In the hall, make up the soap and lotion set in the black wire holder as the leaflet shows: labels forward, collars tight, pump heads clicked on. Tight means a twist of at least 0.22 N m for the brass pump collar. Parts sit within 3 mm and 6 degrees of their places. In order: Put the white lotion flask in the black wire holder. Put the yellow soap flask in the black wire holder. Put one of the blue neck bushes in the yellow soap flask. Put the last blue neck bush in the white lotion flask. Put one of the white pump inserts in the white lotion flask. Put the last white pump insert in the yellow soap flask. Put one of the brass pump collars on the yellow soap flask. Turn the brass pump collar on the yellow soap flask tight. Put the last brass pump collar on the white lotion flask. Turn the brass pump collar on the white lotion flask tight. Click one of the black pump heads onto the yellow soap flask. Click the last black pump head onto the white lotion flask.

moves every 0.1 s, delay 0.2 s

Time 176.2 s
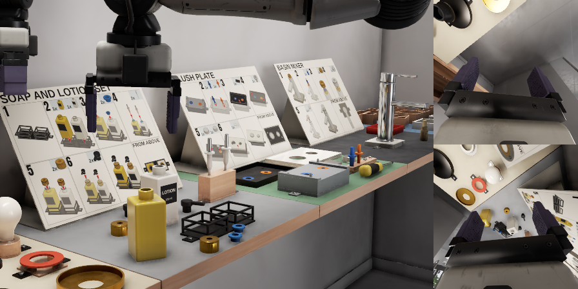C511 R404533541498600494455505589094e420454617 L468537463495600504599504516094e552488456

hold
R509496500 L500500500501487499500
R523490501 L500500500502466499500
R536485503 L500500501502453499500
R545482504 L501501501502450498500e500511521
R549480503 L500500500502450498500
R551479502 L500500499502450498500
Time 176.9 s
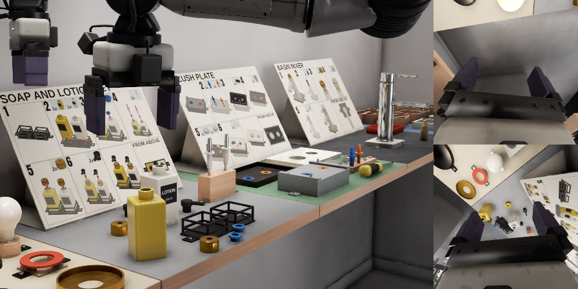C511 R418527542498600494455504589094e420451620 L468537463495600504571501571094e552492464

R546481503 L509499496501460500500
R539484503 L523498489499474501497e522513515
R527490501 L534496483497483503500e530516520
R511496500 L539496481496485504495e532517530
L541496479495485504500e530516537
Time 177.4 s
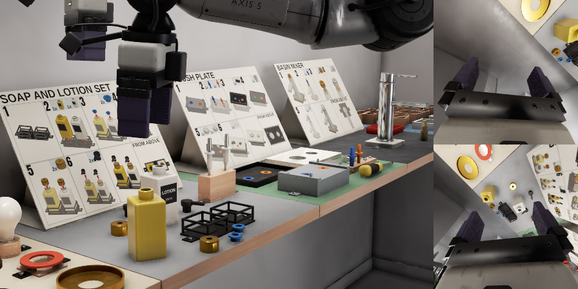C511 R441518543498600494455505589094e421451622 L477536459492600501513500599094e560499475

L542495478495484504496e524513540
L542495479496484504500e518509542
R500500500 L542495479497484504500e512506544
L542495479497484505500e506503543
L542495478496484505497e508501534
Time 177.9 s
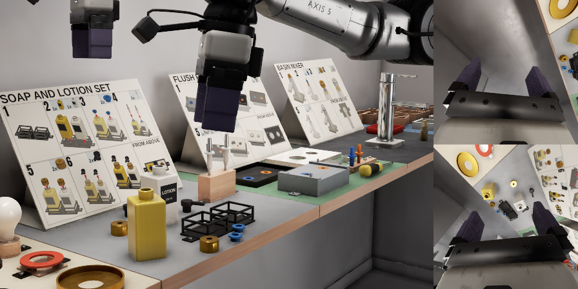C511 R441518543498600494455505589094e422451622 L498533448486599491485507599086e571505492

L542496479496484506500
L542495478497484506500
L542495478498484507500
L541494479498485507496e505499516
L542495479498485507500e502499514
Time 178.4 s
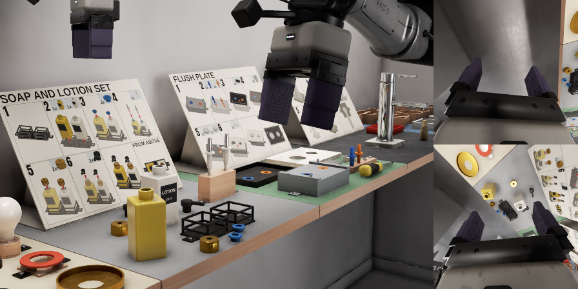C511 R441518543498600494455505589094e422451622 L523530435478595480452507587083e580505509

L541495479498484507500e507500508
L540495480498485507500e510500503
L536495482499487507500e510500501
L524497488499491505500
L510498494
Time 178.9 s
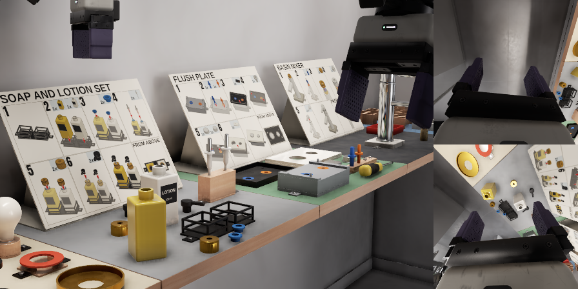C511 R441518543498600494455505589094e422451622 L545527424472591470429501570079e583505513

hold
L500500500500500500500
hold
hold
Re505506503
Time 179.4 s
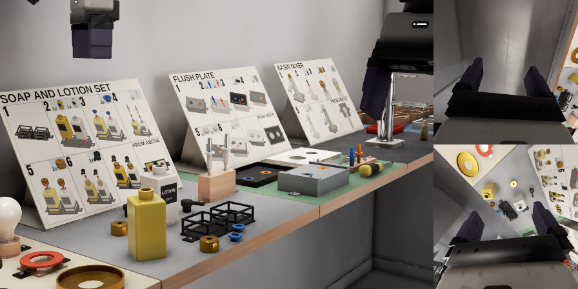C511 R441518543498600494455505589094e422451622 L548527423471591469426500568079e584505513

Re513515506
Re519520508 L500500500
Re522522508
Re525524507
Re527526506
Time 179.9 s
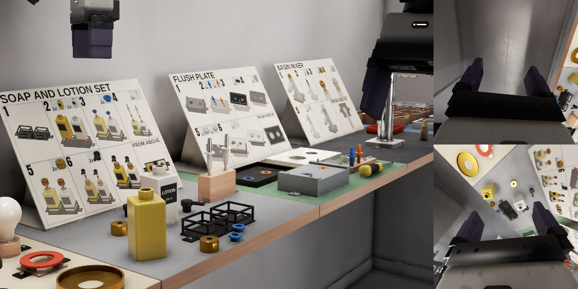C511 R441518543498600494455505589094e429459625 L548527423471591469426500568079e584505513

Re529527504
Re532528502
Re529524500
hold
hold
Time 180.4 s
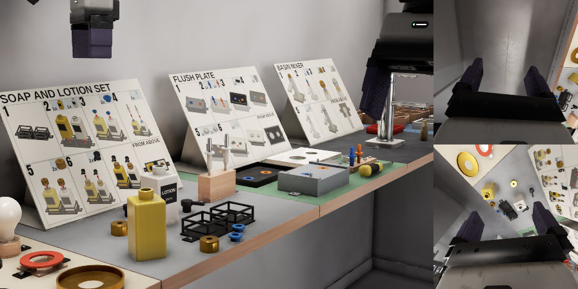C511 R441518543498600494455505589094e442471627 L548527423471591469426500568079e584505513

hold
hold
hold
B499500497
B497500491
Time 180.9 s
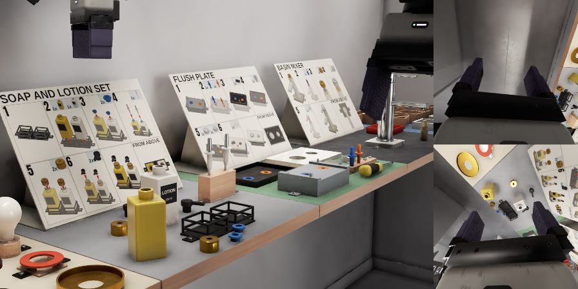C511 R441518543498600494455505589094e445474627 L548527423471591469426500568079e584505513

B494500483
B492500475
B489500468
B486499461
B484498454
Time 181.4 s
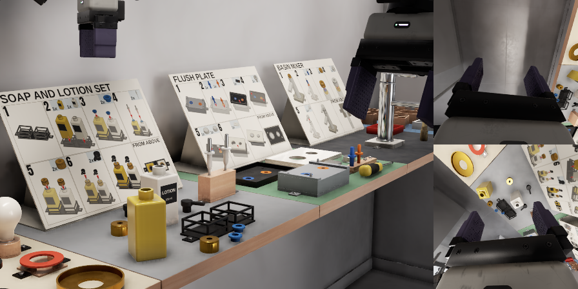C511 R443518551498600494460505592094e451473634 L542527425470591471431500572079e584505513

B482498448
B479497442
B476496437
B474494432
B473492428
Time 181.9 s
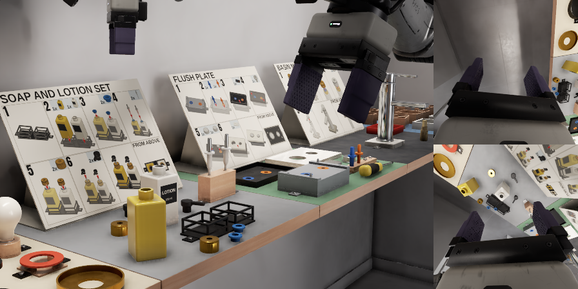C511 R453518583496600495481505598094e481473663 L522527438464591478448500585079e582505514

B472490424
B471488422
B471486419
B471483418
B471481417
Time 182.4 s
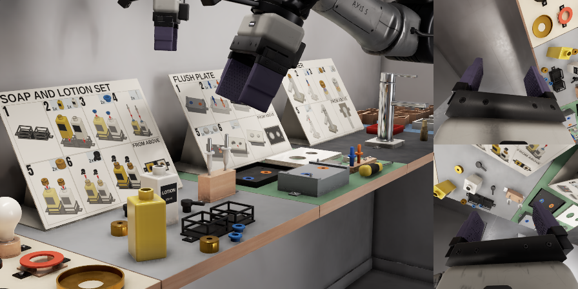C511 R475518624495600496510505599094e524473693 L500527465459591489475500597079e579505521

B472480418
B475478418
B477477420
B479478423
B482477426
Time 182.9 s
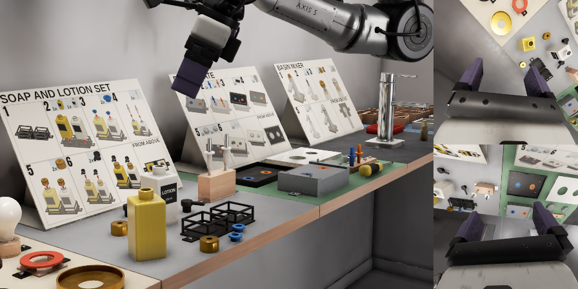C511 R507518664494600498541505591094e576473713 L481527505458591503506500600079e574505533

B484478429
B486479433
B489480438
B491481443
B493483449
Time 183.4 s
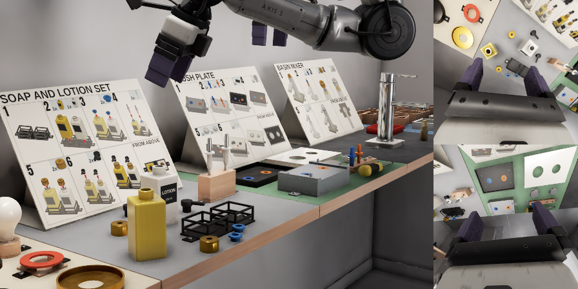C511 R539518690493600499563505577094e618473720 L472527544460591514532500595079e569505547

B495486456
B496489463
B497491469
B498492477
B499495485
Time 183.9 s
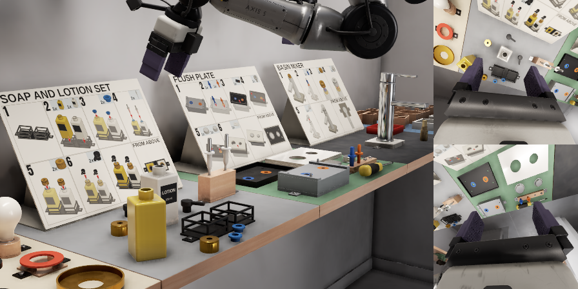C511 R560518702493600500575505566094e642473719 L470527568463591520547500588079e566505556

B499498492
hold
hold
hold
hold
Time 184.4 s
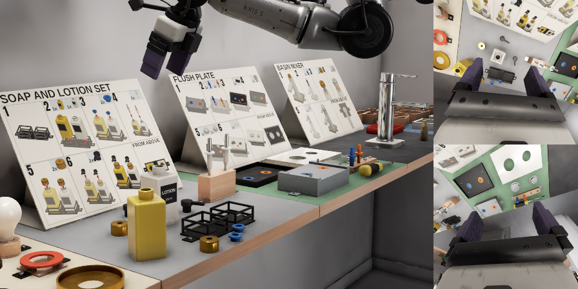C511 R563518704494600501577505564094e647473718 L470527573463591521550500587079e566505558

hold
R500503500 L500503500
R500510500e500509500 L500510500e500509500
R500518500e500518500 L500518500e500518500
R500523500e500522500 L500523500e500522500
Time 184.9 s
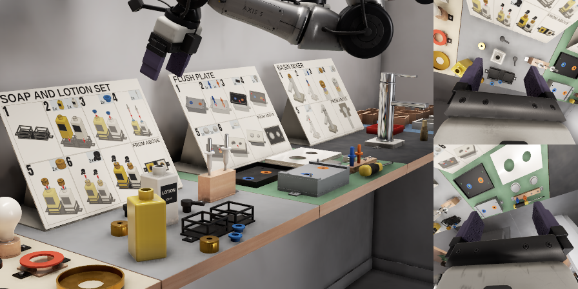C511 R563520704493600501577505564094e647475718 L470529573463591521550500587079e566506558

R500523500e500521499 L500523500e501521500
R500521500e500521500 L500521500e500520500
R500515500e500519501 L500515500e499521500
R500506500e500511502 L500507500e499512500
hold
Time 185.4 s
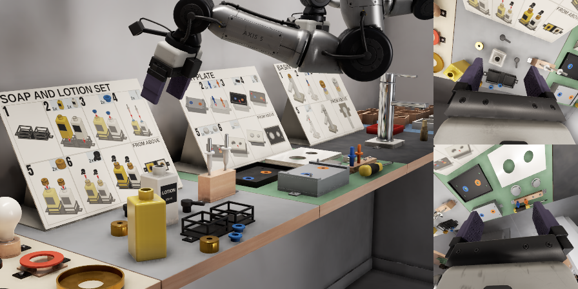C511 R563531704493600501577505564094e647487718 L470540573463591521550500587079e566518558

hold
R500501500
L500500500
L500502500
L501510497500502501500
L502521493501505501500
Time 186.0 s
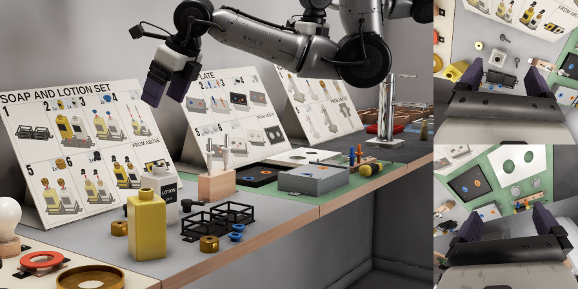C511 R563531704493600501577505564094e647487718 L470541573463591521550500587079e566519558

L504531489501508501500
L504537488501509501500e508499478
L505539488501509502500
L505538488501509502500
L504532489501508501500
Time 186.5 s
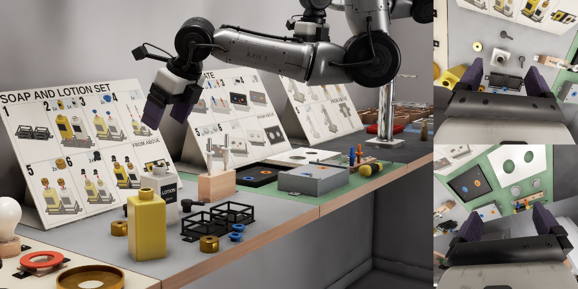C511 R563531704494600501577505564094e647487718 L471556568464590527560500580079e570518549

L502525492501506501500
L501514495501503501500
hold
hold
hold
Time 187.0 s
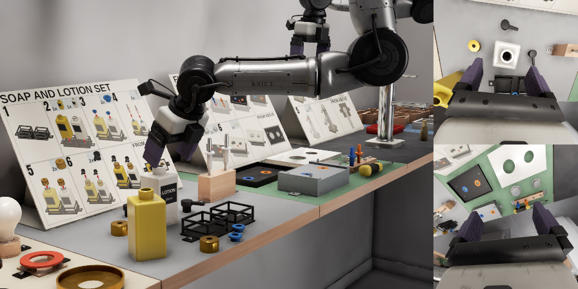C511 R563531704493600501577505564094e647487718 L473569564466588532568500573079e570518544

L495511505
L491523509500501500500
L488529512e483503506
L488530511e482502506
L490525509
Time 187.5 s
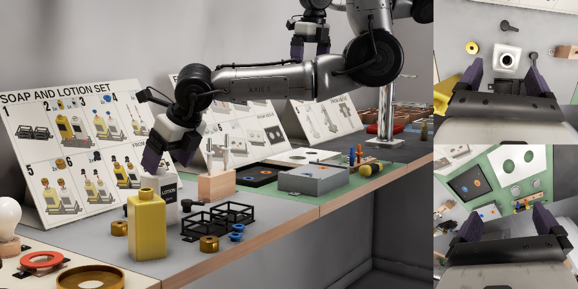C511 R563531704493600501577505564094e647487718 L470575567466588533569500572079e565519546

L493517507
L498509503
hold
hold
L500500500500500500460
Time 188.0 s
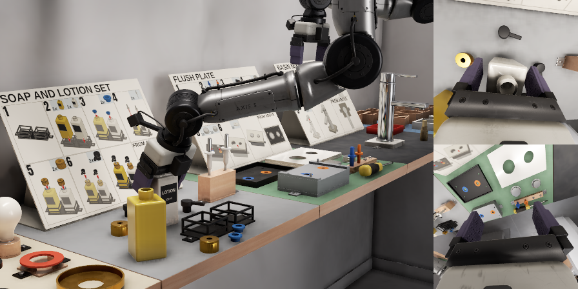C511 R563531704493600501577505564094e647487718 L466585570466588533569500572079e560519548

L499500500500500500460
L500500500500500500460
hold
L500500500500500500460
L500500500500500500460
L500500500500500500460
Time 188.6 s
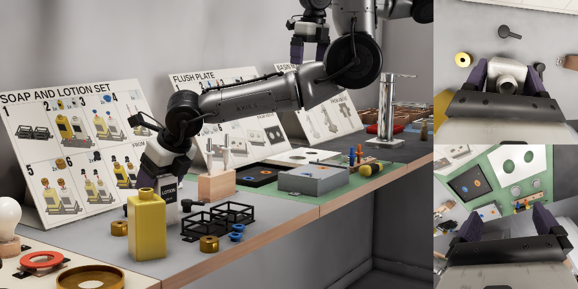C511 R563531704494600501577505564094e647487718 L466585570466588532569500572057e560519548

L500500500500500500490
L500500500500500500490
L500500500500500500490
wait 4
L504487500
L510474500500499500500
L525472501500498500500
L539476502500497500500e545494502
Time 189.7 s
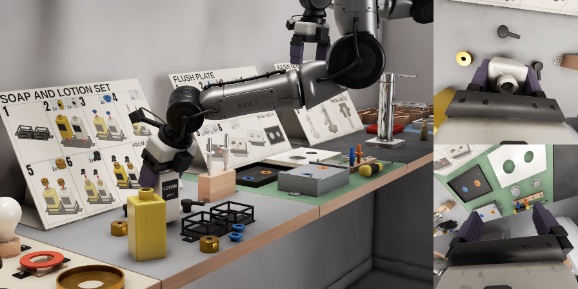C511 R563531704494600501577505564094e647487718 L469580570466588532569500573056e563519548

L549483502500496500500e551490503
L551490502500496500500e552486506
L550493502501496500500e551483508
L547496502501496500500e545482506
L533505501e529487496
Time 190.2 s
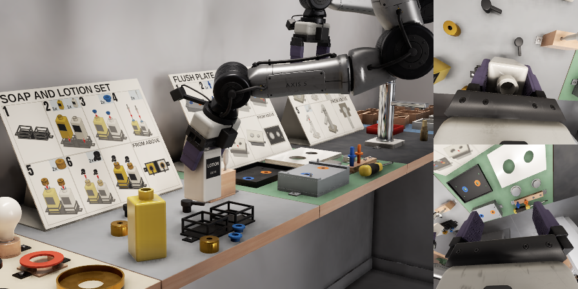C511 R563531704494600501577505564094e647487718 L494571571464588530563500577056e590513551

L517513501500499500500e511494487
L505510500e501498489
Le500499495
hold
hold
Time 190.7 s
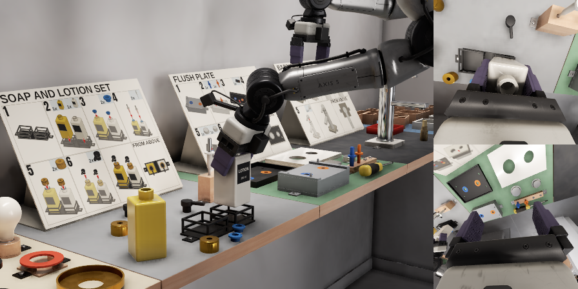C511 R563531704493600501577505564094e647487718 L503575571463588529561500579056e598509548

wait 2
L499501499
L499503499
L500505500
L500507500
L500512500
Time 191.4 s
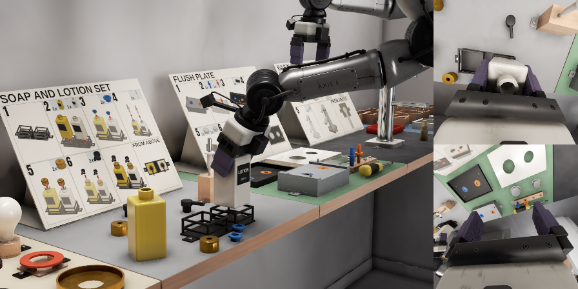C511 R563531704493600501577505564094e647487718 L503576571463588529561500579056e597509548

L500517499
L500516499
L500512500
L500506500
hold
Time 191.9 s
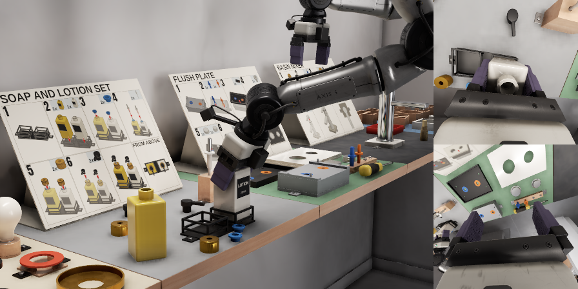C511 R563531704494600501577505564094e647487718 L503584571463588529561500579056e595511548

hold
L500501500500500500516
hold
hold
hold
hold
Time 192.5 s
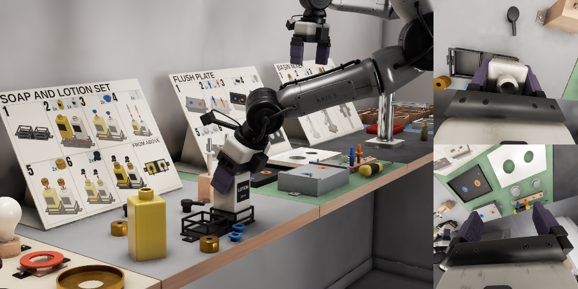C511 R563531704493600501577505564094e647487718 L503585571463588529561500579063e594511548

hold
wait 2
L500488500
L500476500e508496498
L501467500e510495498
L500462500e511495500
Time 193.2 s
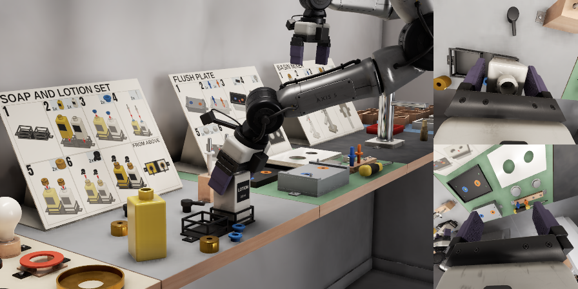C511 R563531704493600501577505564094e647487718 L503581571463588529561500579072e596510548

L500465500e508496501
L500472500499503501500e505497496
L500485500492518506500e499498476
L499495500485534511500e491497455
L499499499482542513500
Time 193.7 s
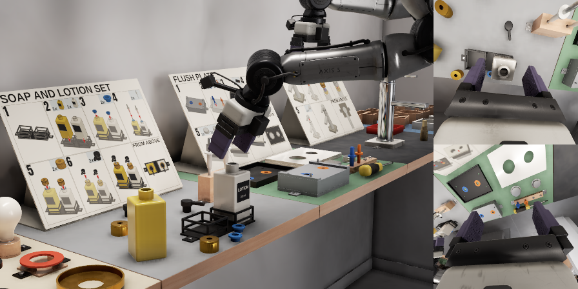C511 R563531704493600501577505564094e647487718 L503565571463588529563501578072e600508547

L500500499482543514500
L501501500483543514500
L501500501483543513500e471491449
L500500500482543513500
L498500498483540513500
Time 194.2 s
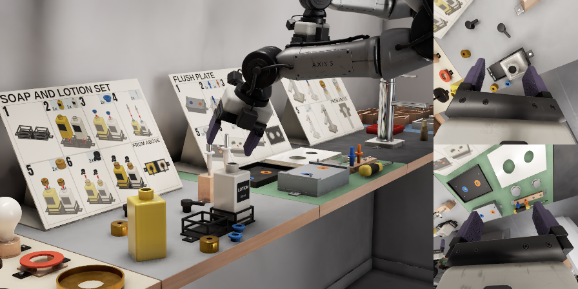C511 R563531704494600501577505564094e647487718 L503563571463588529592539501072e588504516

L493501490486527509500e471491469
L486503480488514505500e476493478
L481504473488509504500e478494482
L480504469487508504503e479493483
L479503467486509503500e478492484
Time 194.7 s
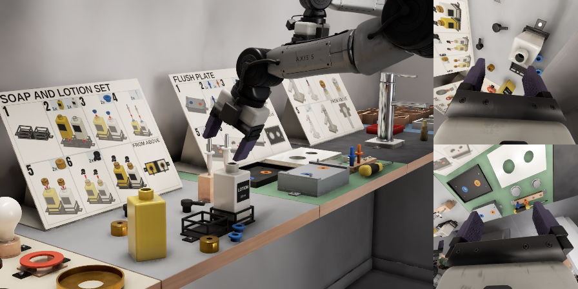C511 R563531704493600501577505564094e647487718 L499564565462589523570545444072e573500500

L478503467485509503500e477491485
L478504468485509503500e477491486
L479504468485509502500e477491487
L479504468486509502500e478490487
L478503468485510502500
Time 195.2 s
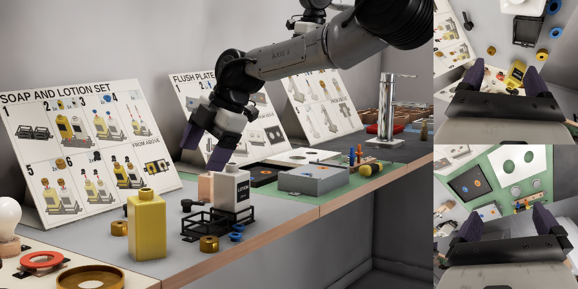C511 R563531704493600501577505564094e647487718 L487567547459591505556530422075e561495492

L479503468485510501500
L479503469486509501503
L481503471487508500500
L484502476489506500500
L491501486493504500500
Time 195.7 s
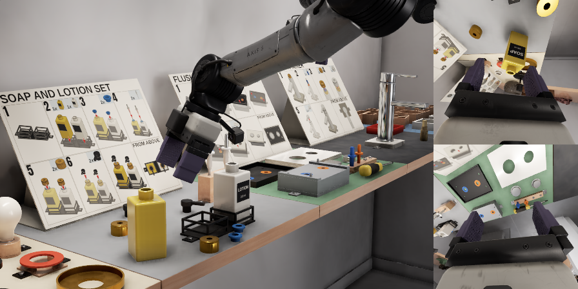C511 R563531704493600501577505564094e647487718 L475568530455589488540508408075e549490486

L498501496
hold
hold
hold
hold
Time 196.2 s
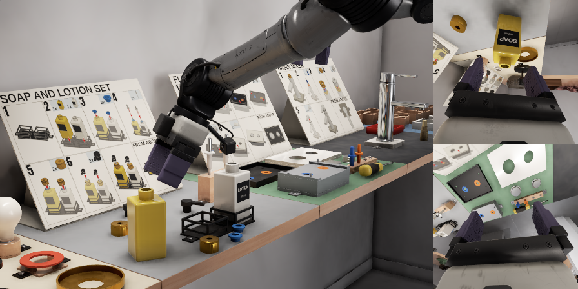C511 R563531704493600501577505564094e647487718 L472569525455588483535500406078e547489486

L494511498500498500500
L488523495500497500500e491512513
L485530494
L484530493500499500500
L488525495
L491516497
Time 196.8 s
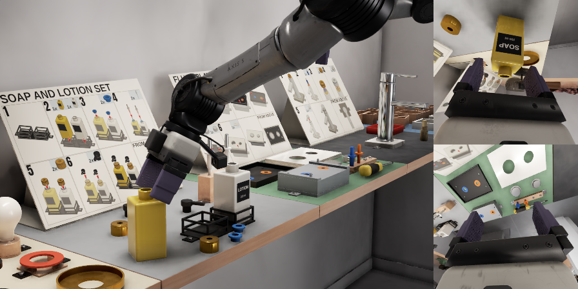C511 R563531704493600501577505564094e647487718 L467579523455588482538500407078e543495493

L496508498
hold
hold
L500500500500500500460
L500500500500500500460
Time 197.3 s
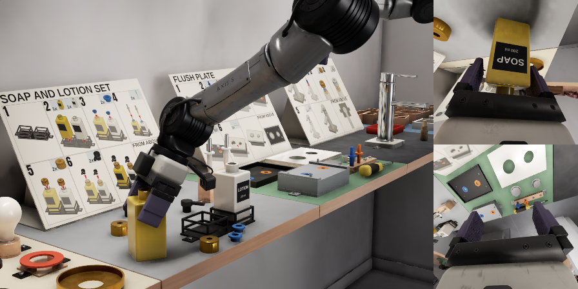C511 R563531704493600501577505564094e647487718 L464585522455588482538500407078e541497496

L500500500500500500460
L500500500500500500460
L500500500500500500460
L500500500500500500460
L500500500500500500490
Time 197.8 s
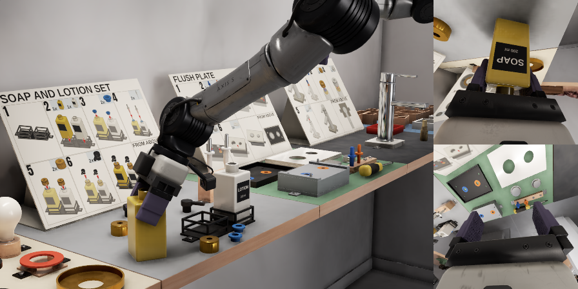C511 R563531704493600501577505564094e647487718 L464585522455588482538500407056e541497496

L500500500500500500490
L500500500500500500490
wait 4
L506489505500503500500
L512479510500508500500
L514474514500513500500
L514473518500516500500
L514475520500517500500e497479480
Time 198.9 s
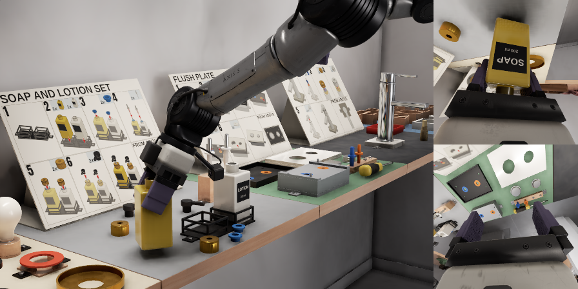C511 R563531704494600501577505564094e647487718 L468578525454588487527500404056e544493490

L514479519500518500500e494479482
L513482518500518500500
L513485519501518500500
L514490519501518500500
L514494518500518500500
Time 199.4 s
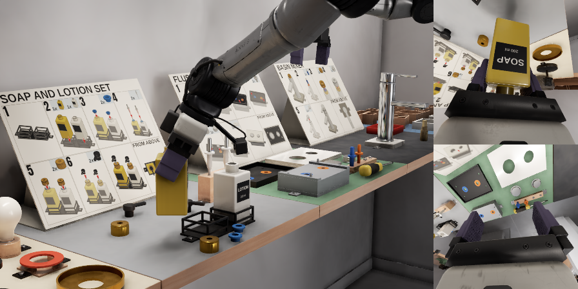C511 R563531704493600501577505564094e647487718 L476567536452588503494500400056e541482481

L513497518500518500500
L513500519500518500500
L514504519500518500500
L514507519500518500500
L514508518500517500500
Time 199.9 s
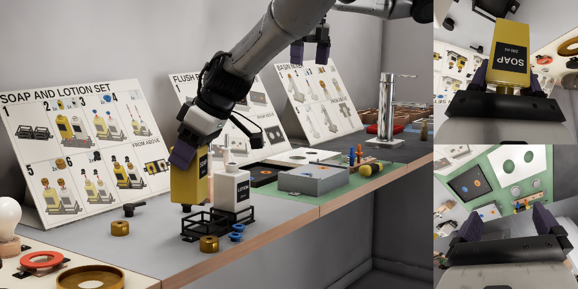C511 R563531704494600501577505564094e647487718 L483567546456588519460500408056e538479480

L513510516500516500500
L509515511500512500500
L505517506500506500500
L502511503
hold
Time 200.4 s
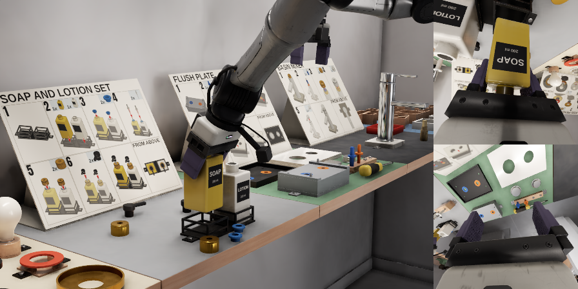C511 R563531704494600501577505564094e647487718 L489573553461588529440500420056e536481482

hold
hold
hold
hold
L500501499
L500504499
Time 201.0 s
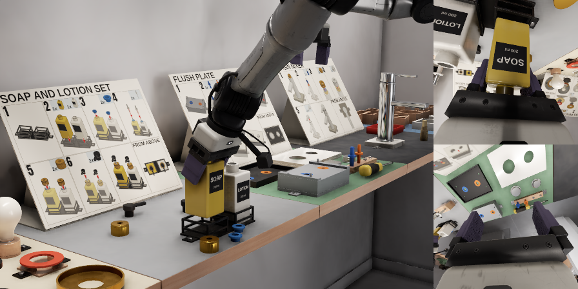C511 R563531704493600501577505564094e647487718 L489575554461588529439500421056e536483483

L500506500
L500507500
L500512500
L500517500
L500516500
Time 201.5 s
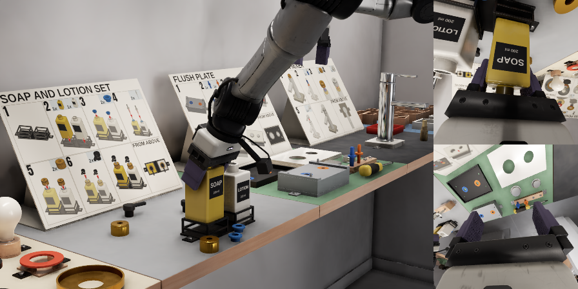C511 R563531704494600501577505564094e647487718 L489579554461587529439500421056e537486485

L500511500
L500506500500500500500
hold
hold
hold
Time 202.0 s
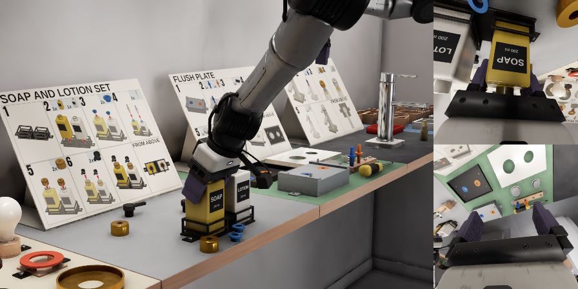C511 R563531704493600501577505564094e647487718 L489584554462588529439500421056e538489488

L500501500500500500516
hold
hold
hold
hold
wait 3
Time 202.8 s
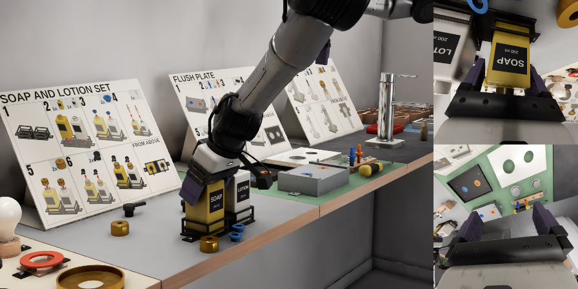C511 R563531704493600501577505564094e647487718 L489585554462588529439500421072e538489488

L504490496
L509479493
L513470489e501475479
L515467488
L513469490
L511476492501497499500
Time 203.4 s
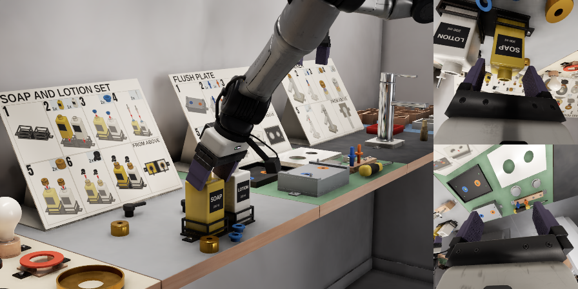C511 R563531704493600501577505564094e647487718 L494573550462588529439500421072e539479480

L506487496508481494500
L502496499516465488500
L501500501520457486500
L500500500520455485500
L501501500519456485500e534516510
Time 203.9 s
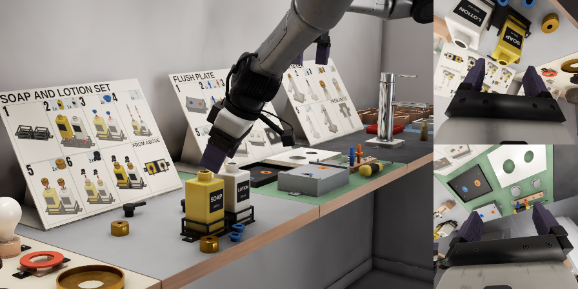C511 R563531704493600501577505564094e647487718 L497566548462588530481524405072e549477477

L500500500519456486500
L500500500519456486500
L501500500519456485500e536519521
L500500500519456485500
L499500500519456486500
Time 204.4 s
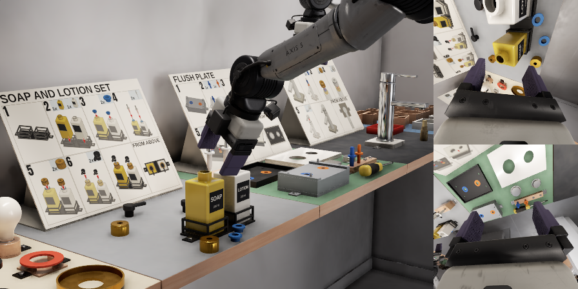C511 R563531704494600501577505564094e647487718 L498566547462588529564548440072e568487485

L500501500519456486500e534521534
L500501501519456486500
L499500500519456486500
L500500501519456485500e525519544
L500500500519456485500
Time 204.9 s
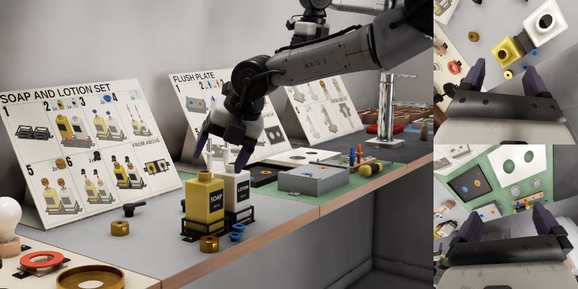C511 R563531704493600501577505564094e647487718 L497566547462588530592534518072e583496500

L500500499517458487490
L506500498510470491500e515508534
L512501495503483494478e514501519
L516509490499486496500e515499519
L519520489498485496477
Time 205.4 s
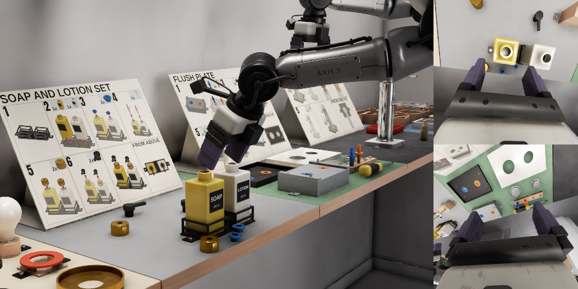C511 R563531704493600501577505564094e647487718 L500566546462589527558501581069e596505525

L520532490498485496500
L518540490498486496500e506507539
L514538493499489497500e500508536
L510530497499492498500e497505522
L505516496e498502509
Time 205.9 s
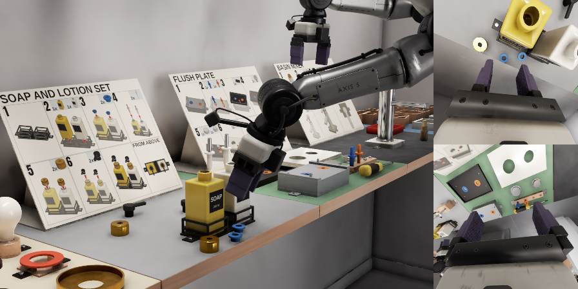C511 R563531704493600501577505564094e647487718 L509581541463592515537499593046e601506537

L502505498499498500500e500501502
Le501500500
L500500500500500500500
hold
hold
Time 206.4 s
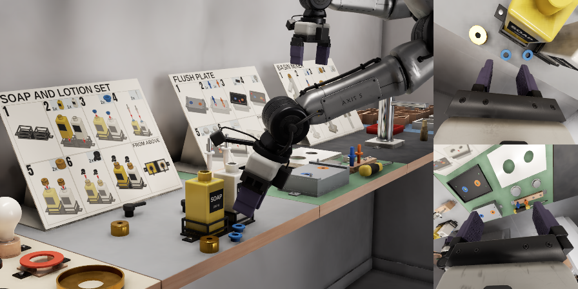C511 R563531704494600501577505564094e647487718 L511587540463592512531500595046e600507543

L496509502
L492520503
L489524504
L490524504
L492520503
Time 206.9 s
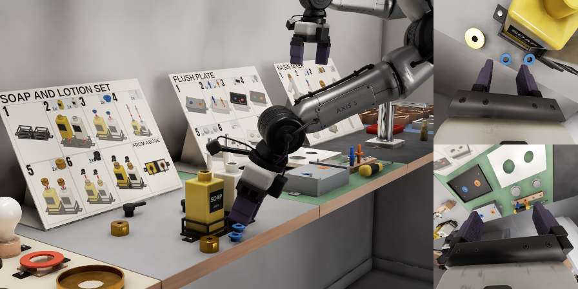C511 R563531704493600501577505564094e647487718 L508594541463592512531500595046e595510544

L494514502
L497508501
hold
hold
L501499499500500500460
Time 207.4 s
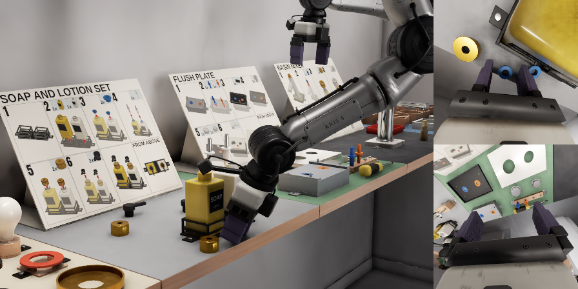C511 R563531704493600501577505564094e647487718 L505601542463592512531500595046e589513545

L500500500500500500460
L500500500500500500460
hold
L500500500500500500463
hold
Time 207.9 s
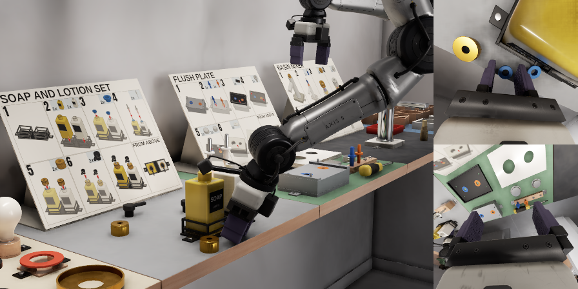C511 R563531704493600501577505564094e647487718 L505601542463592512531500595033e589513544

L500500500
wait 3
L504488499
L508475498
L508464498500501500500e522489495
L503456500500503500500e521489493
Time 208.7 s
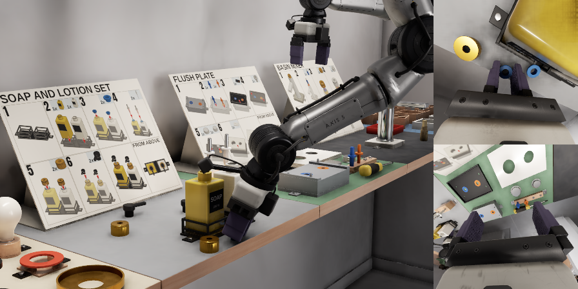C511 R563531704493600501577505564094e647487718 L506599542463592512531500595023e591512545

L496453504500504500500e514492495
L490454508500504500500e506496496
L483456512500506500500
L477460514500507500500
L469472518501509500500
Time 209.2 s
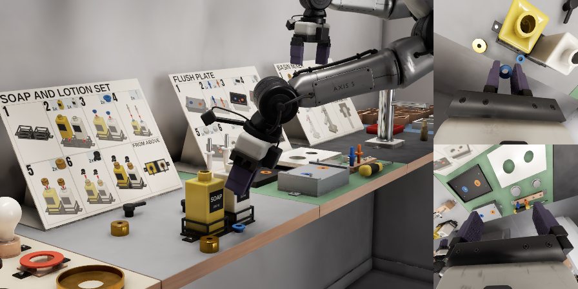C511 R563531704494600501577505564094e647487718 L505574544464592514537500593023e599508542

L466487520501510500500
L476504514500507500500e475510495
L489514507500503500500
L498512502
L500505501500501500500
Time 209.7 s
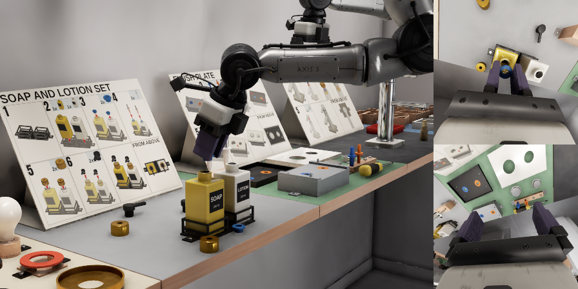C511 R563531704493600501577505564094e647487718 L492565552466592519549500587023e588512540

hold
hold
L500501499
L500503499
L500504499
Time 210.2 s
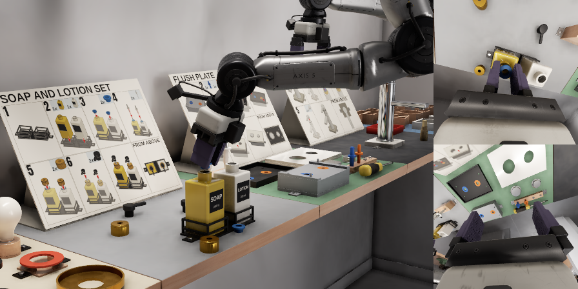C511 R563531704493600501577505564094e647487718 L491568552467592520551500586023e587513540

L500506499
L500506500
L500506500
hold
hold
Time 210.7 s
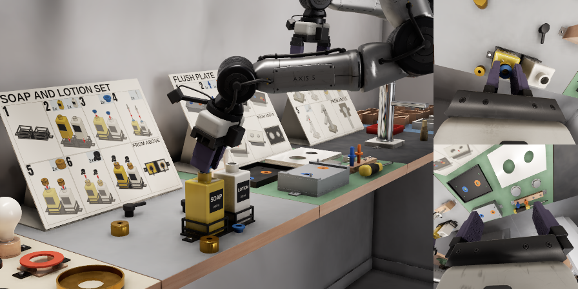C511 R563531704493600501577505564094e647487718 L491570552467592520551500586023e587513540

L501501500
L501497500
L500496500
hold
hold
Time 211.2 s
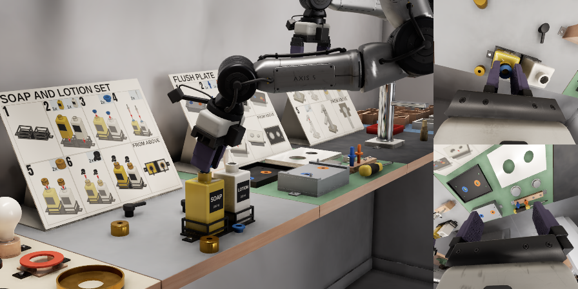C511 R563531704494600501577505564094e647487718 L491569552467592520551500586023e587513540

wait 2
L500501501
L500503501
L500504501
L500505500
L500505500
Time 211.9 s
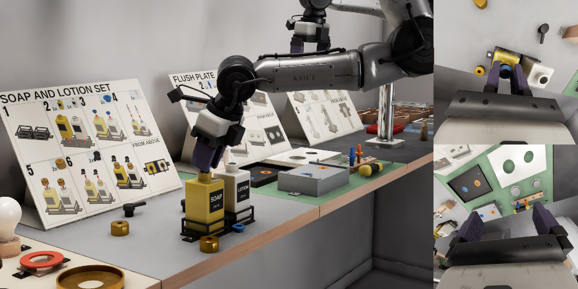C511 R563531704493600501577505564094e647487718 L491570552467592520551500586023e587513541

L500503500
hold
hold
L500500500500500500515
hold
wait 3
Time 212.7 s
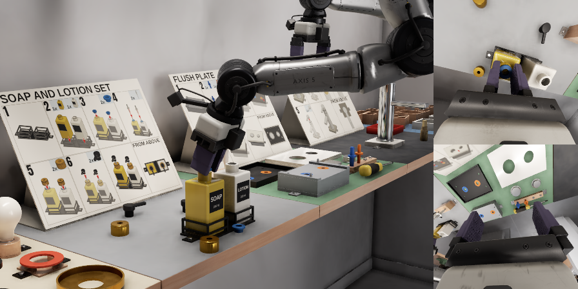C511 R563531704493600501577505564094e647487718 L491571552467592520551500586024e587513541

hold
hold
hold
L510491497
L521485493499502498500e519491490
L535499492497505495500e524488487
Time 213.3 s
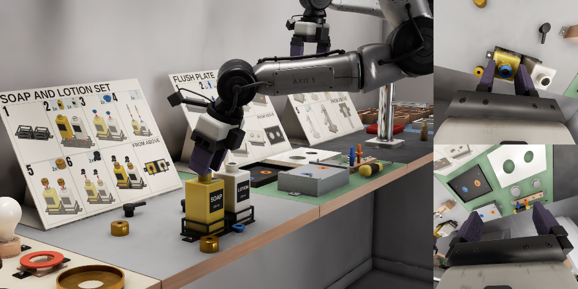C511 R563531704493600501577505564094e647487718 L492570552467592520551500586038e588512541

L542518493496507494503e524487490
L543532496496507494500e521488494
L538538498496507494500e513492497
L522536501497505495500e501500501
L508531504498503497500e493505504
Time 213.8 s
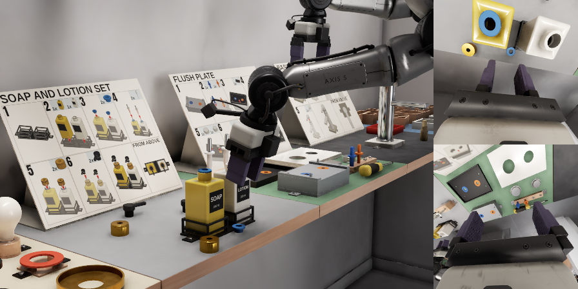C511 R563531704494600501577505564094e647487718 L513580549478596516560500580038e599506536

L500518503
hold
hold
hold
hold
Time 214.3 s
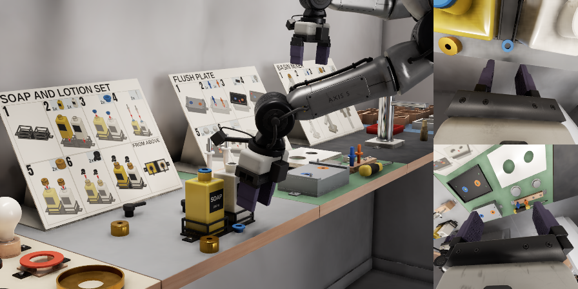C511 R563531704493600501577505564094e647487718 L515588550481597515562500578041e597508537

hold
L497510503
L494520506
L491524508
L492524507
L493520505
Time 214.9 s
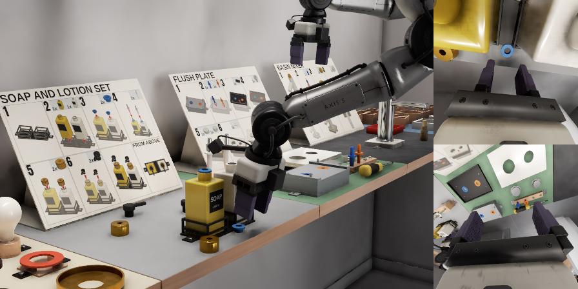C511 R563531704493600501577505564094e647487718 L513595552481597515562500578041e593511540

L495514504
L498508502
hold
hold
L500499500500500500460
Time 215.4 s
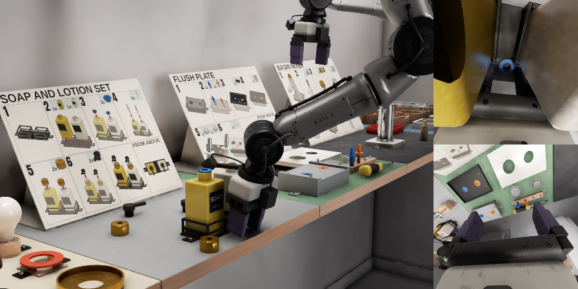C511 R563531704493600501577505564094e647487718 L511602554481597515562500578041e588513542

hold
hold
hold
hold
hold
hold
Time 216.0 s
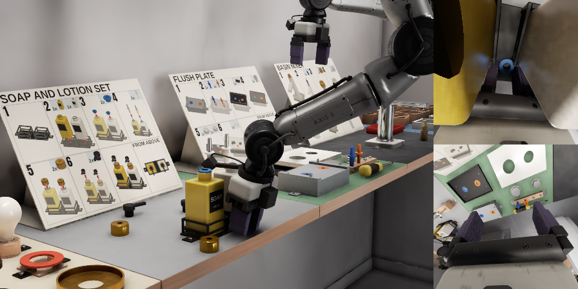C511 R563531704493600501577505564094e647487718 L511602554481597515562500578025e588513542

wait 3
L504489497e508496493
L508477494
L512467490
L512460492
L509455498500501500500e523486492
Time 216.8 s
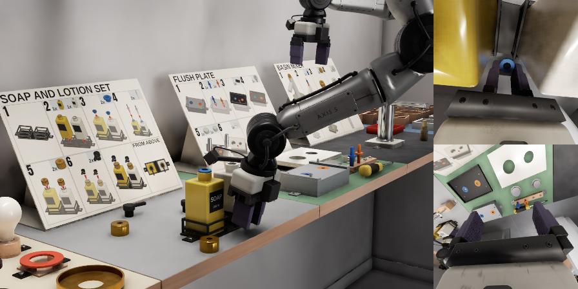C511 R563531704494600501577505564094e647487718 L513595552481597515562500578025e594510539

L503455505500502500500e516490495
L494461517500503500500e505498503
L486468529500503500500e495505511
L481474535500503500500
L481480534500504500500
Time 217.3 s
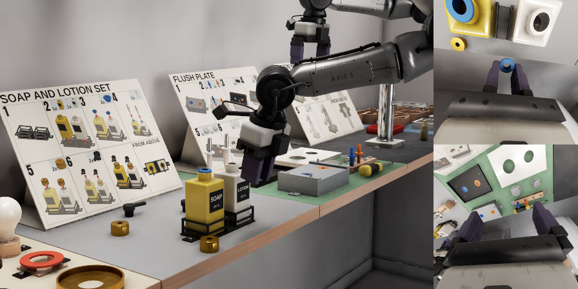C511 R563532704494600501577505564094e647487718 L515574553482597515565500576025e601506537

L487495523
L494509511
L498510504
hold
hold
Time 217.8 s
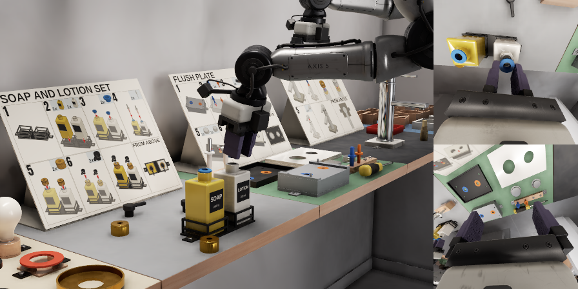C511 R563531704494600501577505564094e647487718 L508569568482597516568500573025e595510545

hold
L501501499
L501503499
L500505499
L500506500
L500506500
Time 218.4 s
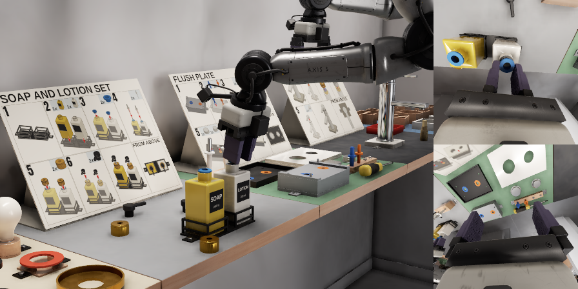C511 R563531704494600501577505564094e647487718 L508570567482597516568500573025e595510545

L500505500
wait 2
L500500500
hold
L500500500500501500513
hold
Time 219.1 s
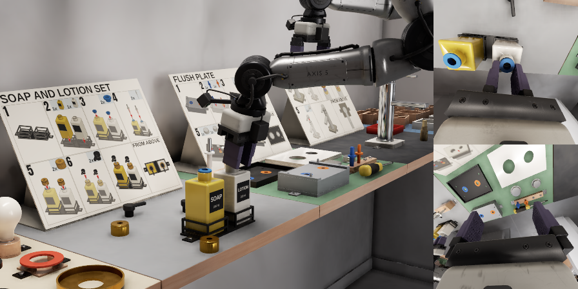C511 R563531704493600501577505564094e647487718 L508572567482597516568500573025e594510545

hold
hold
hold
hold
hold
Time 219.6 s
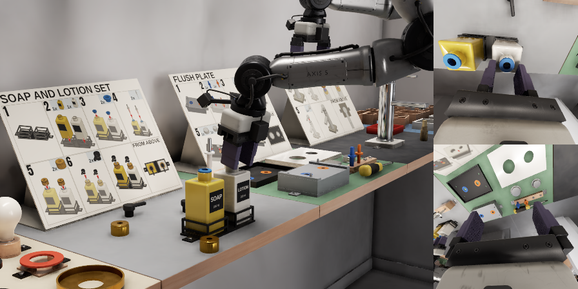C511 R563531704493600501577505564094e647487718 L508572567482597516569500573038e594511545

hold
L500489503501500500500e501499497
L500478508501501500500e503499498
L500477521502504502500e502500505
L499481536504507504497e501501512
L499487545505509504500e498502515
L498493547505509504500e496503515
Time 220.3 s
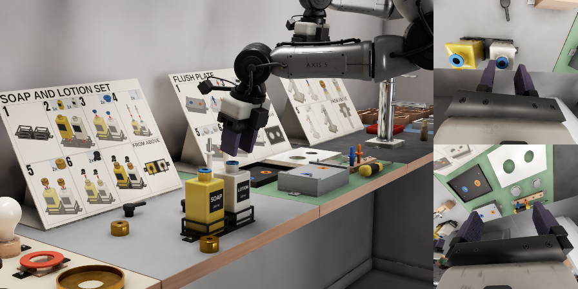C511 R563532704493600501577505564094e647487718 L507565572481596519571500571038e595510545

L498497548505509504500e495503515
L499498548506509504500e494503516
L499498548506509504500e493503516
L499498547506509504497e489505508
L499497541505508503500e488505504
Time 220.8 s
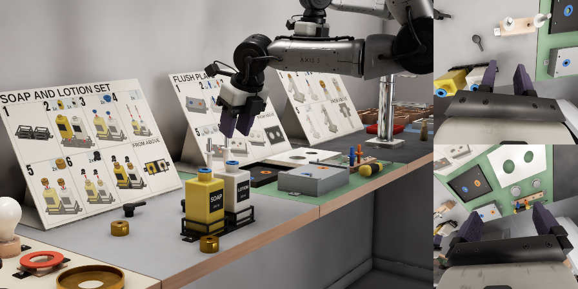C511 R563531704493600501577505564094e647487718 L507561598478592531582500558035e593512554

L500498530504506502500
L500499517503503501500
hold
L500500500
hold
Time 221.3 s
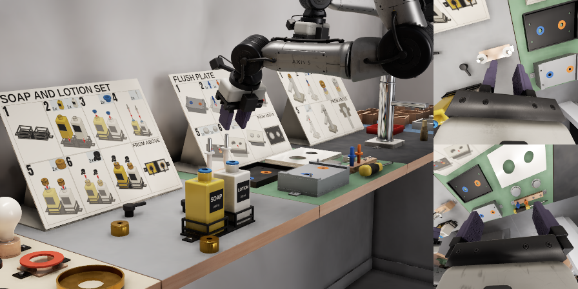C511 R563531704493600501577505564094e647487718 L507560617478588541588500547032e588514559

L500502501
L498510504500501501500
L495519507
L494523509
L494523510
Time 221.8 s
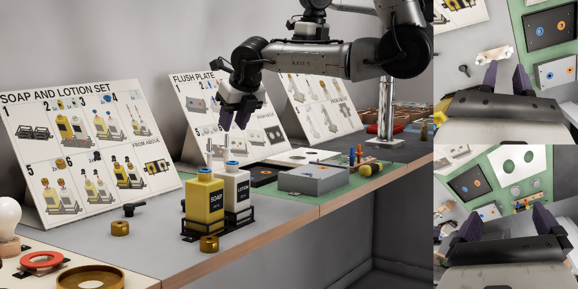C511 R563531704494600501577505564094e647487718 L506563618478588542589500547032e587514559

L495519509e489503504
L496513507
L498507503
hold
hold
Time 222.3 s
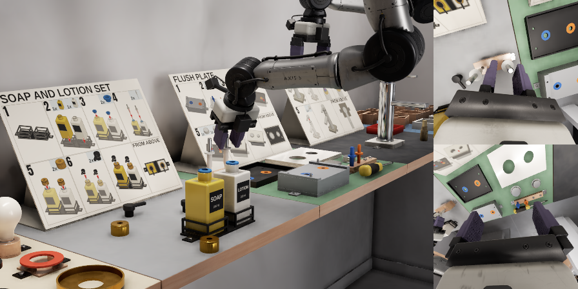C511 R563531704493600501577505564094e647487718 L503573622478588542588500547032e582515562

L500500500500500500468
hold
hold
hold
hold
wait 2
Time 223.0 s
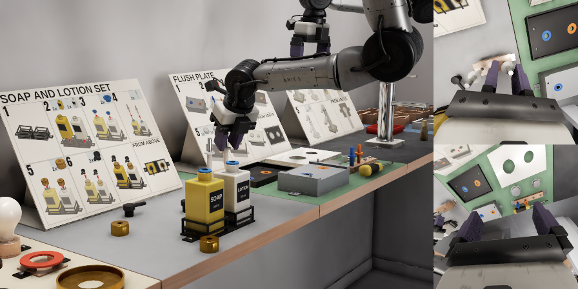C511 R563531704493600501577505564094e647487718 L503573622478588542588500547018e582515562

hold
hold
hold
L500486500e501500496
L500471499e502500494
L500460498e504499497
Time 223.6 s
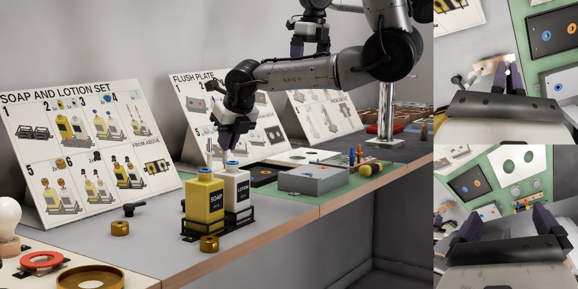C511 R563531704494600501577505564094e647487718 L503571622478588542588500547008e582515561

L500454496e506499500
L501453486499499500500e507498496
L502459474499498499500e508498489
L502470462500497499500e509497481
L502480454500496500500e511496474
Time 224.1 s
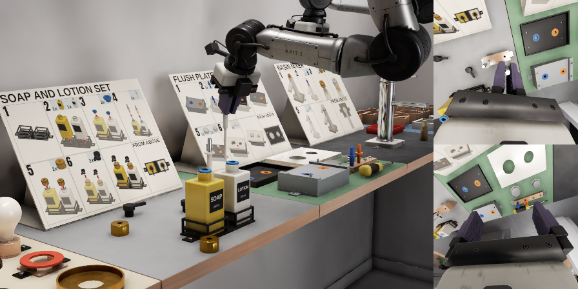C511 R563531704493600501577505564094e647487718 L504548616477589541588500548008e586514558

L502486450500496500500e512495469
L503489449500496500500e512493468
L502490448500495500500e512491468
L502491448499495500500e512490468
L503491449499496500500e511489468
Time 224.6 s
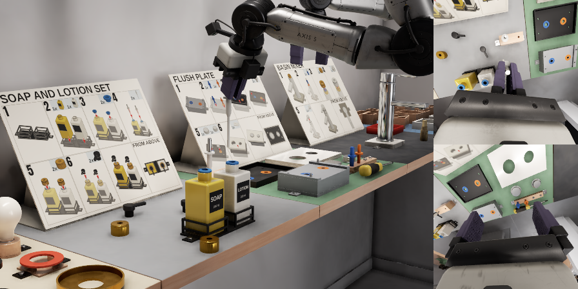C511 R563531704493600501577505564094e647487718 L505539589474588539584500555008e592511542

L503494453500496500500e511488471
L501504468500497500500e508490481
L500513484
L500511495
L501504498
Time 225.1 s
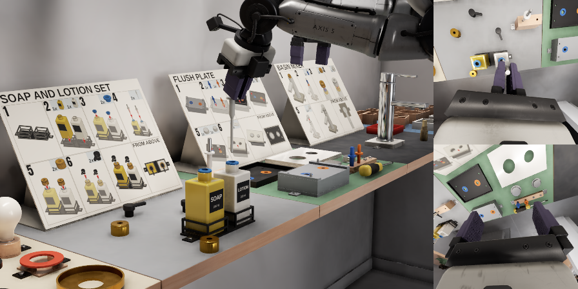C511 R563531704493600501577505564094e647487718 L506539569472588537580500560008e597506529

hold
hold
L500502500
L500504500
L500506500499500499500
L500508500
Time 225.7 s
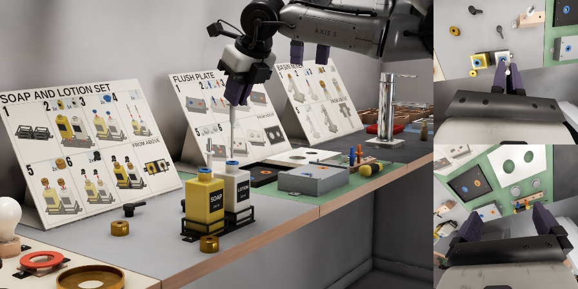C511 R563531704493600501577505564094e647487718 L506541568472589537580501560008e597506529

L500516500500500500500
L500525500
L501531500
L500533500e499501502
L500530500e498502500
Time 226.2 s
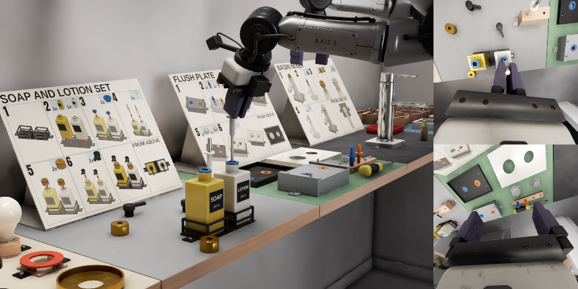C511 R563531704494600501577505564094e647487718 L506550568473589537580500560008e598506531

L500525499
L500522500
L500521500
L500517500
L500512500
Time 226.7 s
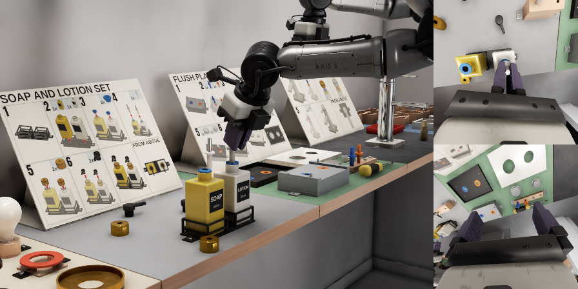C511 R563531704494600501577505564094e647487718 L506564568473589537580500560008e596507532

L500506500
hold
hold
L500501499500500500518
hold
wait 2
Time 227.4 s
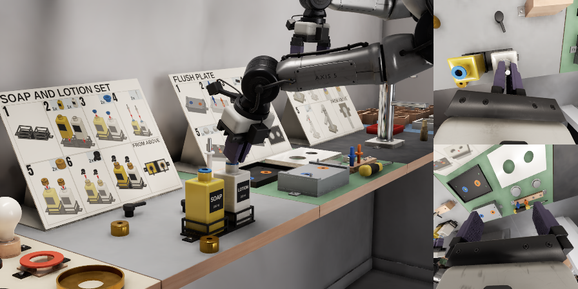C511 R563531704493600501577505564094e647487718 L506569568472589537580500560008e596508533

hold
hold
hold
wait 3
L500487501
L500474503
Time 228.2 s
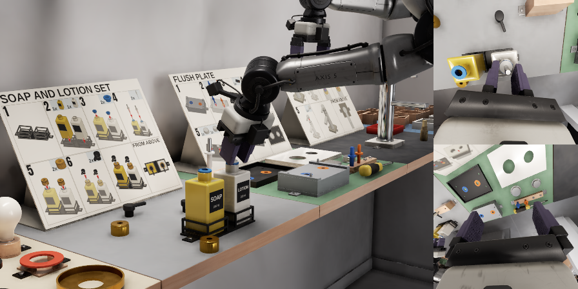C511 R563531704493600501577505564094e647487718 L506569568472589537580500560026e595508533

L498465509e503499501
L496461517500500500504e499502507
L493465528e494507517
L492476538500500500506e490511526
L491491544e487511531
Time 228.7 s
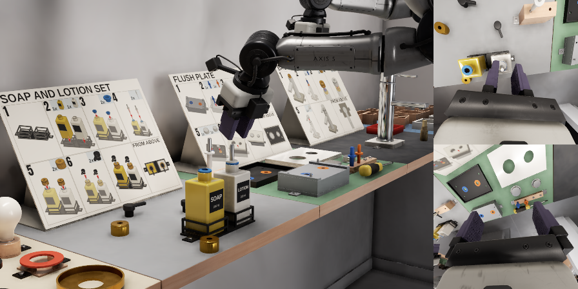C511 R563531704493600501577505564094e647487718 L505553574472589536580501560026e596508536

L491505545501500500500
L491516543
L492522539
L493522532
L495518523
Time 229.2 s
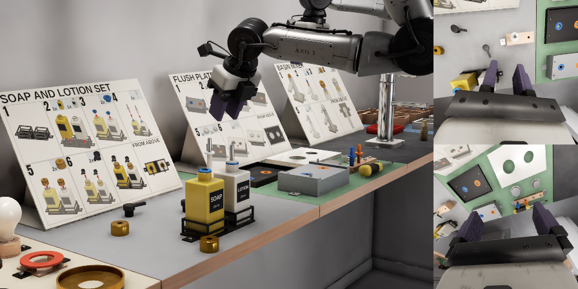C511 R563531704494600501577505564094e647487718 L501552595472589537580500560032e590513550

L498510512e495502506
hold
hold
hold
L498510503
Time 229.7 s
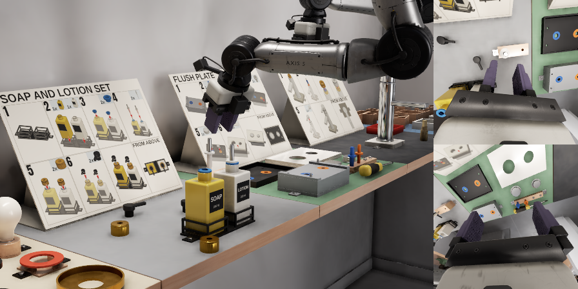C511 R563531704493600501577505564094e647487718 L498560605472589537580500560032e587514558

L495520506
L493524509
L494523509
L495519507
L496514505e492502501
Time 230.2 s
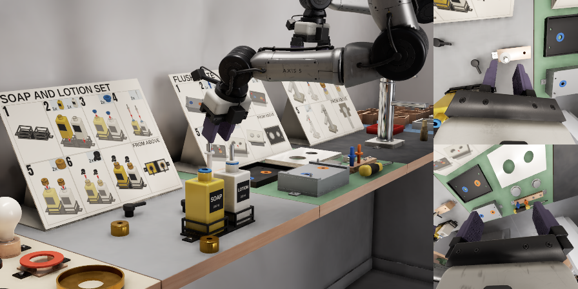C511 R563531704493600501577505564094e647487718 L496568608472589537580500560032e583515560

L498507503
hold
hold
L500500500500500500468
hold
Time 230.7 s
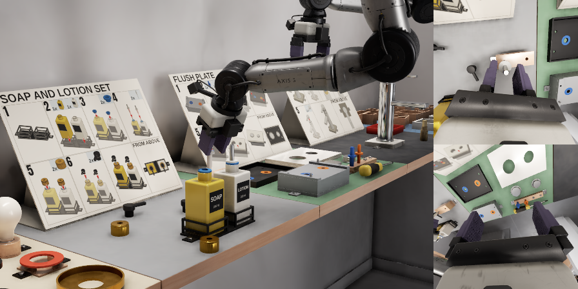C511 R563531704494600501577505564094e647487718 L495573610472589537580500560032e581516561

hold
hold
hold
hold
hold
hold
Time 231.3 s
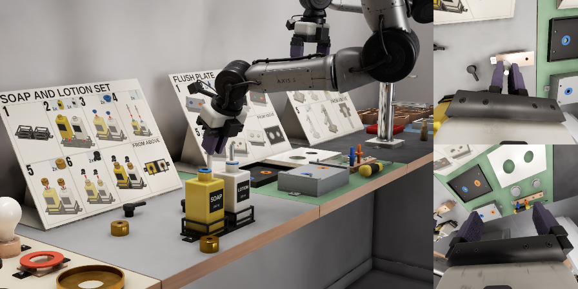C511 R563531704493600501577505564094e647487718 L495573610472589537580500560008e581516561

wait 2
L500486500
L500471500
L500459500e503500496
L500452499e500501494
L499450495500499500500e500500498
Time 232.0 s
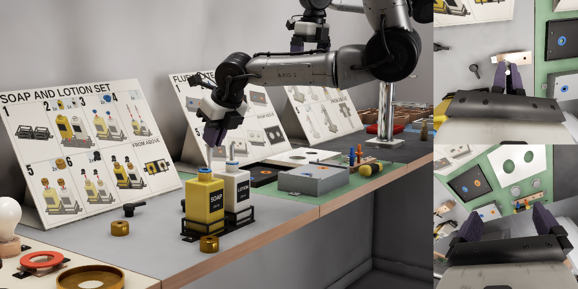C511 R563531704493600501577505564094e647487718 L495565610472589537580500560008e582515561

L499452490
L499461477500497499500
L499471463500495499500e501500485
L499483453499495499500e503499475
L498492449499495500500e505498473
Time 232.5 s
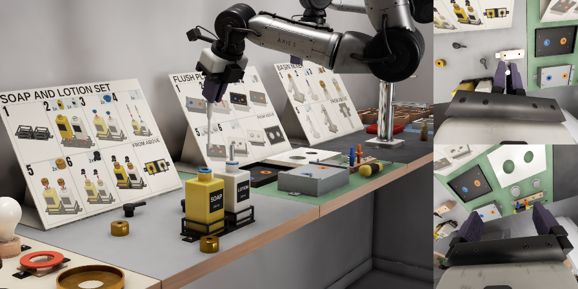C511 R563531704493600501577505564094e647487718 L495540603471589536578500563008e583515557

L497496448499494500500e506497473
L498498448499494500500e506496472
L498498447500494499500e506495472
L498498448500494499500e505494473
L498498449499494500500
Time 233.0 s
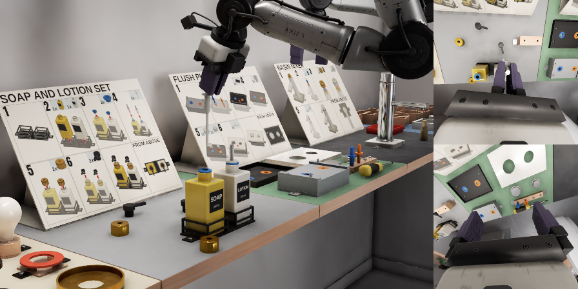C511 R563531704493600501577505564094e647487718 L494536578468589532572500570008e586514545

L499500452499495500500
L499508467499497500500
L499515484499498500500
L500512495
hold
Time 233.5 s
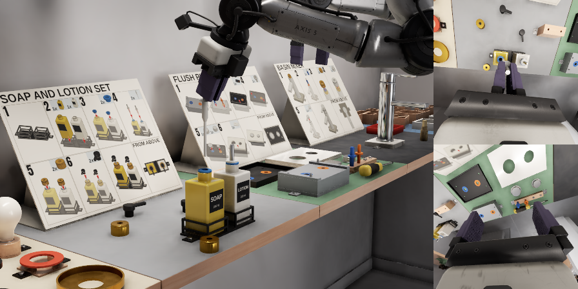C511 R563531704493600501577505564094e647487718 L492538552466590528565500576008e589511533

hold
hold
L500502501
L499504501501500500500
L499506501
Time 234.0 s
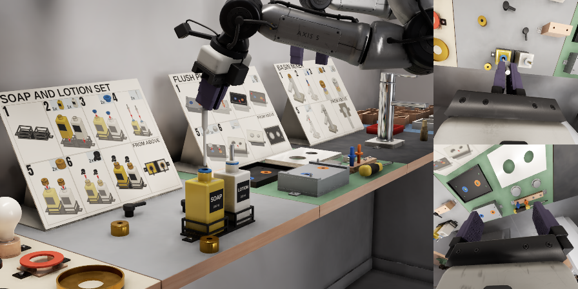C511 R563531704493600501577505564094e647487718 L493540551466590528564500577008e589510533

L500508501
L500516500
L500525500e501500501
L500531500e501500501
L501533500
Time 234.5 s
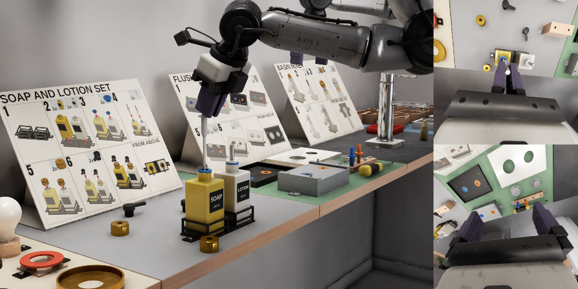C511 R563531704493600501577505564094e647487718 L492545551466590529564500577008e589511534

L501530500
L500525500
L500522500
L500521500
L500518500
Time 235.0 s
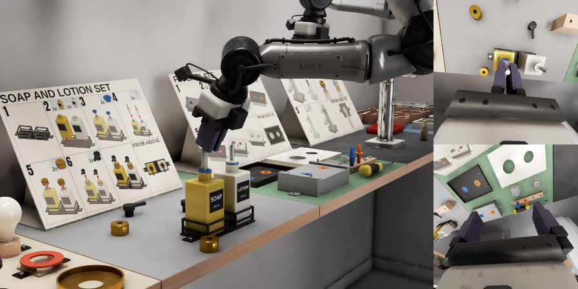C511 R563531704493600501577505564094e647487718 L492562551466590529564500577008e589511536

L500512500
L500506500
hold
hold
L500501499500500499518
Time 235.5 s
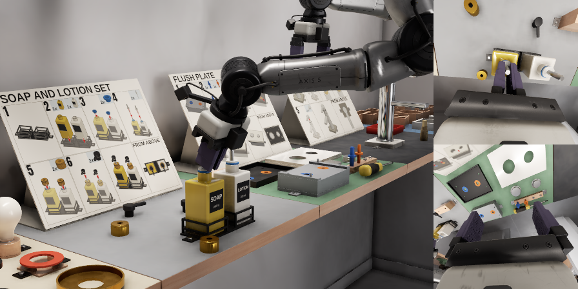C511 R563531704493600501577505564094e647487718 L492569551466590529564500576008e588512537

hold
hold
L500500500
hold
hold
hold
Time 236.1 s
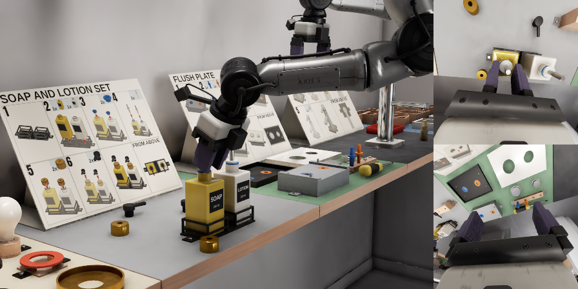C511 R563531704493600501577505564094e647487718 L492569551467590529564499576026e588512537

hold
L504489496
L508478491499500500511e510493489
L511473483496501497500
L509476478493503493523
L503493477491504491500
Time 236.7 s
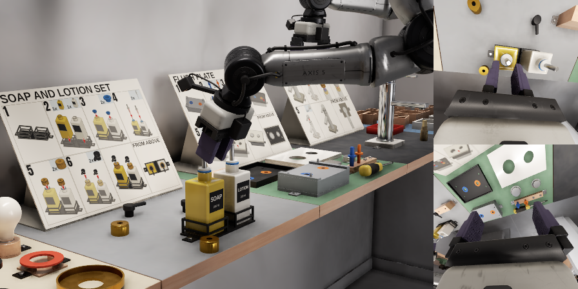C511 R563531704494600501577505564094e647487718 L495561547468591526565500576026e591510533

L498513478489505490527
L496529479489505489500
L496539480490504489510
L497544482491504490500e474506493
L497544484492504491500e474505494
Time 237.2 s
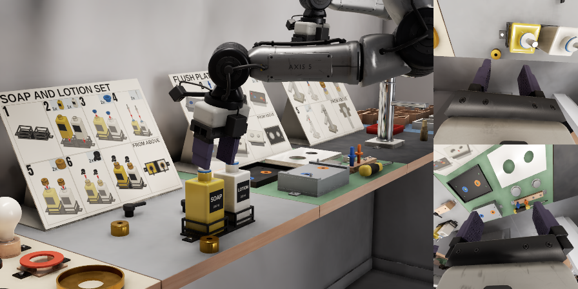C511 R563531704493600501577505564094e647487718 L495570535488599510571501570054e581511526

L498536487493503493500e478504498
L498527491495502495500e484504500
L499515495e491502501
hold
hold
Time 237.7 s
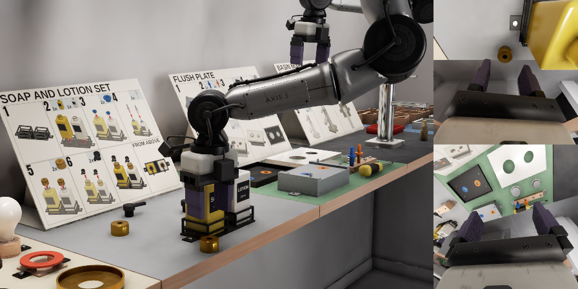C511 R563531704494600501577505564094e647487718 L494587529500600500575500567054e571513524

hold
L501511500
L501522500
L500527501
L500526501
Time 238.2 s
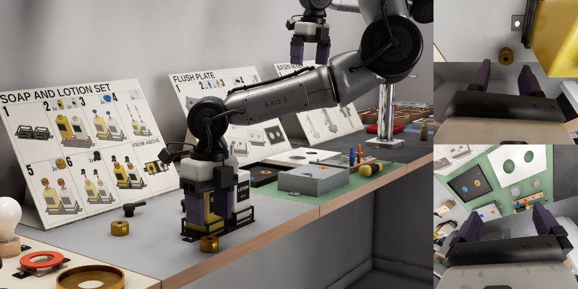C511 R563531704493600501577505564094e647487718 L494591529500600500575500567054e570513525

L500522500
L500516500
L500508500
hold
hold
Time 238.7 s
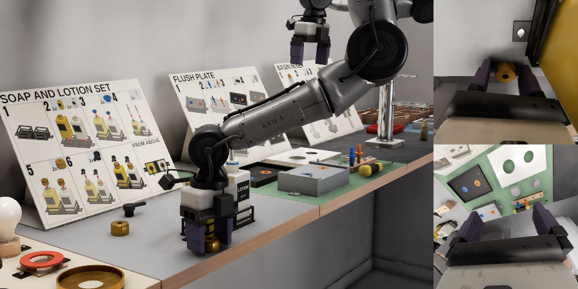C511 R563531704493600501577505564094e647487718 L494602529500600500575500567054e565515529

L500500499500500500460
L500500500500500500460
L500500500500500500460
hold
L500500500500500500460
L500499500500500500460
hold
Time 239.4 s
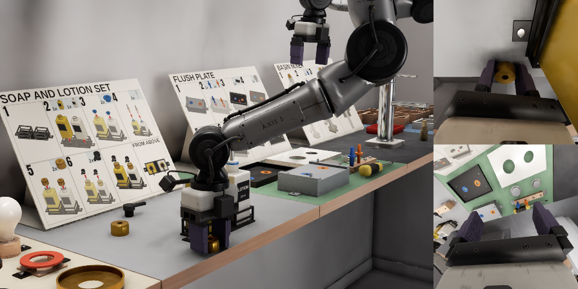C511 R563531704493600501577505564094e647487718 L494602529500600500575500567035e565515529

L500500500
hold
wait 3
L500485500e506498493
L500469500
L500457499
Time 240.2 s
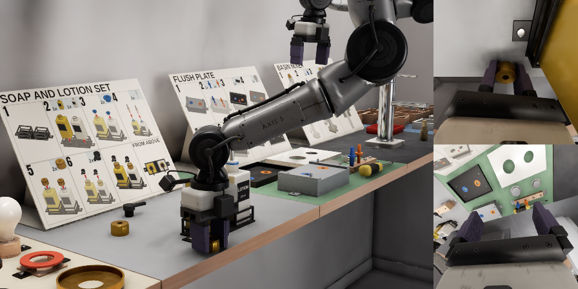C511 R563531704493600501577505564094e647487718 L494602529500600500575500567034e565515529

L500449502500499500500
L499446506500496500500e513495494
L499446510500494499500e509497498
L498448516500490499500e505501507
L498451523500487499500e501505516
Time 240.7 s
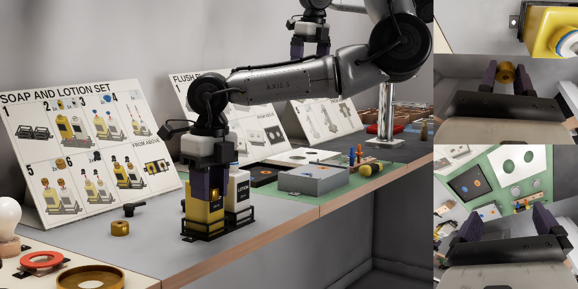C511 R563531704493600501577505564094e647487718 L494573531499600500571500570034e574512524

L497460527500484500500e497508523
L496470530500481500500e495510532
L496485531500480500500e495511548
L497500530500482500500e497509559
L499513522500488499500e499505550
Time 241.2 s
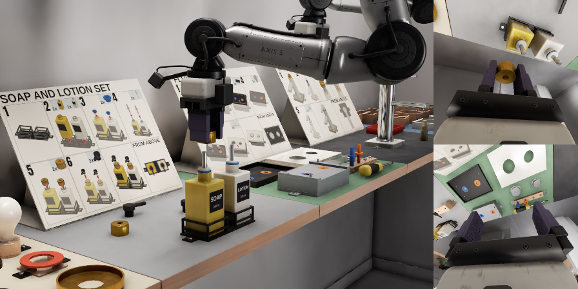C511 R563531704493600501577505564094e647487718 L492554546499600500546500589034e573517540

L499518512500493500500e500502528
L499512503e501500510
L500504500
hold
hold
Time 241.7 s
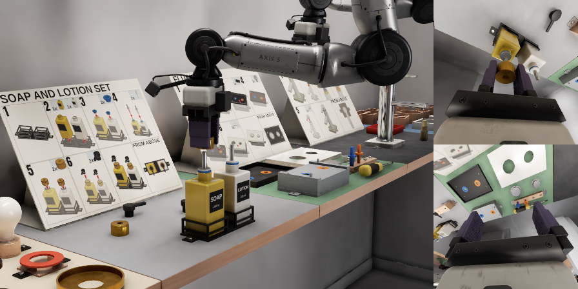C511 R563531704493600501577505564094e647487718 L492560552499600500535500594034e573518554

L500501500
L500502500
L500504500
L500507500
L500513500
L500519500
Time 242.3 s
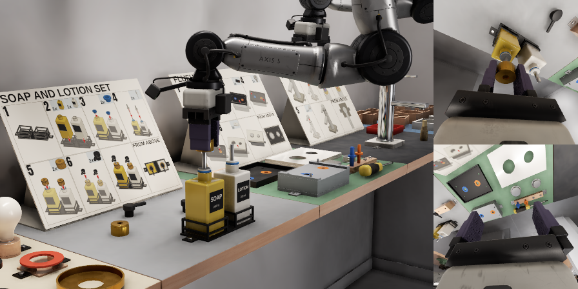C511 R563531704493600501577505564094e647487718 L492561552500600500535500594034e573518554

L500519500
L500515500
L500512500
L500510500
L500506500e499500497
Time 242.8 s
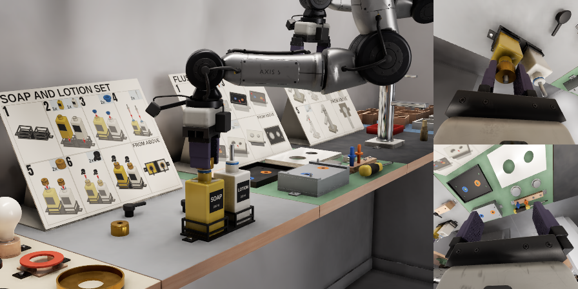C511 R563531704493600501577505564094e647487718 L492571552499600500535500594034e573518555

L500502501
hold
hold
L500502501500523500500
L499502501500546500500e497498456
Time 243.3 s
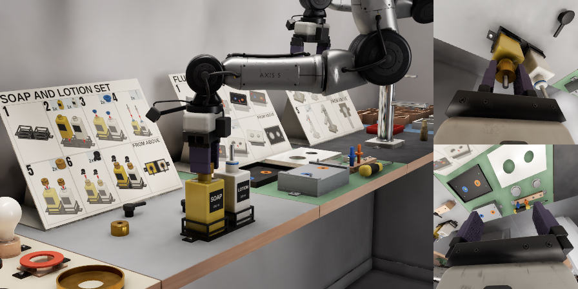C511 R563531704493600501577505564094e647487718 L492572552500600500535500594034e573518554

L500502500500554500500
L500502500500555500500
L500502501500555500500e487490449
L500502501500556501500
L500502500500556501500
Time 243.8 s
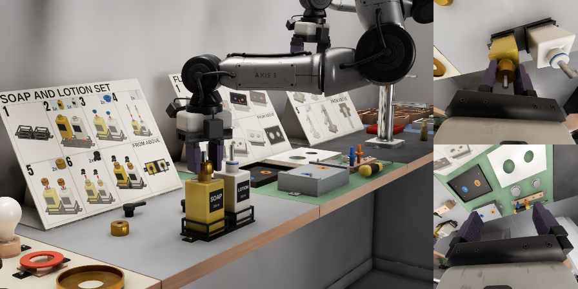C511 R563531704494600501577505564094e647487718 L492572552500600500593500536034e571516535

L500502501500555501500
L500502501500555501500e473482458
L500502501500555501500
L500502501500556500500
L500502501500556500500
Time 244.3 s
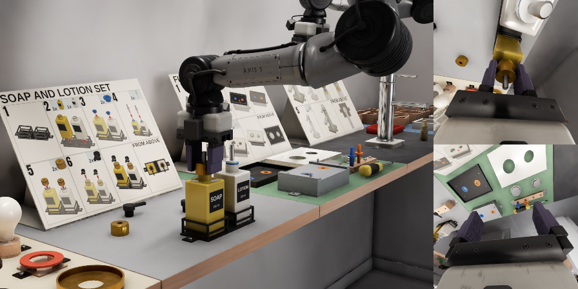C511 R563532704494600501577505564094e647487718 L492572552500600500579500438034e560508510

L500502501500555500500
L500502501500555500500
L500502501500556500500
L500502500500555501500
L500502500500555501500
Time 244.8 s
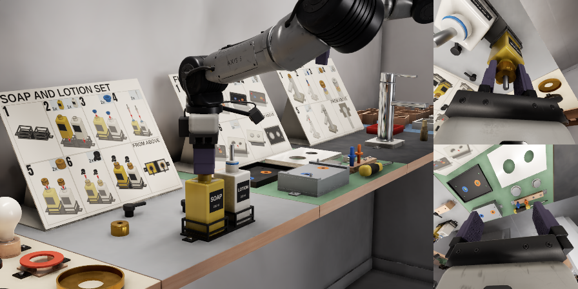C511 R563531704493600501577505564094e647487718 L492572552500600500476500403034e539495494

L500502500500556500500
L500502500499555500500
L500502500499555500500
L500502500500555500500
L499502500500556501500
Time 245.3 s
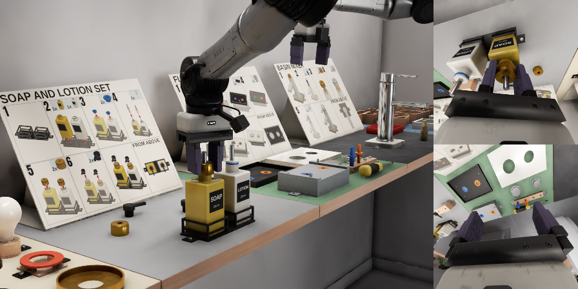C511 R563531704494600501577505564094e647487718 L492572552500600500404500471034e525486489

L499502500500556501500
L499502501499555501500
L499502501499555501500
L499502501500556501500
L499502501500555500500
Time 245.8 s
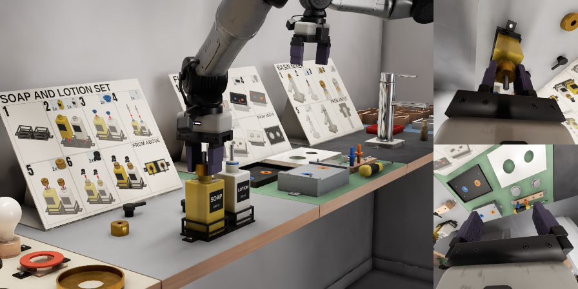C511 R563531704494600501577505564094e647487718 L492572552500600500426500567034e515480489

L499502501500555500500
L499502501501555501500
L500502501501556501500
L500502501500556501500
L500502501500551500513
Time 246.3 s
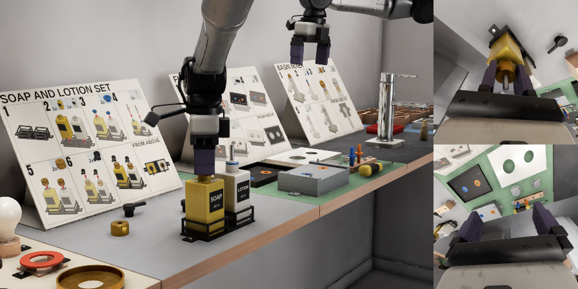C511 R563531704494600501577505564094e647487718 L492572552500600500510500599034e509476490

L500502501500532500500
L500502501500512500500
hold
hold
hold
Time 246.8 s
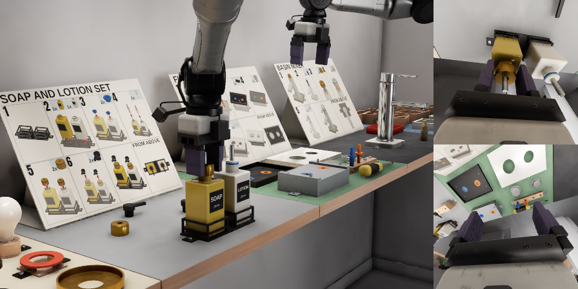C511 R563531704493600501577505564094e647487718 L492573552500600500564500576047e505473492

hold
hold
L500500500500477500500
L500500500500454500500
L500500500500446500500
L500500500500446500500
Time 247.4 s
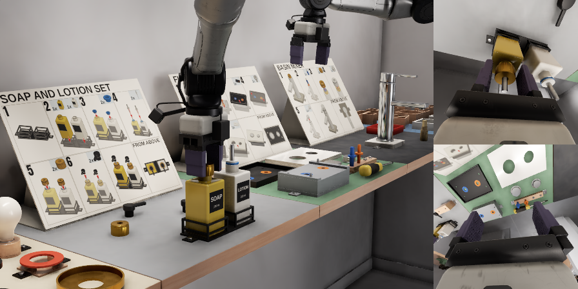C511 R563531704493600501577505564094e647487718 L492573552500600500535500594047e507475491

L500500500500446500500
L500500500500446501500
L500500500500446501500
L500500500500445500500
L500500500500446500500e518511499
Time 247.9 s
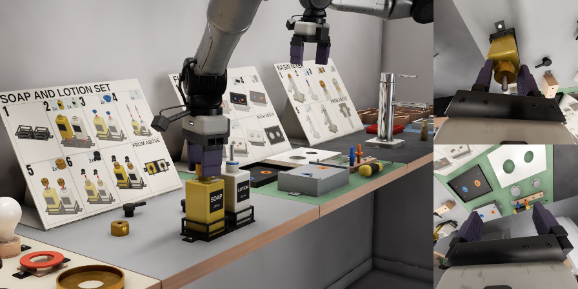C511 R563531704493600501577505564094e647487718 L492573552499600500438500578047e513479490

L500500500500446500500
L501500500500446500500
L500500500500446500500
L500500500500445500500
L500500500500445500500
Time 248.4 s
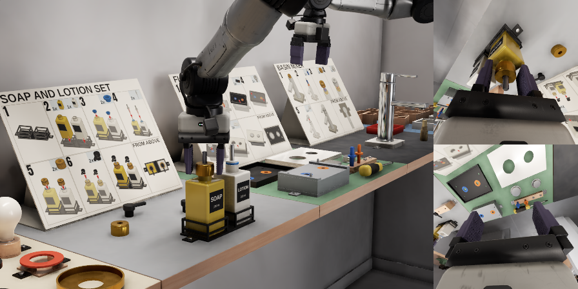C511 R563531704493600501577505564094e647487718 L492573552500600500400500497047e521484489

L500500500500446500500
L500500500500446501500
L500500500500446501500
L500500501500446500500
L500500500500446500500
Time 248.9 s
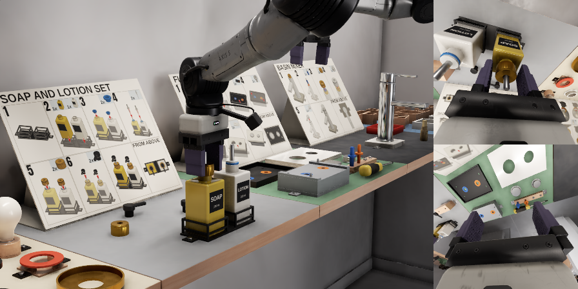C511 R563531704493600501577505564094e647487718 L492573552500600500452500412047e533491491

L500501500500446500500
L501501500500446500500
L500500501500446500500
L500500501500446501500
L500500500500446500500
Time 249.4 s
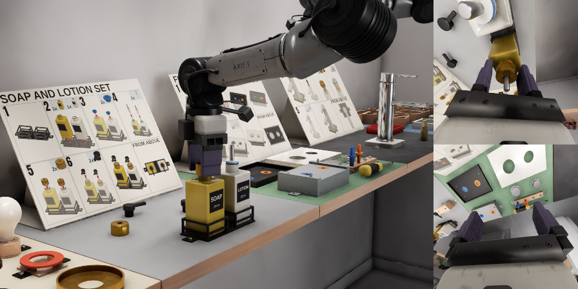C511 R563531704493600501577505564094e647487718 L492573552500600500560500420047e553504503

L500500500500446500500
L499500500499446500500
L500500501499446500500
L500500501500446501500e519513546
L499500501500446501500
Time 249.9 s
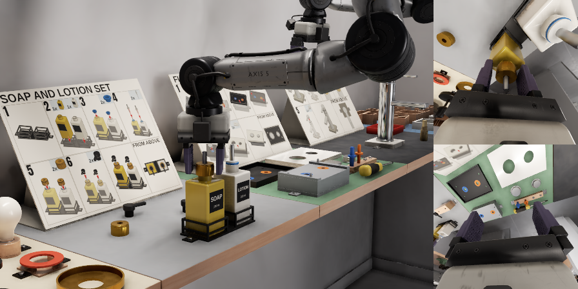C511 R563531704493600501577505564094e647487718 L492573552501600500599499511047e567514525

L499500500500446500500e510509549
L499500501500446500500
L499499501499450500500e503504560
L500499501499469500500
L499500501499490500500
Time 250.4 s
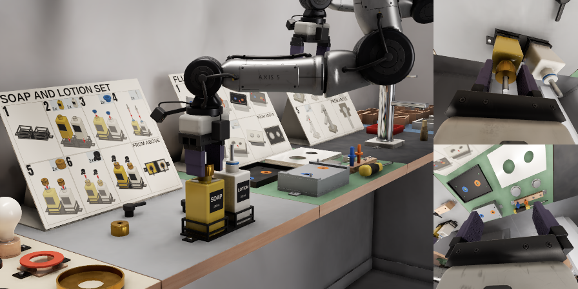C511 R563531704494600501577505564094e647487718 L492573552500600501543499590047e573518553

hold
L499500500500500500460
L500500502500500500460
L500500500500500500460
hold
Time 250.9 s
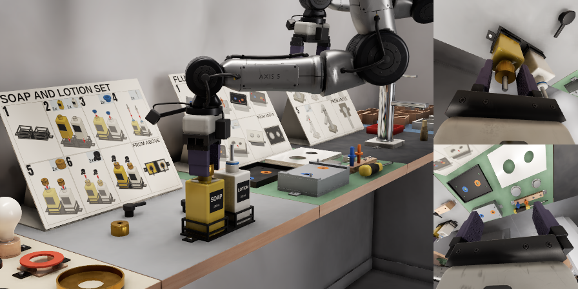C511 R563531704493600501577505564094e647487718 L492573552500600500534500594047e573518557

L499499500500501501460
L500500501500501501465
L500500501500500500500
hold
hold
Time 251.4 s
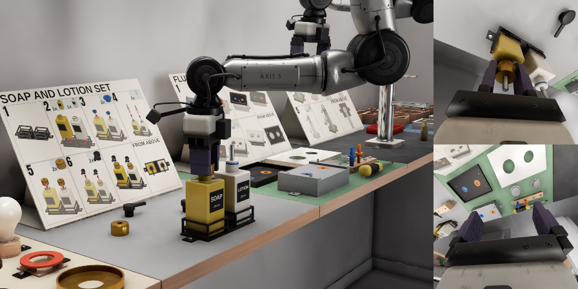C511 R563531704494600501577505564094e647487718 L492573552500600500535500594034e573518557

L500500500
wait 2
L499500500500523500500
L499500500500546500500
L500500500500554500500
L500500500500554501500e494494449
L499500500500554501500
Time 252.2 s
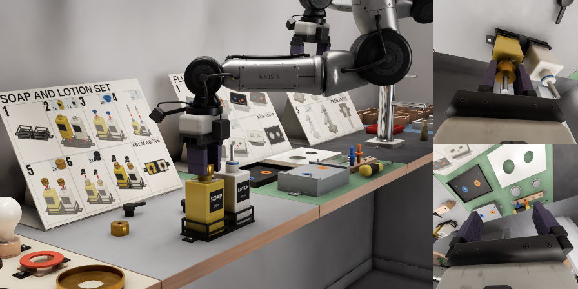C511 R563531704494600501577505564094e647487718 L492573552500600500564500577034e573518549

L499500500500555500500
L499500501500555500500e482488452
L499500500500554500500
L499500500500554501500
L499500501501555501500
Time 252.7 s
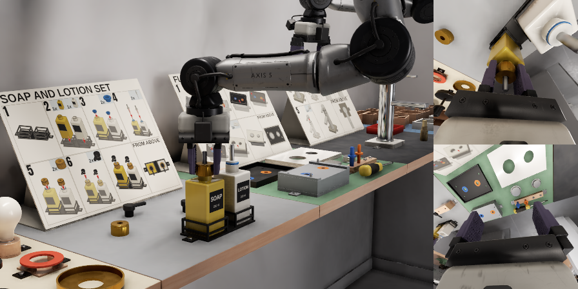C511 R563531704494600501577505564094e647487718 L492573552500600500599500484034e566513522

L499500501501555500500
L499500501500554500500
L499500501500554500500e467478471
L499500501500554500500
L499500501501554500500
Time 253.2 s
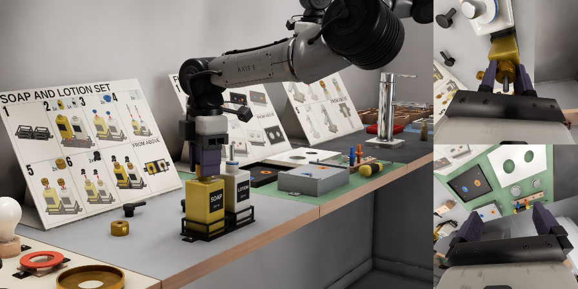C511 R563531704494600501577505564094e647487718 L492573552500600500527500404034e548501499

L499500501501554500500
L499500501500554500500
L499500501500554500500
L499500501501554500500
L500500501501554501500
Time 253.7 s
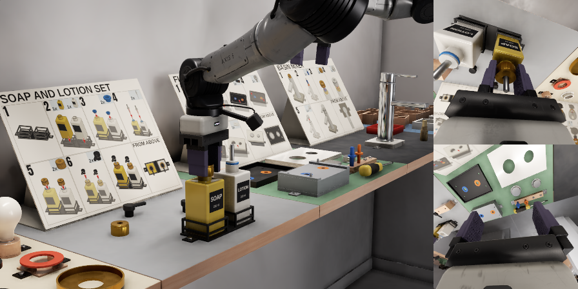C511 R563531704494600501577505564094e647487718 L492573552500600500438500421034e535492492

L500500501500555501500
L499500501500555500500
L499500501500554500500
L499500501500554501500
L500500501500554501500
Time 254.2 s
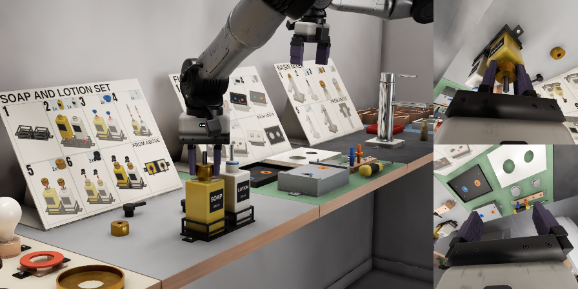C511 R563531704494600501577505564094e647487718 L492573552500600500401500513034e522484489

L499500501500554500500
L499500501500554500500
L499500500500555501500
L499500500500555501500
L499500501500554500500
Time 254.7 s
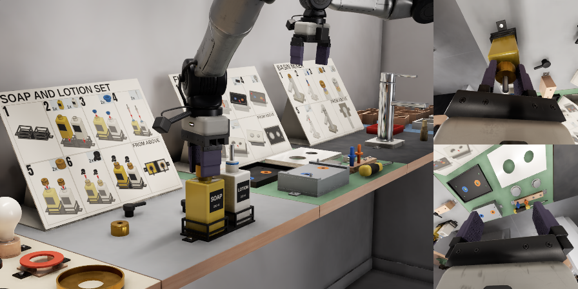C511 R563531704494600501577505564094e647487718 L492573552500600500470500595034e511477490

L499500501500554500500
L500500500500551500513
L500500500501532500500
hold
hold
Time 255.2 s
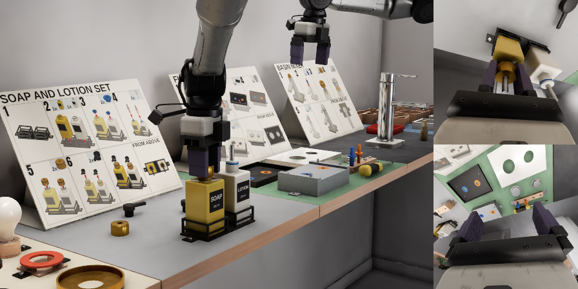C511 R563531704494600501577505564094e647487718 L492573552500600500557500582034e506474492

hold
hold
hold
hold
L500500500500477500500
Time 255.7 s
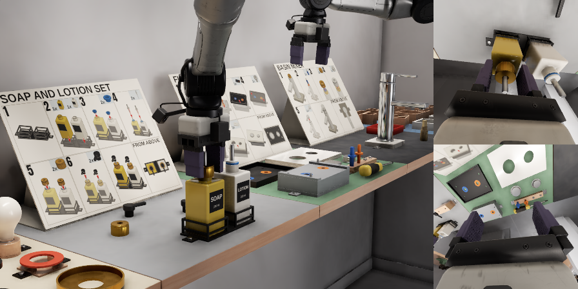C511 R563531704493600501577505564094e647487718 L492573552500600500564500577047e505474492

L500500500500454500500
L501500500500447500500
L500500500500446500500
L500500500500445500500e516510497
L500500500500446500500
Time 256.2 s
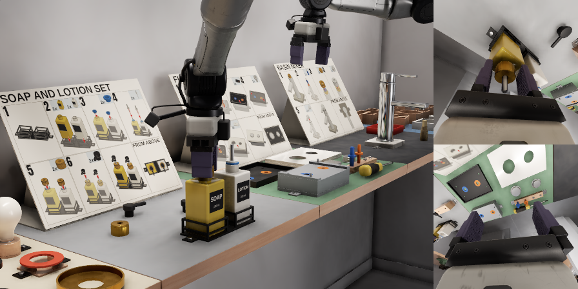C511 R563531704493600501577505564094e647487718 L492573552500600500495500600047e510477490

L501500500500446500500
L499500500500446500500
L500500500500446500500
L500501501500445500500
L500501500500445500500
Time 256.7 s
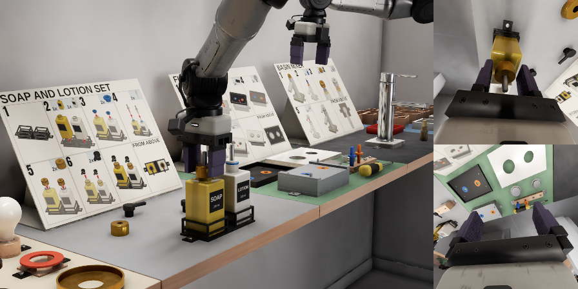C511 R563531704493600501577505564094e647487718 L491573552500600500411500547047e518482489

L500500500500446500500
L500500500500446500500
L500500500500446500500
L500500500500446500500e527517506
L500500500500446500500
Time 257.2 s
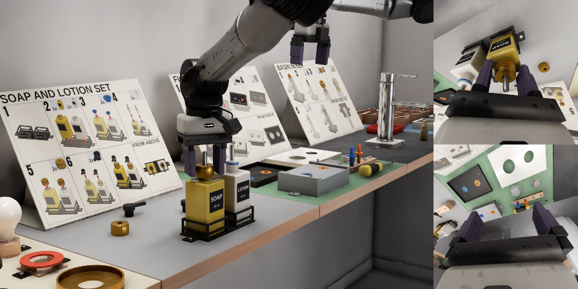C511 R563531704493600501577505564094e647487718 L491573552500600500415500447047e529489490

L501500500500446500500
L500500500500446500500
L500501500500446500500
L500501500500445500500
L500500501500446500500
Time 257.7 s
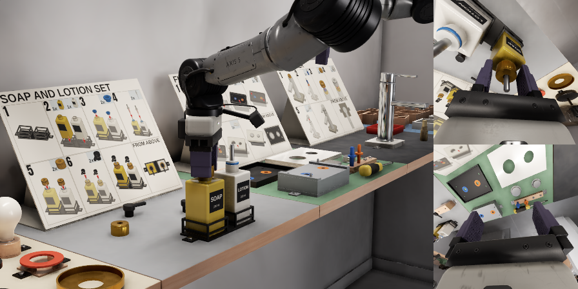C511 R563531704493600501577505564094e647487718 L491573552500600500491500400047e542497495

L500500501500446500500
L500500500499446500500
L500500500499446500500
L500500501500446501500
L500500501500446501500e522515541
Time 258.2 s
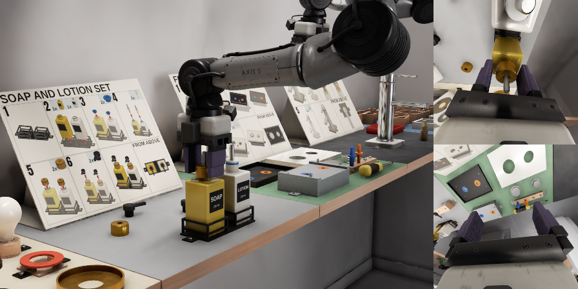C511 R563531704494600501577505564094e647487718 L492573552500600500582500442047e558508509

L500500501500446500500
L499500500500446500500
L499500501500446500500e512509549
L500500501499446500500
L499500501499446500500e504504549
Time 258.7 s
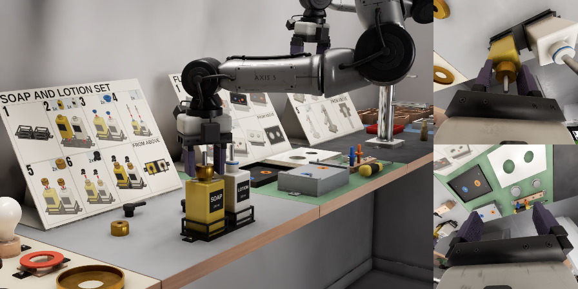C511 R563531704493600501577505564094e647487718 L492573552500600501591500541047e570516533

L499500501499450500500
L499500500499469500500
hold
hold
L499499500500501501460
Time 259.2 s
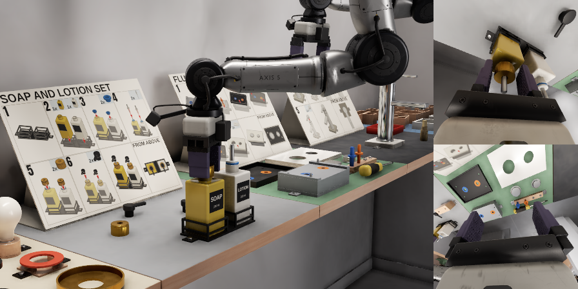C511 R563531704493600501577505564094e647487718 L492574552500600500534500594047e573518557

L499499501500500501460
L500500500500500500460
hold
L500500500500500500460
L500500500500500500465
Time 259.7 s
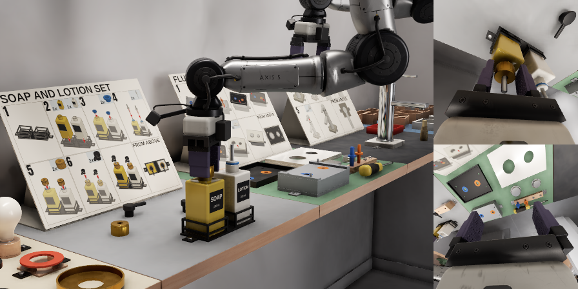C511 R563531704493600501577505564094e647487718 L492573552500600500534500594035e573518557

hold
hold
L500500500500523500500
L499500500500546500500e500499456
L500500500500554500500
L500500500500555500500e493494448
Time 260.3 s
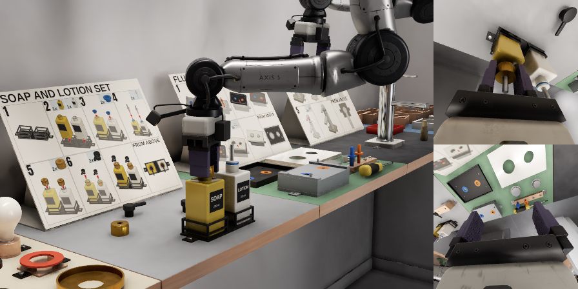C511 R563531704494600501577505564094e647487718 L492573552500600500556500583034e573518548

L499500501500555500500
L499500500500555500500
L499500501500554501500e482487453
L499500501501554501500
L499500501501554500500
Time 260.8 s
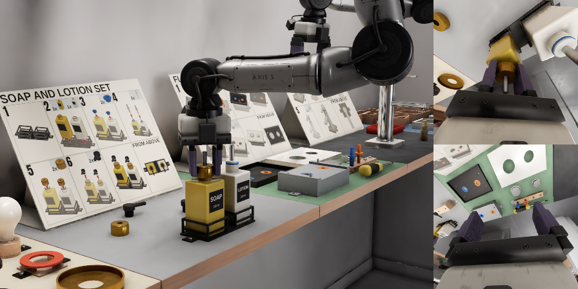C511 R563531704494600501577505564094e647487718 L492574552501600500600500505034e568514527

L499500501500554500500
L499500501500554501500
L499500501500555501500
L499500501500555501500
L498500501500554500500
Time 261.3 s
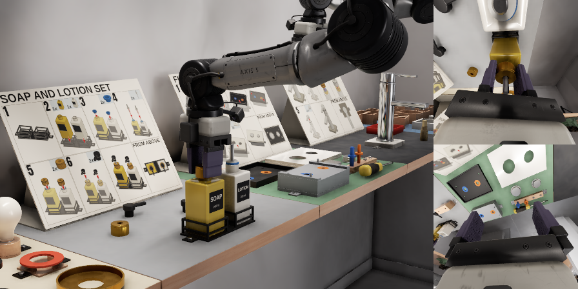C511 R563531704494600501577505564094e647487718 L492574552500600500546500411034e551503502

L499500501500554500500
L499500501500554500500
L499500501500554500500
L499500501500554500500
L499500501500554501500
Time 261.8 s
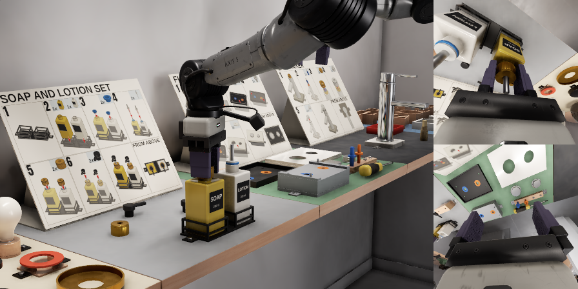C511 R563531704494600501577505564094e647487718 L492574552500600500447500415034e535493492

L499500501501555501500
L499500501500555500500
L499500501500554500500
L499500501500554501500
L500500501500554501500
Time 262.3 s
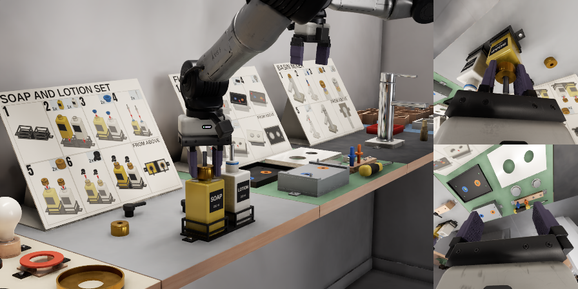C511 R563531704493600501577505564094e647487718 L492574552501600500400501503034e521484490

L499500501500555501500
L499500501500555500500
L499500501500554500500
L500500501500554500500
L500500501501555500500
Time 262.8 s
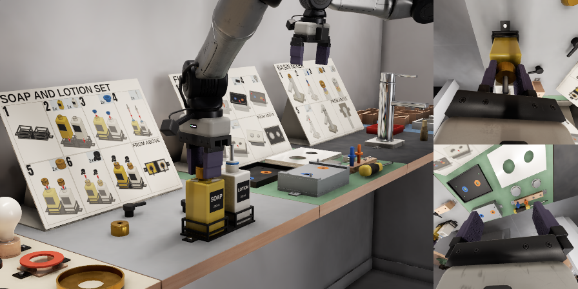C511 R563531704494600501577505564094e647487718 L492574552500600500442500582034e514480490

L500500501501555500500
L499500501501555501500
L500500501500552500500
L499500501500533500500
L500500501501513500500
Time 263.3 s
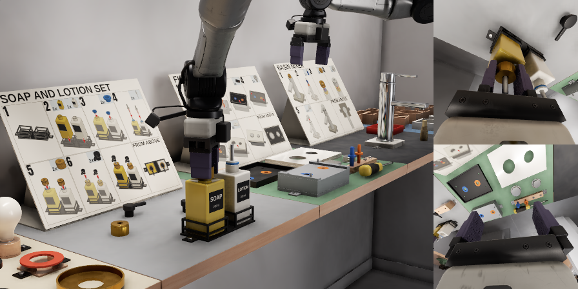C511 R563531704494600501577505564094e647487718 L492574552500600500548500588035e506475492

L501500500500503500500
hold
hold
L500500500500500500513
hold
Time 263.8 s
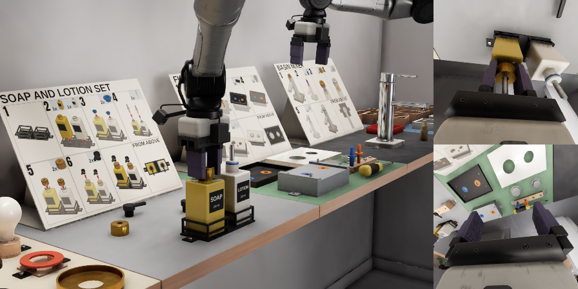C511 R563531704493600501577505564094e647487718 L491574552500600500565500576034e505474492

hold
hold
hold
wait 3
L500500500500478500500
L500500500500456500500
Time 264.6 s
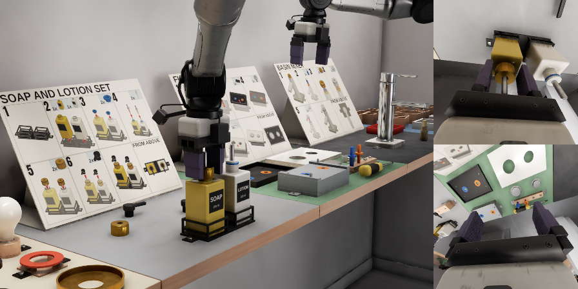C511 R563531704493600501577505564094e647487718 L492574552500600500565500576047e505474492

L501501500500449500500
L500500500500448500500
L500500500500448500500
L500500500501449500500
L500501500500449500500
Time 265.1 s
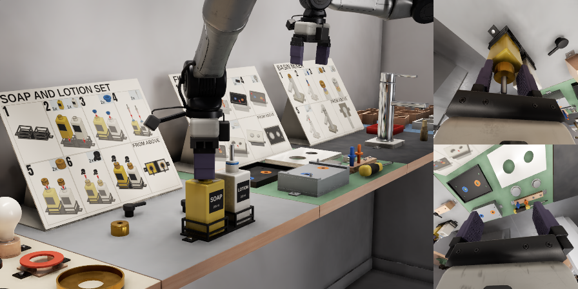C511 R563531704493600501577505564094e647487718 L491574552500600500479500598047e511478491

L500500500500452500500
L500500500500470500500
hold
L500500500500499500500
L500500501500500500460
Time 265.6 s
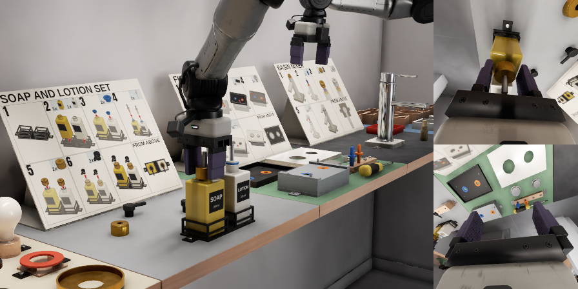C511 R563531704493600501577505564094e647487718 L492574552500600500424500565047e515481490

L500500500500500500460
L500500500500500500460
hold
hold
L500500500500500500462
hold
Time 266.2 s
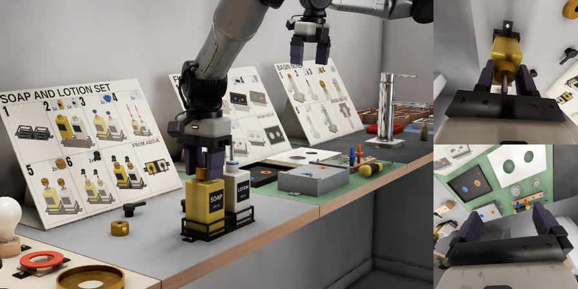C511 R563531704494600501577505564094e647487718 L492574552500600500423500564035e516481490

hold
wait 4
L500500501500522500500
L500500501500544500500
L498500500500553501500
L498500500500554501500
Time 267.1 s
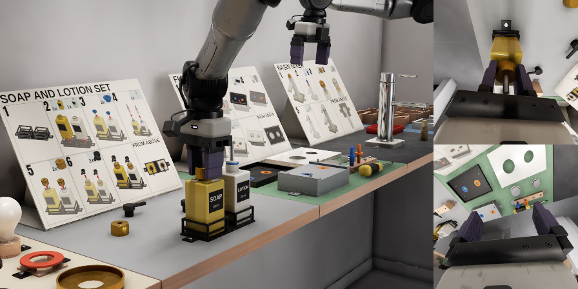C511 R563531704494600501577505564094e647487718 L492574552500600500446501584035e513479490

L499500501501554500500
L499500501500554500500
L499500502500554500500
L500500502500549500500
L501500501500532500500
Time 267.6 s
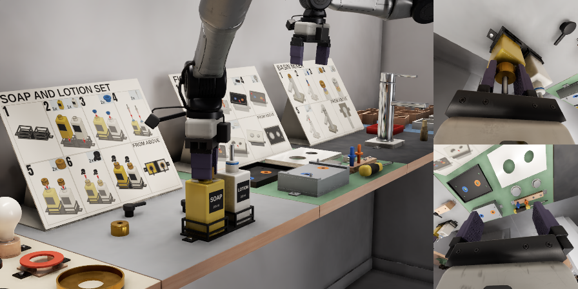C511 R563531704493600501577505564094e647487718 L491574552499600500532500595034e508476491

L501500501500513500500
hold
hold
L500500501500500500513
hold
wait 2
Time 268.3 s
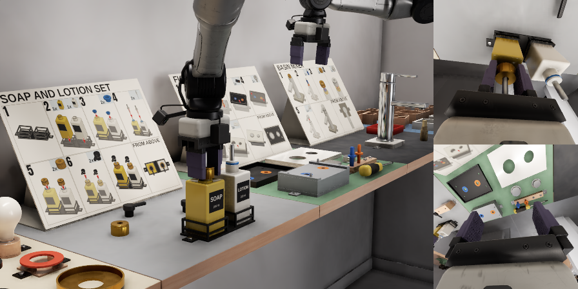C511 R563531704493600501577505564094e647487718 L492574552499600500565501576034e505474492

hold
L500500499
hold
hold
hold
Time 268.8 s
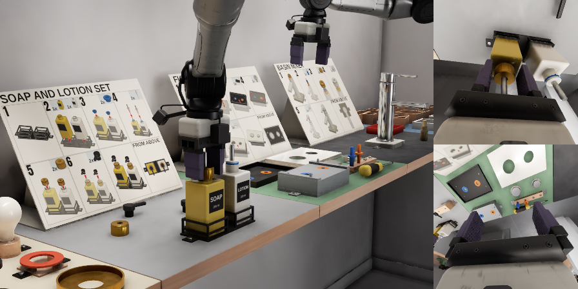C511 R563531704493600501577505564094e647487718 L492574552499600500565501576047e505474492

L500489500
L500476500
L499466500
L499462500
L500464500
L501472500500496499500
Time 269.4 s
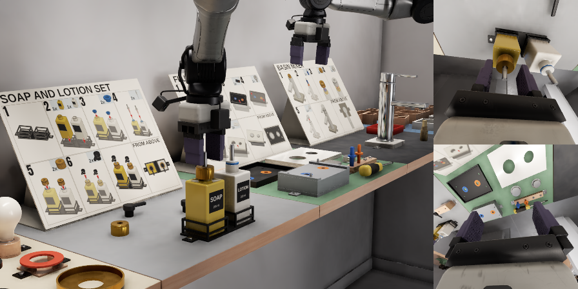C511 R563531704493600501577505564094e647487718 L491563552499600500565501576047e504466488

L500485500500477499500
L500496500501457500500
L500500500500448500500
L500500500500447500500
L500500500500447500500
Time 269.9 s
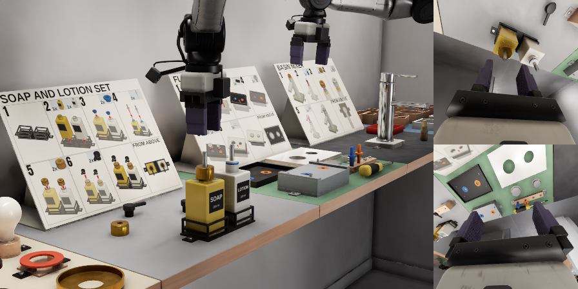C511 R563531704493600501577505564094e647487718 L492553552500600500526500597047e505463485

L501501500500446500500
L500501500500446500500
L500500500500446500500
L500500500500446500500
L500500500500447500500
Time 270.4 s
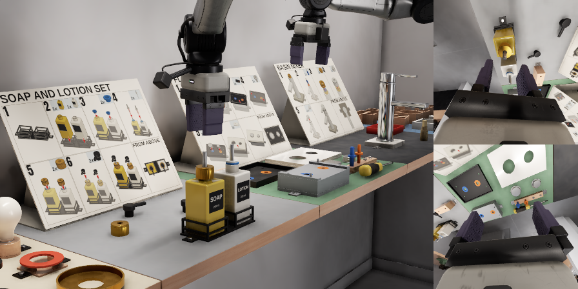C511 R563531704493600501577505564094e647487718 L491553552500600500431500573047e509466484

L500500500500447500500e512509498
L500500500500446500500
L501500500500446500500
L500500500500447500500
L500500500500447500500
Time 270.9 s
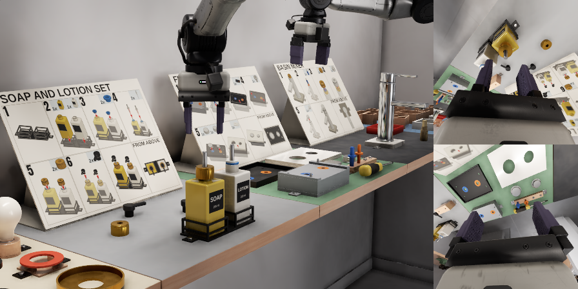C511 R563531704493600501577505564094e647487718 L492553552500600500401500489047e514470483

L500500501500446500500
L500500500500446500500
L500501500500446501500
L500500500500447501500
L500500501500447500500
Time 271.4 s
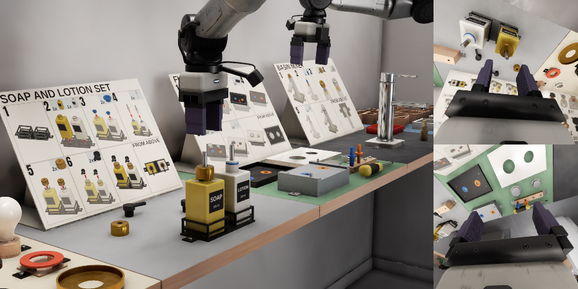C511 R563531704493600501577505564094e647487718 L491553552500600500467500406047e522476483

L500500500500446500500
L500500500500446500500
L500500500500447500500
L498501500500450500500
L490503500500464500500
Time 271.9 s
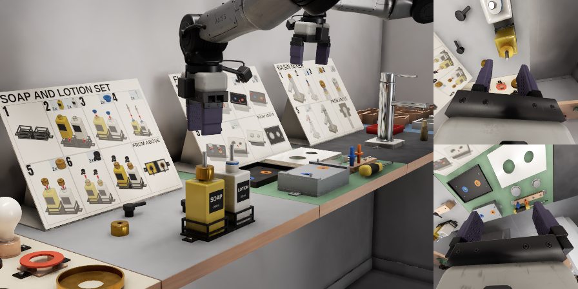C511 R563531704493600501577505564094e647487718 L491553552500600500563500423047e535486486

L480506500500479500504
L469510500500485501500
L463515500500484501506
L462521501500482500500
L462526501500482500507e483517528
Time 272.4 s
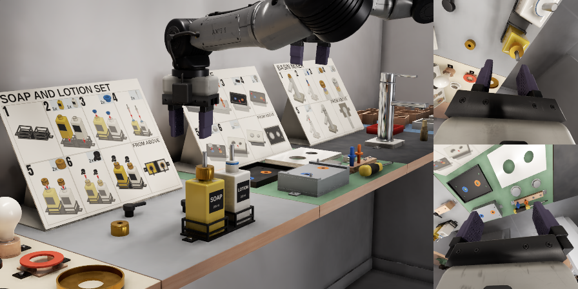C511 R563531704493600501577505564094e647487718 L481557552500600500594500467047e536496495

L463531500500483500500
L463535500500483501500
L465539501500483501500
L468540500500485501500
L474535500499488501500
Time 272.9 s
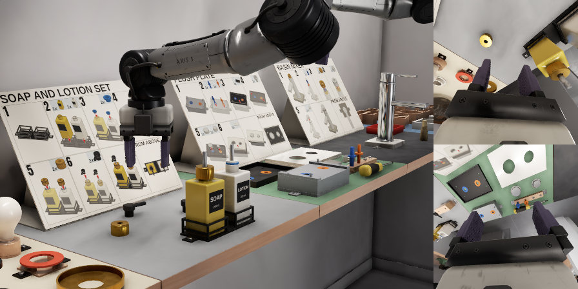C511 R563531704494600501577504564094e647487718 L461573552500600500600500501054e526505513

L481526500499491500500
L489514500
L496504499500499501500
hold
hold
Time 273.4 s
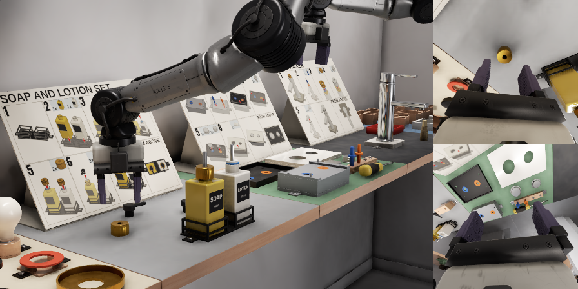C511 R563531704493600501577505564094e647487718 L450587553501600500598499518054e519507525

L499511500
L499522500
L501527501
L500526501
L500522500
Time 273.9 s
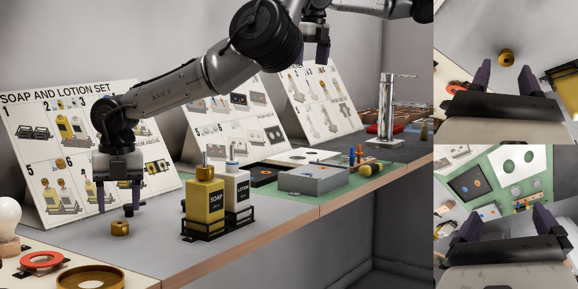C511 R563531704494600501577505564094e647487718 L450594552500600500598500518054e517508530

L500515500
L500508500
hold
L500500500
L501500499500500500460
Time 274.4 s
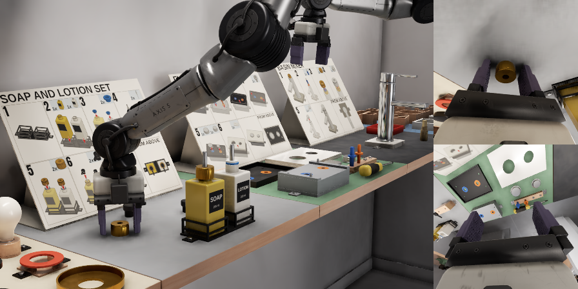C511 R563531704494600501577505564094e647487718 L450602552500600500598500518054e514508536

L500500499500500500460
L500500500500500500460
hold
hold
L500500500500500500460
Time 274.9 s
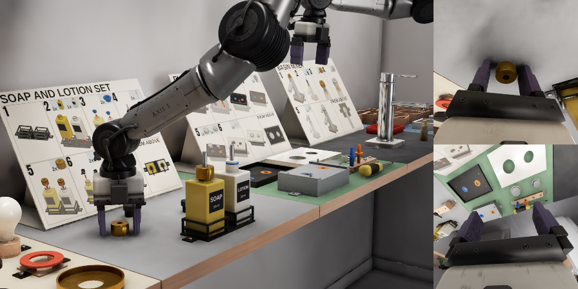C511 R563531704493600501577505564094e647487718 L450602552500600500598500518051e514508536

L500500500500500500462
hold
hold
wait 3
L504486501500498500500
L510472503500496500500e521502472
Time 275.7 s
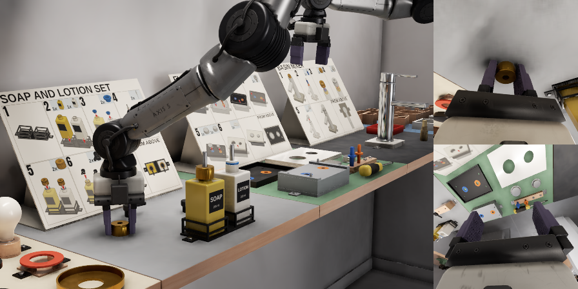C511 R563531704493600501577505564094e647487718 L450603552500600500598500518034e514508536

L520464505500492500500e529502467
L528460509500488500500e534502469
L533459510500486500500
L534460511500486500500
L535461511500485499500
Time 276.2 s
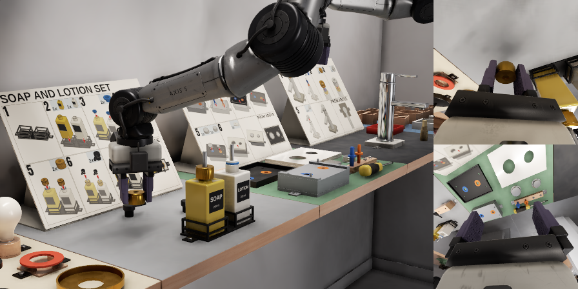C511 R563531704494600501577505564094e647487718 L462583556499600500594501534034e530509520

L537463512500484499500e538506497
L540467513500483500500e549513515
L543471514500482500500e558517533
L544476514500481499500e561515545
L544481514500481499500e561510554
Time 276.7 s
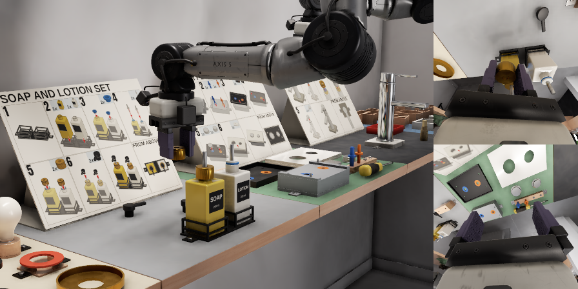C511 R563531704494600501577505564094e647487718 L483564562499600500579500561034e555514523

L543486514500482500500e559504560
L541490513499483500500e555497561
L529501509499487499500e539494549
L516511505499493499500e520495527
L506510502
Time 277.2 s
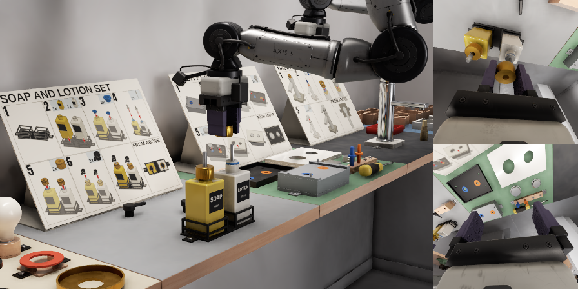C511 R564531704494600501577504564094e647487718 L504557569500600501557500582034e584515552

L502504500500499500500
hold
hold
L500501501
L500502501
L500503501
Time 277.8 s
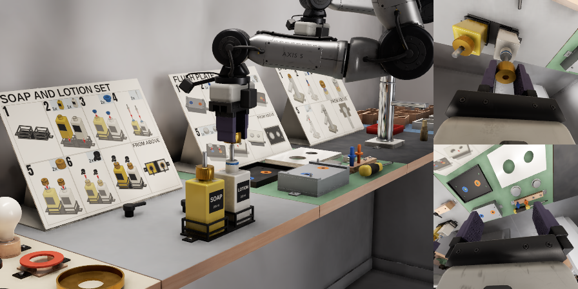C511 R563531704493600501577505564094e647487718 L505560569500600500555500584034e586515554

L500506500
L500513500
L500519500
L500519500
L500515500
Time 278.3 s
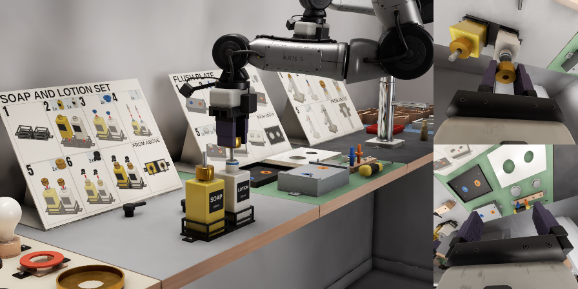C511 R563531704493600501577505564094e647487718 L506565569500600500555500584034e586515555

L500512500
L500510500e499500497
L500506500
hold
hold
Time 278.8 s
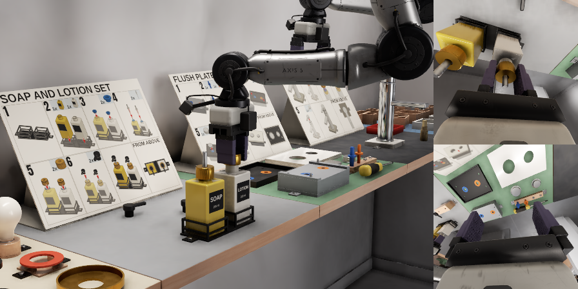C511 R563531704493600501577505564094e647487718 L505572569500600500555500584034e585515554

L500502500500523500500
L500502500500546500500e488501454
L500502500500555500500
L500502500500555501500e478496446
L500502500500555500500
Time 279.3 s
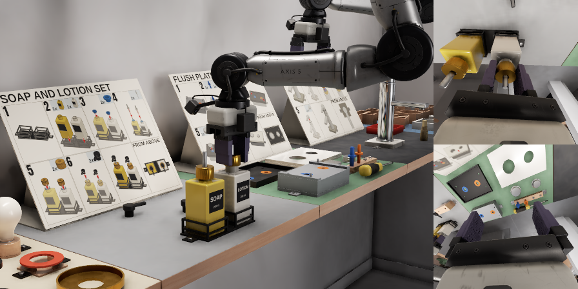C511 R563532704494600501577505564094e647487718 L505572570500600500585500553034e580515539

L499502500500555500500
L500502500500555501500e467489456
L500502500500555501500
L499502500500555500500
L500502500500555500500
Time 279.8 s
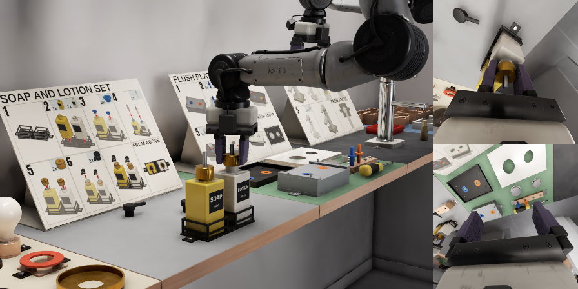C511 R563531704493600501577505564094e647487718 L505572570500600500589500454034e564510514

L500502500500555500500
L500502500500555500500e459484477
L500502500500555500500
L500502500500555500500
L500502500500555500500
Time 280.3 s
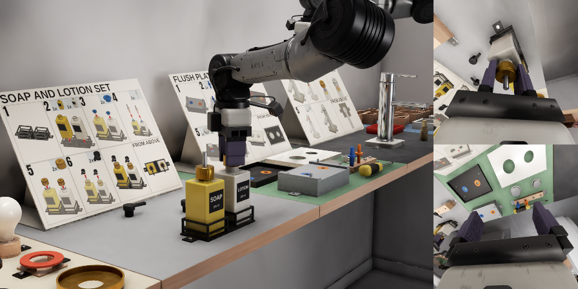C511 R563532704494600501577505564094e647487718 L505572570500600500505500400034e543502501

L500502500500555500500
L500502500500555500500
L500502500500556500500
L500502500500555501500
L500502500500555501500
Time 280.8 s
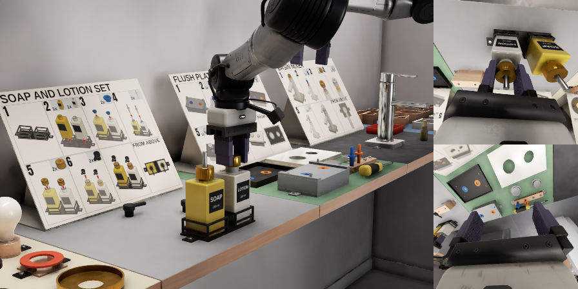C511 R563531704493600501577505564094e647487718 L505572570500600500423500436034e529495498

L500502500500556500500
L500502500500556500500
L500502500500555501500
L500502500500555501500
L500502500500555500500
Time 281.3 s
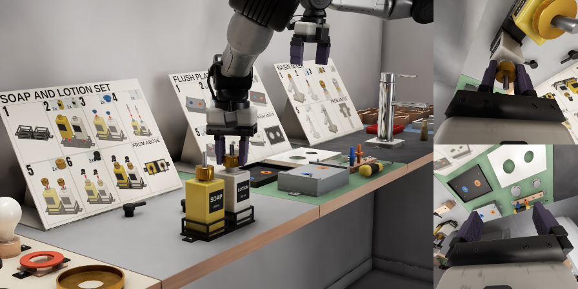C511 R563531704493600501577505564094e647487718 L505572570500600500410500544034e514488498

L500502500500555500500
L500502500500556501500
L500502500500556501500
L500502500500555500500
L500502500500555500500
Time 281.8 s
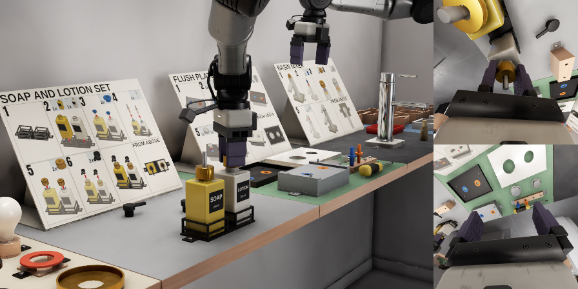C511 R563531704493600501577505564094e647487718 L505572570500600500492500600034e504483500

L500502500500555500500
L500502500500552500512
L500502500500532500500
L500502500500511500500
hold
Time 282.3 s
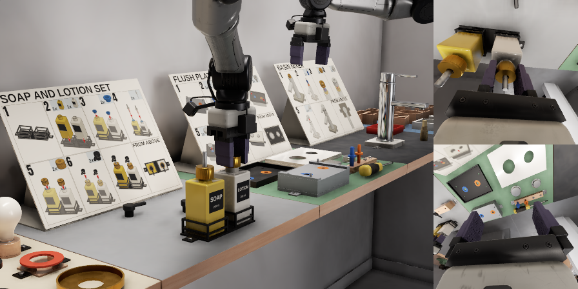C511 R563531704493600501577505564094e647487718 L505573570500600500577500563034e496478504

L500501500
hold
hold
hold
L500500500500478500500
L500500500500455500500
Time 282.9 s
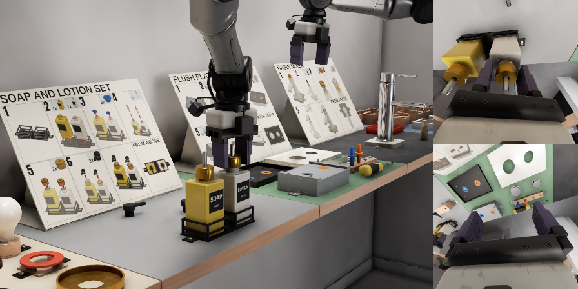C511 R563531704493600501577505564094e647487719 L505573569500600500580500560046e496479504

L501500500500446500500
L500500500500445500500
L500500500500445500500
L501500500500446500500
L501500500500446500500
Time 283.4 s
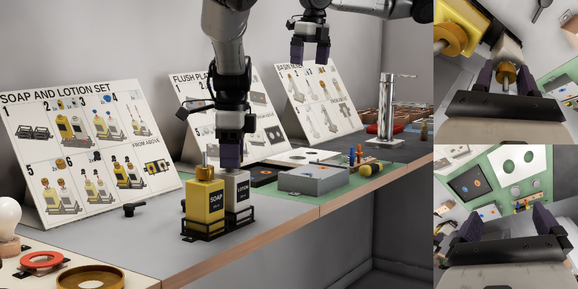C511 R563531704493600501577505564094e647487719 L505573569500600500507500600046e503482501

L500500500500446500500
L500500500500446500500
L500500500500446500500
L500500500500446500500
L500500500500445500500
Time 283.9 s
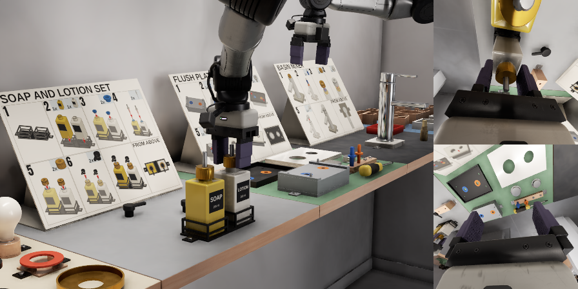C511 R563531704493600501577505564094e647487718 L505573569500600500412500548046e514488498

L500500500500446500500
L500500501500446500500
L500500500500445500500
L500500500500445500500
L500500500500446500500
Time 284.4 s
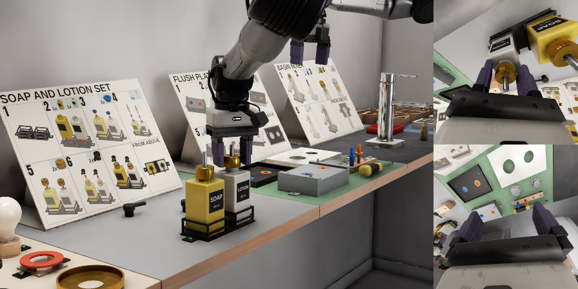C511 R563531704493600501577505564094e647487718 L505573570500600501409501458046e524493497

L500500501500446500500
L500500500500446500500
L501500500499446500500
L500500500499446500500e533515515
L500501501500446500500
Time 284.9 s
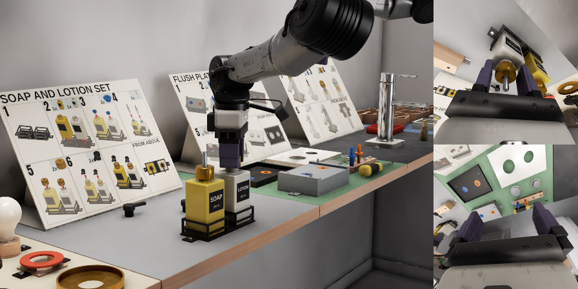C511 R563531704493600501577505564094e647487718 L505573569500600500500500400046e544502502

L500500500500446501500
L501500500500446500500
L500500501500446500500
L499500501500446500500e534512535
L500500500500446500500
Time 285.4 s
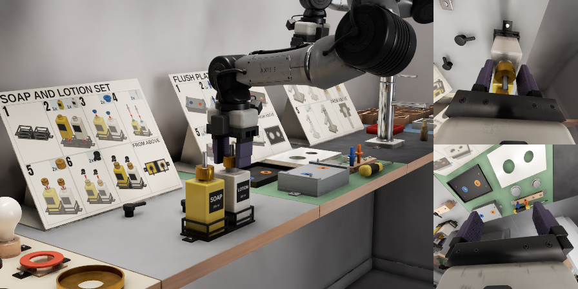C511 R563531704493600501577505564094e647487719 L505573569500600501586500450046e565511515

L500500500499446501500
L500500501499446500500e527507547
L500500501500446500500
L499500500500446500500e519503551
L500500501499450500500
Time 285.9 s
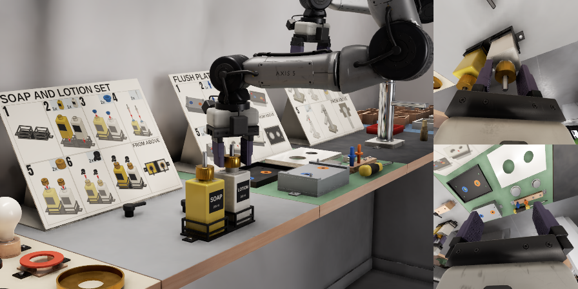C511 R563531704493600501577505564094e647487718 L505573569500600501587499549046e581515540

L500499501499469500500
hold
hold
L499500501500501501460
L499500501500500501460
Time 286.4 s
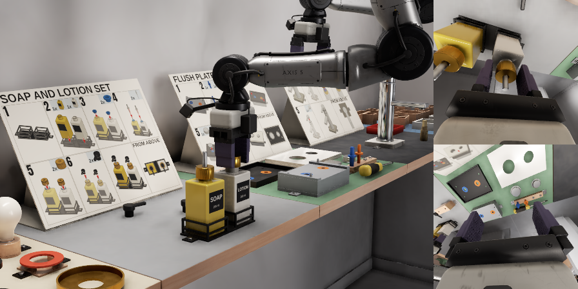C511 R563531704493600501577505564094e647487718 L506573569501600500554499584046e585515554

L500500500500500500460
hold
L500500500500500500463
hold
hold
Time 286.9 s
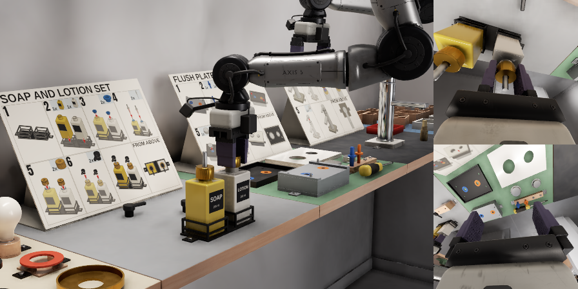C511 R563531704493600501577505564094e647487718 L506573569500600500555500584034e585515554

hold
L499500500500523500500e493501474
L499500500500546500500
L499500499500554500500e481498446
L500500501500555500500
L500500500500555500500
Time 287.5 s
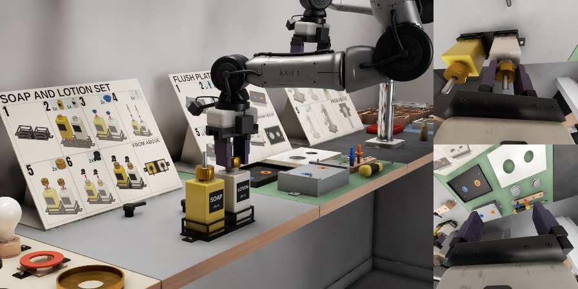C511 R563531704494600501577505564094e647487718 L505573569500600500590500544034e580515538

L500500500501555500500e470491452
L500500500501555500500
L500500500500555500500
L500500501500555500500
L500500500500554500500e460485469
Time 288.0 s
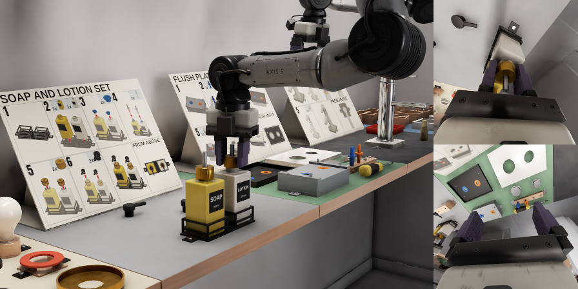C511 R563531704493600501577505564094e647487718 L505573569500600500583500444034e563510514

L500500500500554500500
L500500500500554500500
L500500500500554500500
L500500500500554500500
L500500500500554500500
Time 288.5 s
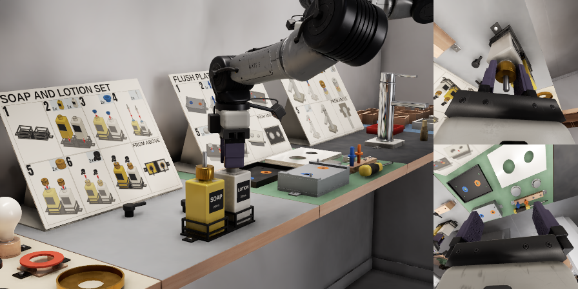C511 R563531704493600501577505564094e647487718 L505573570500600500494500400034e542502501

L500500500500555500500
L500500500500554500500
L500500500500554500500
L500500500500554500500
L500500499500555500500
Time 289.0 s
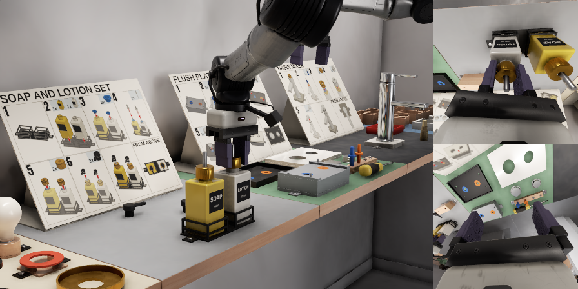C511 R563531704493600501577505564094e647487718 L505573570500600500411500454034e526494497

L500500499500555500500
L499500500500554500500
L499501500500554500500
L500500500500554501500
L500500499500554501500
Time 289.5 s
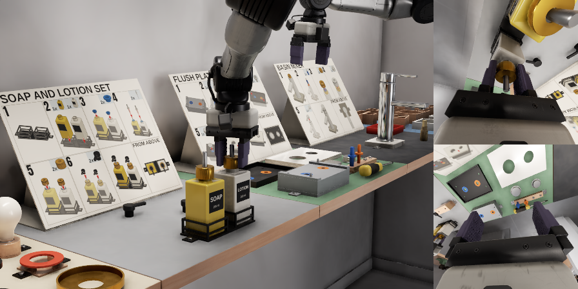C511 R563531704494600501577505564094e647487718 L506573570500600500415500553034e513488498

L499500500500554500500
L499500500500555500500
L499500500500555501500
L499500500500554501500
L499500500500554500500
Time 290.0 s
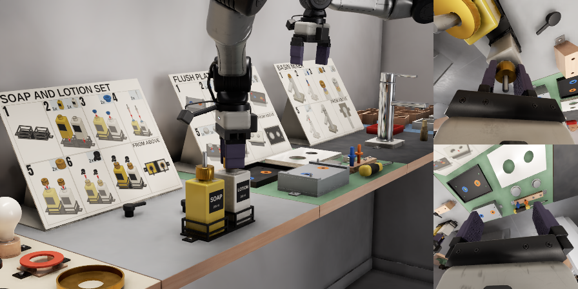C511 R563531704494600501577505564094e647487718 L506573569500600500492500600034e505484500

L499500500500554500500
L499500500500551501513
L499500500500532501500
L499500501500511500500
hold
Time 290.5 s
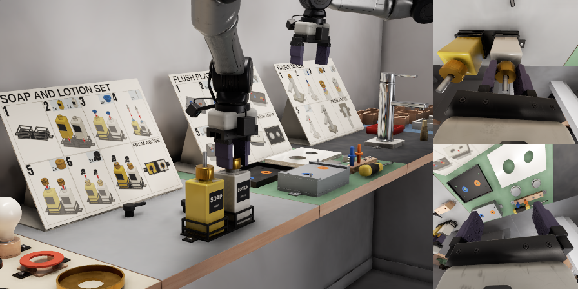C511 R563531704494600501577505564094e647487718 L506573569500600501578500563034e497479504

hold
hold
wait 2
L500500500500477500500
L500500500500454500500
L501500499500446500500
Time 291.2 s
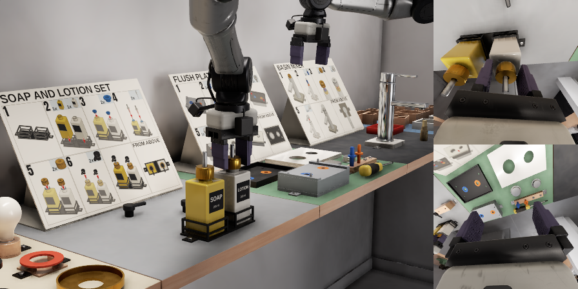C511 R563531704493600501577505564094e647487718 L505573570500600501577500563047e497479504

L500500500500446500500
L500500500500446500500
L500501500500445500500
L501500500500445500500
L500500500500446500500
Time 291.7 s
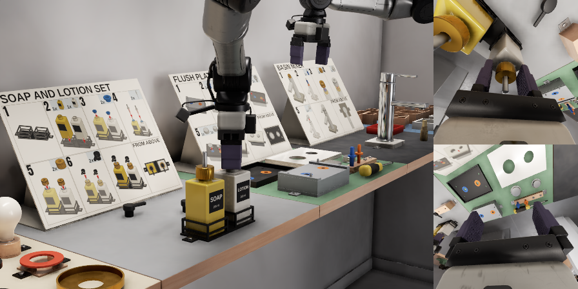C511 R563531704493600501577505564094e647487718 L505573570500600500486500599047e506484500

L500500500500446500500
L500500500500446500500
L500500500500446500500
L500500500500446500500
L500500500500446500500
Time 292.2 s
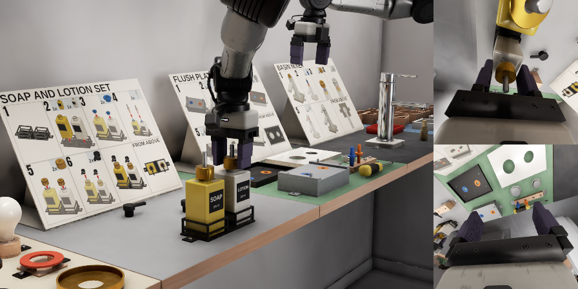C511 R563531704493600501577505564094e647487718 L505573569500600500408500539047e517490498

L500500500500445500500
L500501500500445500500e522511501
L500501500500446500500
L500500500500446500500
L501500500500446500500
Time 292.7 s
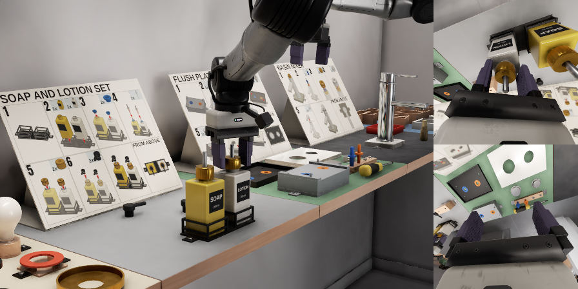C511 R563531704494600501577505564094e647487718 L505574569500600500414500449047e526494498

L501500501500446500500
L500500501500446500500
L500500500500446501500
L500500500500446500500
L500500500500446500500
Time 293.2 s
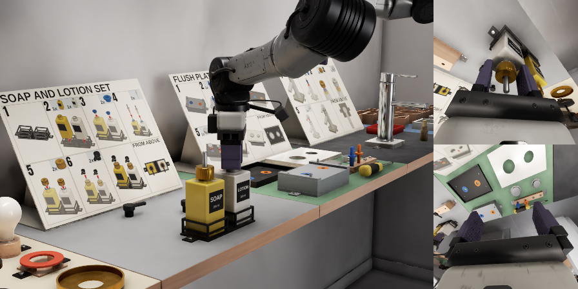C511 R563531704493600501577505564094e647487718 L505573570500600501511501401047e547504503

L500500500499446500500e536514527
L500500500499446500500
L500500501500446500500
L500501501500446501500e534511539
L500500501500446501500
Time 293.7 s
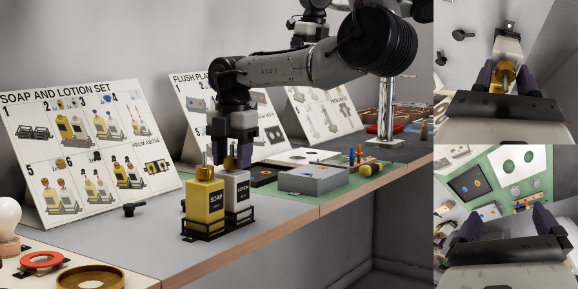C511 R563531704493600501577505564094e647487718 L505573569500600500591500459047e568512519

L499500500500446500500e527508546
L500500501500446500500
L499500501499446500500e520503551
L500500501499450500500
L499500501500469500500
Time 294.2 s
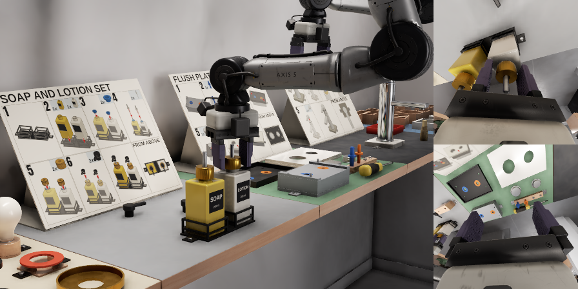C511 R563531704493600501577505564094e647487718 L506574569500600501582499557047e582515545

L499500501500490501500
hold
L500499500500501500460
L500499501500500500460
L499500500500500500460
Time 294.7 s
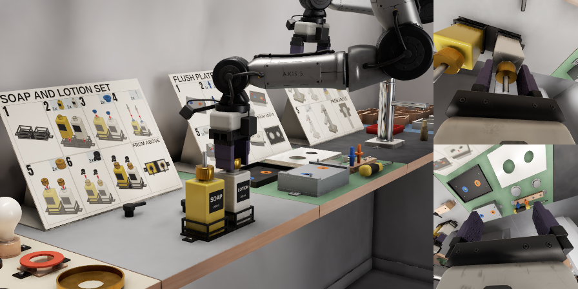C511 R563531704493600501577505564094e647487718 L506574569500600500555500584047e585515553

L499500500500500500460
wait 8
L499500500
hold
hold
L499500500500523501500e494501474
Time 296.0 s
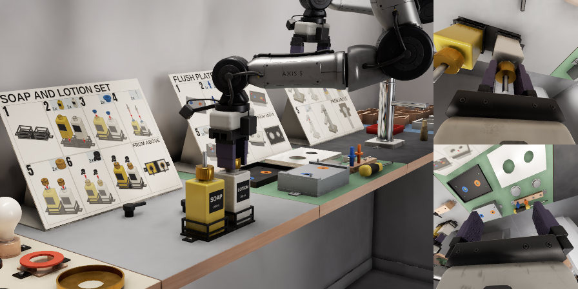C511 R563531704494600501577505564094e647487718 L505574569500600501554499584034e584515553

L499500500500546501500
L499500499500555500500e481498446
L499500500500555500500
L499500500500555501500e473493450
L500500500500555501500
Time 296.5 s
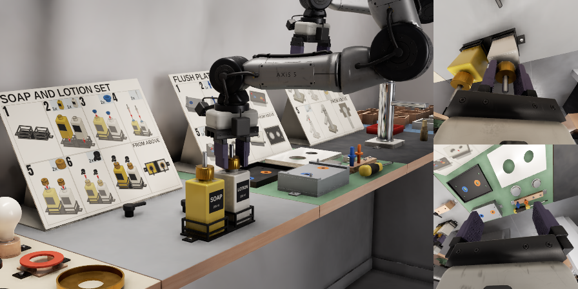C511 R563531704494600501577505564094e647487718 L505574570501600500597499524034e576514532

L499500500500555501500
L499500500500555501500e464487461
L499500500500556501500
L499500500500555500500
L500500501500555500500
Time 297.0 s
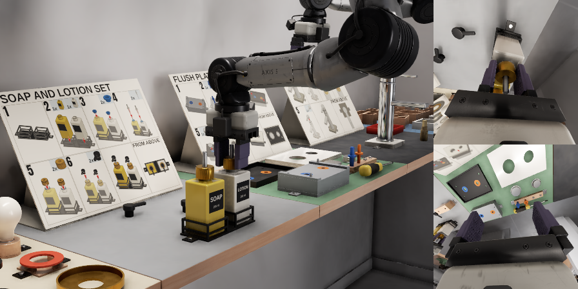C511 R563531704494600501577505564094e647487718 L505574569500600500577500436034e562510514

L500500500500555500500
L500500500500555500500
L500500500500555500500
L500500500500555500500
L500500500500554500500
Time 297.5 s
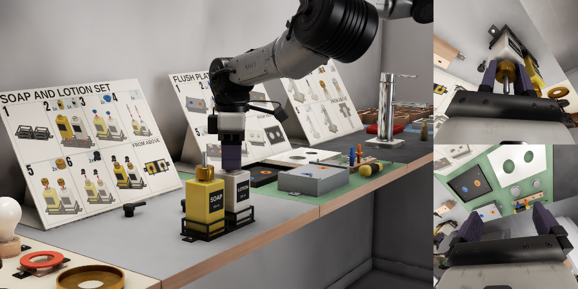C511 R563531704494600501577505564094e647487718 L505574570500600500484500401034e542502501

L500500500500554500500
L500500500500554500500
L500500499500555500500
L500500499500555501500
L499500499500554501500
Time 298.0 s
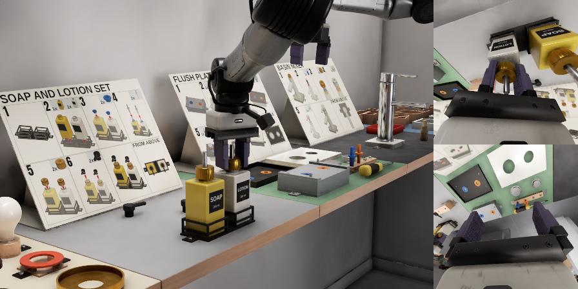C511 R563531704493600501577505564094e647487718 L505574570500600501404500474034e523493498

L499500500499554500500
L499500500499554500500
L499500500500555501500
L499500499500555501500
L499500500500554501500
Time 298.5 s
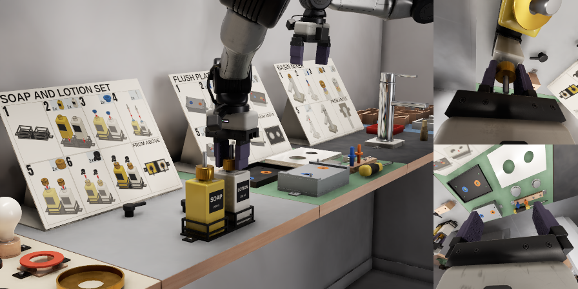C511 R563531704494600501577505564094e647487718 L505574570500600500428500570034e511487499

L499500500500554500500
L499500500500554500500
L500500500500554501500
L500500500500555501500
L500501500500556500500
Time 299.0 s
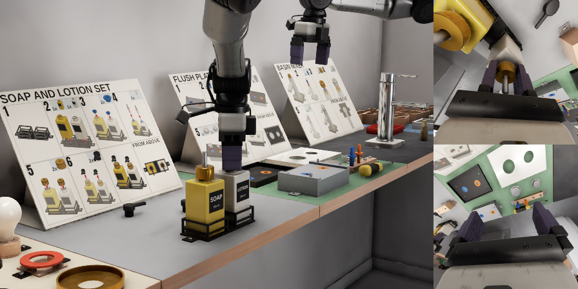C511 R563531704494600501577505564094e647487718 L505574569500600500512500599034e504483501

L500500500500552500500
L500500499499533500500
hold
L499500499500503500500
hold
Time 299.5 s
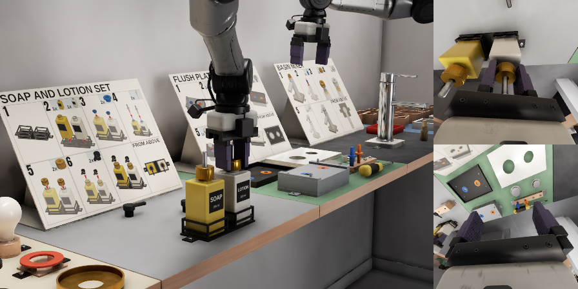C511 R563531704494600501577505564094e647487718 L505574570500600500579500561035e496479505

hold
L499500499500501500512
hold
hold
hold
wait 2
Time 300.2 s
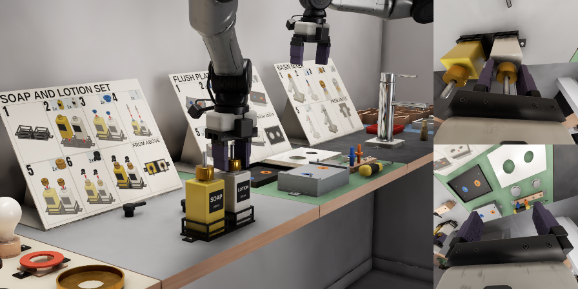C511 R563531704493600501577505564094e647487718 L505574569500600500580500560047e496479505

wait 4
L501500501
hold
L501500500
hold
hold
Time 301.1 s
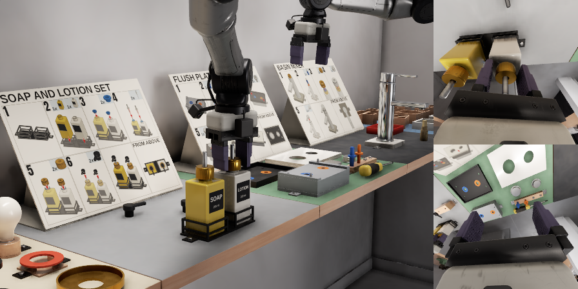C511 R563531704493600501577505564094e647487718 L505574570500600501580500560047e496479505

L499486501
L497472502500498501497
L490466508502493502500
L483470514505489504500
L478486519506486505500
L476504520506484506497
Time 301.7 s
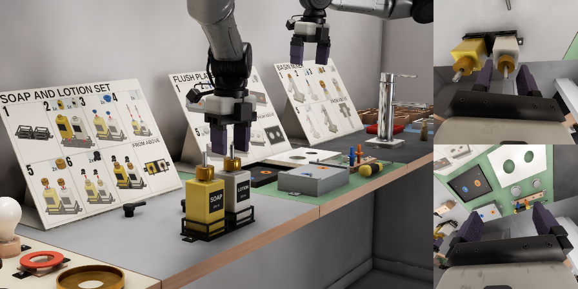C511 R563531704493600501577505564094e647487718 L504564571498600502577500564047e495475502

L476520521506484507500
L476530520505484507500
L476538519504484508500
L477541518504485508500
L482537515504488506500
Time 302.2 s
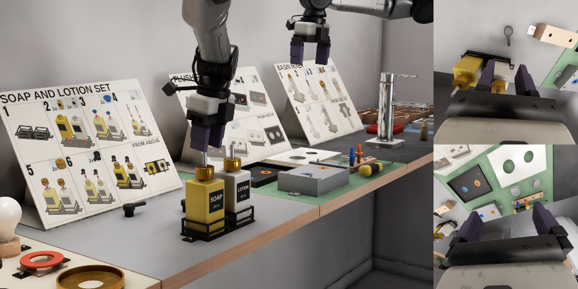C511 R563531704494600501577505564094e647487718 L489570583483598510553500585041e496484510

L486529511503491505500
L492517505501495503500
hold
hold
L500500500
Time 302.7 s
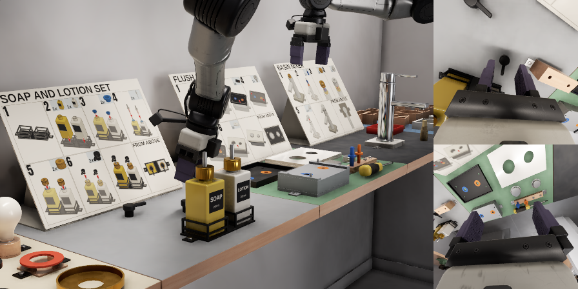C511 R563531704494600501577504564094e647487718 L482585589473596511538500593041e500492518

L500502501
L500511500
L500521500
L500526500
L500526500
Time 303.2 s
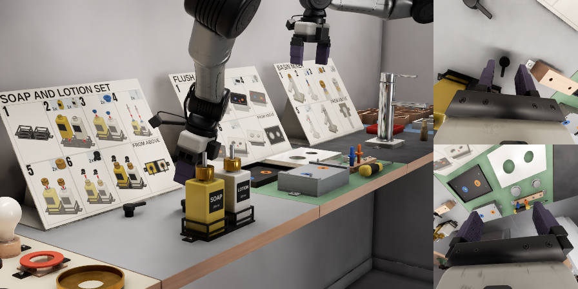C511 R563531704493600501577505564094e647487718 L481589589473596511538500593041e501494521

L500522500
L500516500
L500508500
hold
hold
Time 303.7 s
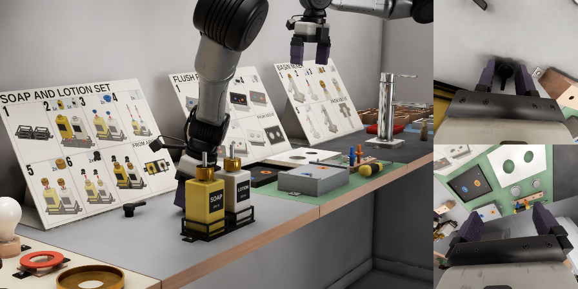C511 R563531704494600501577504564094e647487718 L481600589473596511538500593041e503498526

L499500499500500501460
hold
hold
hold
hold
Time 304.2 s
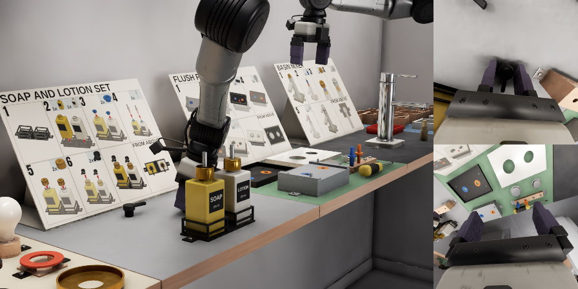C511 R563531704493600501577505564094e647487718 L481601589472595511538500593031e504499526

hold
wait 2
L501486499
L501471496
L502461490500502500500
L504456484500504499500
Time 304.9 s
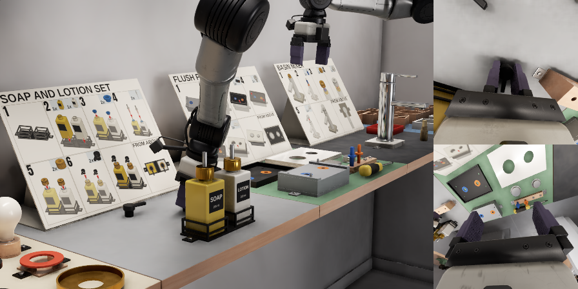C511 R563531704494600501577505564094e647487718 L482598589472595511538500593024e503498525

L507455479500505499500
L507456476500506500500
L508457473500507500500
L509459471500507500500
L510463467500508500500
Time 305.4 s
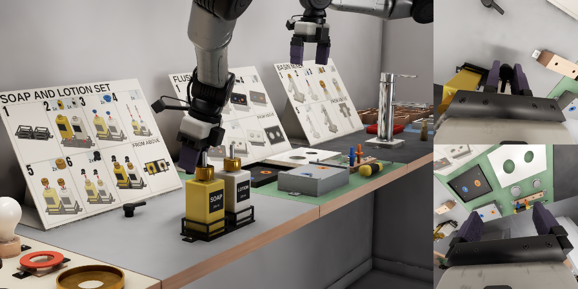C511 R563531704493600501577505564094e647487718 L484572578473595513545500589024e499480503

L511468463500509500500
L512476458500509500500
L512485458500509500500
L509499471500507499500
L504511485500504499500
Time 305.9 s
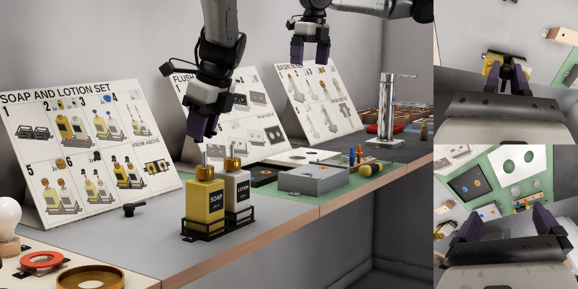C511 R563531704493600501577505564094e647487718 L490555558475595517559501581024e503459484

L502510495
hold
L500500500
hold
hold
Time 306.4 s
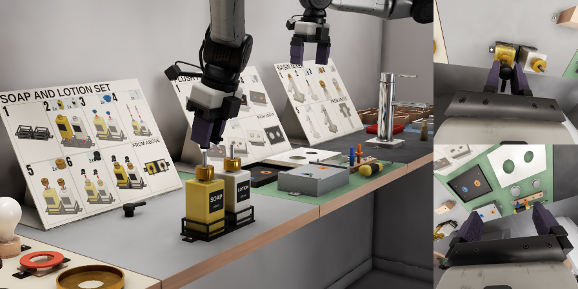C511 R563531704493600501577505564094e647487718 L492558552477596518563500578024e504458483

hold
L500501499
L500503499
L501506500
L501507500
L500505500
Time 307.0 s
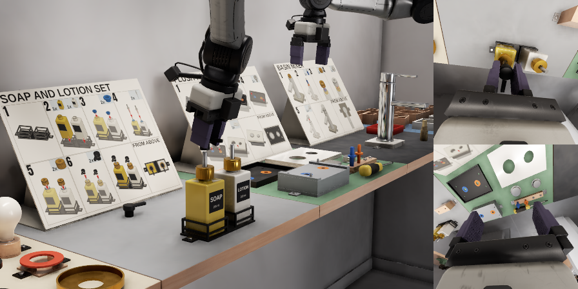C511 R563531704493600501577505564094e647487718 L492559552477595518563500578024e504459483

hold
hold
L501505500
L501509500
L500510500500500500500
L501511500
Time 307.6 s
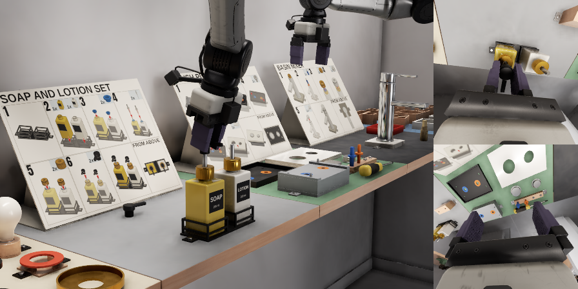C511 R563531704493600501577505564094e647487718 L492561552477595519563500578024e504461484

L501510500
hold
hold
L501504500
L501500500
L500497500
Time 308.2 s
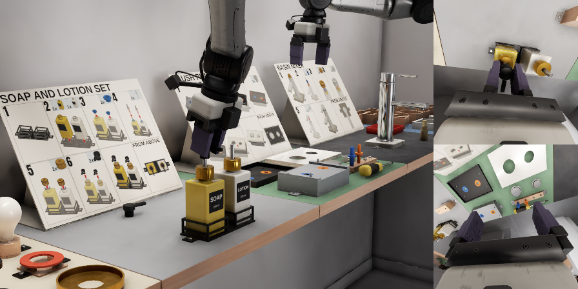C511 R563532704493600501577505564094e647487718 L492562552476595519563500578024e504461484

L500494500
hold
hold
L500499500
hold
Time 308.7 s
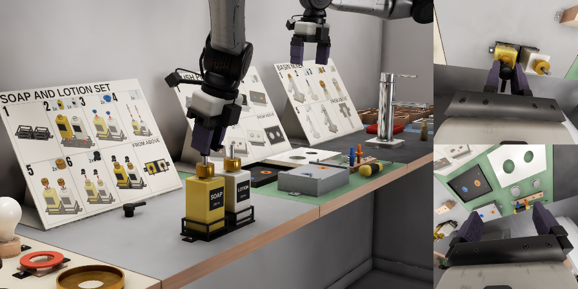C511 R563531704493600501577505564094e647487718 L492561552477595518563500578024e504460484

hold
L500501500
L500503500
L500503500
L500501500500500500514
L500500500
hold
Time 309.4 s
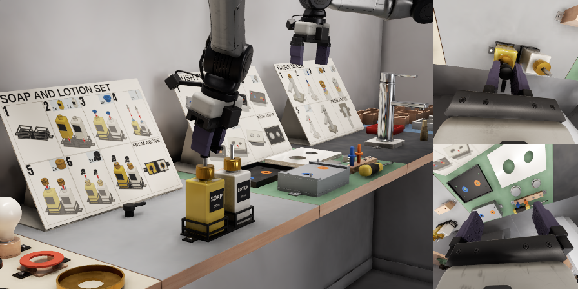C511 R563531704494600501577505564094e647487718 L492562552477595518563500578024e504461484

hold
hold
hold
hold
hold
hold
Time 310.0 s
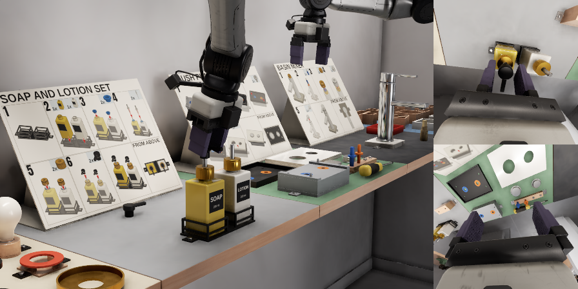C511 R563531704493600501577505564094e647487718 L492562552477595518563500578038e504461484

hold
L497486502500498501500
L494473506501495501500
L488472511502489502500
L482477517502484502500
L480483520502482503500
L480490519501482504500
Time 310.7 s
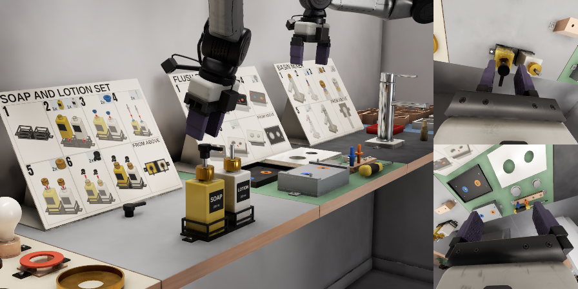C511 R563531704493600501577505564094e647487718 L488552555472595517553500585038e503458484

L481499519501482504500
L480506520501482503503
L480513519501482503500e491524523
L480520518501482504500
L480526518500482504500
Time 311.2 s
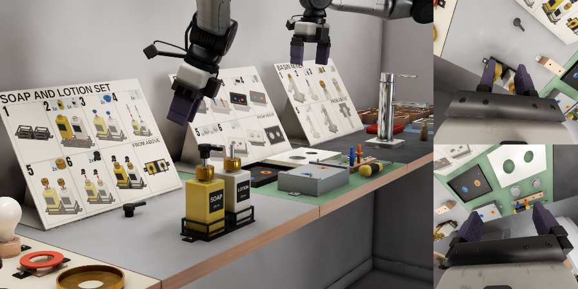C511 R563531704494600501577504564094e647487718 L478550565463593509524500597038e500466490

L481531518500482504500
L481535519500482504500
L481539518500482504500
L481543518499482504500
L483544517499483504500
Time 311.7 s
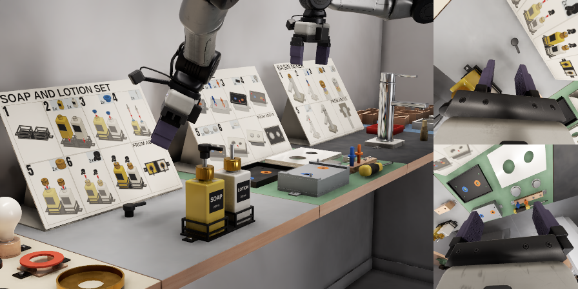C511 R563531704494600501577504564094e647487718 L467565575456590495490500599041e498483507

L486538515499485503500
L489530510499489502500
L493516505500494501500
L498505501500498501500
hold
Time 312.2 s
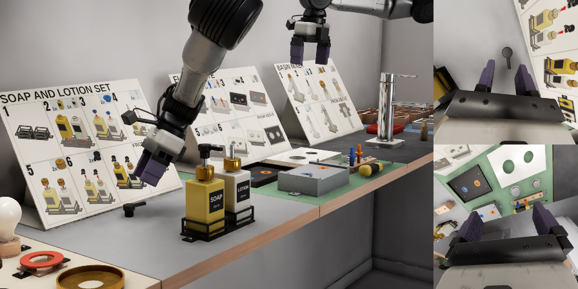C511 R563531704494600501577504564094e647487718 L458587584454587480460500592041e501499531

L500500500
hold
hold
hold
L499500500
hold
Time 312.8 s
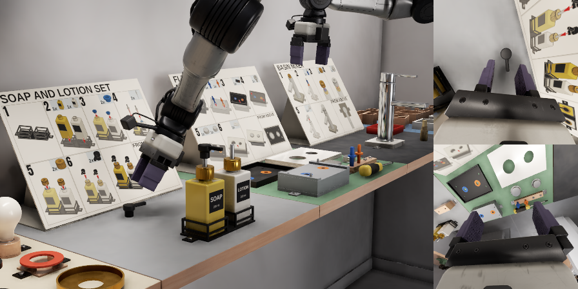C511 R563531704493600501577505564094e647487718 L458587584454586480460500591041e501499531

hold
hold
L495509498500501500500
L490519495
L488523494500501500500
L489522494
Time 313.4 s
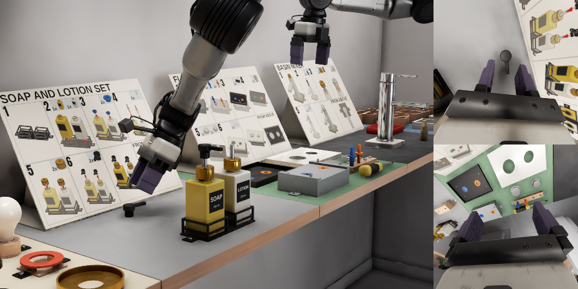C511 R563531704494600501577505564094e647487718 L455591583454586480460500592041e502500534

L491518496
L493514497
L496507498
hold
L500500500
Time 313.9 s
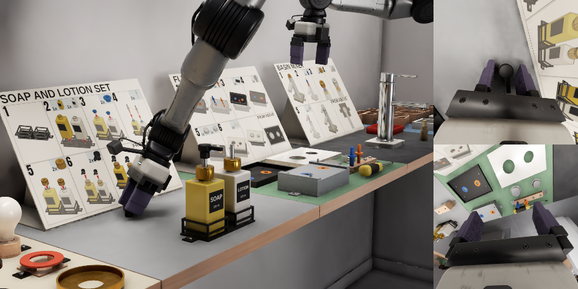C511 R563531704494600501577505564094e647487718 L451600581454586480461500592041e502502541

L500500500500500500460
hold
hold
hold
hold
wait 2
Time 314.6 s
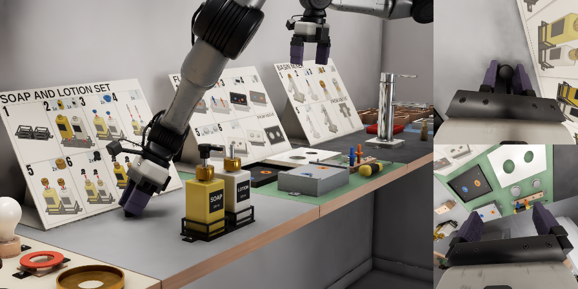C511 R563531704493600501577505564094e647487718 L451600581454586480461500592025e502502541

hold
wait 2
L508488501500504500500
L516476501500507500500
L521469497500512500500
L524465496500516500500
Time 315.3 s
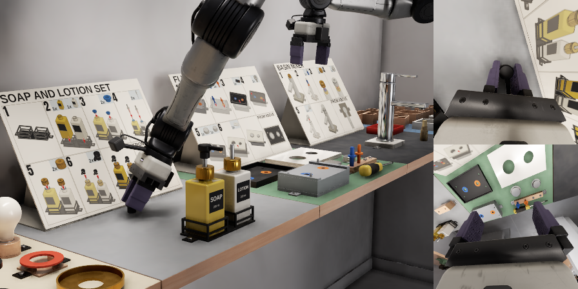C511 R563531704493600501577505564094e647487718 L454595581453586483466500594024e502500534

L525465495500518500500
L525468494500519499500
L524469494500519500500
L524470495500518500500
L524473495500518500500
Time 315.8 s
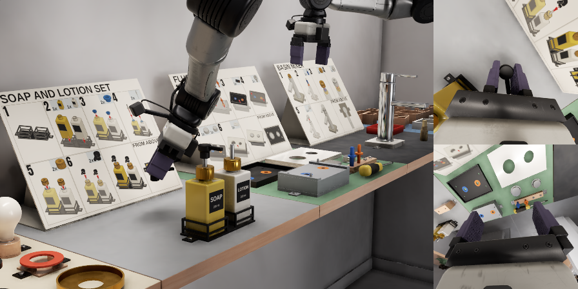C511 R563531704493600501577505564094e647487718 L467576578450586499499500600024e501489512

L524475495500519500500
L525477494500519500500
L525479494500518500500
L525483495500519500500e499480482
L524485495500519500500
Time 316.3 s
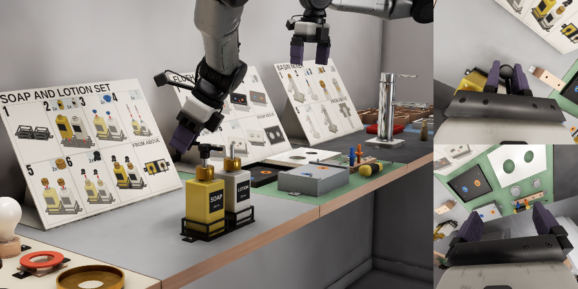C511 R563531704493600501577505564094e647487718 L481563575452586516533500594024e501478499

L524487495500518499500
L525489494500518499500
L525491494500518500500
L525492494500518500500
L525493495500518500500
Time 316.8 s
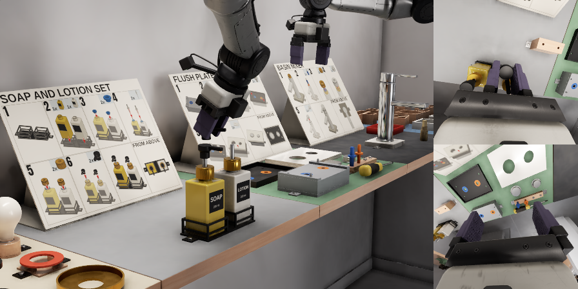C511 R563531704493600501577505564094e647487718 L493556572460587530561500579024e501471492

L524495495500517500500
L517504496501512500500
L509512498501507500500
L504511500
L501504500
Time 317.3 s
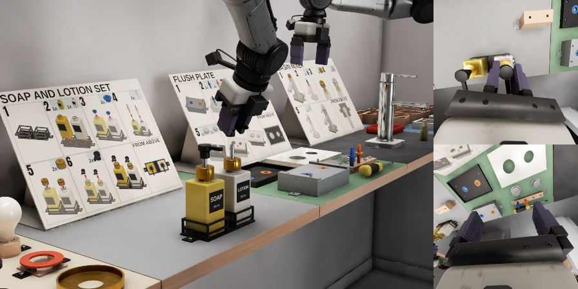C511 R563531704494600501577505564094e647487718 L505556570470586541581500558024e504467488

hold
hold
L499501500
L499503499
L499505499
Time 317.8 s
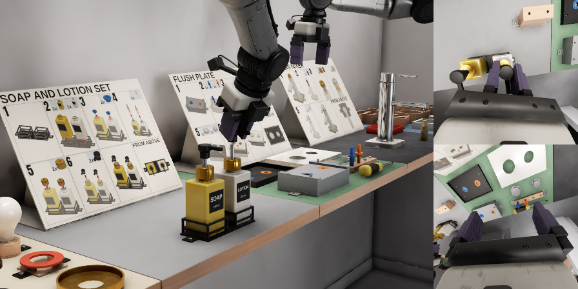C511 R563531704493600501577505564094e647487718 L505558570471586541581500558024e504467488

L500507500
L500505500
hold
hold
hold
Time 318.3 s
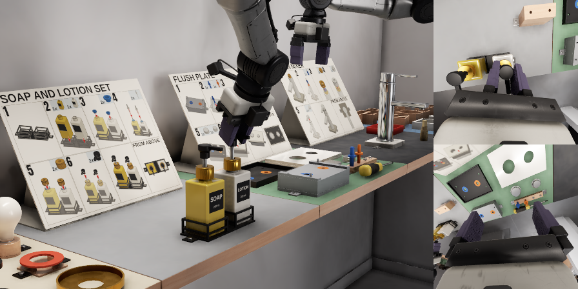C511 R563531704493600501577505564094e647487718 L505560570470586542581500558024e504468488

L500505500
L500509500
L500510500
L500511499
hold
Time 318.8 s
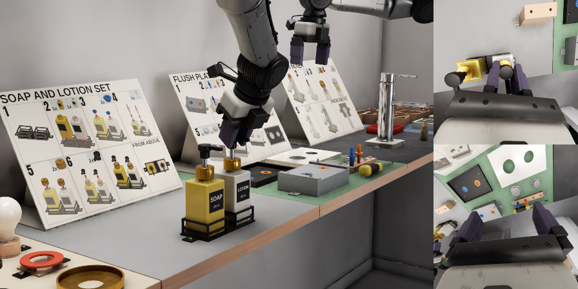C511 R563531704493600501577505564094e647487718 L505561570470586542581500558024e504469489

L500507499
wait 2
L500503499
L500500499
L500497499
L500494499
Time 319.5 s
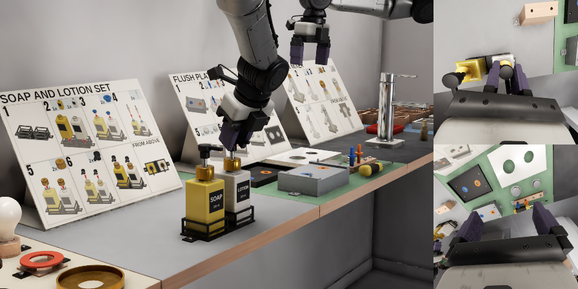C511 R563532704494600501577505564094e647487718 L505562570470586542581500558024e505470489

hold
hold
L500499501
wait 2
L500501500
L500502500
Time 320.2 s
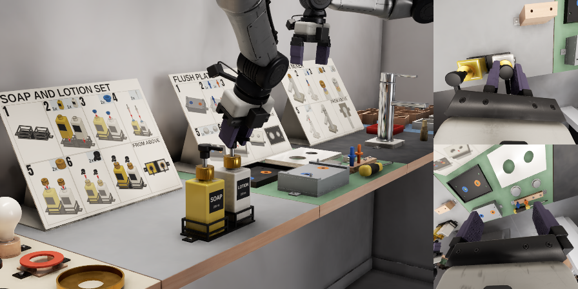C511 R563531704493600501577505564094e647487718 L505561569471586541581500558024e504469489

L500502500
L500502500500500500514
hold
hold
hold
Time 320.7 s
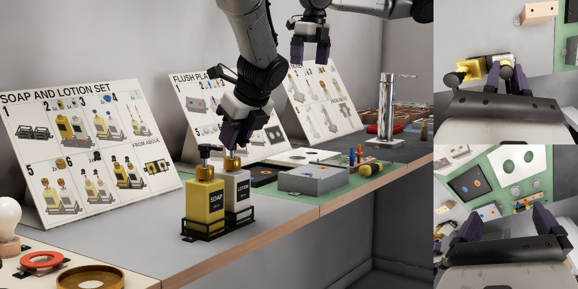C511 R563531704494600501577505564094e647487718 L505562570471586541581500558024e504470489

L500500499
hold
hold
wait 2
L504490495499500500503
L508479490497500500509
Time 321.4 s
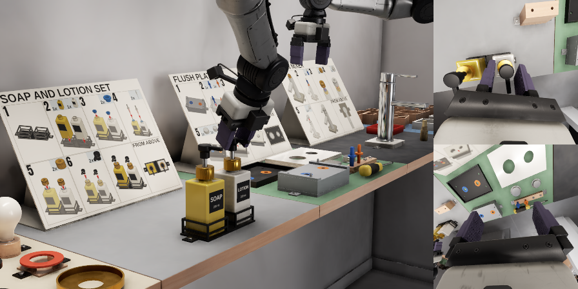C511 R563531704493600501577505564094e647487718 L505562569470586541581500558038e504470489

L511470485495499500500
L514465484493499499517
L516462482492499499500
L515463483491499500511
L513468485492499500500
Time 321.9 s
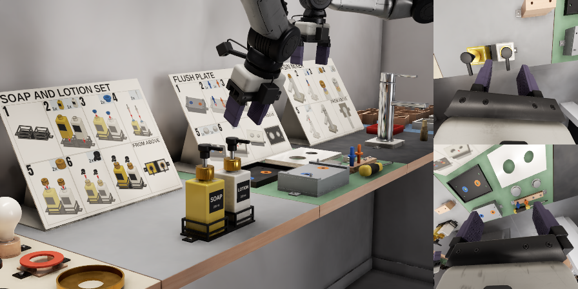C511 R563531704493600501577505564094e647487718 L512545562471590532581505559055e506458482

L510476489494499500500
L506487494
hold
hold
hold
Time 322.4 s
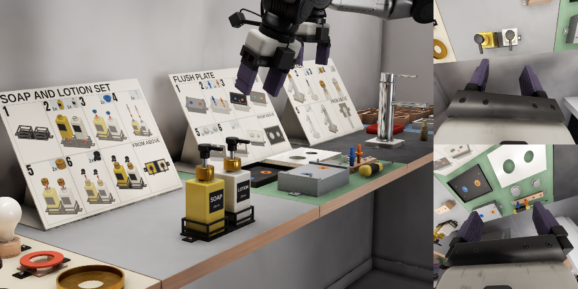C511 R563531704494600501577505564094e647487718 L516534557470593523580511559059e508451478

hold
hold
hold
hold
hold
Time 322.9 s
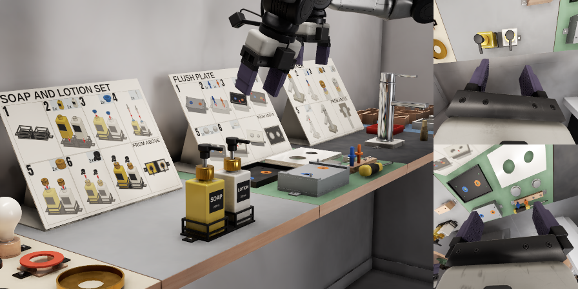C511 R563531704493600501577505564094e647487718 L516534557470593523580511559059e508452478

hold
hold
hold
hold
hold
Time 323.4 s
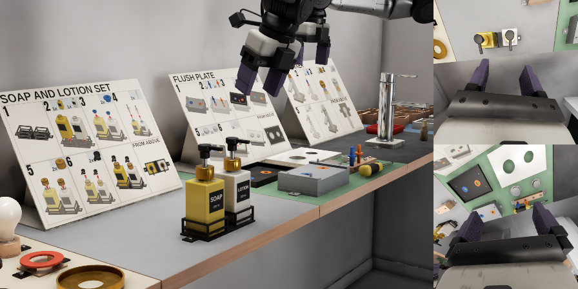C511 R563531704493600501577505564094e647487718 L516534557470593523580511559059e508452478

done
